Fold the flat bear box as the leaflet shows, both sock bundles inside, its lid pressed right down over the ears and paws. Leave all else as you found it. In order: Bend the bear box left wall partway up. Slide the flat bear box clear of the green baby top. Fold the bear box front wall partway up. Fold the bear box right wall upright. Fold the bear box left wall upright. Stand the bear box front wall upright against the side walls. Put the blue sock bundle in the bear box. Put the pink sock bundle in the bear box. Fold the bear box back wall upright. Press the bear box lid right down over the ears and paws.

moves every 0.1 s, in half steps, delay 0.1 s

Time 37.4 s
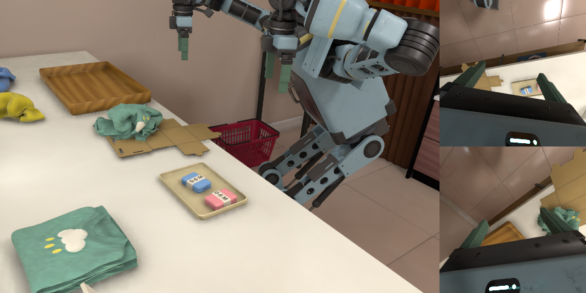C528 R474587580500600500519500402110e496546652 L542581492500600500519500402110e611547464

hold
B501502504
B505508514
B510515527
B515523540
B518529551
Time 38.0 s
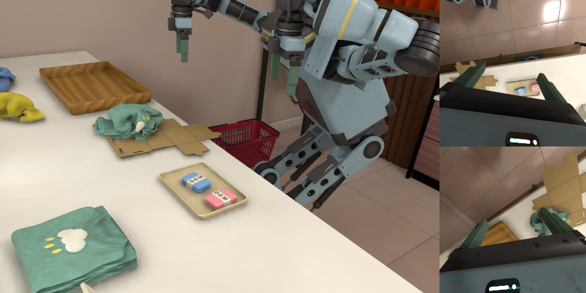C528 R474587565500600500526500403110e491546638 L548581482500600500526500403110e618547459

B520533557
B520534560
B520534559
B519531555
B516527548
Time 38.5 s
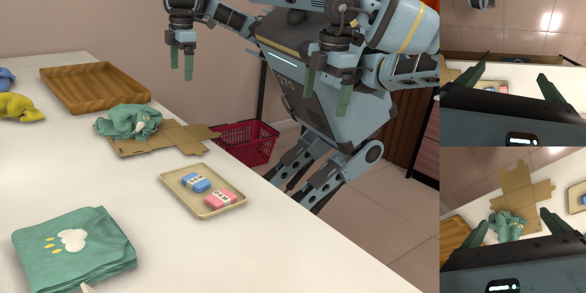C528 R479587517500600500546500411110e480546593 L569581453500600500546500411110e643547445

B512521537
B508514525
B504505511
hold
hold
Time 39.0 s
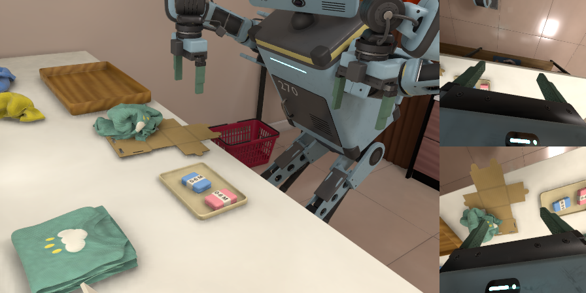C528 R484587501499600500553500415110e479546576 L579581443500600500553500415110e653547442

hold
hold
hold
hold
hold
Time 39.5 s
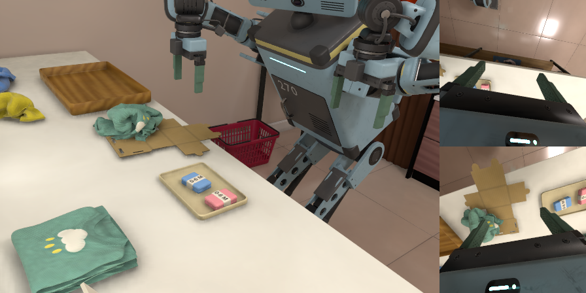C528 R484587501500600500553500415110e479546577 L579581444500600500553500415110e653547442

hold
L497500499
L495502498499500503500
L489504496498502505500
L485504492497502508500e503502501
L481504489496502511500e503502501
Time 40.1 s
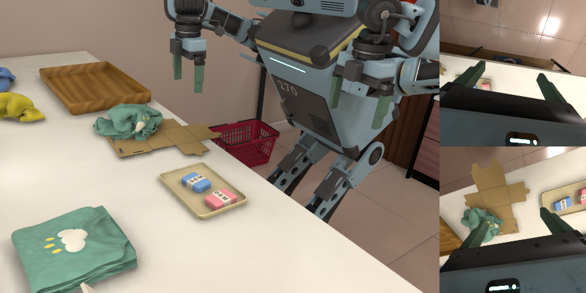C528 R484587501500600500553500415110e479546577 L577581443498600499552501415110e653547442

L477504489495504513500e503502501
L472506487496504515500e502504499
L466506485495504518500e502504499
L463504482492506520500e504506498
L460502481491508522500e504506500
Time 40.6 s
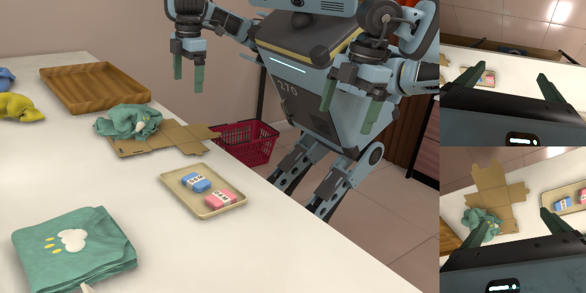C528 R484587501500600500553500415110e479546577 L570583440484599495549504413110e654548442

L457502479490508525500e504506500
L453500476488508526500e506508499
L450498475486510527500e504508498
L448494474485512529500e502508499
L447488472483514530500e504508500
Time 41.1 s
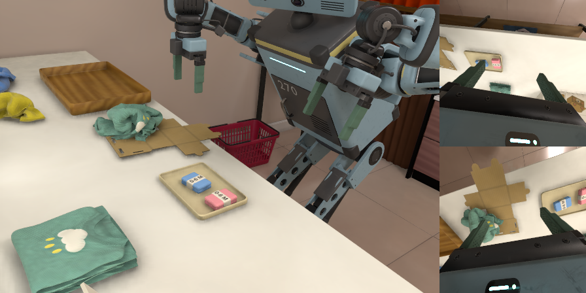C528 R484587501500600500553500415110e479546577 L557583434461591488540505409110e655549442

L447484472480514532500e504508500
L446480475478516533500e505512497
L445476478476518534500e505512497
L446474479474520534500e504512498
L449466482473520535500e506512499
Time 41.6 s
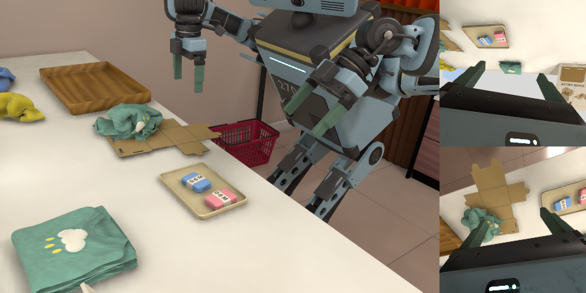C528 R484587501500600500553500415110e479546577 L543578427434572480526496403110e655552441

L452460487471522536500e506512499
L455458495468522535500e506510499
L458456500466524536500e504512498
L463452506464526537500e504512498
L468448513461526539500e505516497
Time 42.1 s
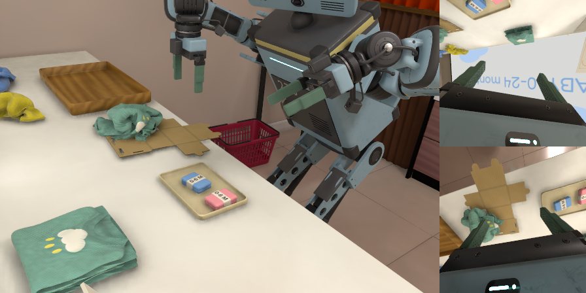C528 R484587501500600500553500415110e479546577 L531567425411540480509474404110e657555441

L474444519458526542500e503518496
L481440525454528544500e504528494
L489436528448528545500
L496438529444526545500
L500446533443524543500
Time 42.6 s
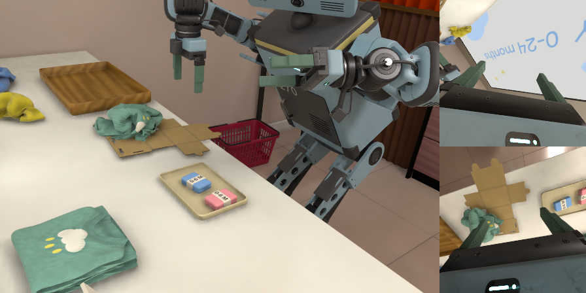C528 R484587501500600500553500415110e479547577 L525551431400497497504438422110e657562439

L501456539444522540500e483556479
L500468547445522537500e475564474
L500480555443522534500e469554477
L501490562442522532500e466544481
L500502569441524530500e463542478
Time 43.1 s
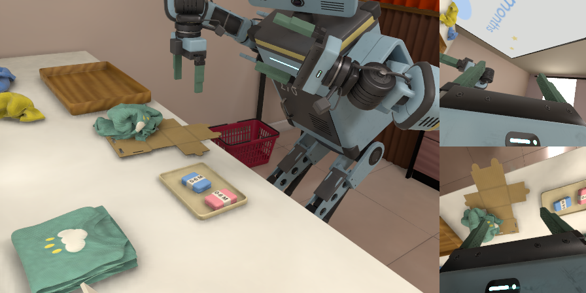C528 R484587501500600500553500415110e479546577 L526542443409469528519410462110e650576434

L500514575442526528500e459538480
L499528578441526526500e456532481
L498538579441526524500e454526482
L496546575440526522500e448522483
L497556572441528519500e448518485
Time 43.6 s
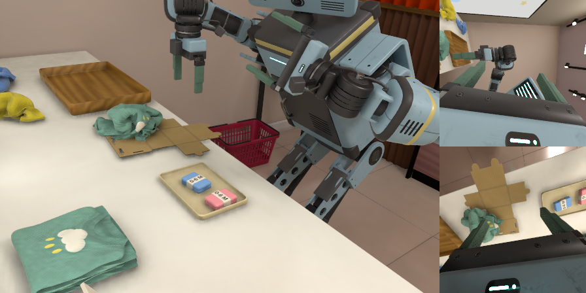C528 R484587501500600500553500415110e479546577 L526548463428473564539408506110e638584429

L496566566440528518500e449514487
L496570557441528515500e447508487
L495576551442528512500e448506489
L494578543442526512500e449502491
L491576533443524510500e452494492
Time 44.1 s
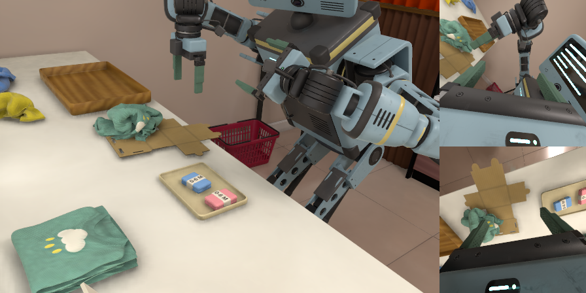C528 R484587501500600500553500415110e479546577 L525567479450506586558429539110e624586426

L491576522444524507500e448494494
L491574513445524506500e449492495
L491572504447522505500e454488497
L491566495448520503500e457484498
L490558489450518502500e460484499
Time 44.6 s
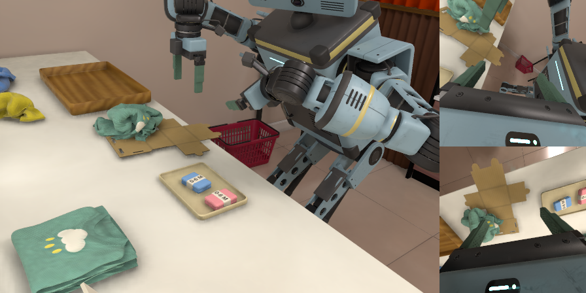C528 R484587501500600500553500415110e479546577 L522587483467547582573458554110e611584424

L489552485452518501500e458484500
L488546479456516501500e465482501
L488540475458514500500
L490532474460512499500
L491528476464510499500
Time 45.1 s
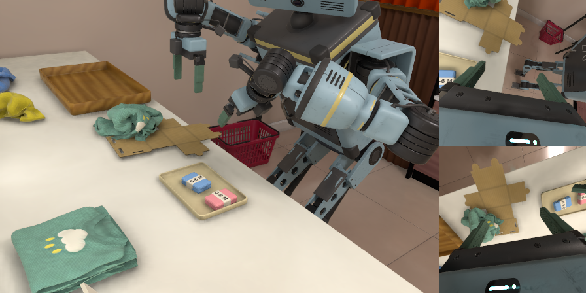C528 R484587501500600500553500415110e479546577 L519600478477577560582482555110e602579425

L490522474469508499500
L492518473471506499500
L493512477475506499500
L493510481479506499500
L494508483482504500500
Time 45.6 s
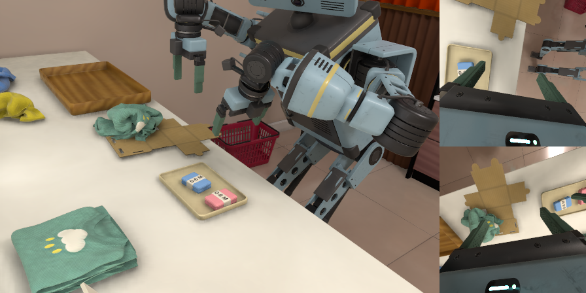C528 R484587501500600500553500415110e479546577 L517605472481590539585495552110e596576426

L496504487486502498500
L497502490490502498500
L497502493494502501500
hold
L500500500
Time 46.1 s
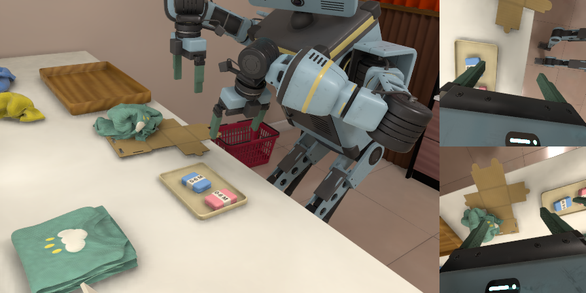C528 R484587501500600500553500415110e479546577 L516606469483594530587500550110e595575426

hold
hold
R500506504498508496460
R501512506497516493460
R501520511494524487460
R500524513494530483460
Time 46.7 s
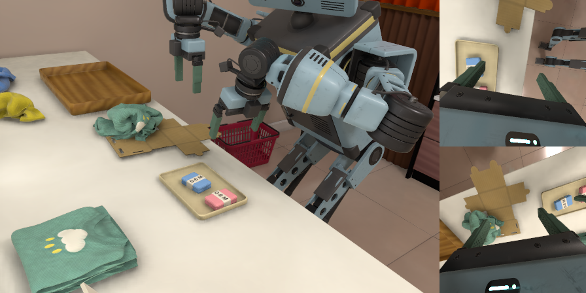C528 R484588502503600498546497411087e476548580 L516606469482594530587500550110e595575426

R501526515493534481460
R500526513493534481460
R500526513491534482460
R500524513491534482463
R501524515493534481500
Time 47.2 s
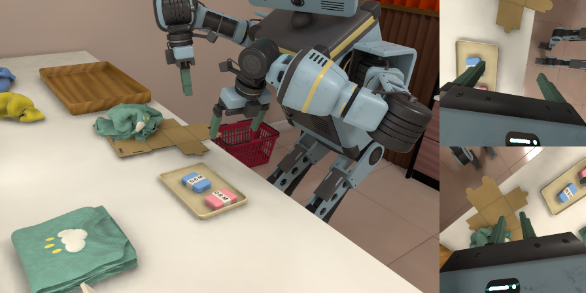C528 R484595506517598488515485402015e470555590 L516606469482594530587500550110e595575426

R500524513493532481500
R500526513491532482500
R498526514491534482500e485518547 L498500501499500498482
R498524514493534481500 L495504507e492496502
R497522512494534483500 L488510512e490492503
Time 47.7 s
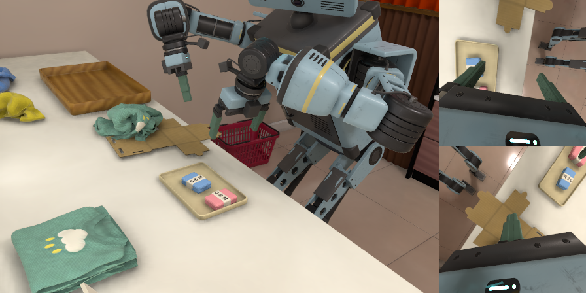C528 R484602509528592473481478404000e465561602 L516606469483594530587500550100e594575426

R497524512494534483500 L479516521e480498505
R497526512491534482500 L474522528
R495526513491532482500 L469524533
R495524513491532482500 L468522531
R497524512493534481500 L468522531
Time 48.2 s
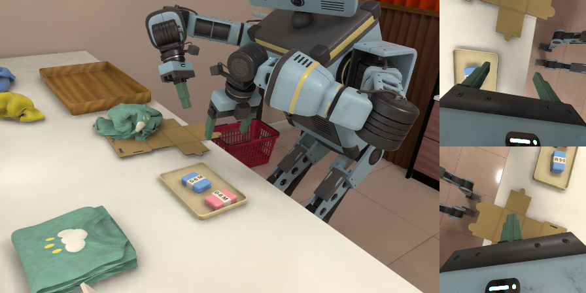C528 R483609513532585458449478417000e463567614 L509611476484594530587499550092e586576429

R497524512493534481500 L469524533
R495524513494534483500 L471524532
R493524514492534484500 L470524530498498501500
R495524513491534482500 L469522533
R495524513491532482500 L469522533
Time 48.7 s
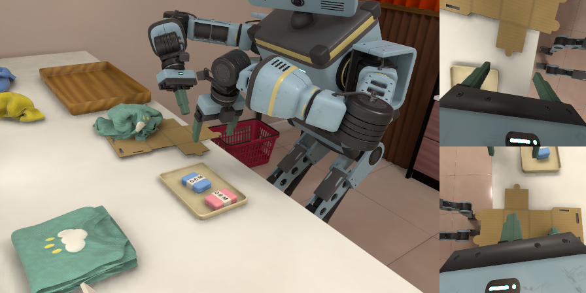C528 R482615516529576442422483439000e463573626 L501617484483594529586500551092e576579433

R493524514493532481500 L468524531
R493524512493534481500 L468524531
R493524514492534484500 L471522532
R493524514492532484500 L472520529
R494518512494526487500e507504523 L477516522
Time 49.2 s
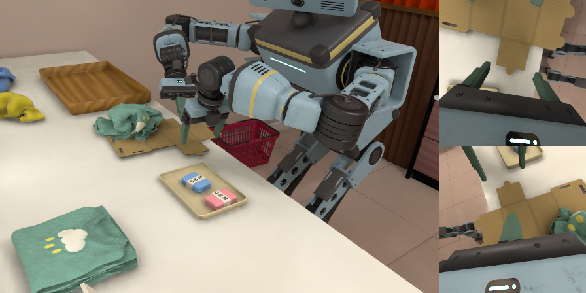C528 R480622520521567429406494467000e465577636 L493623493483594529586500551092e567582438

R496512506497518490500e503496512 L485512516
R499506503 L493506508
R499504503499504498500 L497504504
hold
R500500500
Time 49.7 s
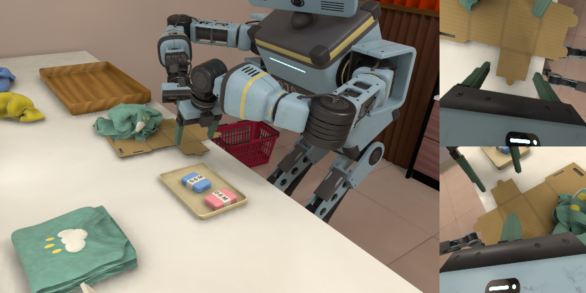C528 R479624521517564425402500478000e466577638 L490625496483594529586500551092e564583440

hold
hold
R500508500 L501510502500500500497e500500500
R501514502 L502522504500498500496e502504499
R501516502 L502534504e502512499
R501516502 L502538504500500500497
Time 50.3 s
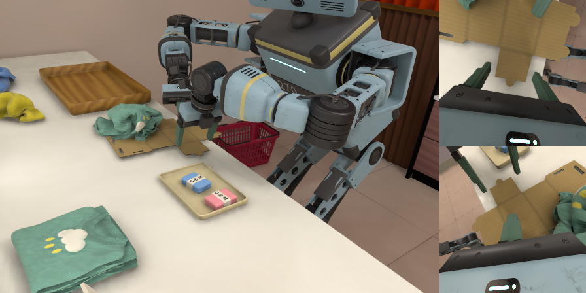C528 R480626521517564425402500478000e466578638 L490628496483594529586500552088e564584440

R501516502 L501528502
R501514502 L500514500
R501510502
R500504500
hold
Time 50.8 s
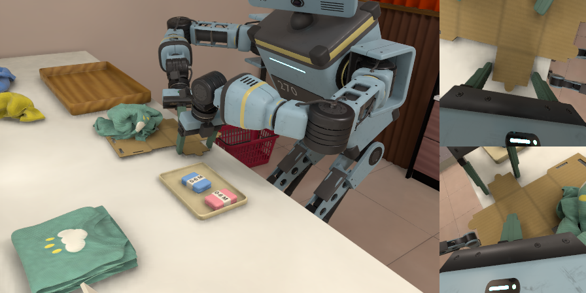C528 R480629522517564425402500478000e466580638 L490633497483594529586500551085e565586440

L500504500500500500497
hold
hold
L499504498500500500497
hold
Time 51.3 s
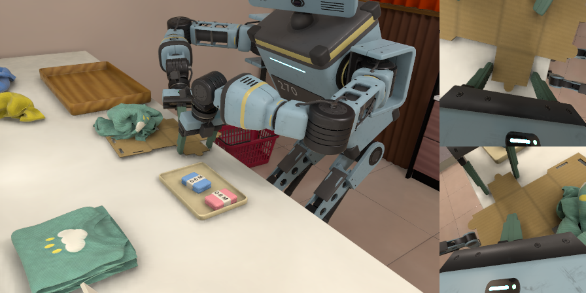C528 R480629522517564425402500478000e466580638 L490633497483594530586499551079e565586440

L499502498498500501497
hold
L497506499498500501497
hold
L496506497499500503497
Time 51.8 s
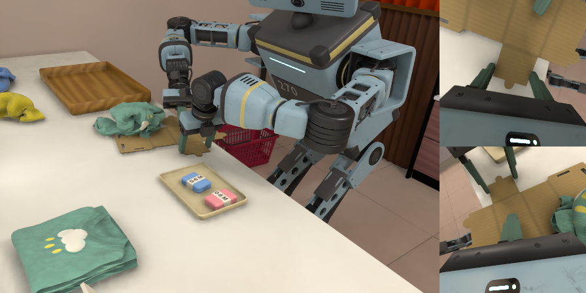C528 R480629522517564425402500478000e466580638 L491633497484594529586499551074e564586440

hold
L499506498498500501497
hold
L499506498498500501497
hold
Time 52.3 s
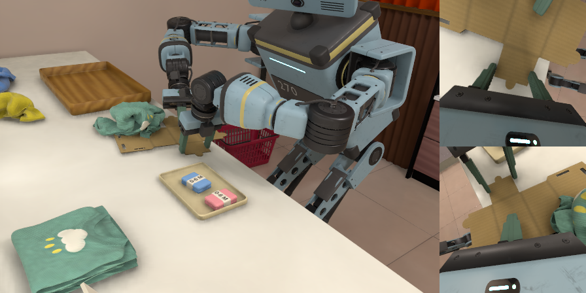C528 R480629522517564425402500478000e466580638 L490633497483594529586499551067e564585440

L500506500499500503497
hold
L500508500500500500500
hold
hold
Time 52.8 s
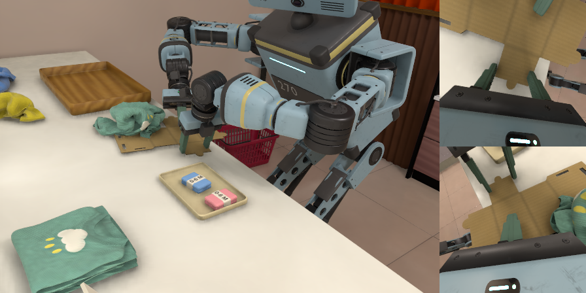C528 R480629522517564425402500478000e466580638 L490633497483594530586499551065e565586440

L500506500
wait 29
R500502500
R500512500
R500522500
R500518500
L500506500498500501497
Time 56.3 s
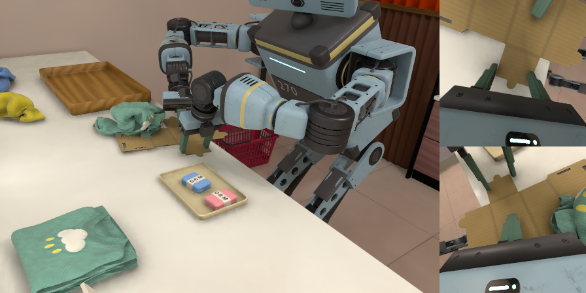C528 R480631521516564425402499478000e466581638 L490633497483594530586499551064e565586440

hold
hold
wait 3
L497506499500500500524
hold
hold
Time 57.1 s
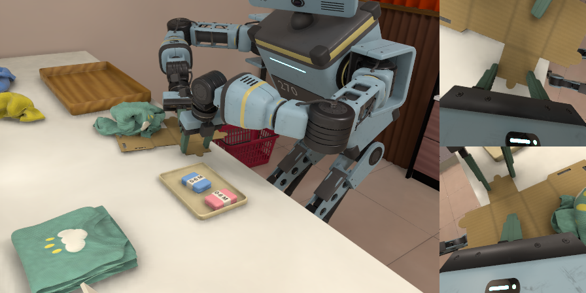C528 R480631521516563424402499478000e466581638 L490633496483594529586499552074e564586440

hold
hold
L504510503
L504510503500500500497
hold
L500510500498500501497
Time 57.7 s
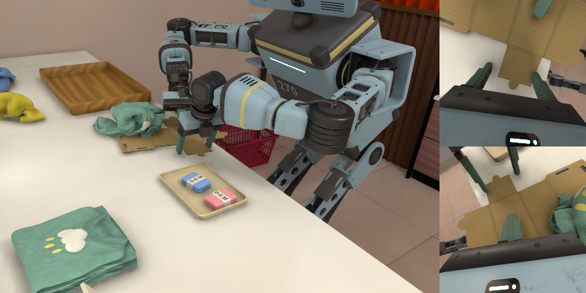C528 R480631521516563424402499478000e466581638 L490633497483594530586499552082e565586440

hold
L497510499498500501497
hold
L497510499499500503497
hold
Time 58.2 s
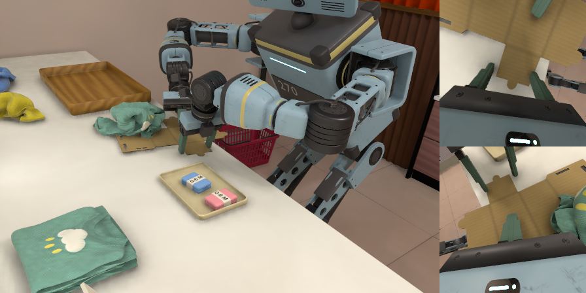C528 R480631522516563424402499478000e466581638 L491633497484594530586498551074e564586440

L496510497499500503497
hold
L494510496497498504497
hold
hold
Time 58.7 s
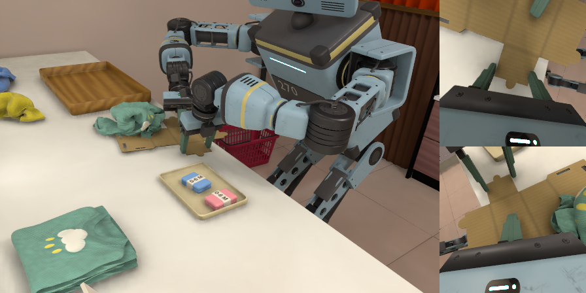C528 R480631522516563424402499478000e466581638 L491633497484594530586499551069e565586440

hold
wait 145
L494500496
L496490497498502501517
L501488506498514501500
L509492514499522503500
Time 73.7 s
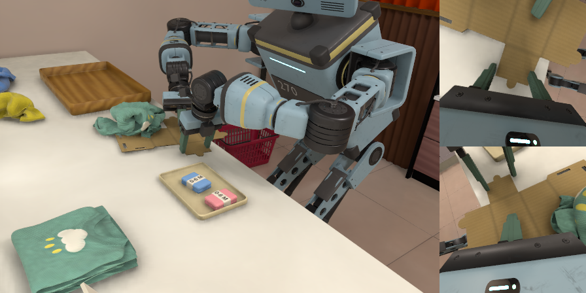C528 R480631521516563424402499478000e466581638 L491632497484594530587499550076e564585440

L507498510501518502500
L504504503
L500508500
L500512500
L499512498
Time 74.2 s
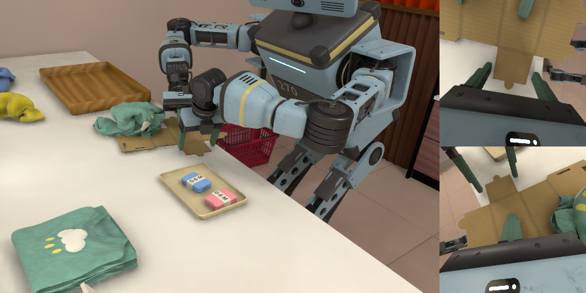C528 R480631521516563424402499478000e466581638 L492632499486594531591500541086e564586440

L499508498
L497504499
L498504501498500501497
hold
L497504499498500501497
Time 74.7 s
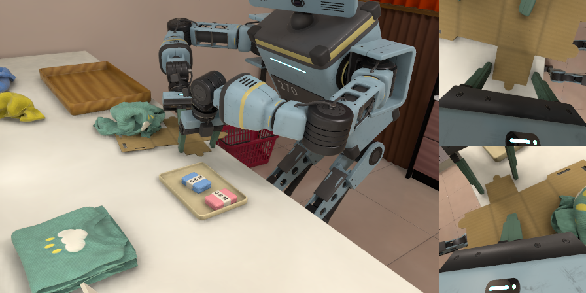C528 R480631521516563424402499478000e466581638 L492633499487594531591500541083e564586440

hold
L496504497500498500497
hold
L496502500499500503497
hold
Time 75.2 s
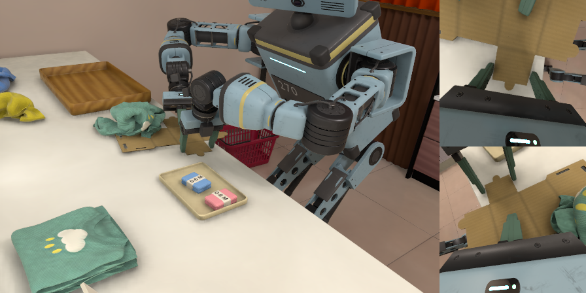C528 R480631521516563424402499478000e466581638 L492633499487594531591499541077e564586440

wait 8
L497498499
L498492501501498502500
L499482503
L497478504
L496478506
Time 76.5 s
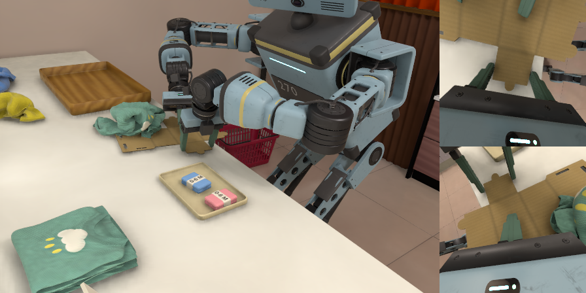C528 R480631521516563424402499478000e466581638 L492631499487594531591499542076e564585440

L497478508
L495478509
L494480512
L493482512
L493482512
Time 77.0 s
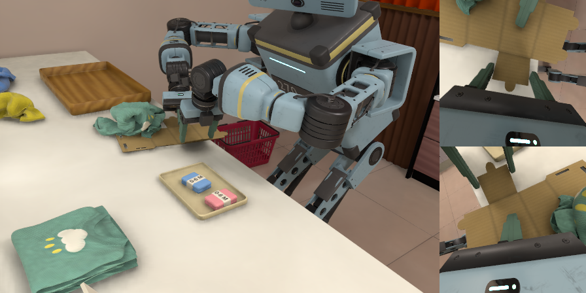C528 R480631521516563424402499478000e466581638 L491625501486594531591500542076e562582441

L492484515
L492486515
L491488513
L494494510501498502507
L498510501506498504500
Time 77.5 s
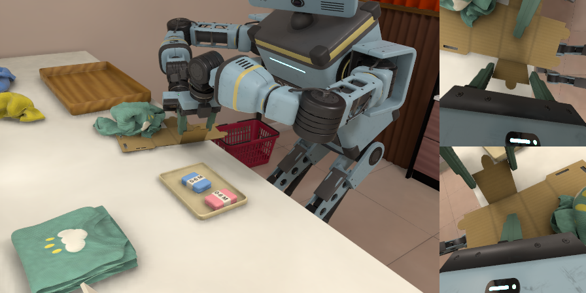C528 R480631521516563424402499478000e466581638 L489622505486594531591500542076e559581444

L502524490514500507500
L506534484520500508500
L508534485520500508500
L507532486520500508500e539534479
L505530487517500507500
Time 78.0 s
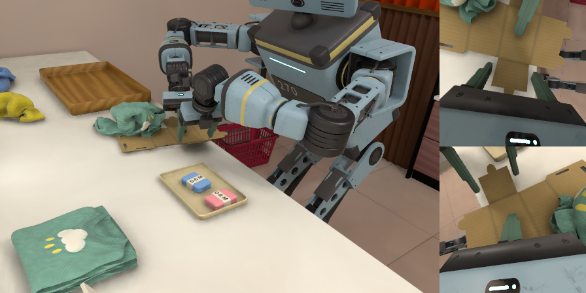C528 R480631521516563424402499478000e466581638 L491628502480588544591499542083e568590438

L505520491512500506500
hold
hold
L498500501500500500497
L499500498500500500496
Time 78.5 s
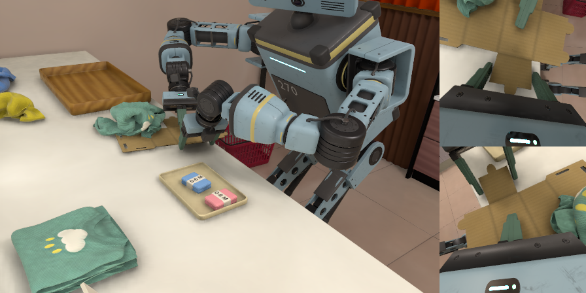C528 R480631521516563424402499478000e466581638 L491632501477584550591500542082e571593437

L499500498
L500500500499500498497
hold
L498500501500500500497
hold
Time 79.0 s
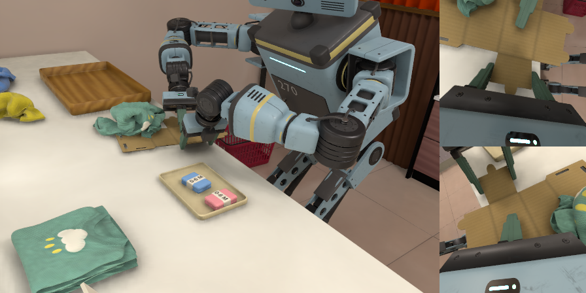C528 R480631521516563424402499478000e466581638 L491631501478584549591499542076e571592437

hold
L498500501500500500496
L498500501500500500508
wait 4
R498494501
R497478499
R495466489
R491466480503500501540
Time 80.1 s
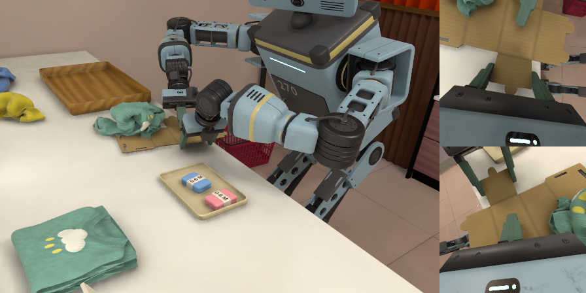C528 R479627521517564425402500478000e466579638 L491631501478584549591499542076e570592437

R475474472511496504540
R464484466520492508540
R459492469525492510540e490466436
R458500473528490513500
R458504478528490513500
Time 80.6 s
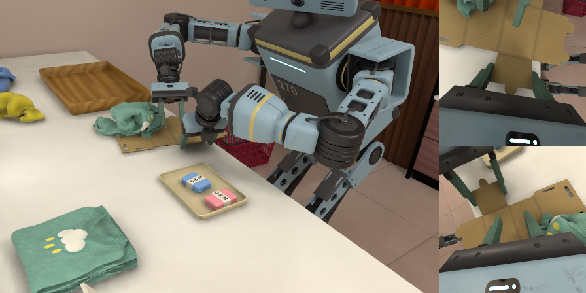C528 R470624513516577439404497472058e463572623 L491631501478584549591499542076e570592437

R458506478528490513500
R457504479528490513500
R458506478530490512500
R465516483528494513500
R472528489523496511500
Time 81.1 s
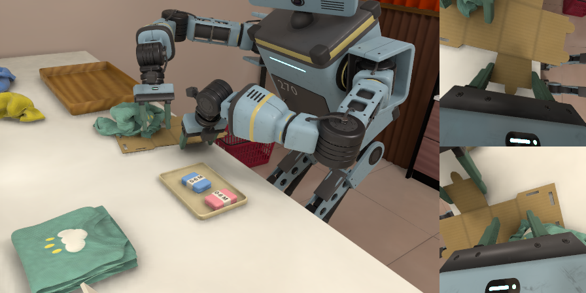C528 R460626508511592463407495463058e464568604 L491631501478584549591499542076e571592437

R480528496515498508500
R491522500509500505500
R496512502
R498506501
hold
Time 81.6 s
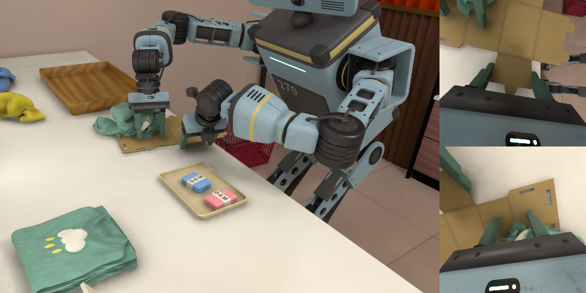C528 R457630507507595470408495462058e465569599 L491631501478584549591499542076e571592437

R500502500
hold
hold
R492500506504496503497
R485500511508494503496
R489500510505496502497
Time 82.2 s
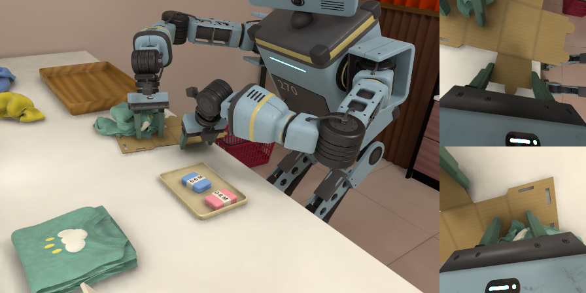C528 R455631508507596473409495460054e465568598 L491631501478584549591499542076e571592437

hold
R500500500500498500497
hold
R500500500500500500497
hold
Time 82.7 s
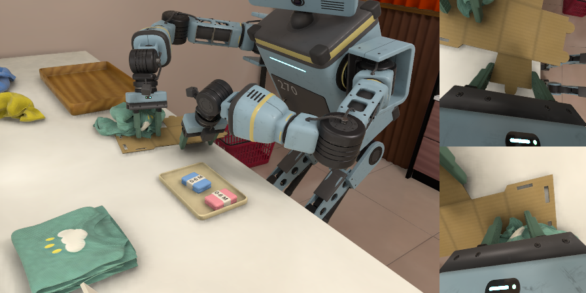C528 R455631509507596474409495458045e465568598 L491631501478584549591499542076e571592437

R500500500500500500497
hold
R500500500500500500497
R500500500
R500500500500500500497
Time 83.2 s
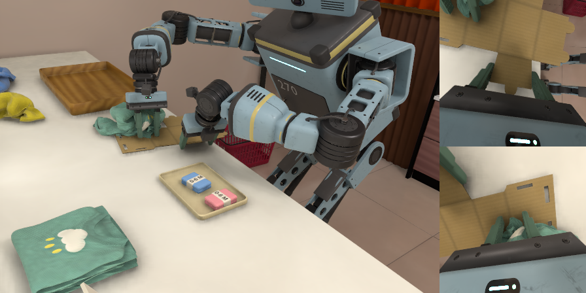C528 R455631509507596474409495458039e465568598 L491631501478584549591499542076e571592437

hold
R500500500500500500497
hold
R500500500500500500497
hold
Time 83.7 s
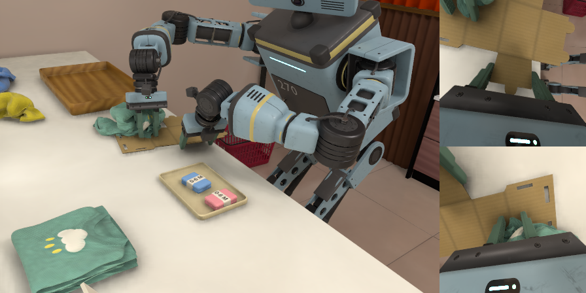C528 R455631509507596474409495458030e465568598 L491631501478584549591499542076e571592437

R500500500500500500497
hold
R500500500500500500497
hold
R500500500500500500497
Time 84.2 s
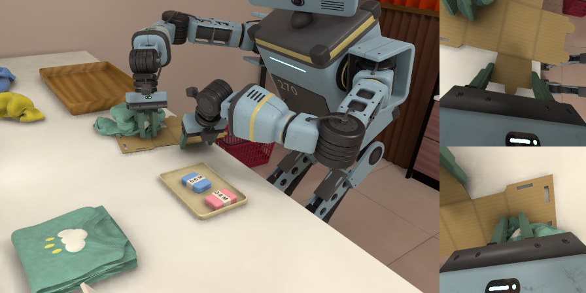C528 R455631509507596474409495458024e465568598 L491631501478584549591499542076e571592437

hold
R500500500500500500497
hold
R500500500500500500497
hold
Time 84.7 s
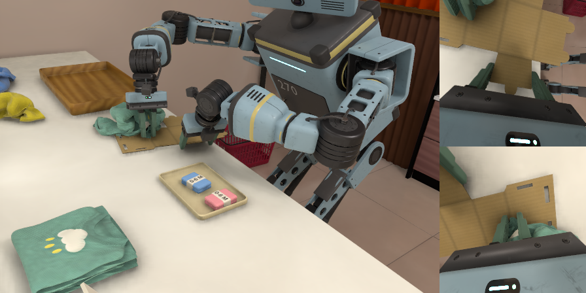C528 R455631509507596474409495458015e465568598 L491631501478584549591499542076e571592437

R500500500500500500497
hold
R500500500500500500497
hold
R498500501500500500497
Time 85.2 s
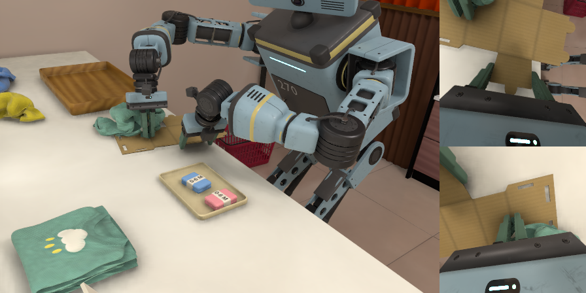C528 R455631509507596474409495458009e465568598 L491631501477584549590500543076e571592437

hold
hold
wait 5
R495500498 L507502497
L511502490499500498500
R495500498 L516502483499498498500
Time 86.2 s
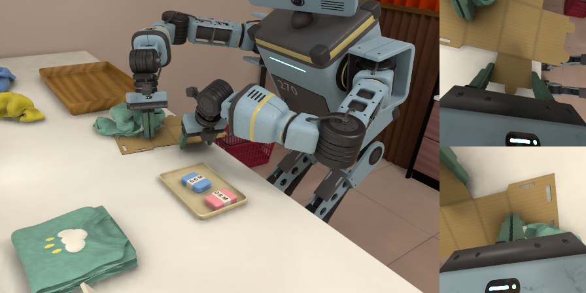C528 R456631509508596474409496458003e465569598 L491631500476584549590500543076e572592436

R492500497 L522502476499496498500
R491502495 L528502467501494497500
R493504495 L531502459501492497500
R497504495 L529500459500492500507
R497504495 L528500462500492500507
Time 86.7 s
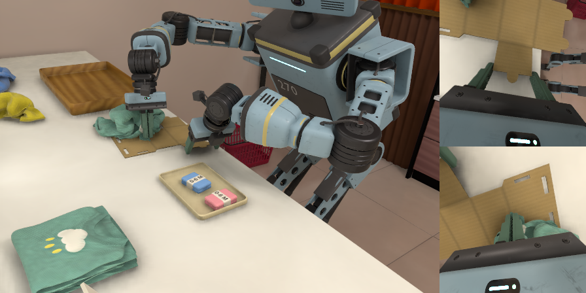C528 R455631507507596474409495458003e465569597 L497632492474584548588500548079e581592432

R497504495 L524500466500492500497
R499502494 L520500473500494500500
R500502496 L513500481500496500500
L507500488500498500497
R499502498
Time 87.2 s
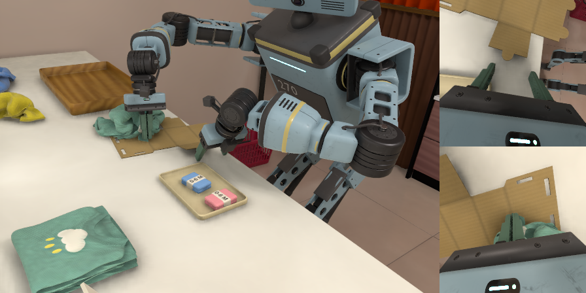C528 R454631506507596474409495458003e465569596 L503632485471584546585500553069e589592429

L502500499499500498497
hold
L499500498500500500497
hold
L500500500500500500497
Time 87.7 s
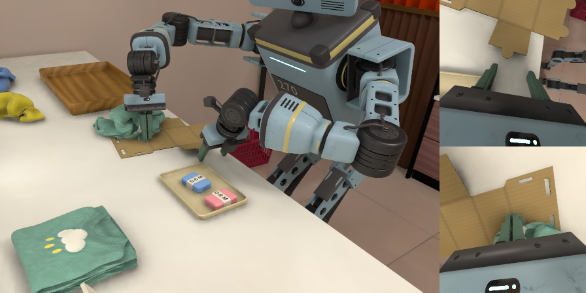C528 R454631506507596474409495458003e465569595 L503631485472584546585500553063e589592429

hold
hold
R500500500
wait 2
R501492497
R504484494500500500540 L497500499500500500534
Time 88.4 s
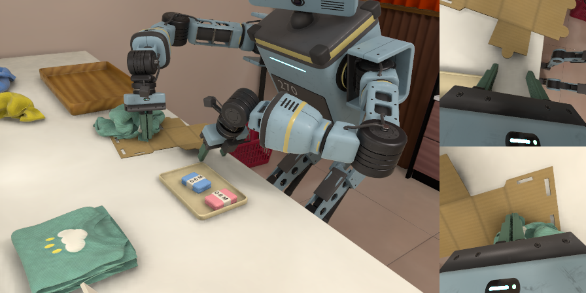C528 R454630506507596474409495458003e465569595 L503631485472584546585500553060e589592429

R506484495500500500540 L487500504500504500500
R511492499500500500540 L474498510500508500500
R514498507500500500540 L465498515501508502500
R516500510500500500540 L466498516501508502500
R513500514500500500540 L472500525
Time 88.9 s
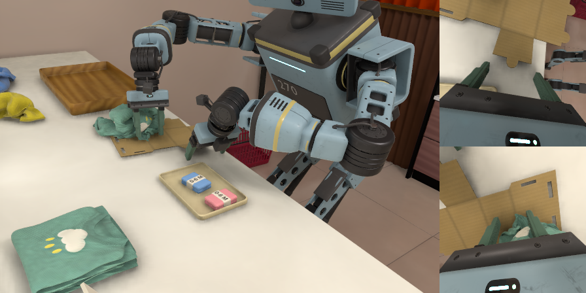C528 R457628506507596474409495458070e465567596 L496631487474584548588500548094e581593432

R507502519500500500536 L476502534
R496504529 L478502542
R487506533 L478500542
R483504530 L482500531
R487502524 L489500519
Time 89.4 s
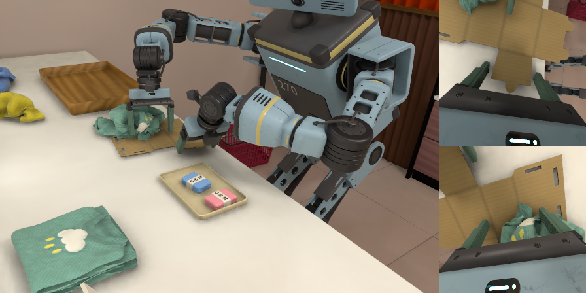C528 R456629513507596474409495458106e464568603 L490631497474584548588500547094e573593436

R493500512
hold
hold
hold
R501502502500502500497 L498500501500504500497
L496500502500506500500
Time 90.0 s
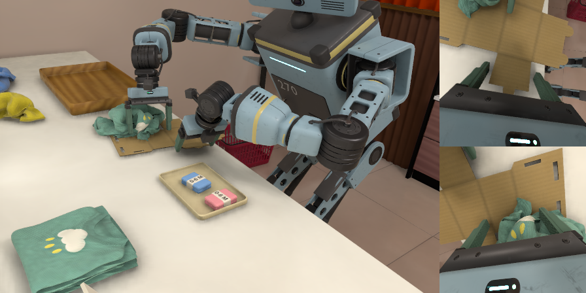C528 R455629515507596474409495458106e464568605 L490631498474584548588500547092e572593436

R498500501500500500497 L496500502500504500497
hold
R500500500500500500497 L500500500500500500497
hold
R500500500500500500497 L500500500500500500497
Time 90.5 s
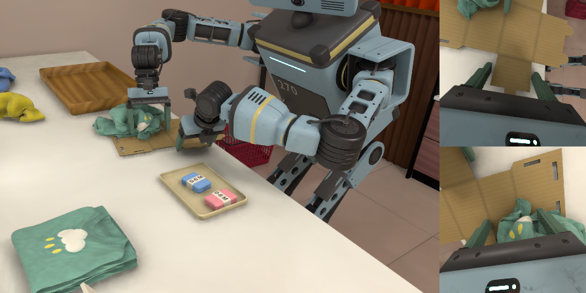C528 R455629515507596474409495459098e464568605 L490631498476584549589500545085e571593437

hold
R497492499500500500497 L500500500500500500497
R494486501
R491482500500500500497 L500500500500500500497
R492482502
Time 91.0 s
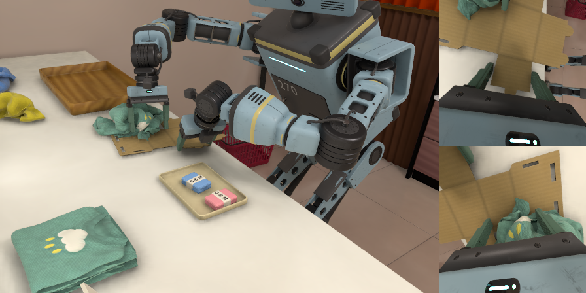C528 R454628515507596474409495459089e464567605 L490631498476584549589500545076e571593437

R494482501500500500497 L500500500500500500497
R493482499
R496490500500500500497 L500500500500500500497
L500500500500500500497
R500502500500500500497
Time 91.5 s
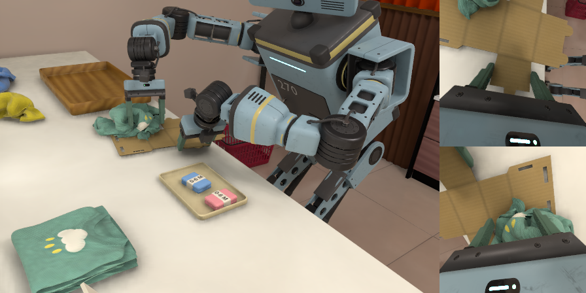C528 R453624515507596474409495459083e464566605 L490631498476584549589500545076e571593437

R500500500
R500500500500500500497 L500500500500500500497
hold
R500500500500500500497
hold
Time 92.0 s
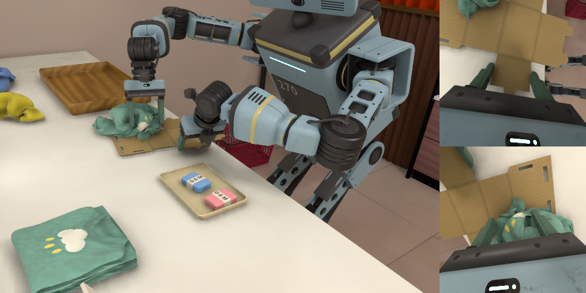C528 R453624515507596474409495459074e464566605 L490631498476584549589500545076e571593437

R500500500500500500524
R506506499
R513514498
R513524496
R511530495
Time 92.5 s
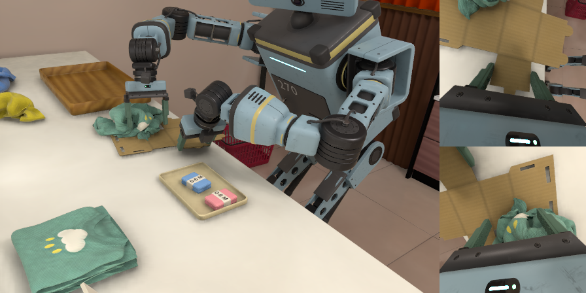C528 R454626515507596474409495459098e464567605 L490631498476584549589500545076e571593437

R507522497
R504510498
hold
hold
R500500500500500500460
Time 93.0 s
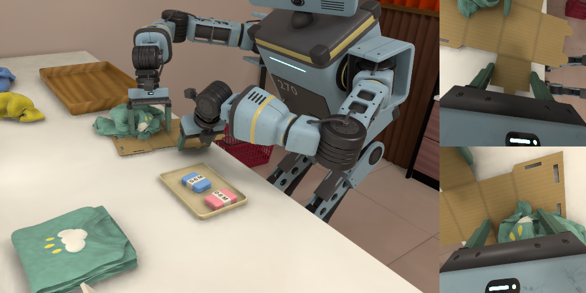C528 R456630514507596474409495459098e464568604 L490631498476584549589500545076e571593437

R500500500500500500460
R500500500500500500460
R500500500500500500460
R500500500500500500460
R500500500500500500490
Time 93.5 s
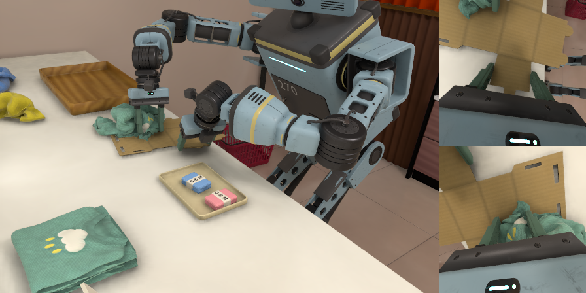C528 R456630514507596474409495458039e464568604 L490631498476584549589500545076e571593437

R500500500500500500490
R500500500500500500490
R500500500500500500490
R500500500500500500490
R500500500500500500490
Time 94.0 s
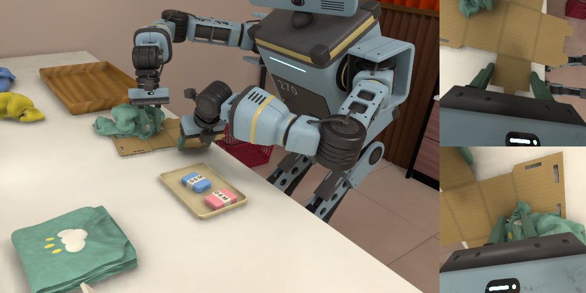C528 R456630514506596474409495458023e464568604 L490631498476584549589500545076e571593437

R500500500500500500490
hold
R500500500500500500497
hold
hold
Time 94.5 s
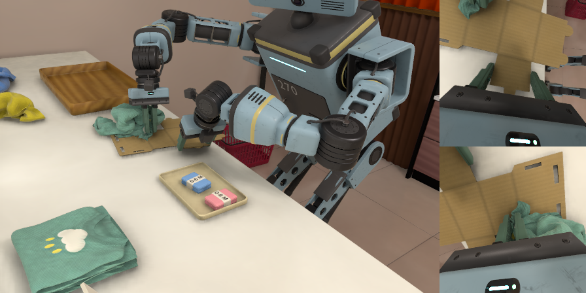C528 R456629514506596474409495458011e464568604 L490631498476584549589500545076e571593437

hold
R496492500e502486499
R492480502e502484499
R487470502
R487470502
R492478502
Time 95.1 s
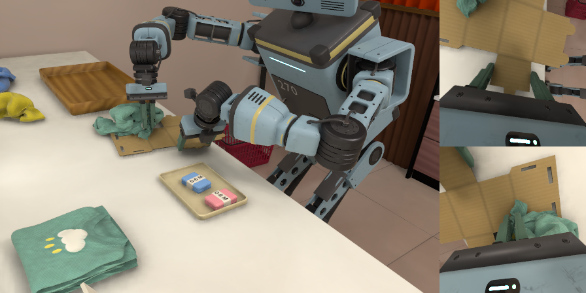C528 R454624515507596474409495458010e464565604 L490631498476584549589500545076e571593437

hold
hold
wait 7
R495502498500500500540
R494506496500500500540
R498516492500500500540
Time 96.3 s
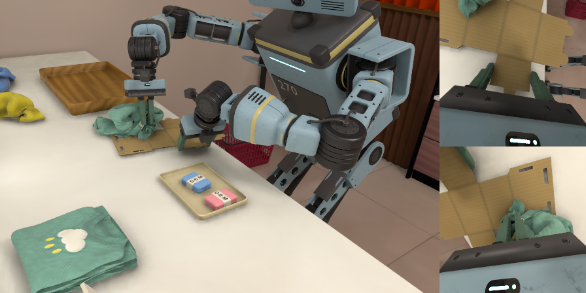C528 R453623514506596474409495459020e464565604 L490631498476584549589500545076e571593437

R504526489500500500528
R504532494
R501530497
R498518501
hold
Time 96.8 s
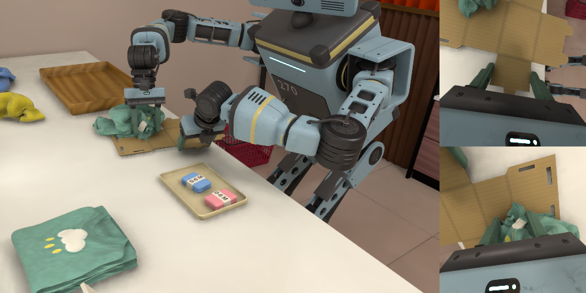C528 R453630513507596474409495458056e464569602 L490631498476584549589500545076e571593437

hold
R500500500500500500490
R500500500500500500490
R500500500500500500490
R500500500500500500490
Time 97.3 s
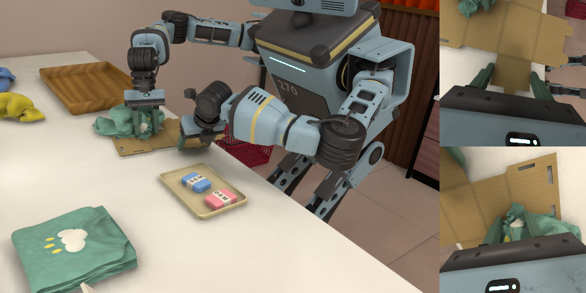C528 R453630513506596474409495459045e464569602 L490631498476584549589500545076e571593437

R500500500500500500490
R501500502500500500490
R501500502500500500490
R502502499502500499490
R502502499502500499490 L499500498
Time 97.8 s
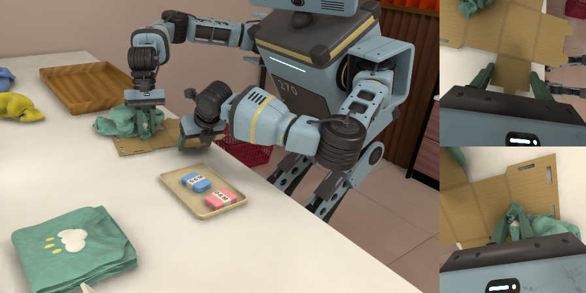C528 R453630513506596474409495459016e464569602 L490631498476584549590500544076e571593437

R500502500500500500492
R501502502500500500492
hold
R500502500
hold
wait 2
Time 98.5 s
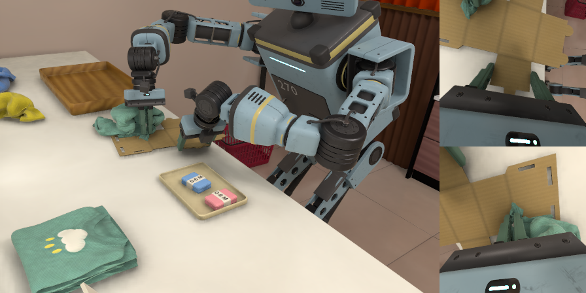C528 R453630513506596474409495458008e464569602 L490631498476584549590500544076e571594437

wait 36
R498488501
R494474501
R486470502 L505500496
R481474502 L510500489500498500500
R478482504 L519500480500494500500
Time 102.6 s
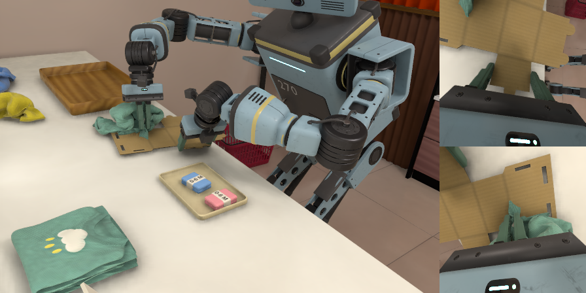C528 R451625513507596474409495458007e464567602 L491631497476584549589500545076e572594436

R476490505 L526500472500492500500
R474498506 L536502463499492498500
R476502505 L539502461499490498500
R480508505500500500495 L536502463499490498500e550490479
R484510508 L532502465499490498500
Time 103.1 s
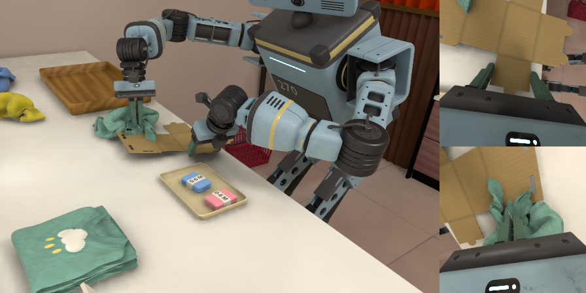C528 R445625514507596473409495458005e464568602 L499631489472584547586500550076e584593431

R489510505 L523500474499492498500
R490510507 L516504479499492498500
R488506508 L509504482
hold
hold
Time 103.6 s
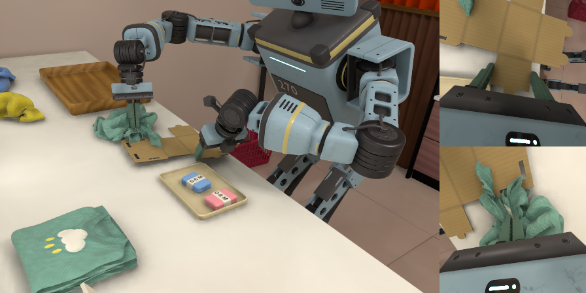C528 R444626514508596473409495458002e464569602 L502631486471583548586501551076e588593429

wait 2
R489500510
R482500513
R476500516
R473500517
R473498517
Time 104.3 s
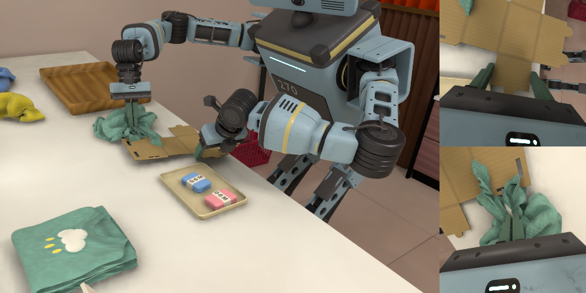C528 R442626515508596472409495458002e464569603 L502631486471583548587501550076e588593429

R473498517
R478500515
R488500508
hold
hold
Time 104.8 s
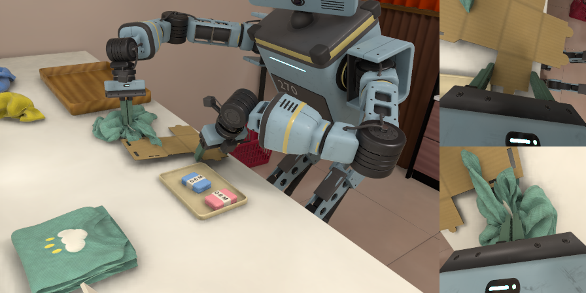C528 R438625517507596473409495458002e464569603 L502631485471584547586500552076e588592429

hold
R490498507
R484496512
R478494515
R478496515 L500500496499494498500
R476496516
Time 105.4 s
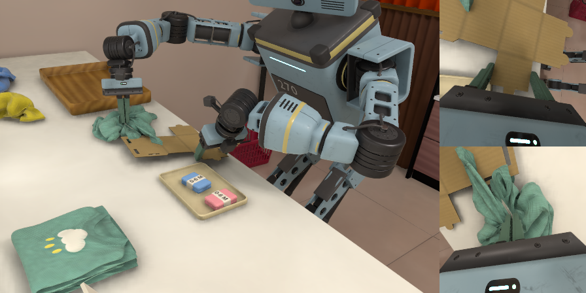C528 R435624519508596473409495458002e464569603 L502631485471584547586500551076e588592429

R476494516 L502500495
R480494514
R480494514
R485498511
R491500509
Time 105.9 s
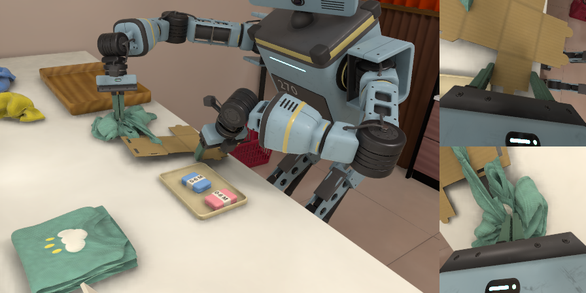C528 R431623522508596473409495458002e464569604 L502631485471583547586501552076e588592429

hold
hold
R487498511
R479498517
R476498520
R475500523
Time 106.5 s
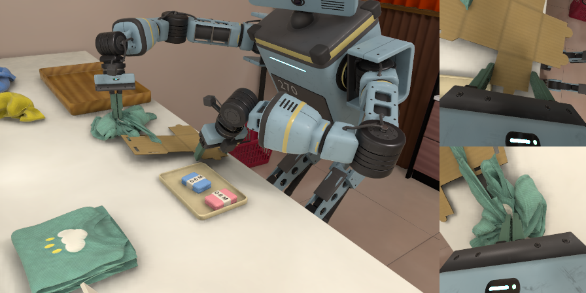C528 R429623523508596472409496458002e464569604 L502631486471583547586501551076e588592429

R474498524
R472498525
R470498525504502505500
R470498525
R474498524
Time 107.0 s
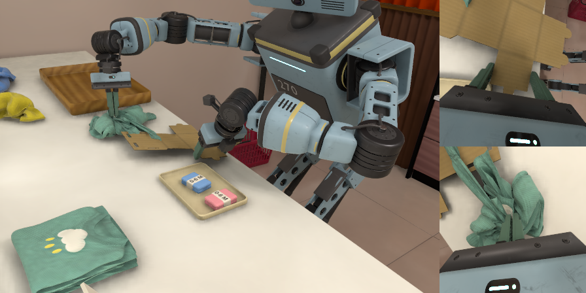C528 R426622525509596472409496458002e463570605 L501631486471583548587501550076e587593429

hold
hold
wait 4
R478500519
R473500522
R469500524
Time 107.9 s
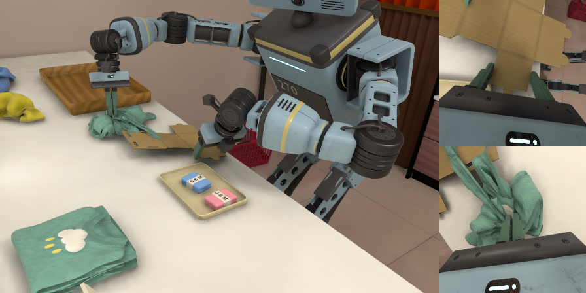C528 R425622526509596472409496458002e463570605 L501631487471583548587501550076e587593430

R467500524
R466500527
R466500527
R466500525
R466500525
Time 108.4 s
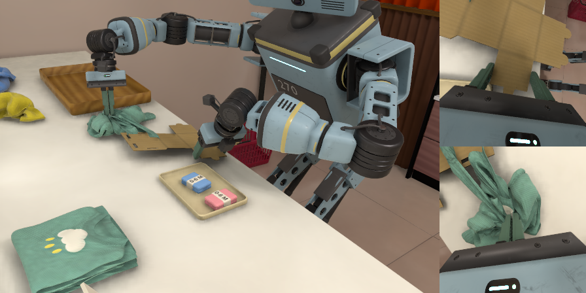C528 R422622527510595472409497458002e464571604 L501631487471583548587501550076e587593430

R470500525
R474500524
hold
hold
hold
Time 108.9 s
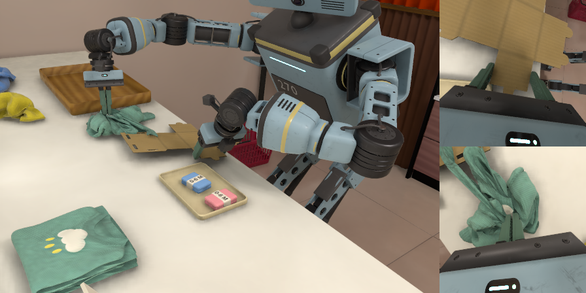C528 R420622528509595472409497458002e464571603 L501631487471583548587502550076e587593430

hold
hold
hold
hold
hold
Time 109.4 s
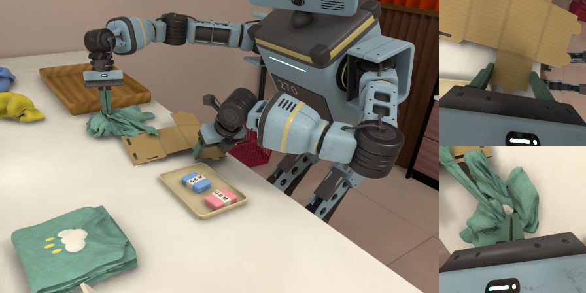C528 R420622528509596472409496458002e464571603 L501631486470583548586502550076e588593429

hold
hold
hold
hold
hold
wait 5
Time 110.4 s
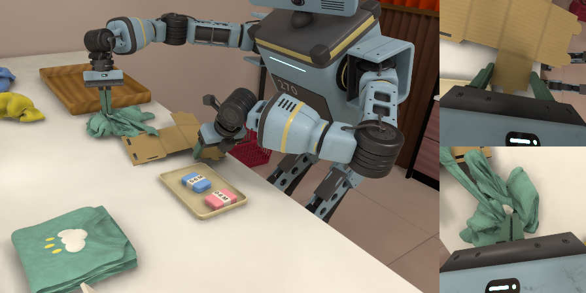C528 R420622528509596472409496458002e464571603 L501631486471583548586502550076e588593429

hold
hold
hold
hold
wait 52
R475498521
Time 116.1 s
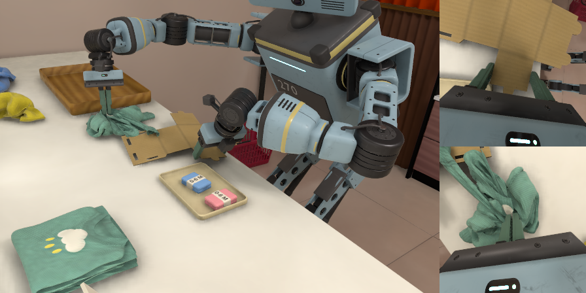C528 R420622528509596472409496458002e464571603 L501631486471583548586502550076e587593429

R469500524
R466500527
R465500528
R463498529
R463500529
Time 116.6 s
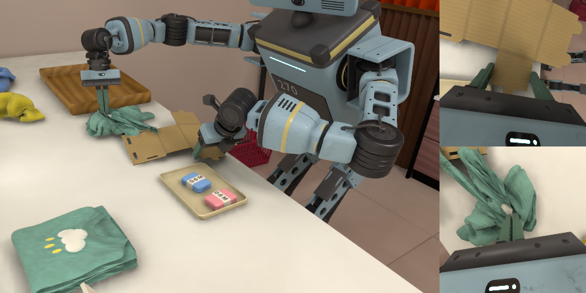C528 R417622530510595472409497458002e464571602 L501631486470583548586502550076e587593430

R464500531
R464500531
hold
L509504491498492496497
L502500499500496500496
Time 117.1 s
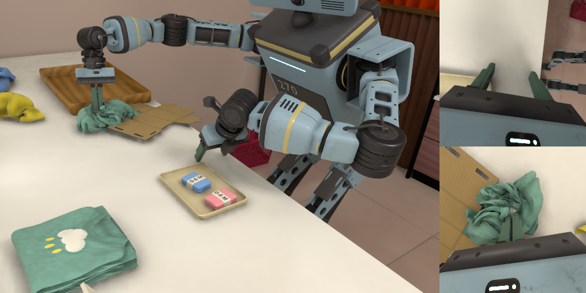C528 R411622535507596474409495459002e464571602 L503631485471584546585500553072e589592429

R499500498
hold
hold
hold
R500500500 L500500500
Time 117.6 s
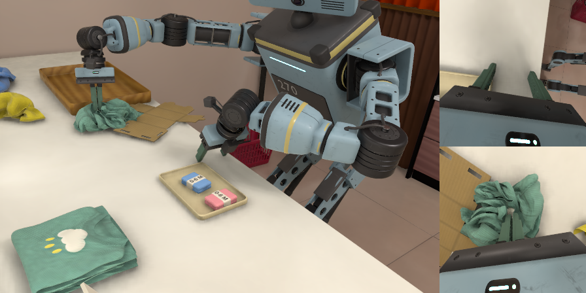C528 R411622534506596474409495459002e464571601 L502631485470584546584500554069e589592429

hold
hold
hold
hold
hold
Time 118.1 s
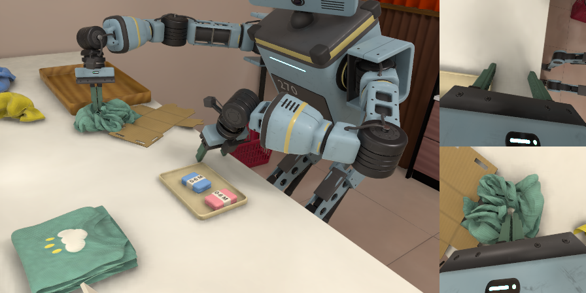C528 R411622534506596474409495459002e464571601 L502631485470584546584500554069e589592429

hold
hold
hold
hold
hold
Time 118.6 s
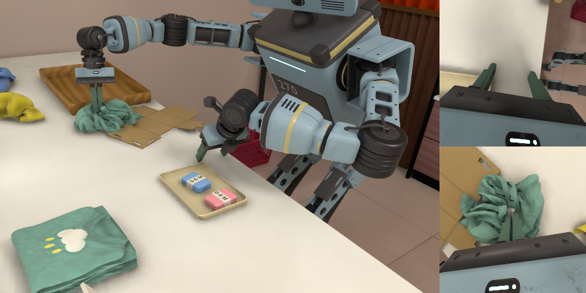C528 R411622534506596474409495459002e464571601 L502631485470584546584500554069e589592429

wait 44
L499498521500492500526
L496498546500484500500
L494496576500476500500
L492494595500470500500
L494494603500466500500
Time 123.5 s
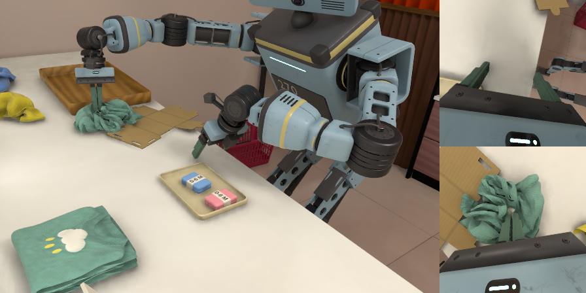C528 R411622534506596474409495459002e464571601 L502631496465584542576500565095e583592431

L492492604500466500500
L492492604500466500500
L491494602500466500500e410500554
L475500587501472502500e416500560
L459504568500482500500
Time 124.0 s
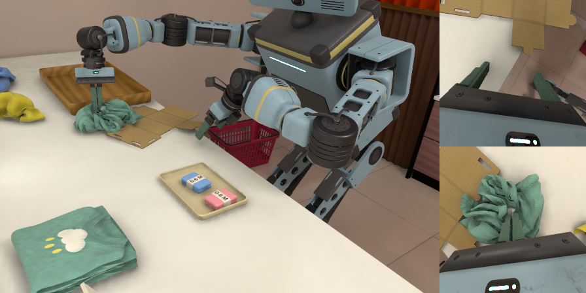C528 R411622534506596474409495459002e464571601 L499629524454584529553500585095e561593444

L459506544
L469508524
L482504509
L493500503501500502500
L498500501
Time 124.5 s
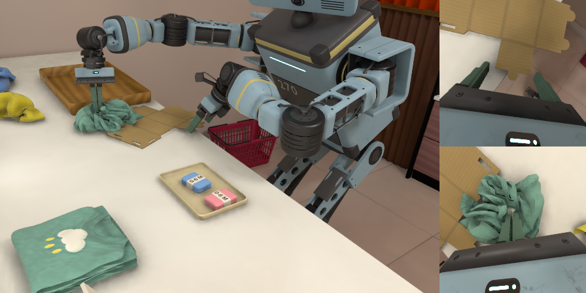C528 R411622534506596474409495459002e464571601 L491631532453584526549500587095e553594451

hold
hold
L500500500
hold
hold
L487502506501500502497
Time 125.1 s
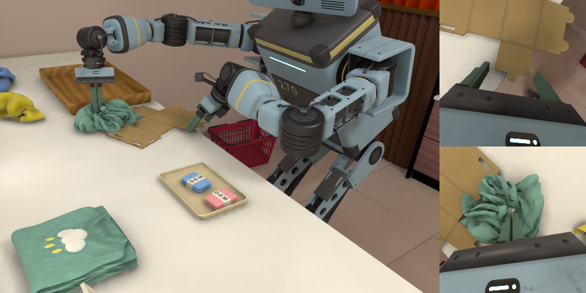C528 R411622534506596474409495459002e464571601 L491631532452584526549500587095e554594451

L477504513500500504500
L472506516500500504500
L474504515500500504500
L484502508
hold
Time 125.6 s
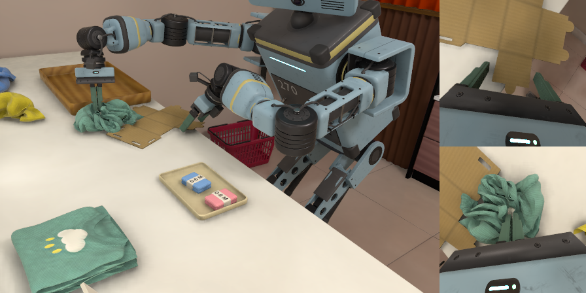C528 R411622534506596474409495459002e464571601 L485632536450582526549502587092e550595455

L500500500500500500497
hold
L500500500500500500497
hold
L500500500501500502497
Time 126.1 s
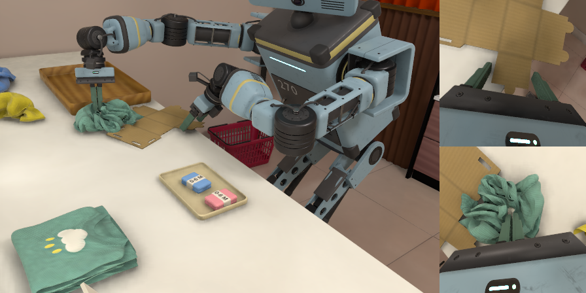C528 R411622534506596474409495459002e464571601 L485632536450582526549502587086e550595455

hold
L500500500500500500497
hold
L500500500500500500497
hold
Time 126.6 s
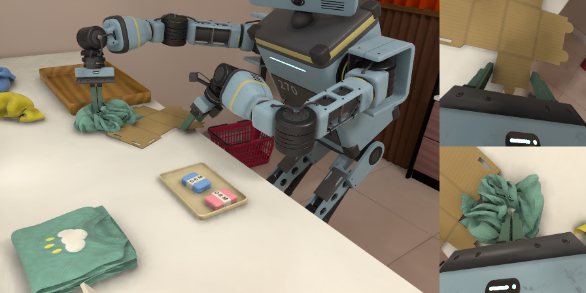C528 R411622534506596474409495459002e464571601 L485632536449582527549502587077e551596455

L500500500500500500497
hold
L500500500500500500497
hold
L500500500500500500497
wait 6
R502500499 L505500487500502500500
L510500471500506500500
R505500496 L516500459500510500500
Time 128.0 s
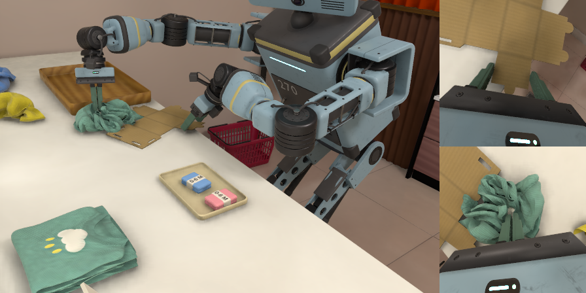C528 R411622534507596474409495459002e464571601 L486632534450582527550502587076e553596452

R508500494 L519500451500514500500
R512500492 L523500440500516500500e550488452
R513500489 L526500430499518498500
R518500487 L528500420499522498500
R523498483 L529500413499524498500
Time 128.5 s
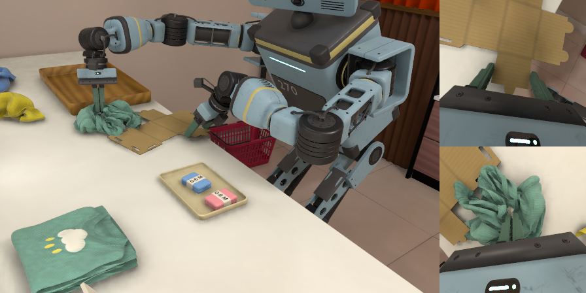C528 R414622532506596474409495459002e464571602 L491631519454582534562502578076e567593439

R526498481 L530502410500524500500
R527500478 L529502413500524500500
R527500478 L527502418499522498500
R528500480 L525500426499518498500
R524500482 L519500438499516498500
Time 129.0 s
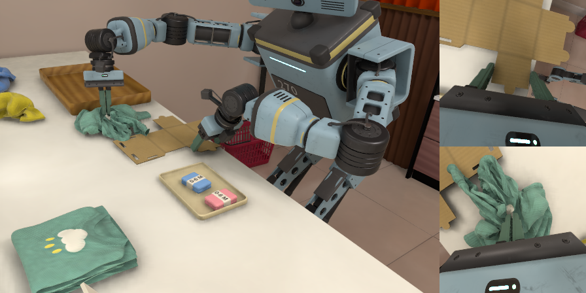C528 R421622526506596474409495459002e464570603 L499632496463582544578502562076e585593430

R520500486 L515500448497514499500e530488488
R516500488 L513502458497510499500
R514500491 L510502466500506500500
R508500494 L507502481500502500500
hold
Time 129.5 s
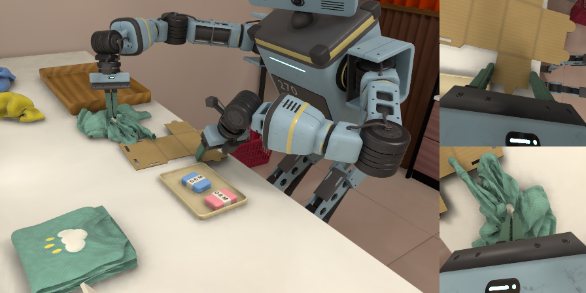C528 R426622523506596474409495459002e464570602 L503632485468581549585502553076e591592428

L499500498
hold
hold
hold
hold
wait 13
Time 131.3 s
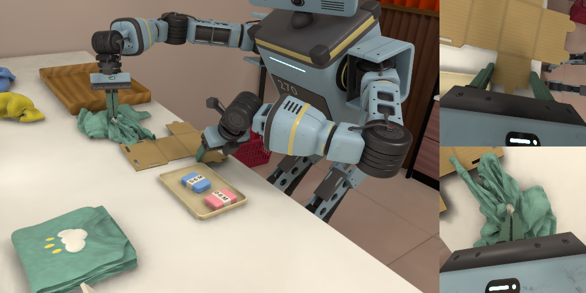C528 R426622523506596474409495459002e464570602 L503631484468582548585502553076e591591428

hold
hold
hold
hold
hold
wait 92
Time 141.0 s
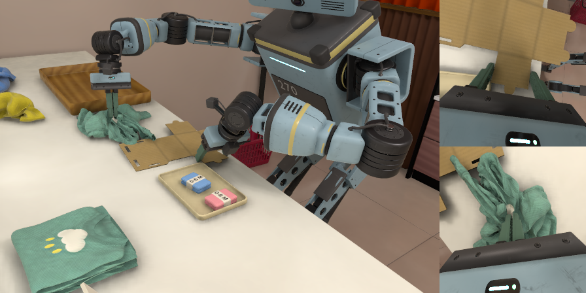C528 R426622523506596474409495459002e464570602 L503632484468582548585502553076e591591428

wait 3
R500502500
R506506495
R514510491499500503500 L499500498500498500513
R516512488
R515510489 L500498500
R512506492 L500482504498500496500
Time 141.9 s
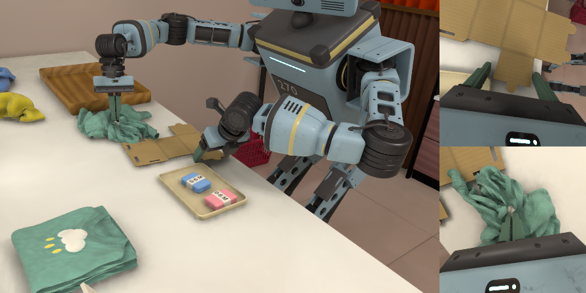C528 R429624520505596473409494459002e464571602 L503631484468582548585502553089e591591428

R505502497 L494468505496502495500
R500500500498500501500 L465466501489502492500
L436476495486500489500
L415488489483500488500
L409498486483500488500
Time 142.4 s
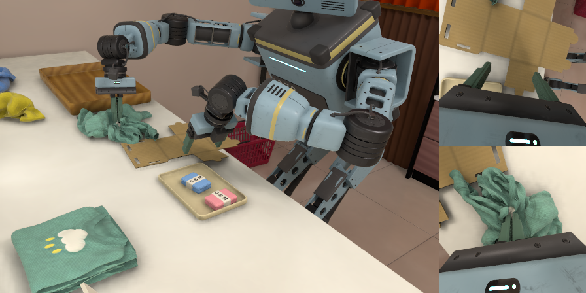C528 R430625520505596473409493459002e464571603 L491625483475588540585500552089e576586433

L406502485481500489500
L408504484482500491497
L419512492483500493500
L436520500487500495497
L460532508492500497500
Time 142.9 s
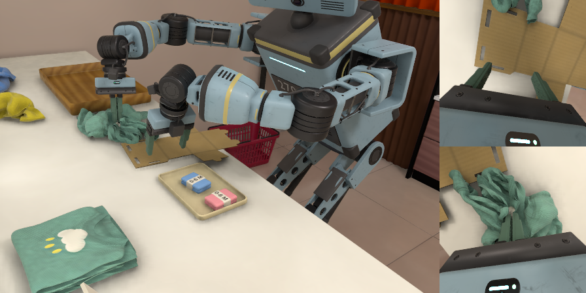C528 R430625520505596473409493459002e464571603 L469628481484595527585499552083e553582449

L478536510
L493536508
L499532503
L500526500
L500530500500500500497
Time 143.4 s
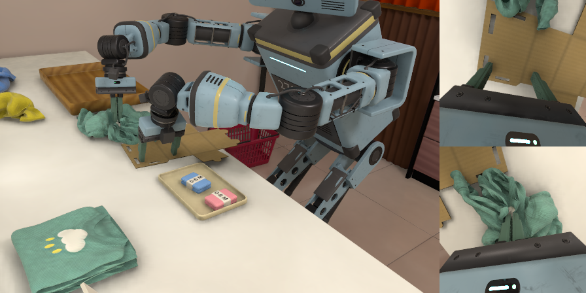C528 R430624520505596473409493459002e464571603 L466633483484595527585500552083e550584452

hold
L500530500
hold
hold
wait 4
R494504496
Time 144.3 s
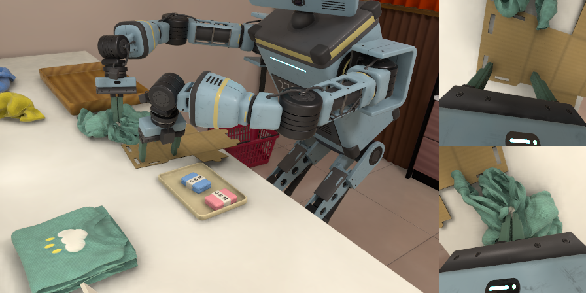C528 R430624520505596473409493459002e464571603 L466633483484595527585499552081e550584453

hold
hold
hold
hold
R486502507 L499532498
R475504512499500503500 L499534498
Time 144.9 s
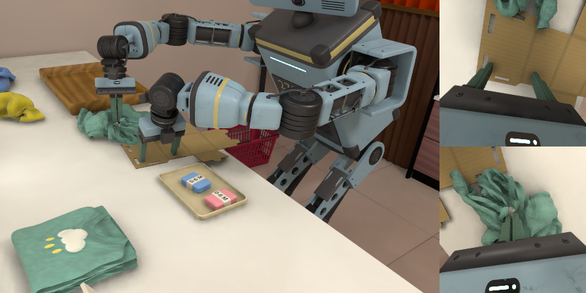C528 R429625521505596473409493459002e464571602 L466633483484595527585499552081e550584453

R466506516498500505500
R460506519498500505500
R458504522498500505500
R458506522496500506500
R456506523496500506500 L499536498
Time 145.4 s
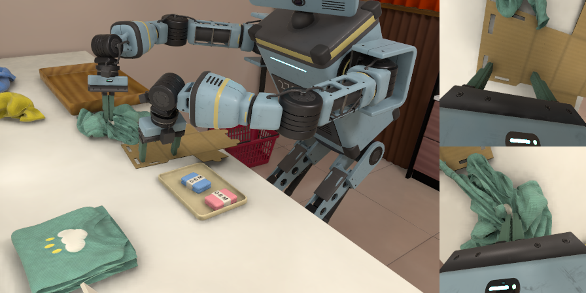C528 R420625525501595470410487459002e463573605 L466633483484595528585499552081e550584453

R453506527498500505500
R449504529499502507500
R447506532500502509500
R446504535
R450504535502504510500 L504536494
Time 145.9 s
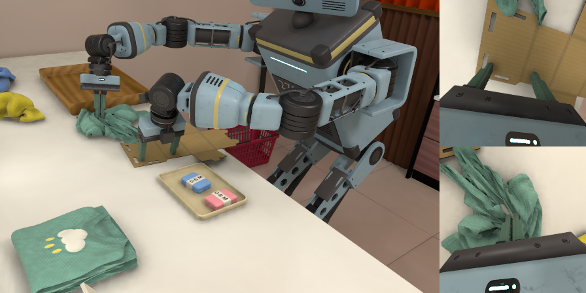C528 R412626530499594466411484458002e463575606 L466633484483594529585499552080e550585453

R466504525
L505536491495498498500
R474502519
hold
hold
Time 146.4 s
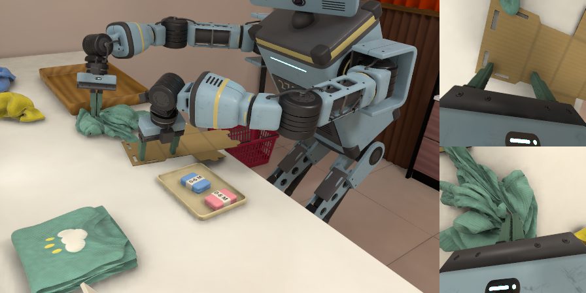C528 R410626530498594465411482458003e463575606 L465633484483594529586500552079e550585453

hold
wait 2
R471504523
R466504527503506507500
R461502530504506509500
R457502531504506509500
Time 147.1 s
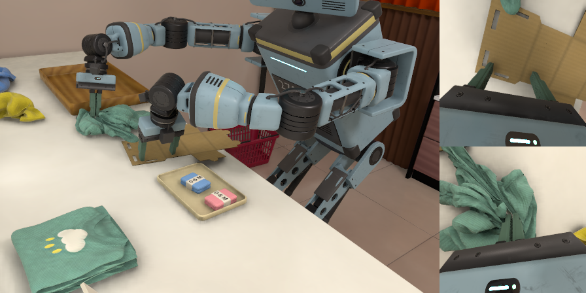C528 R409626531498593464411482458003e463575606 L465633484483594529586500552079e550585453

R459502531504506509500
R468502522502504508500
R470502521
hold
hold
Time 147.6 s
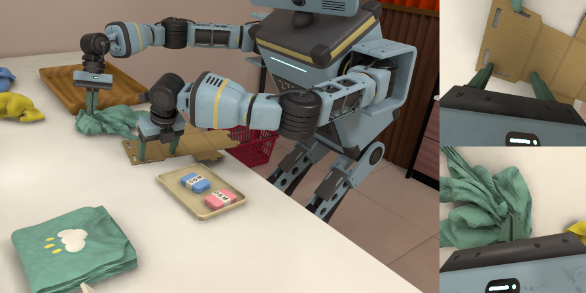C528 R405626534496593463412479458003e463576607 L465633484482594529585500553079e550585453

hold
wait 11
L507542488
L507548488
R470502516504506509500 L507550488
R465502515
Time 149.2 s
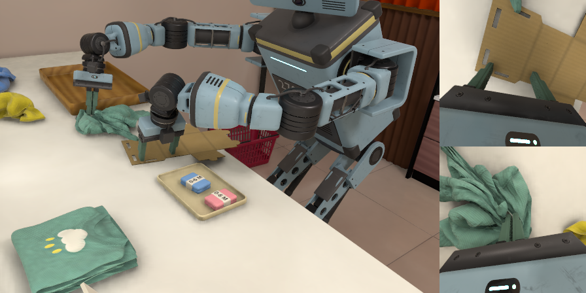C528 R405626534495593463412479458003e463576607 L465633484482594529585500553079e550585453

R460502513503506510500
R456502514502506513500
R452502516502506513500
R450502517502506513500
R452502516
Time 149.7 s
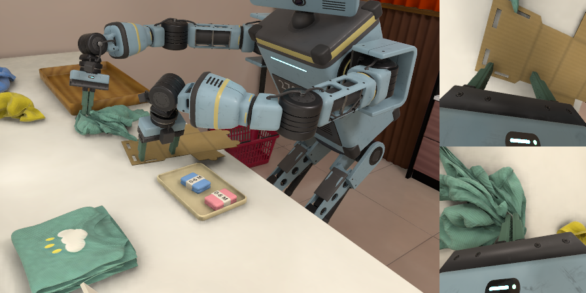C528 R401626533492592461413475458003e463576604 L465633484482594530585499553079e550585453

R455502517503506512500
R460502519
hold
hold
hold
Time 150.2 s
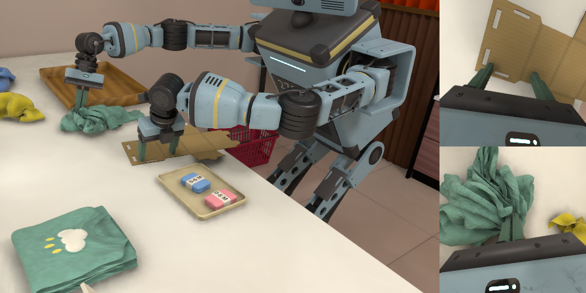C528 R396626536487592462413471460002e463576603 L465633484483594529585499553079e550585453

hold
hold
R497504495
R497504493
hold
hold
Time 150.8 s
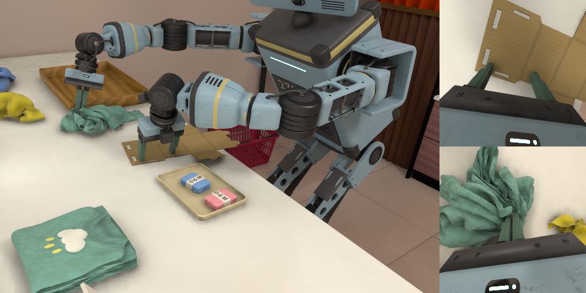C528 R396626535487592462413471460002e463576602 L465633484483594529585499553079e550585453

R498504496
hold
R501494497 L508540489
R508476494501500497500 L508522489
R518452491502500495500 L508504489
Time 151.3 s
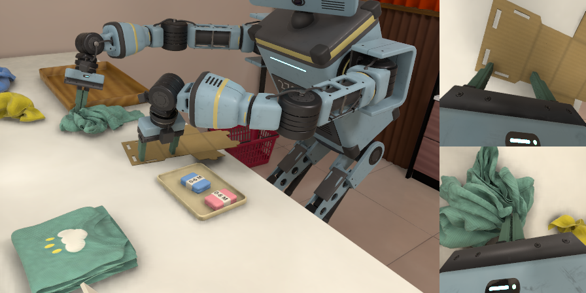C528 R396624535487592462413471460002e463575603 L465633484483594529585499553079e550585453

R531426490505500491500e507452501 L506484490
R540412490506500490500 L511470495496502502510
R545408492506500490500 L521468501498506501500
R555418489506500490500 L541472503500510500500
R566430484506500488500 L562466504503514501500e546482456
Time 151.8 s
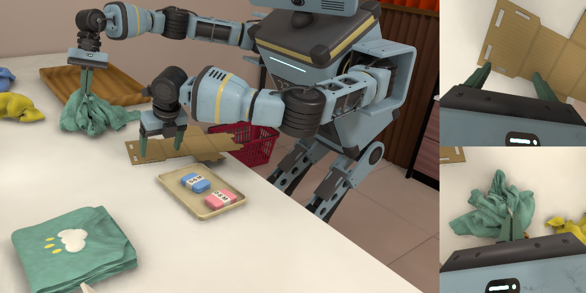C528 R406604532494594466411480459002e465562603 L469628483485595527586500550090e553581449

R579446480507500488500 L574466502503514501500
R591460477507500488500 L573476505503512501500
R591484477507500488500 L567490506
R582508476506500488500 L561500506502502499500
R559530481503500492500 L558506506
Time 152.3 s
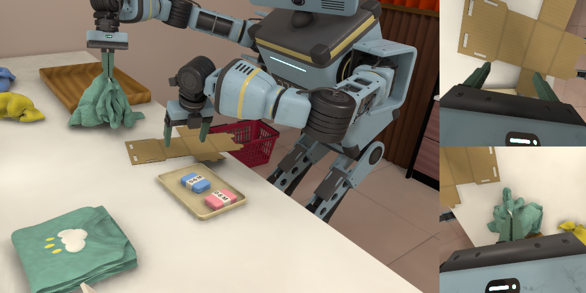C528 R428594527503596473409491459002e466556606 L488621484486594529591501542090e567580438

R532550489502500495500 L558506506502500499500
R509562496 L549504505503500501500
R501566497 L536504505
R498566496 L521504503
R496566497
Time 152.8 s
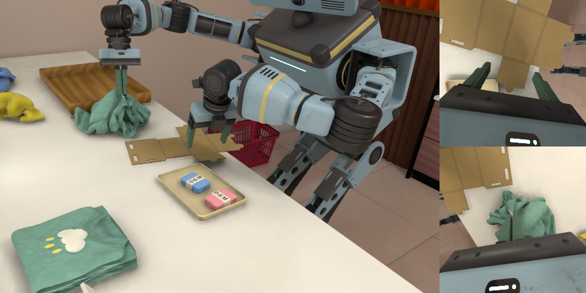C528 R434608524506596474409495458002e464563607 L500623486485594531591501542090e576581433

R497556499
R497540499 L500500500
R500524500e500504500 Le500502500
R500512500
R500504500
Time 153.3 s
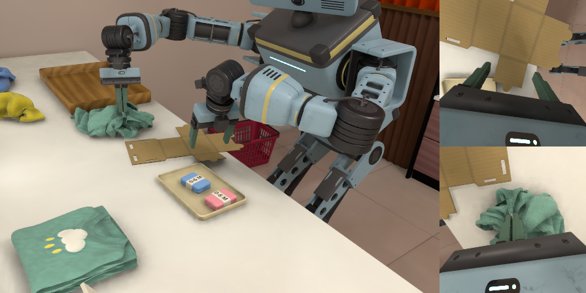C528 R433619524506596474409495459002e464567607 L501623486485594531591500542090e576581433

hold
hold
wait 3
R502498504
hold
R502498504
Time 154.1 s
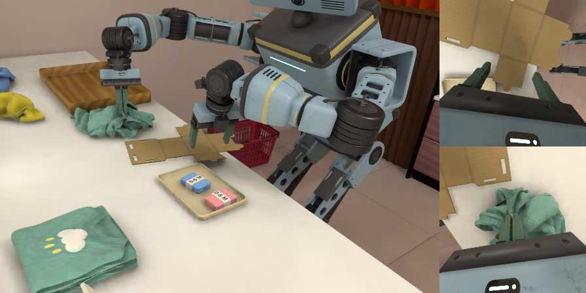C528 R434619524506596474409495459002e463567608 L501623486485594531591500542090e576581433

hold
R500500500
hold
hold
hold
hold
R500500500
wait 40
R502480499 L501508493500504500497
R504458498499500503500 L505518487500508500500
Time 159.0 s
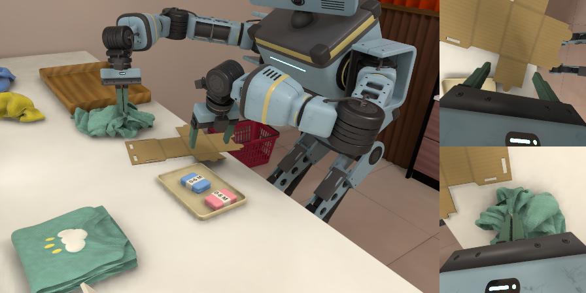C528 R434619524506596474409495458002e464566608 L501623485485594531591500542090e576582433

R507430497498500505500 L507528483502510499500
R510412497496500506500 L506530484500510500500
R510400497496500506500 L504526489
R511400495496500506500 L501516497500502500497
R519402489495500507500 L500508500
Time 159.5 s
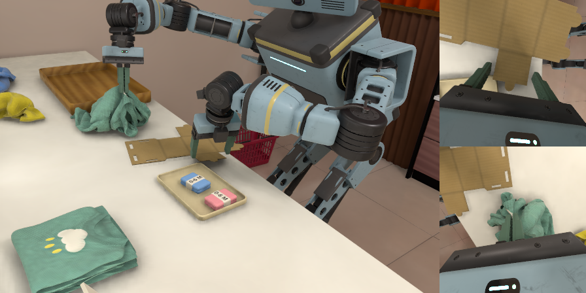C528 R436597524501596471410489459002e465556609 L502629482488594532594500535084e578585432

R530406484492500511500e515446499 L500502500500500500497
R541412478491500513500e517448503
R545420474492500515500 L501498502500498500497
R540438477493500512500 L501500502500494500500
R529458482495500509500 L502502504500488500496
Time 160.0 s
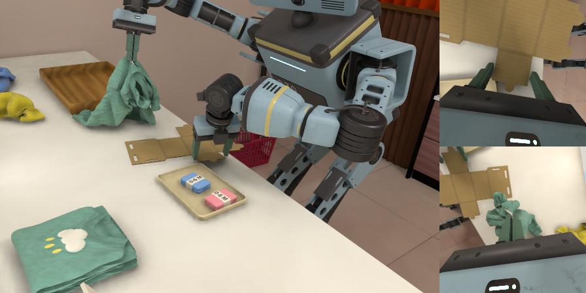C528 R445574518491593465412476460002e470544609 L502630482487594532593500536078e578585432

R514478491 L503500505500482500500e509494496
L503500507500478500500
L503500507500480500500
R500502500498500501500 L503500507500484500500
R500500500
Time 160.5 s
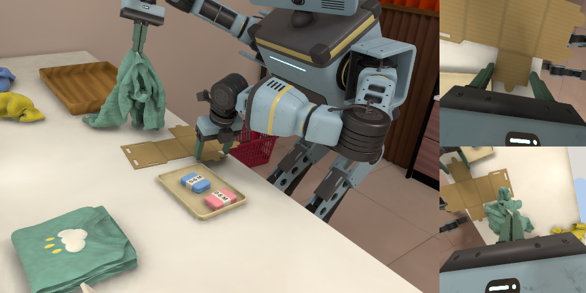C528 R448570517488592463412473460002e470543609 L503630484483594529586500551076e580584431

hold
hold
hold
hold
hold
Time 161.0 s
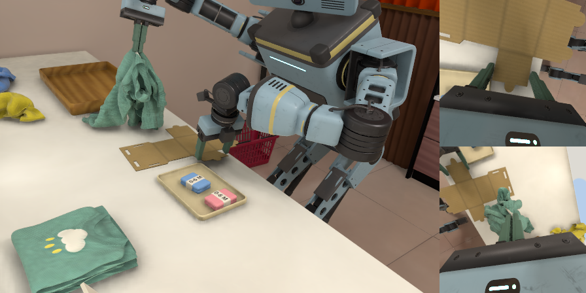C528 R448570517488592463412473461002e470543609 L503630484482594529585500553076e580584431

hold
hold
hold
hold
hold
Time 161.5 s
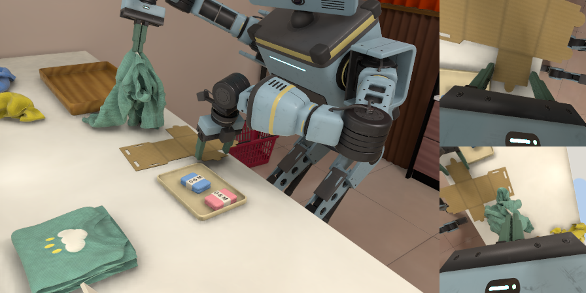C528 R448570517488592463412473461002e470543609 L503630484482594529585500553076e580584431

hold
hold
hold
hold
hold
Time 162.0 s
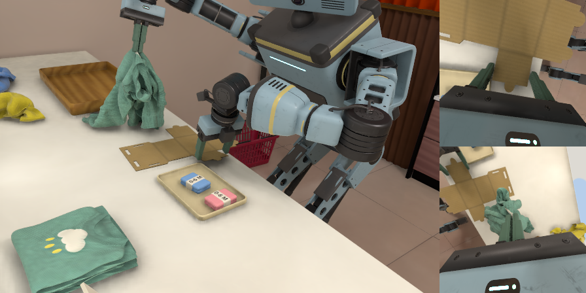C528 R448570517488592463412473461002e470543609 L503630484482594529585500553076e580584431

hold
hold
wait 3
R487496504502500499500
R469494510
R450496520503500496500
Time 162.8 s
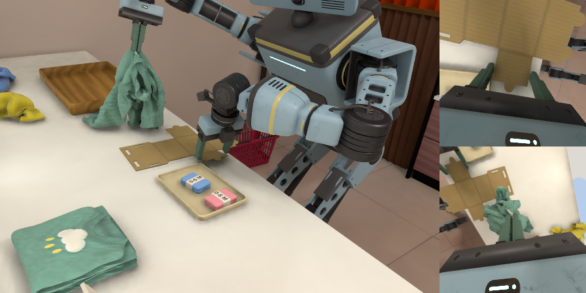C528 R445569518489592463412473460002e470543608 L503630484482594529585500553076e580584431

R439506525502500495500
R453540518504500494500
R478576510505500493500
R495596504507500492500
R501596502505500491500
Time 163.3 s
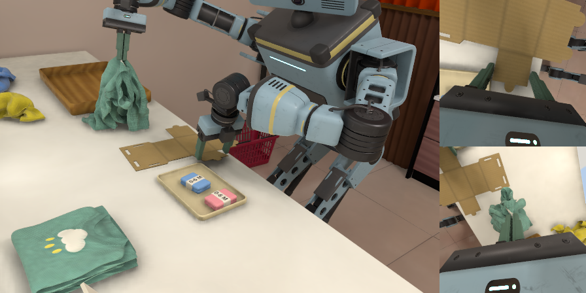C528 R435583522495594467411481459002e467551608 L503630484482594529585500553076e580584431

R504596503505500491500e487536502
R502596504505500491500
R504590503505500491500
R503584501505500491500
R501574502505500493500
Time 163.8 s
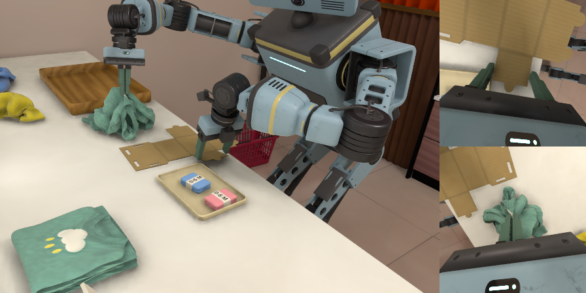C528 R436607522503596472409490459002e464562608 L503630484482594529585500553076e580585431

R501562502504500494500
R503544501502500495500
R503528501
R503516501
R500508500502500499500
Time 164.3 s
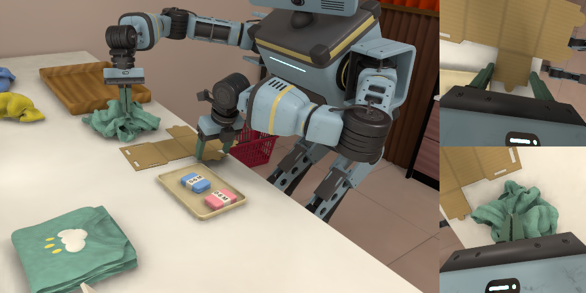C528 R436618522506596473409494458002e463567608 L503630484482594529585500553076e580585431

hold
R500500500
hold
hold
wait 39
R500500500500500500524 L501500502500498500500
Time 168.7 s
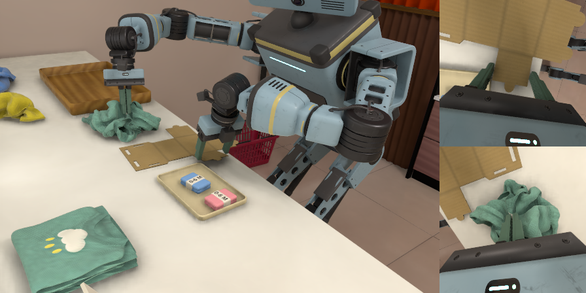C528 R436619522506596474409495458002e464567607 L503630484482594529585500553076e580585431

L501500502500496500500
L503500501500494500500
R500498500 L503500501
R504480500 L503500501500498500500
R513458498497500499490
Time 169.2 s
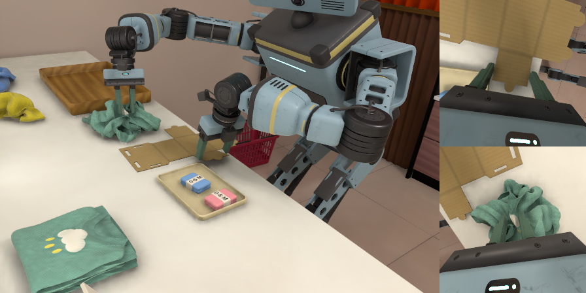C528 R437617522506596474409495458026e464566607 L504630484481594528583500556076e581585431

R532446493492502497490
R553448486486504493479
R575476480477506489500e498496538
R586506477471508485500
R593522476468510484500
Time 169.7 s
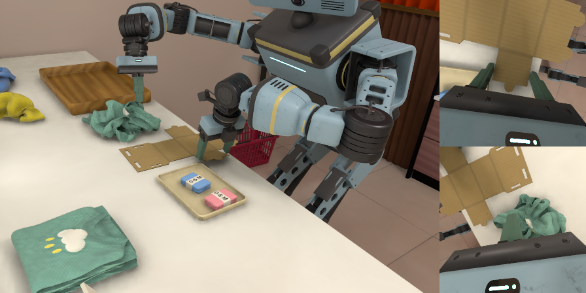C528 R452609518511590459407495463000e464565616 L504630484481594528583500556076e581585431

R594522475466510485500
R595522477466508485500
R593522476468508484500
R591526477468508484500
R590534479471508485500e501530515
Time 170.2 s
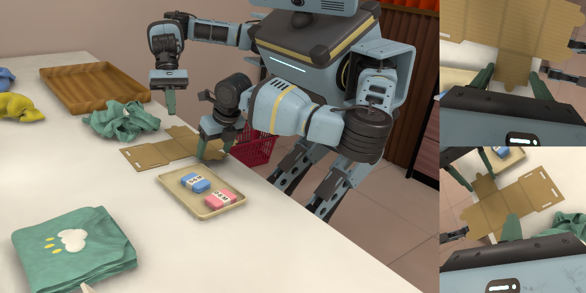C528 R477615512518572433404498472000e463574626 L504630484481594528583500556076e581585431

R579548484480504490500e500528500
R562558490e498530487
R543562493497500499500e499532483
R529556495e499530485
R517538499
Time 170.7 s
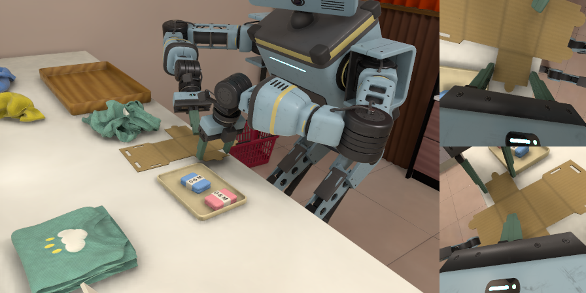C528 R492629509519564426403500475000e463582623 L504630484481594528583500556076e581584431

R505522502
R498510501
hold
hold
L498494501
L499488503
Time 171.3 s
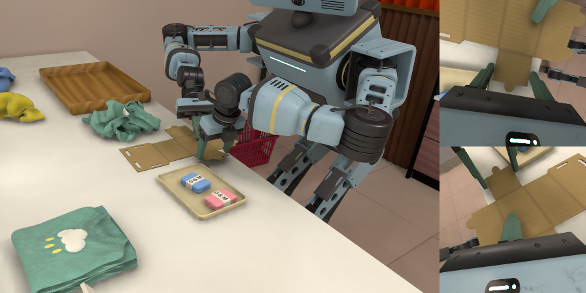C528 R493631509519563425403499474000e463583623 L504630484481594528583500556076e580584431

L496480506500502500500
L495478507
L494478510
L492480511
L491482513
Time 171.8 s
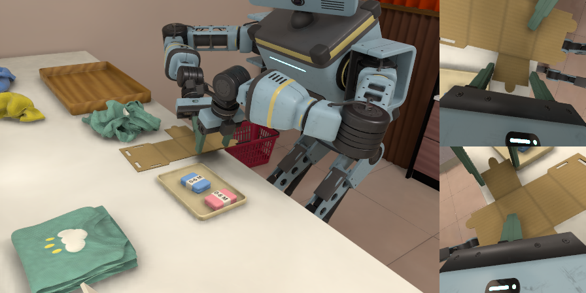C528 R493631509519563425403499474000e463583623 L502625487482594528583500555076e578582432

L489482514
L491484513
L492490511501500502507e493490503
L498506501507500505500e514504493
R498506501 L505524491513500509500
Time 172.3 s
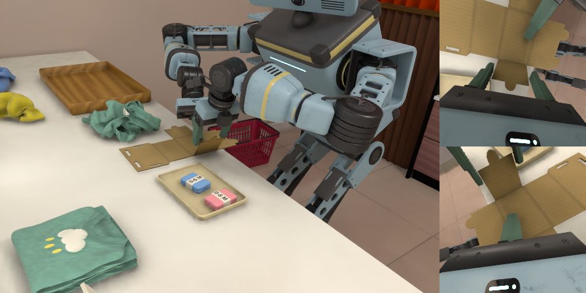C528 R493631509519563425403499474000e463583623 L500622490481594529583500555083e576581433

R498492501 L509534487519500511500
R499476503 L509532487519500511500
R502474514503496501500 L509532487517500512500
R508488531505492502500 L510530489516500510500
R516496557508486503500 L505520493510500506500
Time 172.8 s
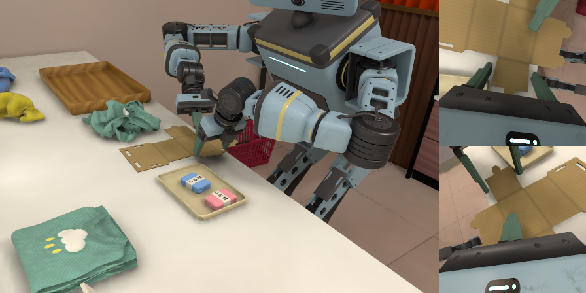C528 R493628511520565427404499473000e463581626 L502630486471586543583500555083e588590429

R521496576511482504500e509478560
R523500586511480504500e513480565 L500500500
R522504583510482502500
R516508561507488501500
R509510538
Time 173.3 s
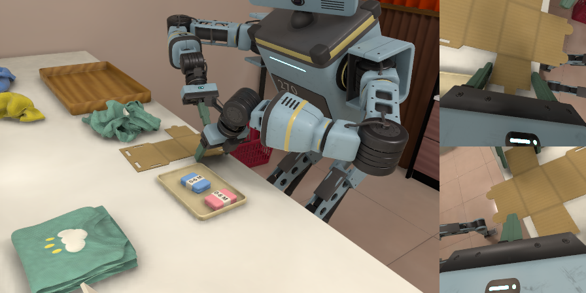C528 R499628531529571436409500459000e467577641 L503631486470584545583500555083e589591429

R504510518
R502506508
hold
hold
hold
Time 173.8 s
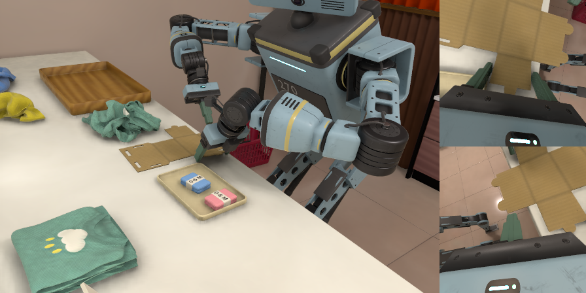C528 R500629535530572437409500457000e468578644 L503631486470584545583500555083e589591429

L481486520503504501511
R500502500 L463474540506510504500
R500510500 L460480541509520505500
R502522499 L467494529511528504460
R504536498 L473500522512534503460
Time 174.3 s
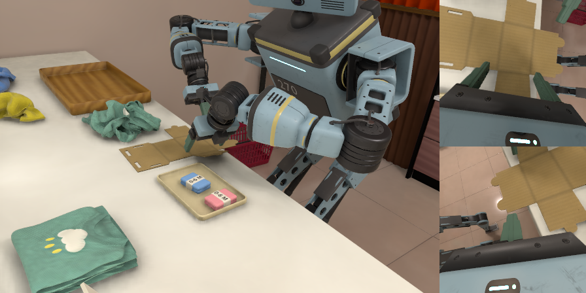C528 R500632535530572437409500457000e467579643 L495628493474580554590499544091e579592432

R507544497500502500500 L475502521513536505460
R513536489 L473504522512536506460
R516522479e490506469 L474506519511532504460
R516510477 L484514512508522503460
R512502483 L494524505503510501466
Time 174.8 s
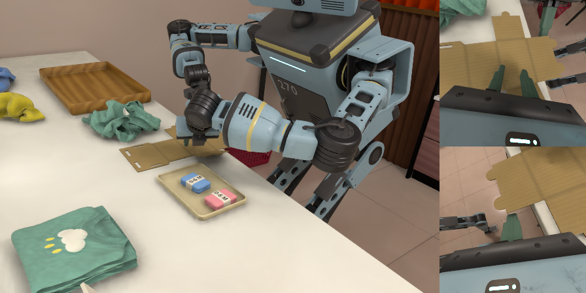C528 R503639531529572437409500458000e466583638 L489629498490573567599500516019e568597439

R505490491497498499500 L499526503
R500480496495498498500 L501524502
R496468497492496497500 L500518500
R497460495491494495500
R493456490488492493500
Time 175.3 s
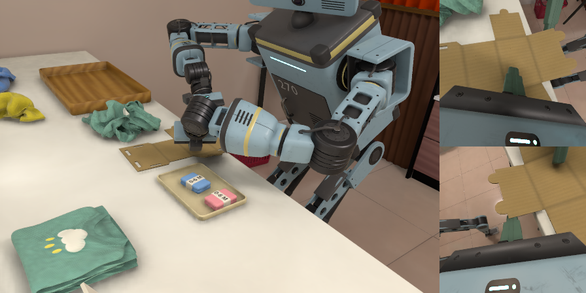C528 R503633529532568434410500456000e466582639 L489632498490573568599500514000e568598440

R489458485482490491500
R485458483485488492500
R483460484488490494500
R482464480494492496500
R481468478496494497500e495494485
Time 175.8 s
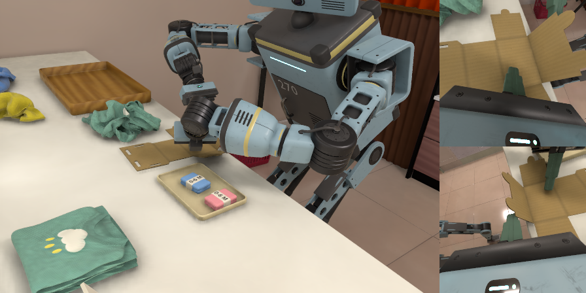C528 R500622526542558431415500448000e466583640 L489632498490573568599500514000e568598440

R476474474500496500500e492488475
R472482474504498503500e492488473
R470490470506500504500e491488467 Le502500499
R467498469509500505500
R468508471510500506500
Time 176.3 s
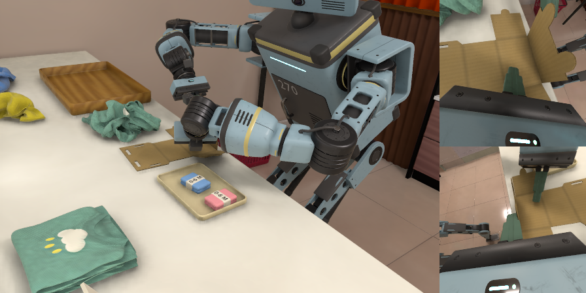C528 R493618519543562434416500446000e464580631 L489632498490573568599500514000e568598440

R467516473511500508500
R473518480511502508500
R482516486509502505500
R490512494505500502500
hold
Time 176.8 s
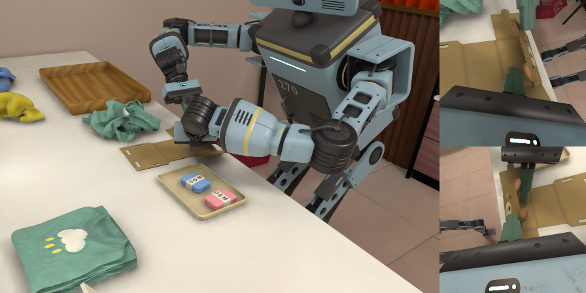C528 R488621514539569439416500446000e463578624 L489632498490573568599500514000e568598440

hold
hold
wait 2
R497504499
hold
hold
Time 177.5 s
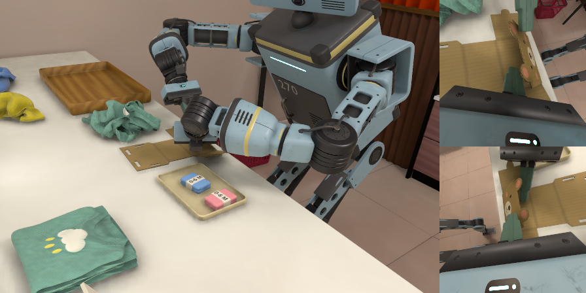C528 R488622514539569439416500446000e463579624 L489632498490573568599500514000e568598440

hold
R507492505495500498500
R519484516490500494500
R532482529486500489500
R541488540483500488500
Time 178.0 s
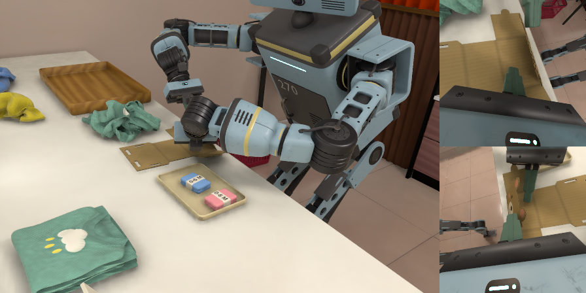C528 R492619517542563435416500446000e464580630 L489632498490573568599500514000e568598440

R543508544488502493500e513510556
R536528543
R512526548510502506500
R482514551522500514540
R461506539530498517540
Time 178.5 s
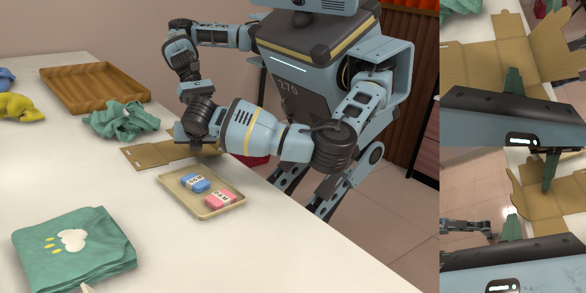C528 R497623530540565436415499447000e467579642 L489632498490573568599500514000e568598440

R450508520533498518540
R445510497532498520540
R442512481532498520540
R441514475532500520540e486462425
R442514477532500520532
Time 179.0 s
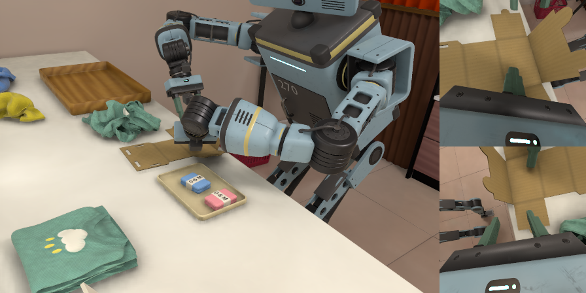C528 R483625530527587458416500446072e464571629 L489632498490573568599500514000e568598440

R454510482526500517500
R469508486516500510500
R481506493508500507500
hold
R497500499
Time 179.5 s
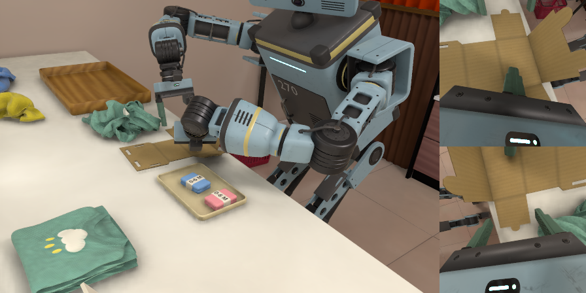C528 R476627527518594471416499446090e463567619 L489632498490573568599500514000e568598440

hold
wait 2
R499510498502500499497
R499520498502502499496
R501530497
R502532499500502500500
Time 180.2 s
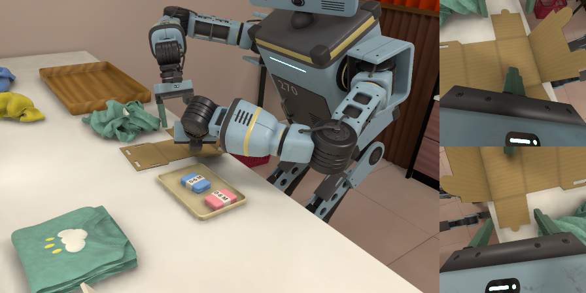C528 R476629527518594471415500447086e463568618 L489632498490573568599500514000e568598440

R500524500
R498514501
hold
hold
R497506499499502498497
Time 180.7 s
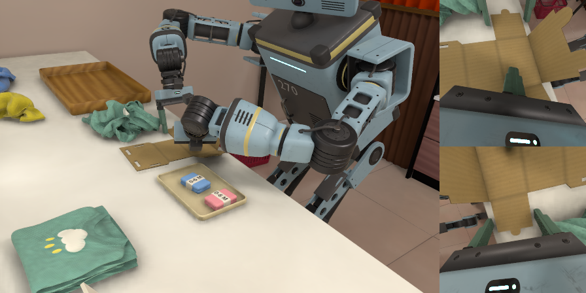C528 R476633527518594471415499447086e463570618 L489632498490573568599500514000e568598440

hold
R498508501502500499500
R498508501502500499497
hold
R500508500502500499497
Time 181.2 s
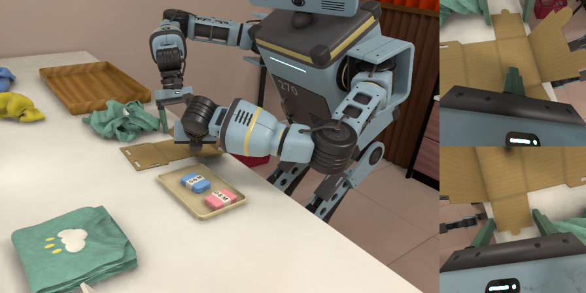C528 R476633527518594470415499448080e463570619 L489632498490573568599500514000e568598440

hold
R500508500502500499497
hold
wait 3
R500502500
R499496498
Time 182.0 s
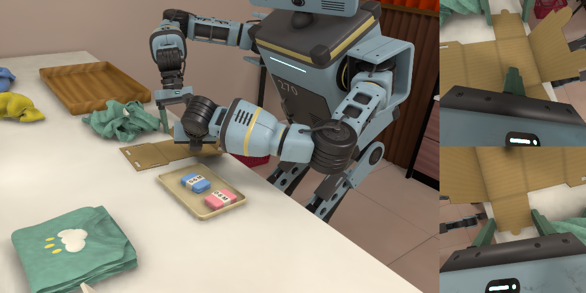C528 R476633527517594471415499448076e463570619 L489632498490573568599500515000e568598440

R501486497
R501478497
R502476495
R503478492e501484493
R505478491e502484495
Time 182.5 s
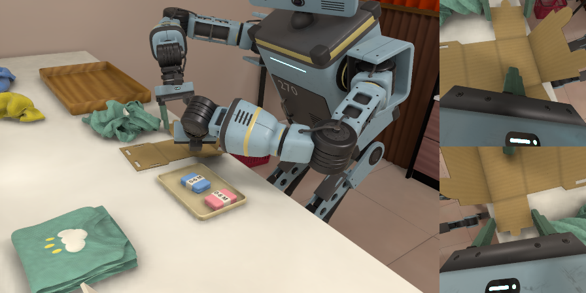C528 R477628526517594471415500447076e463567618 L489632498490573568599500514000e568598440

R506480488e501490493
R506484488e501492488
R507484486e501490488
R508484485
R507486483
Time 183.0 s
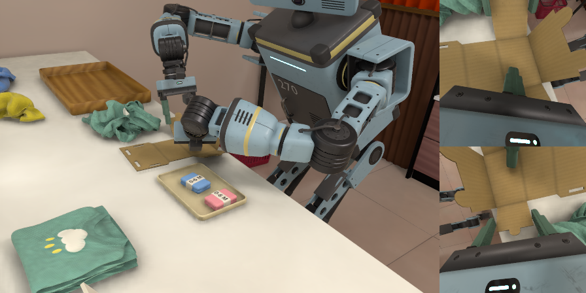C528 R479623523517594471415500448076e464564615 L489632498490573568599500514000e568598440

R507490486
R506494488499500498510
hold
hold
R499500498
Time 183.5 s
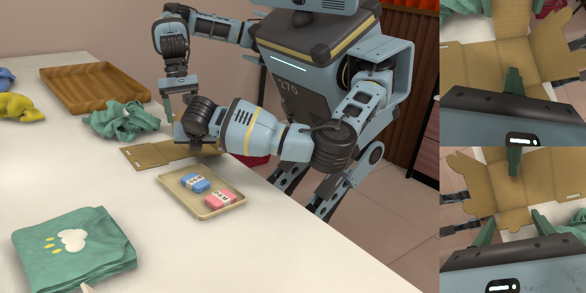C528 R480621521518594471415500448076e464564613 L489632498490573568599500514000e568598440

hold
hold
hold
hold
hold
R494500505495500498500
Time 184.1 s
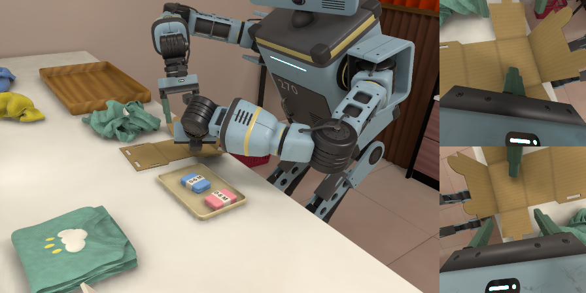C528 R480621520518594471415500448086e464564613 L489632498490573568599500514000e568598440

R487500515488500494497
R480500527481500489500
R475500536474500483497
R472498540473500482500
R472498538473500482497
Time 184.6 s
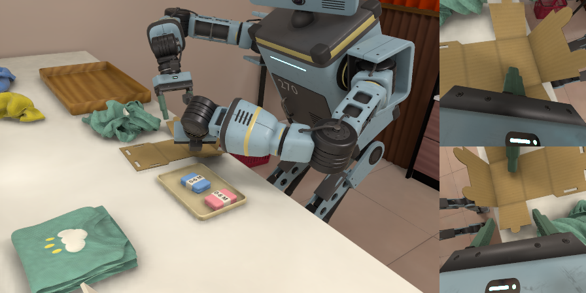C528 R475621528528585455415500448080e464571630 L489632498490573568599500515000e568598440

R476504534472500482500
R480516527472500482497
R490534516472500482500
R497548504474500483497
R500542500481502487500
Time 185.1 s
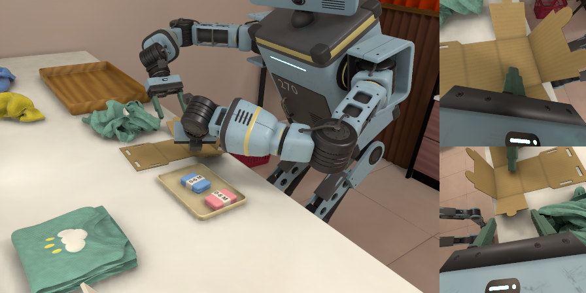C528 R472626534540565435415500447071e468584644 L489632498490573568599500515000e568598440

R499528498487502491497e506520513
R499514498
R499508498497498499497
hold
R499502498499500498497
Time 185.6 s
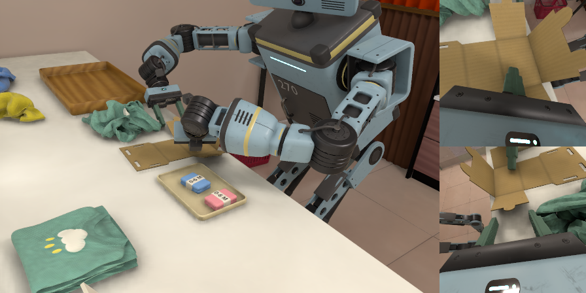C528 R472630534542559431415500447065e469588645 L489632498490573568599500515000e568598440

hold
R500502500500500500497
hold
R500502500500500500497
R497502499
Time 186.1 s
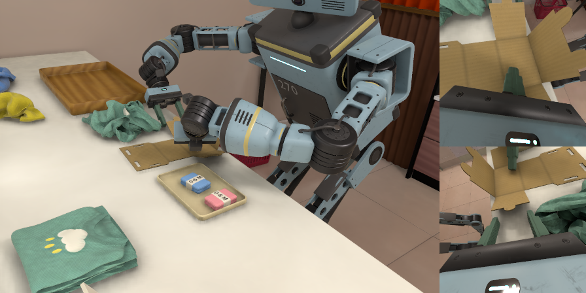C528 R472630534542558431415500447056e469588645 L489632498490573568599500515000e568598440

R497502499502500499497
hold
R499500498500500500497
hold
R498502501500500500497
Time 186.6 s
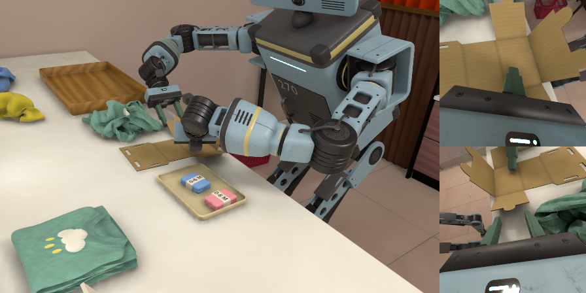C528 R472630534542559431415500448050e469588645 L489632498490573568599500515000e568598440

R498502501500500500482
R500502496
R504502489
R507502488
R509502487499498503500
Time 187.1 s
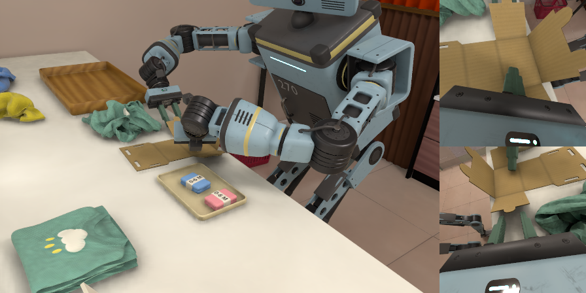C528 R473631532542559431415500447032e468588644 L489632498490573568599500515000e568598440

R507496488
R504488489
R505478487
R510470480
R515470475
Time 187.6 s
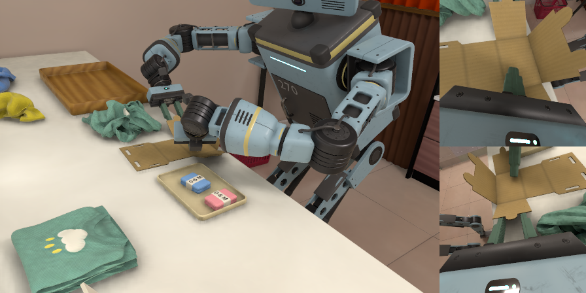C528 R475626528542559431415498447032e467586641 L489632498490573568599500515000e568598440

R518474472
R518480467
R520486464
R522492463
R522500463503500501500
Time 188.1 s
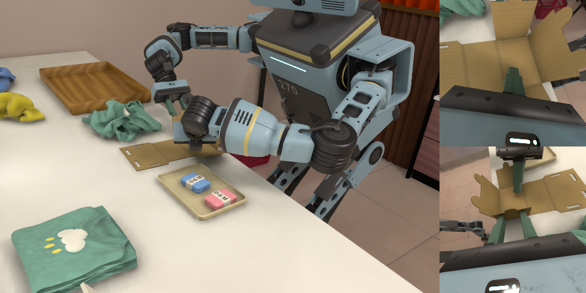C528 R481621520542559431415499447032e465584634 L489632498490573568599500515000e568598440

R522508463505500502500e491486458
R520514464509500505500e491480453
R518520467511500508500e492476451
R515526471513500509500e494480450
R513526476512500507500
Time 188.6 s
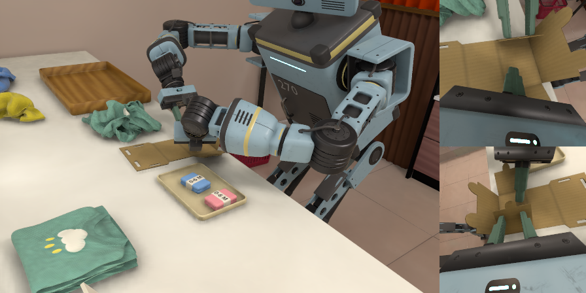C528 R486625511539567437415499447032e463579622 L489632498490573568599500515000e568598440

R509524482509500505500
R504516489506500504500
hold
hold
hold
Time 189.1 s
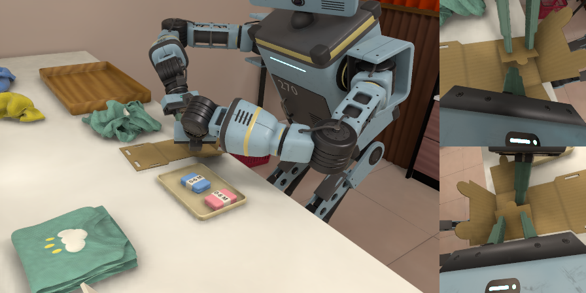C528 R488628509537571440415499447032e462578617 L489632498490573568599500515000e568598440

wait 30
R490486511491500495500
R482468527484500490500
R471466545481502487500
R467474551483500488500
R466488549490500494500
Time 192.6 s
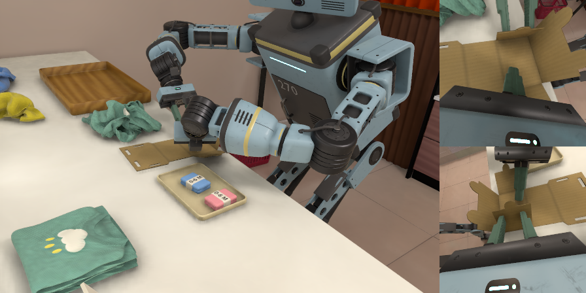C528 R483622517542560432415499447032e464583631 L489632498490573568599500515000e568598440

R472500540
R483504526
R490504511
hold
hold
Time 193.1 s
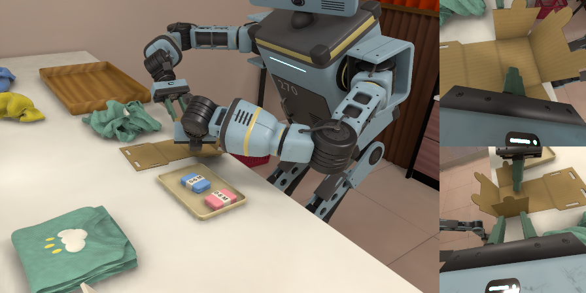C528 R479622523542559431415499447032e466584637 L489632498490573568599500515000e568598440

hold
R512492506495500507488 L500498500
R527482514489500514500 L502480499
R542470524484500523500e514474542 L505472497498492501500
R554460530481500529500e518468551 L513476494498484501532
R559456531479500530500e521472554 L520478486500474500500
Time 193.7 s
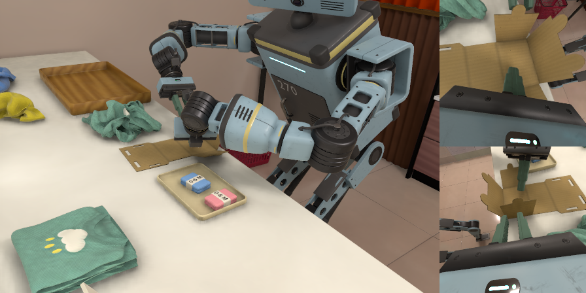C528 R485617527535558426416483448020e468580646 L490628498488573567598500518000e570596438

R559462527480498527500e519476544 L524474482500468500500
R550488494485498520500e500488500 L528470480498464501500
R537520460492498511500e481504456 L531472476497464499500
R526534443 L537476458500470500500
R519536447 L547486440502478499500
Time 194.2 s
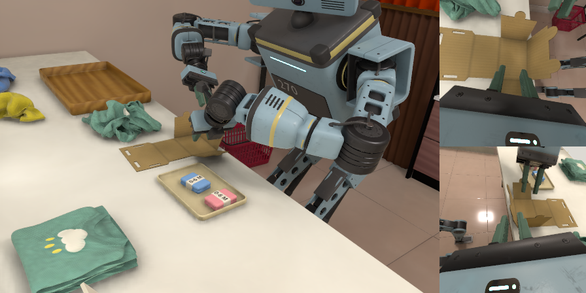C528 R498614525525553419422461451020e467578643 L497621492469574559588500547032e586591430

R512526461 L553496426502488499500
R507516477500502500480 L552510424504496503500
R502506490 L534534451513500509500e567516492
R501502497500500500500 L514550482524500513500
L504550498524500513500
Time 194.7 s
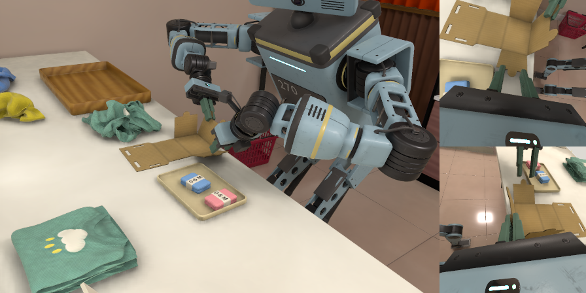C528 R500619518525553419422461451001e465581636 L508624476461569561584500554032e605594426

L501534502516500510500
L501518502508500507500
L499508503504500503500
hold
hold
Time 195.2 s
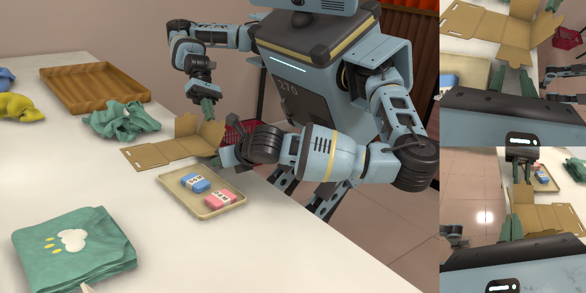C528 R500619518525553419422461451001e465581636 L508631477456559568584500554032e608599427

L500500500
hold
R497502499502500499500 L498500501
R491502495507500488500 L496500506
R485500492516500477500 L493502512
R482502491520502473500 L489502514501500497500
R481504489519502471500e495496480 L487502515
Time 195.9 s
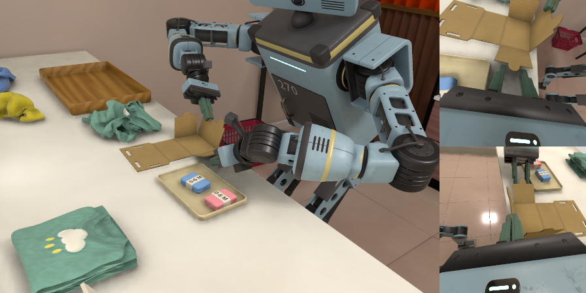C528 R499618517531555422418474449001e465579634 L508631478457559568584500554032e606599427

R481506489521500470500 L490494511
R482508491520500473500 L492484511
R490508494512500483500 L489472514
L485468520
L483470526
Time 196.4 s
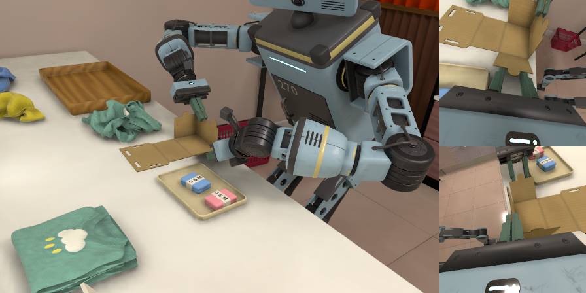C528 R495618515543557430415499447001e464581630 L505627482457559568584499554032e602598427

L481474529
L477482531
L474488534
L475496536
R500510500502500499500 L476502538497498499500e461490507
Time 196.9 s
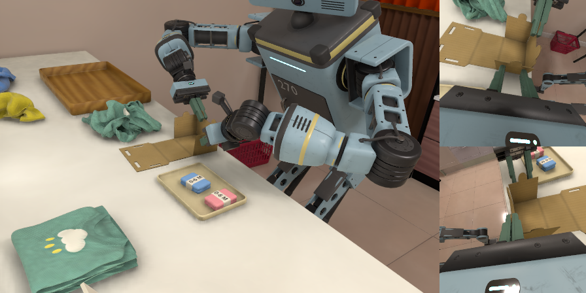C528 R495618515543557430415498447001e464581630 L499621491457559568584499554032e594597429

L477510535494498496500
L478516533490500494500
L479524530487500491500
L482526527487500491500
L485524520488500494500
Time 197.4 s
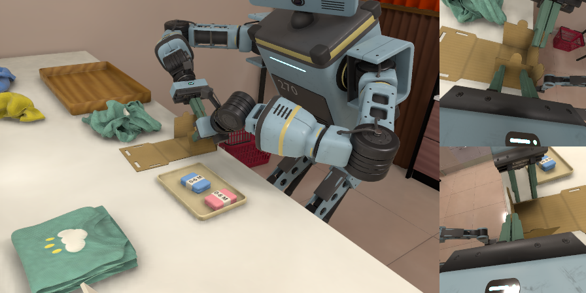C528 R495618515543557430415499447001e464581630 L493625500460567563584499554032e583595431

L490520511491500495500
L495512504
hold
hold
hold
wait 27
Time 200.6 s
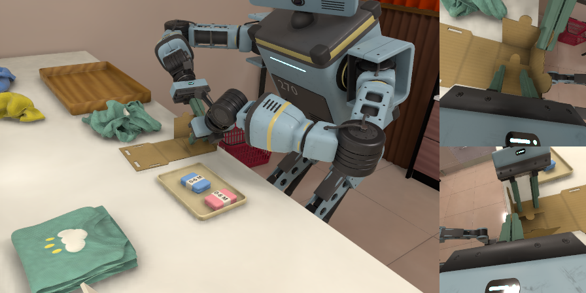C528 R495618515543557430415499447001e464581630 L492628502462571560584499554032e580594433

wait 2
L507486488509500505500
L517470474516500510500
L528466456517500512500
L533474449516500510500
L531486450512500506500
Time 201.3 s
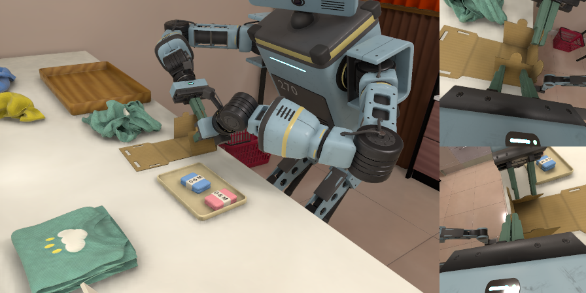C528 R495618515543557430415499447001e464581630 L497622494457561567584499554032e592596429

L526498457
L516504473
L507504488
hold
hold
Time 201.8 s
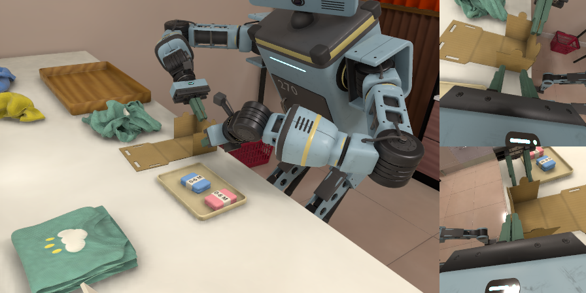C528 R495618515543557430415499447001e464581630 L501622487457559568584498554032e598597428

hold
hold
L508488485
L519472466
L531456445498502501500
R499508498504500498500 L535450434496506500540
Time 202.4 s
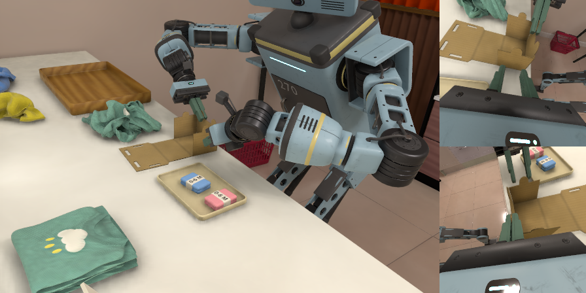C528 R495618515543557430415499447001e464581630 L504618483457559568584499554032e603594426

R494502496508500489500 L525458437487516502540e514470493
R489494492513500481500 L512476450481524502540e488474497
R483488488518500474500 L499492465479528501540
R481484487521500470500 L492502475477530502527
R478484486522500467500 L488506479477530502500
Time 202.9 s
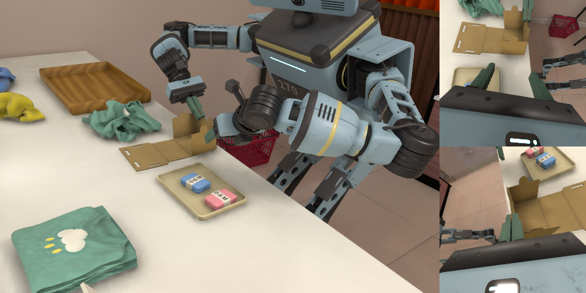C528 R493615513552556435416516447001e463582625 L509611469468568566593507537088e600589426

R477486484522500467500 L487508482476528500500
R477488484524500466500 L487506482476528500500
R476490483524502466500 L488506479477528502500
R476494483522502467500 L488506479477528502500
R476494483522500467500 L488508479477528502500
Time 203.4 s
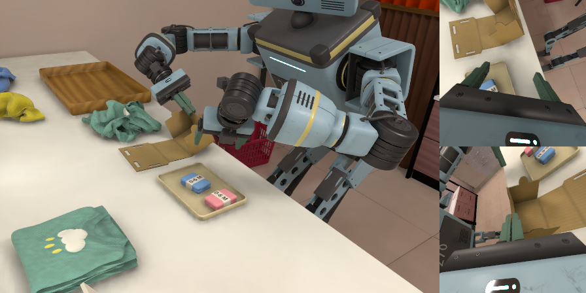C528 R486610509568549445426549453001e463584614 L505612464483581556599514509093e588585428

R474496483522500467500e503504450 L486506480477528502500
R474500482522500467500e505502451 L485506478477528502500
R473502482522502467500e506512444 L487504477477528502500
R475504481522502467500e510516447 L487506477477528502500
R476506483519500471500 L485504478477528502500
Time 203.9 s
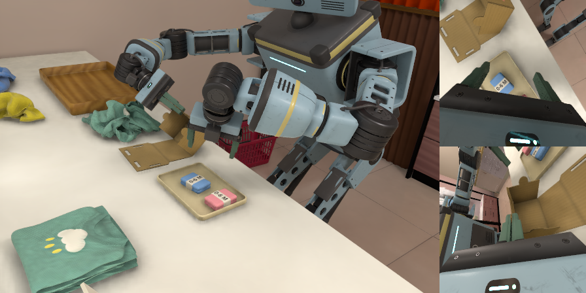C528 R479608505581537454445576465001e464586600 L502614458494591541597516479093e579581431

R482506486516500477500 L485506478477528502500
R497506495505502493500 L485504478477528502500
R511506504496502511500 L485504478477528502500
R521506512488500521500 L485502478475528503500
R525506515484500527500 L485504478477528502500
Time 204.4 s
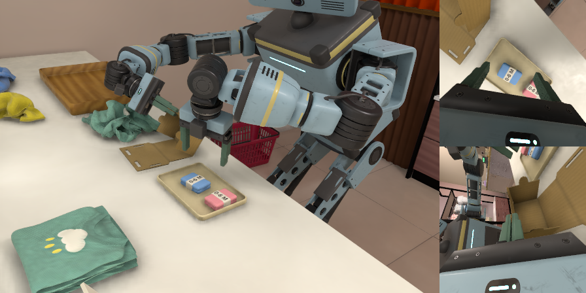C528 R477608504583533455451581469001e464586599 L498615453500598521587510452093e572578434

R527508516483500530500 L484504476477528502500
R527510516483500530500 L484502476477528502500
R526512517483500530500 L487502482481522502500
R525514515483498530500 L489502487487516502500
R525516515483498530500 L495502494494508501500
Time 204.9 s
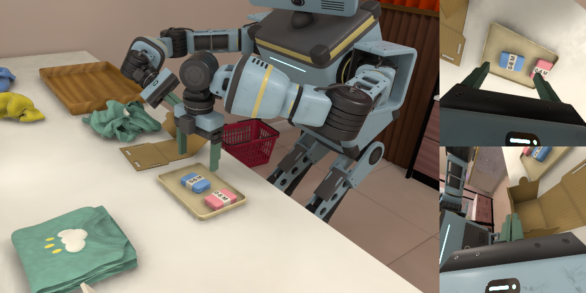C528 R484609508572546448432559457001e463584612 L494616447500600502573501432093e569575437

R523518516485500529500e499488540
R523520516485500529500e500486538
R520522515485500529500e501490535
R520524515485498529500e502494532
R519526513485498529500e503498530
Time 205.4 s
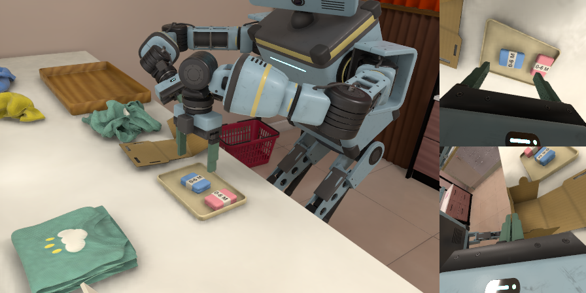C528 R490612512558554439419530450001e463582623 L494616447500600500572500430093e569575437

R518526514484500527500e503492530
R517526512486500527500e503494525
R513524509489500523500e502496519
R511518508492500515500
R507512505497500508500
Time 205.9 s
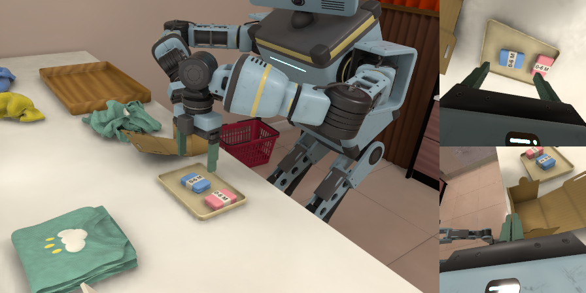C528 R495617514544557430415501447001e464580629 L494616447500600500572500430093e569575437

hold
hold
hold
L498510501500498500476
L499524503
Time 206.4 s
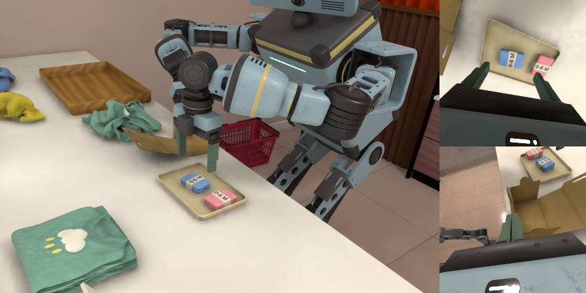C528 R495617514543557429415498447001e464580630 L494617447500600500572500431088e569575437

L501540506500496500500
L500550509500494500500
L499548507
L499536503
L500524500
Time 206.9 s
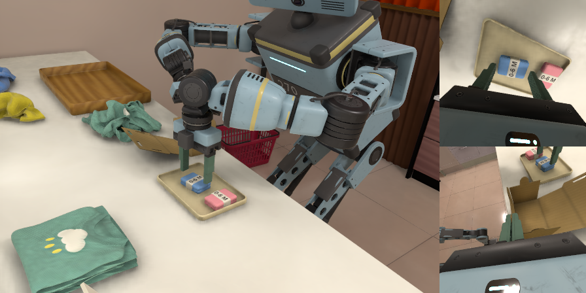C528 R495617515543557430415498447001e464580630 L494628449500600500574500433069e569581436

L500516500
hold
hold
L498500501500500500467
hold
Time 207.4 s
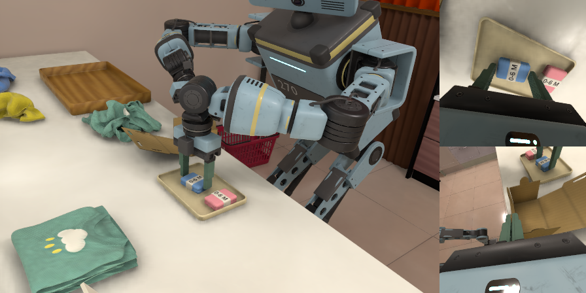C528 R495617515543557429415498447001e464580630 L494630449500600500574500433062e570582436

hold
hold
L500502500
hold
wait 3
L500482500
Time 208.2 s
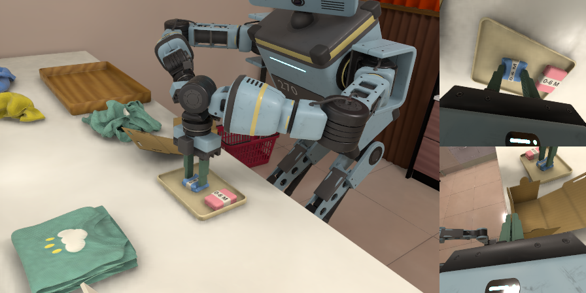C528 R495617515543557429415499447001e464580630 L494630449500600500574500433037e570582436

L501460502
L503432510500502500500e498462501
L507420523500506500500e496456502
L517428550500512500500
L526450572500518500500
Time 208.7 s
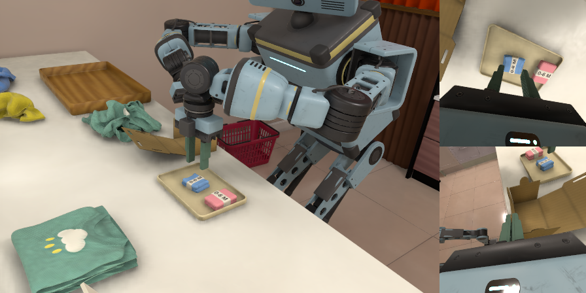C528 R495617515543557430415499447001e464580630 L495615452500600500572500431036e569574436

L529460584500520500500e504464503
L529466588500522500500e498460505
L520470593502520499500e484468512
L510482595501518497500e471474523
R501510502 L487484593500512500500e461462534
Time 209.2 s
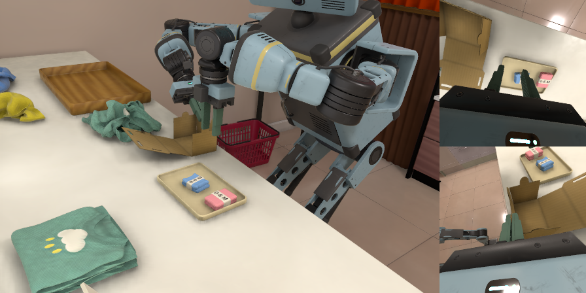C528 R495617515543557429415499447001e464580630 L502606475500600500558500418036e567565439

L471498592500508500500
L460510588
L452510581
L459510562
L472508540
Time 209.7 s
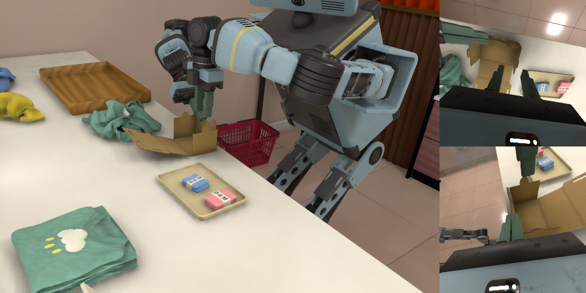C528 R495617515543557430415499447001e464580630 L494605499500600499554499416036e552562452

L485506520
L493502508
L496500502
hold
hold
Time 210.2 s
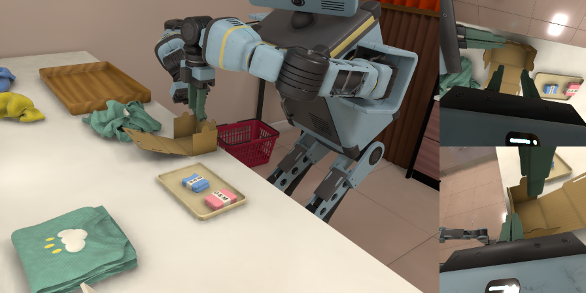C528 R495617515543557430415499447001e464580630 L491606503500600500554500416036e550563455

L508500485500500500536
L520498468
L535496443
L543494428e556498446
L542498416502498499500e563498446
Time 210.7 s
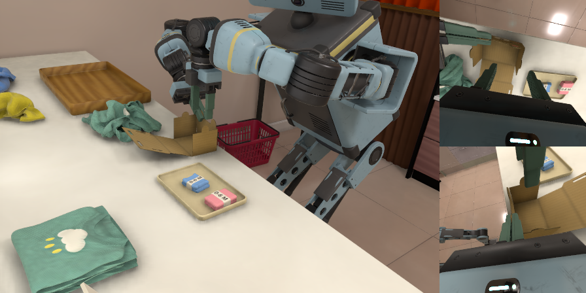C528 R495617515543557430415499447001e464580630 L497605492500600500554500416072e558563446

L533504411502494499500
L512514410500488500500
L495522410499484498500
L482526411499482498500
L476528412500482500500
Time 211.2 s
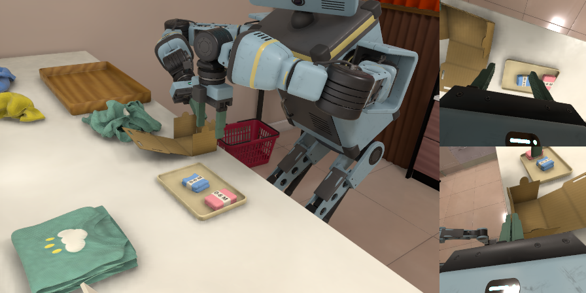C528 R495617515543557430415499447001e464580630 L500609468500600500563500422072e569566437

L475530415498480501500
L476530416498480501500
L481522436500486500500
L486514458500490500500
L492506479
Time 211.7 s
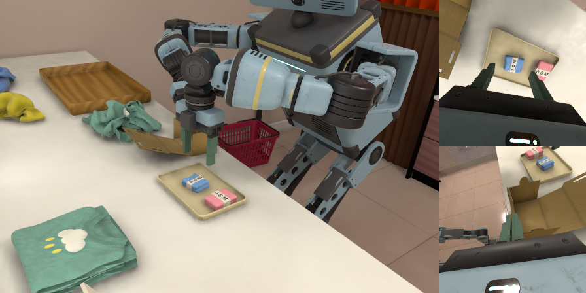C528 R495617515543557430415499447001e464580630 L494616450500600501574500432072e570570436

L496504491498498501500
hold
hold
hold
L498512501500500500493
L500526500
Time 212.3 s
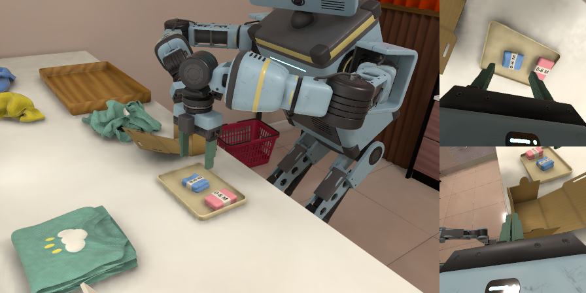C528 R495617515543557430415499447001e464580630 L494617449500600500574500433070e570570436

L499546498
L498558496
L497554499
L500542500
L498528501
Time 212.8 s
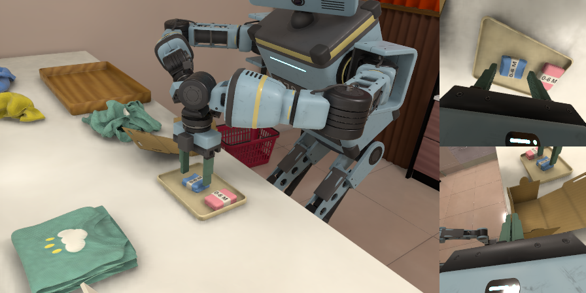C528 R495617515543557430415499447001e464580630 L494629448500600500574500433065e570576436

L499518498
L499508498
hold
hold
L498500501500500500462
hold
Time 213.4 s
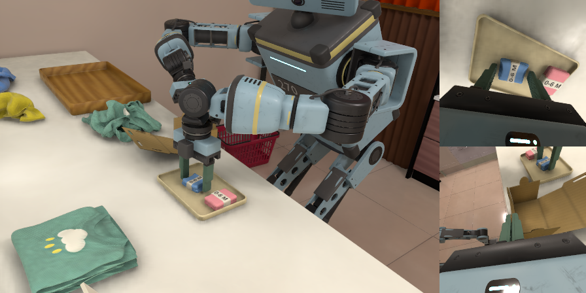C528 R495617515543557430415499447001e464580630 L494632448500600500574500433065e570577436

hold
hold
hold
hold
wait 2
L500488500
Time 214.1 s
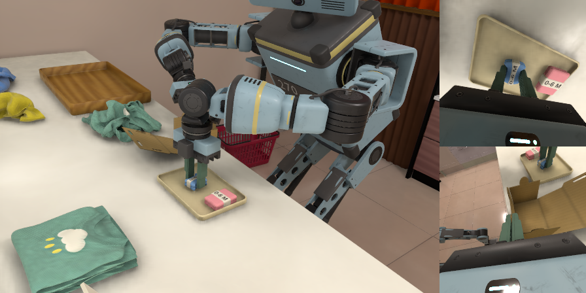C528 R495617515543557430415499447001e464580630 L494632448500600500574500433028e570577436

L500472500
L500442500
L500420504e497458504
L508416527500506500500e502450504
L520426555500514500500e501460502
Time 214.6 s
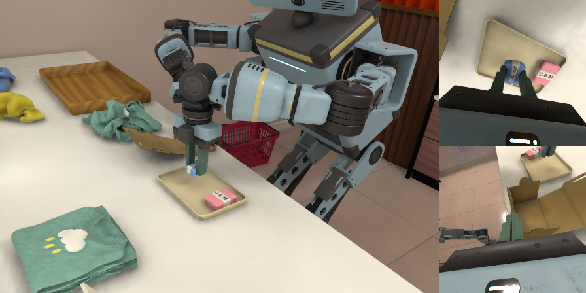C528 R495617515543557430415499447001e464580630 L494618449500600500574500433028e570569436

L526444578500520500500
L531468594501522497500
L526468601502524499500
L519478604501522497500
L499486605500516500500
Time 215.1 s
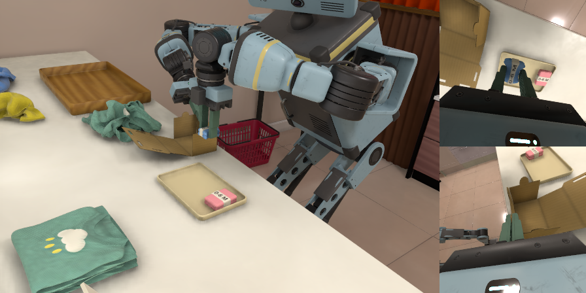C528 R495617515543557430415499447001e464580630 L501605472500600500560500420028e568564438

L479496605500512500500
L460506601e432488557
L450512590
L456512570
L470510548
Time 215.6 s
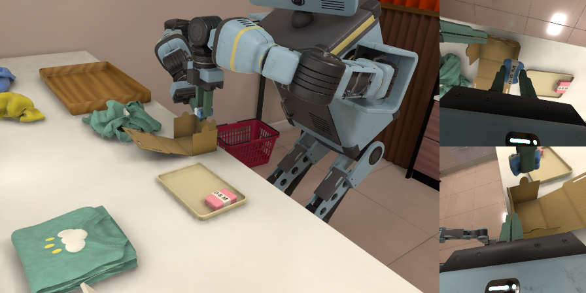C528 R495617515543557430415499447001e464580630 L494606498500600499554499416028e552562452

L481504525
L491502509
L496502502
hold
hold
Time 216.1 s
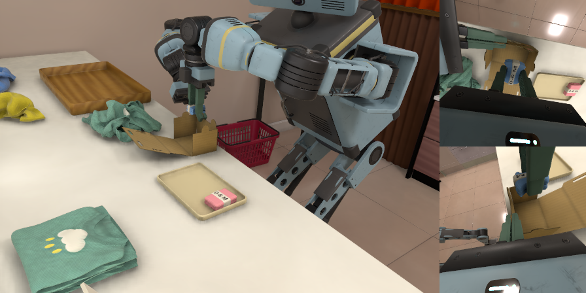C528 R495617515543557430415499447001e464580630 L490606504500600500554500416028e549562455

hold
L500520500
L499542498
L499566498500502500500
L499582498
L501586497
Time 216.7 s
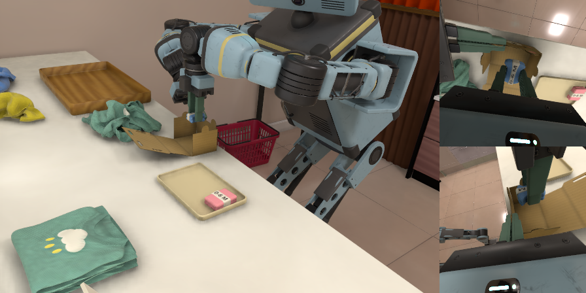C528 R495617515543557430415499447001e464580630 L490617504500600500553500415028e549569454

L499576498
L499552498
L500530500500500500536
L500512500
hold
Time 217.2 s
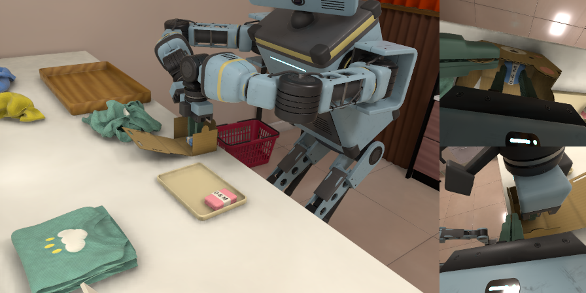C528 R495617515543557430415499447001e464580630 L491631503500600500553500415042e549576453

hold
hold
hold
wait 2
L497480499
L497456499
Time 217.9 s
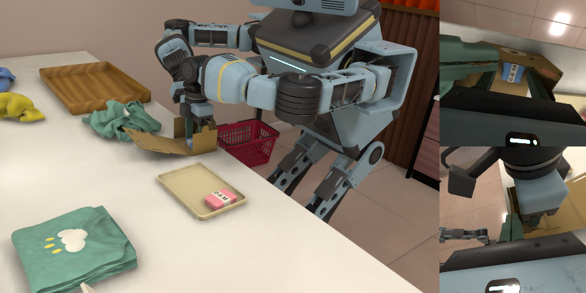C528 R495617515543557430415499447001e464580630 L491630503500600500553500415064e549575453

L498426501e500452504
L502408499
L505402491
L514412478
L531444450
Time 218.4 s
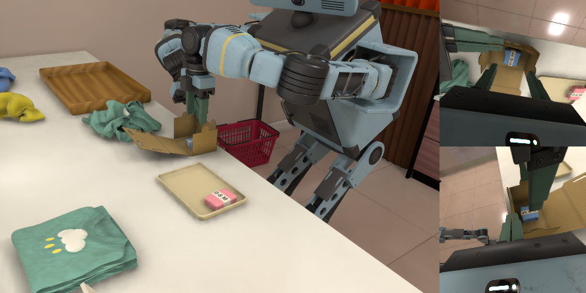C528 R495617515543557430415499447001e464580630 L492607501500600500553500415064e551563453

L546478425500500500504
L550498410502498499500
L546504405
L536512403499496498500
L524518402499492498500
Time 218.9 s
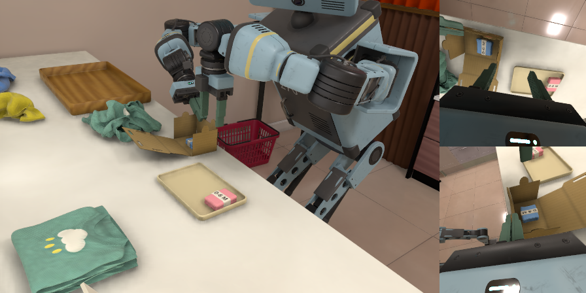C528 R495617515543557430415499447001e464580630 L504605478499600500555500416068e568564438

L516522399499490498500e553512468
L513524396500490500500e549510472
L511526397500490500500
L512526399500490500500
L512524399500490500500
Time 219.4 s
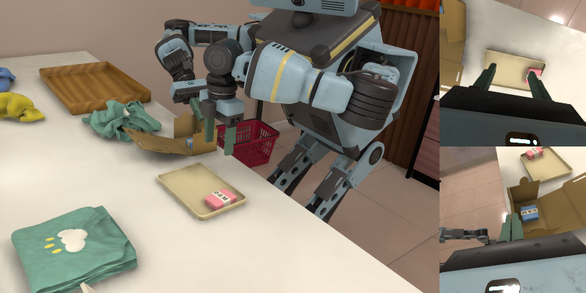C528 R495617515543557430415499447001e464580630 L507612451500600500562500422068e581569431

L512524404500492500500
L508520423497494499500
L504514447497494499500
L500506473
L501504488
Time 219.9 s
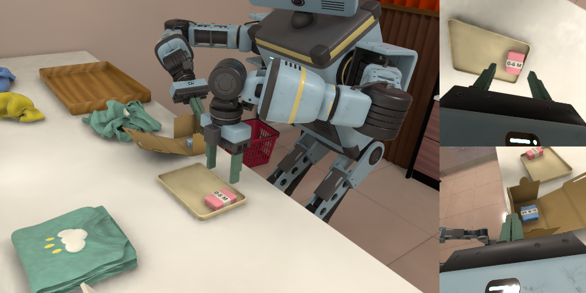C528 R495617515543557430415499447001e464580630 L509616433500600500567500425068e585571429

hold
hold
hold
L497510499500500500482
L499524498
L500544496
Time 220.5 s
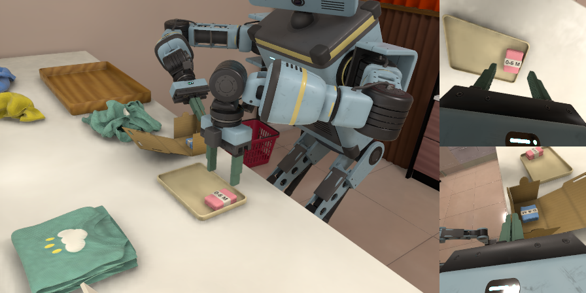C528 R495617515543557430415499447001e464580630 L509618433500600499567500425052e586572429

L501554493
L500548496
L499534498e502510499
L498522501e500502500
L498516501
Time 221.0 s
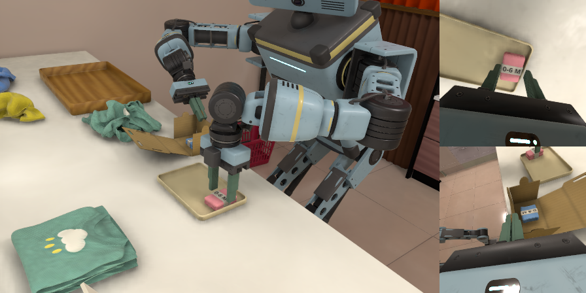C528 R495617515543557430415499447001e464580630 L510629432500600500567500425050e586576428

L495508504
L491504509
L486502513
L486504513
L491506509
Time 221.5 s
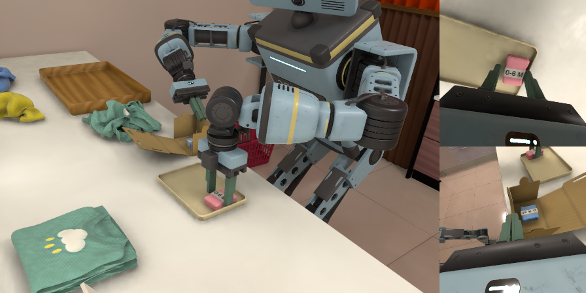C528 R495617515543557430415499447001e464580630 L508630434500600500567500425050e584577429

L495510504
L496508502
hold
hold
L500502500500500500467
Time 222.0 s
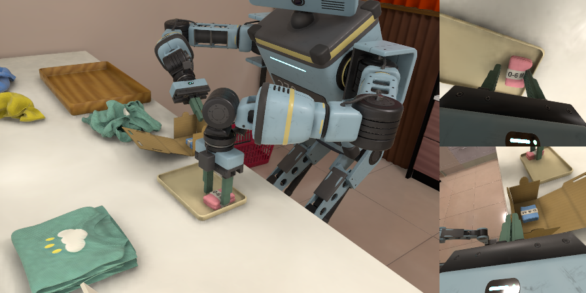C528 R495617515543557430415499447001e464580630 L507632435500600500567500425050e583577429

hold
hold
hold
hold
hold
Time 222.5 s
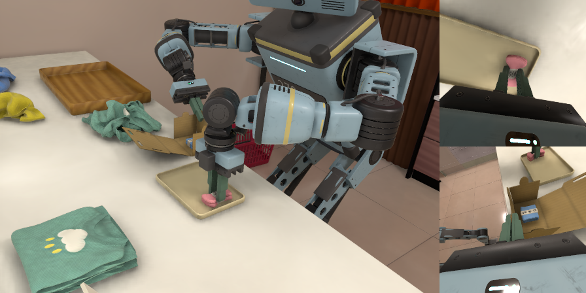C528 R495617515543557430415499447001e464580630 L507631435500600499567499425018e584577429

hold
hold
L497490499
L497472499
L498442501
L499420507
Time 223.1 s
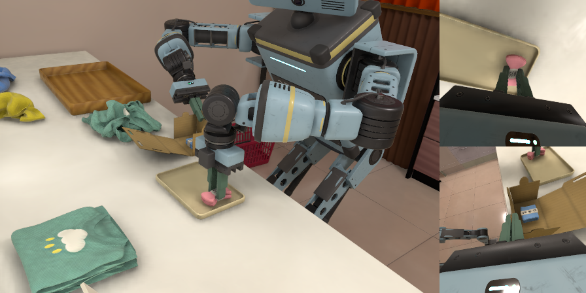C528 R495617515543557430415499447001e464580630 L507627435500600499567499425017e583575430

L498418532500502500500
L497430559502506499500
L497450586502510499500
L495468600500510500500e475478512
L494478607500510500500e468480517
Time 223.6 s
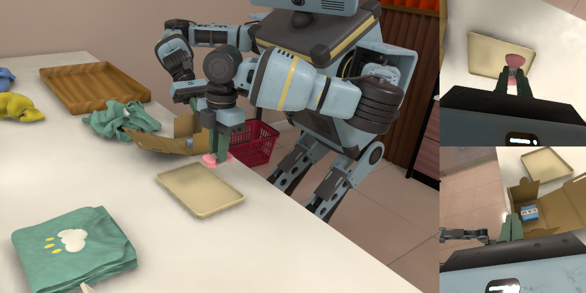C528 R495617515543557430415499447001e464580630 L506609450500600500563500422017e579567432

L494478607500512500500e461482521
Re499498498 L489480607500512500500e455482526
L484486605502510499500e447480534
L474494603502506499500e441488539
L461498600500504500500
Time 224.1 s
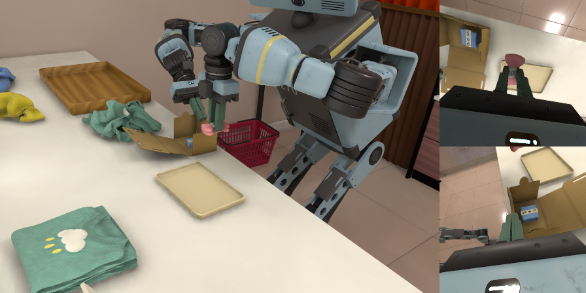C528 R495617515543557430415499447001e464580630 L504604478500600500555500416017e566563440

L450506599
L447514589
L456512570
L467510547
L483506524
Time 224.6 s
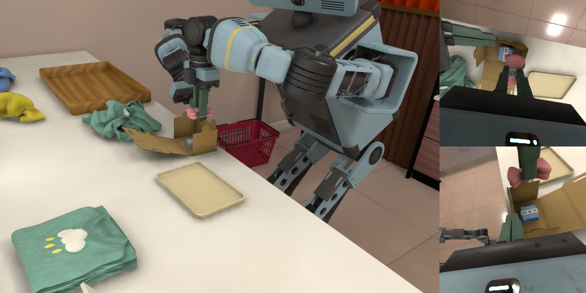C528 R495617515543557430415499447001e464580630 L492606501500600499554499416017e550563454

L494502510
L496500502501502502500
hold
hold
hold
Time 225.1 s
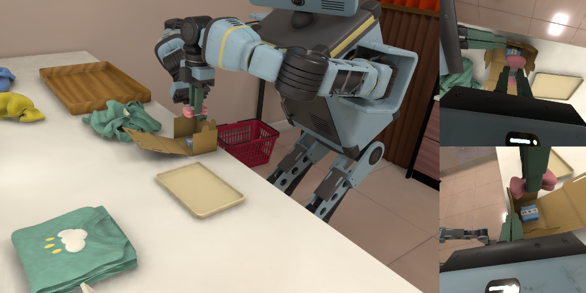C528 R495617515543557430415499447001e464580630 L490606503500600500553500415017e549563455

L500516500
L500534500
L499556498
L499570498
L500570500e498528496
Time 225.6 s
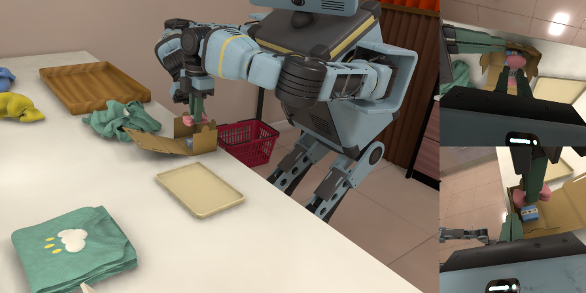C528 R495617515543557430415499447001e464580630 L490617503500600500553500415017e549569454

L502560499
L499540498
L500524500500500500529
hold
hold
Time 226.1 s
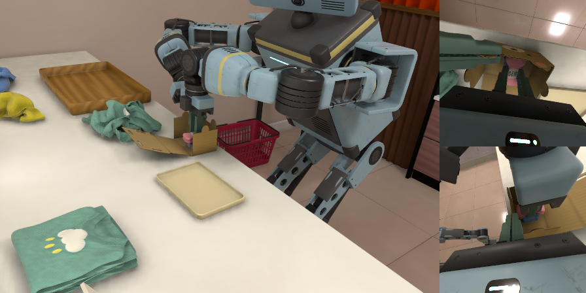C528 R495617515543557430415499447001e464580630 L491627504500600500553500415034e549573453

hold
hold
hold
L499480498
L500454500
L498426501
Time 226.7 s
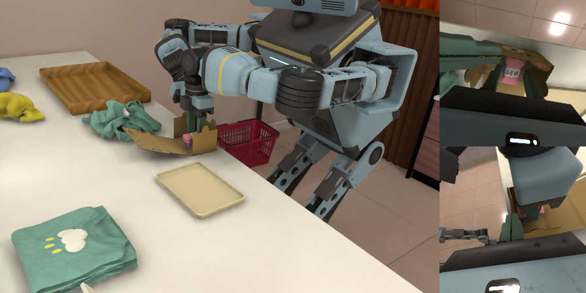C528 R495617515543557430415499447001e464580630 L491624503499600500553500415046e549570453

L499412498501498497540
L504422485505490496540
L510446471509482491540
L513474458514474487540
L515492453515470486528
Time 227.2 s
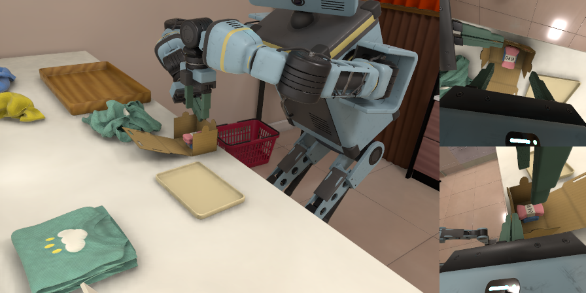C528 R495617515543557430415499447001e464580630 L492605500504600504561501420089e552563452

L516500450515470486500
L515500453515470486500
L515500453515470486500
L513502454515470486500
L510506460516470488500
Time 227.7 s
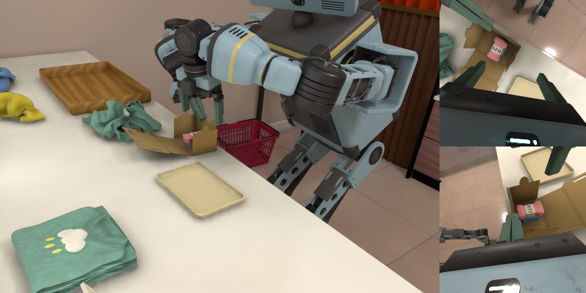C528 R495617515543557430415499447001e464580630 L497605487513597521581502441110e559567444

L507512468518470491500
L503518479519470493500e527516478
L500522487522472494500e522524481
L497528493522472496500e520530482
L494532496523472498500
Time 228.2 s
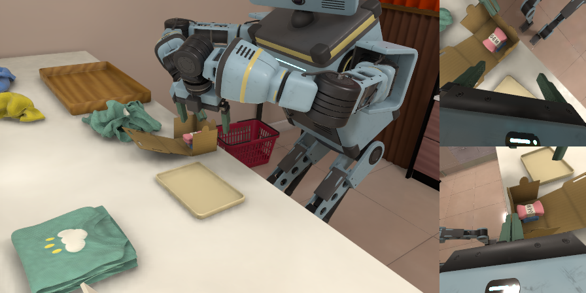C528 R495617515543557430415499447001e464580630 L498609480512590542594504465110e565574439

L490530498522472500500
L493532499524472500500
L493532499523472498500
L492532497523472498500
L490532498524472500500
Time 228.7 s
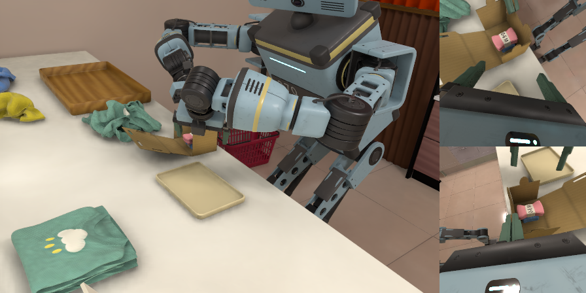C528 R495617515543557430415499447001e464580630 L496617480499579562600507493110e572584435

L490532498522472500500
L492530497521472499500
L492530497523472498500
L491532495524472500500
L490530494522472500500
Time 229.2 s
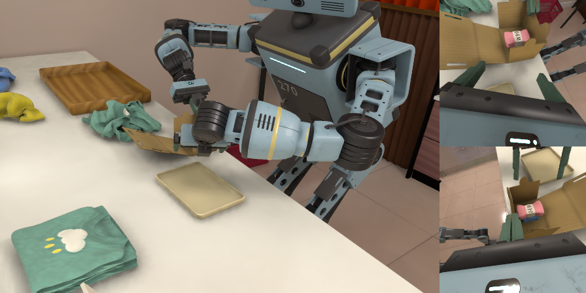C528 R495617515543557430415499447001e464580630 L494625479482564575598504520110e581594432

L492522497517480499500
L495516498513486498500
hold
L499504498503496501500
hold
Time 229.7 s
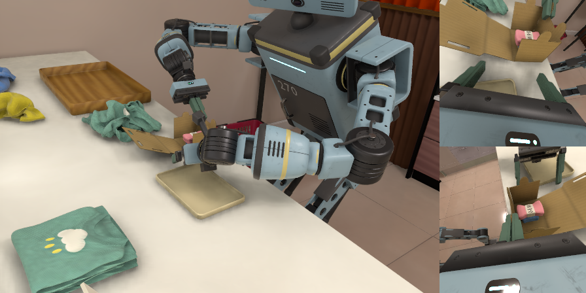C528 R495617515543557430415499447001e464580630 L492629478472555579594500534110e585598431

hold
hold
L493506508
L485508516
L481508525501500497500
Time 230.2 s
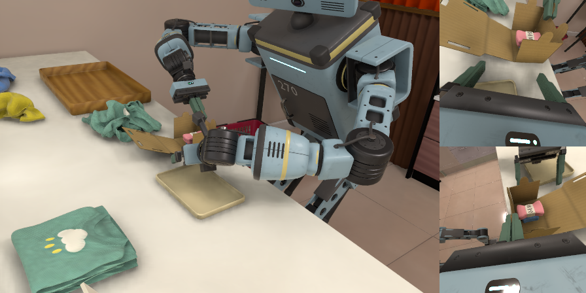C528 R495617515543557430415499447001e464580630 L491630480471555578594500535110e584599432

L482502531
L494494534503498501500e495494503
L511484532504500503500
L523480525505500502500
L527482525508500503500
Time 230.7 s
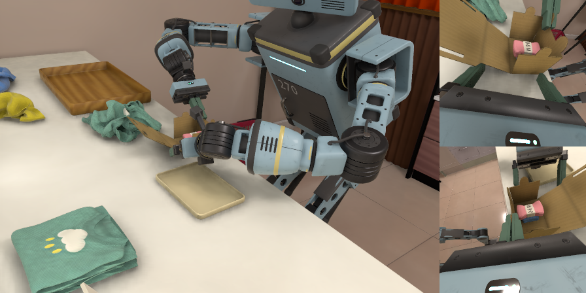C528 R495617515543557430415499448001e464579630 L491628488470552580593499536110e584598432

L526482523513498505500
L522484523516492506500
L511490523514482507500
L504496522512474506500
L500498518509478505500
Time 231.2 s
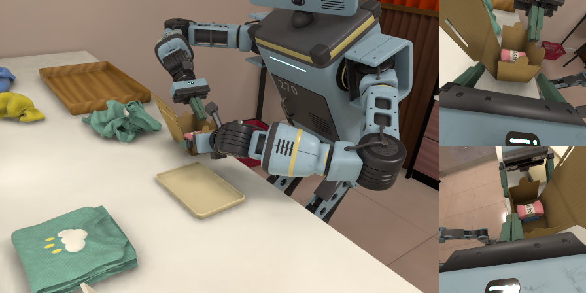C528 R495617515543557430415499447001e464579630 L496624493457541580588500547110e594601430

L500498513508484503500
R502510499
hold
L498502501500500500500
L498502501500500500469
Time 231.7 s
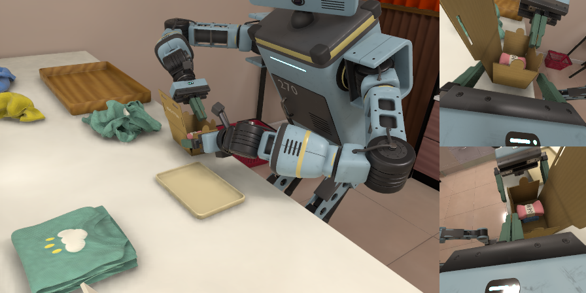C528 R495617515543557430415499447001e464579630 L496624495450538578584499554110e596602429

hold
hold
L500502500
hold
R503510501501498502500
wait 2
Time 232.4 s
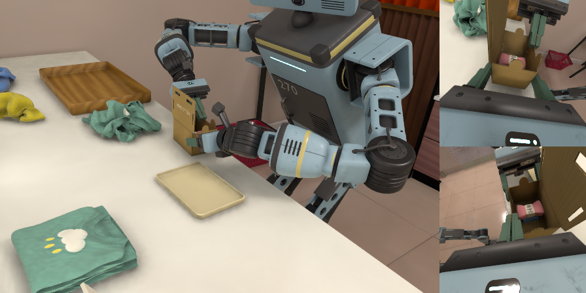C528 R495617515543557430415499447001e464579630 L496624495450538578584500554081e596602429

R502510499503498501513
hold
hold
R500498500498500501500
hold
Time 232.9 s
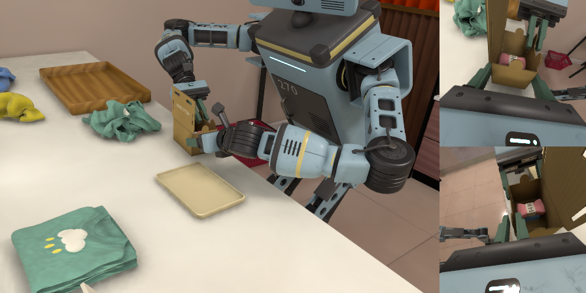C528 R495619515543557430415499447014e464580629 L496624495450538578584499554081e596602430

R500500500
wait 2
R496494506
R490486516
R480472527
R472462540500502500500
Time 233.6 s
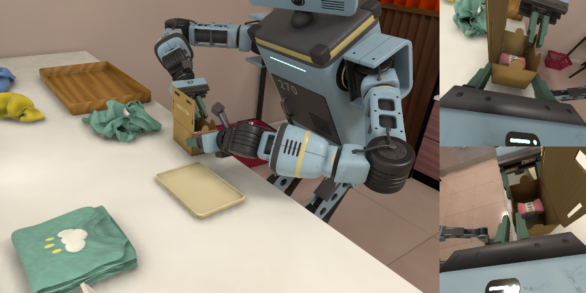C528 R493616518543557430415499447014e465579633 L496624495450538578584499554081e596602430

R468454549
R466452549503502501500
R452460525503500501486
R431474486500500500500
R415486456
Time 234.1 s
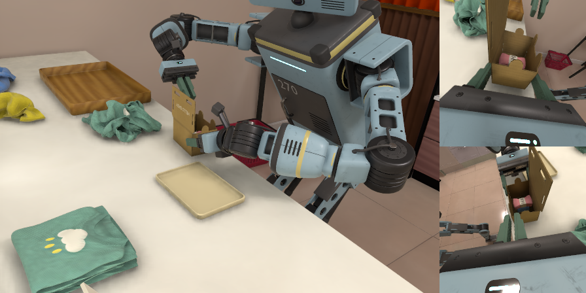C528 R481605526542558430415499448000e466577640 L496624495450538578584499554081e596602430

R411492443e482500429
R422494448
R443496460
R465500477
R483500488
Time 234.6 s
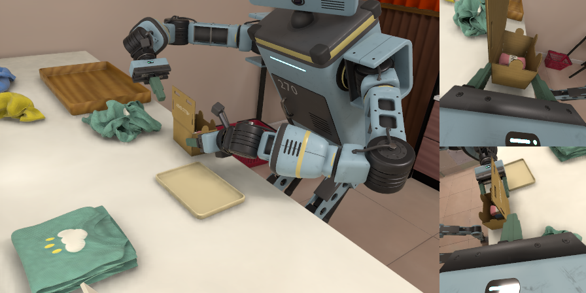C528 R463603514542557430415499448000e463578626 L496624495450538578584499554081e596602430

R493500495
hold
hold
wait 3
R500498500
hold
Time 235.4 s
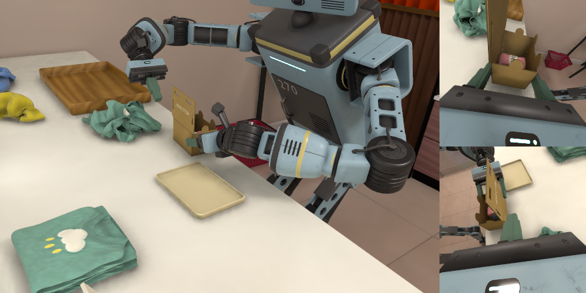C528 R463603514542558430415499448000e463578625 L496624495450538578584499554081e596602430

hold
hold
R511498481
R525492459
R541488434503498501500
R552484422503496501500 L500504500
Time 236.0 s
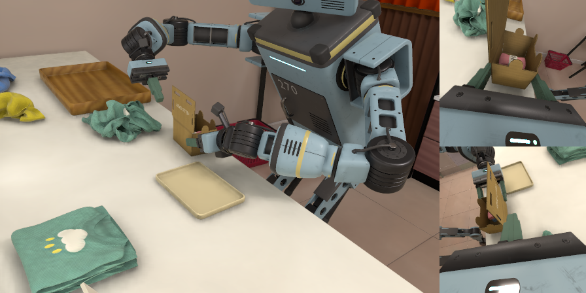C528 R466601508542558430415499448000e463576618 L496624495450538578584499554081e596602430

R556482440e501474451
R556482473503500501500e502470481
R553484504511500508500
R551492518519500513500
R547502524527500516500
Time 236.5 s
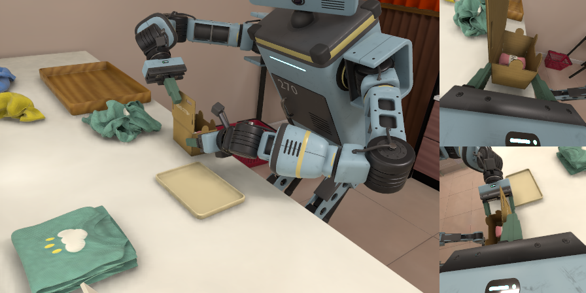C528 R481597499541564434415499447000e463567612 L496624495450538578584499554081e596602430

R545510525531500518500
R543518526533500522500
R541526525532500520500
R534526519527498516500
R525526515521498512500e515466471
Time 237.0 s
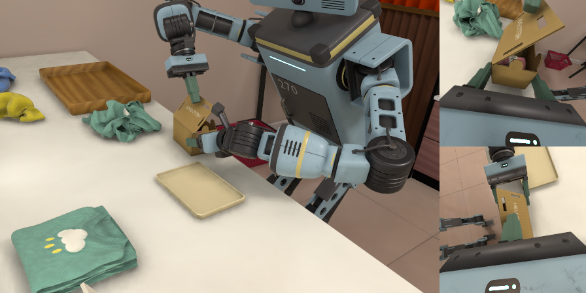C528 R492602505527585455415499447000e467553605 L496624495450537578584499554081e596602430

R519524511515500508500e512474479
R512520507510500506500e507488486
R509514505505500502500
R506512504503500501500
hold
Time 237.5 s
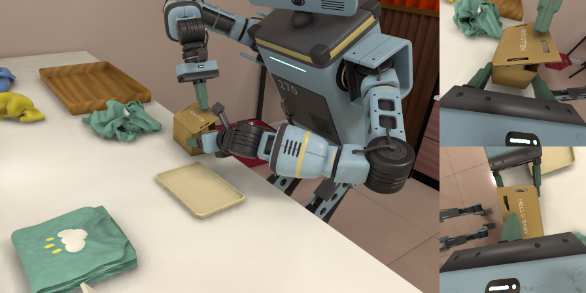C528 R496607508522591464415499447000e468550602 L496624495450538578584499554081e596602430

hold
R500500500
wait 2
R500504500
R503510501
R504516503
R506520504
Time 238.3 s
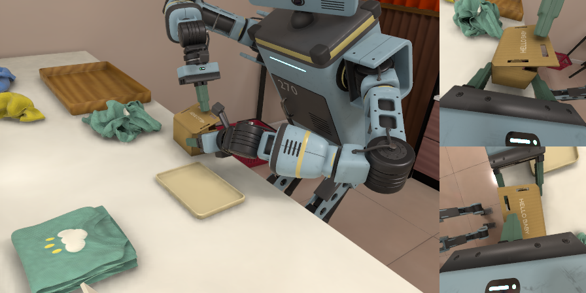C528 R497609508521591465416499446000e468551602 L496624495450538578584499554081e596602430

R506524504
R504526503
R501524502
R500520500
R500524500
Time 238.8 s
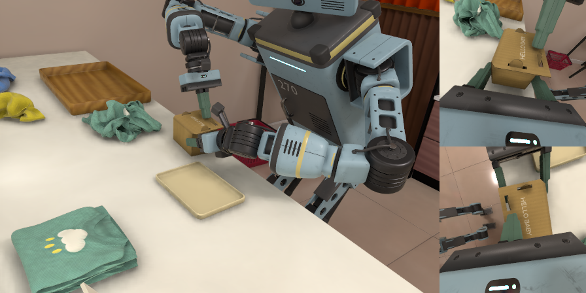C528 R498614509521591464416499446000e467553602 L496624495450538578584499554081e596602430

R500526500
R500526500
R498528501
hold
hold
R500520500 L500504500500500500521
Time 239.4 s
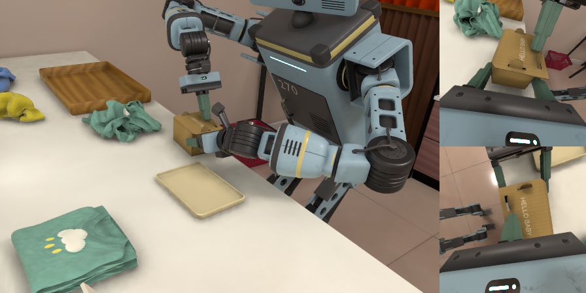C528 R498615509521590463416498446000e467554602 L496624495450538578584499554081e596602430

R498508501
R496488506
R493466512 L499498498
R483448526e504476531 L507496488
R473448542500500500540e503476552 L519494471500502500500
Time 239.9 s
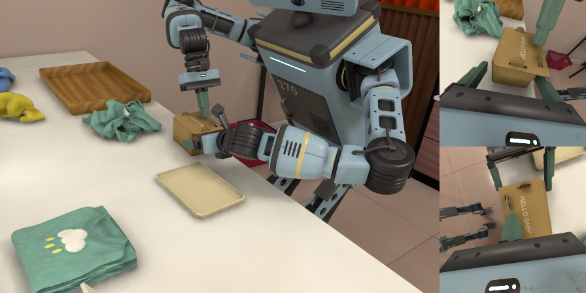C528 R497610511522591465416499446000e467551606 L496624495450538578584499554102e597602429

R462458560500500500540 L531490450
R453464573500500500540 L538480435501502497500
R449468580502500499540 L543462428
R452468576502500499540 L543448428
R464476559500500500531 L536452441e538468491
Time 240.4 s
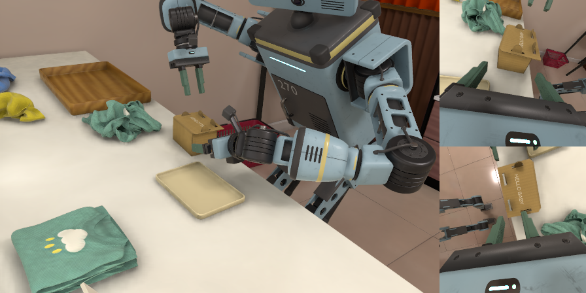C528 R485600529522591465415499447051e468551627 L505618480452538579585498553102e609597427

R474486539 L525466459
R485492520 L512482479
R493496508 L505492491
hold
hold
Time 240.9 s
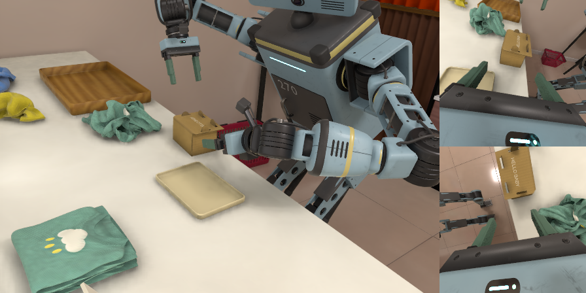C528 R481596536522591464415499447075e468552633 L510611472452538579585498553102e613594426

hold
hold
hold
hold
hold
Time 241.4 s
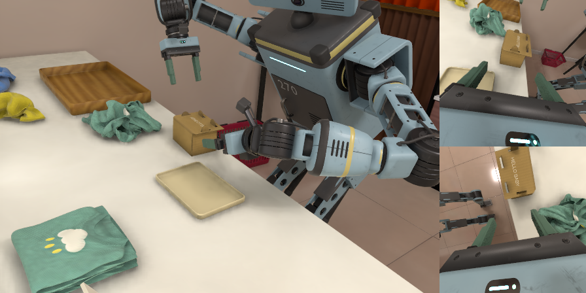C528 R481596536522591465415499447075e468552632 L510611472452538579585498553102e613594426

hold
hold
hold
hold
hold
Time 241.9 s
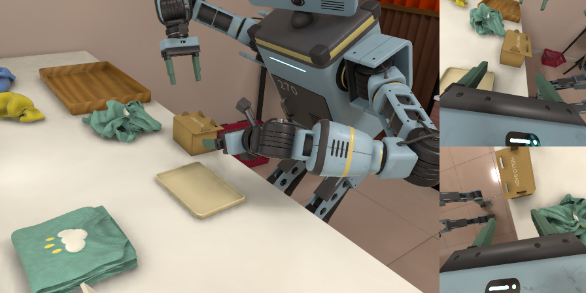C528 R481596536522591465415499447075e468552632 L510611472452538579585498553102e613594426

done
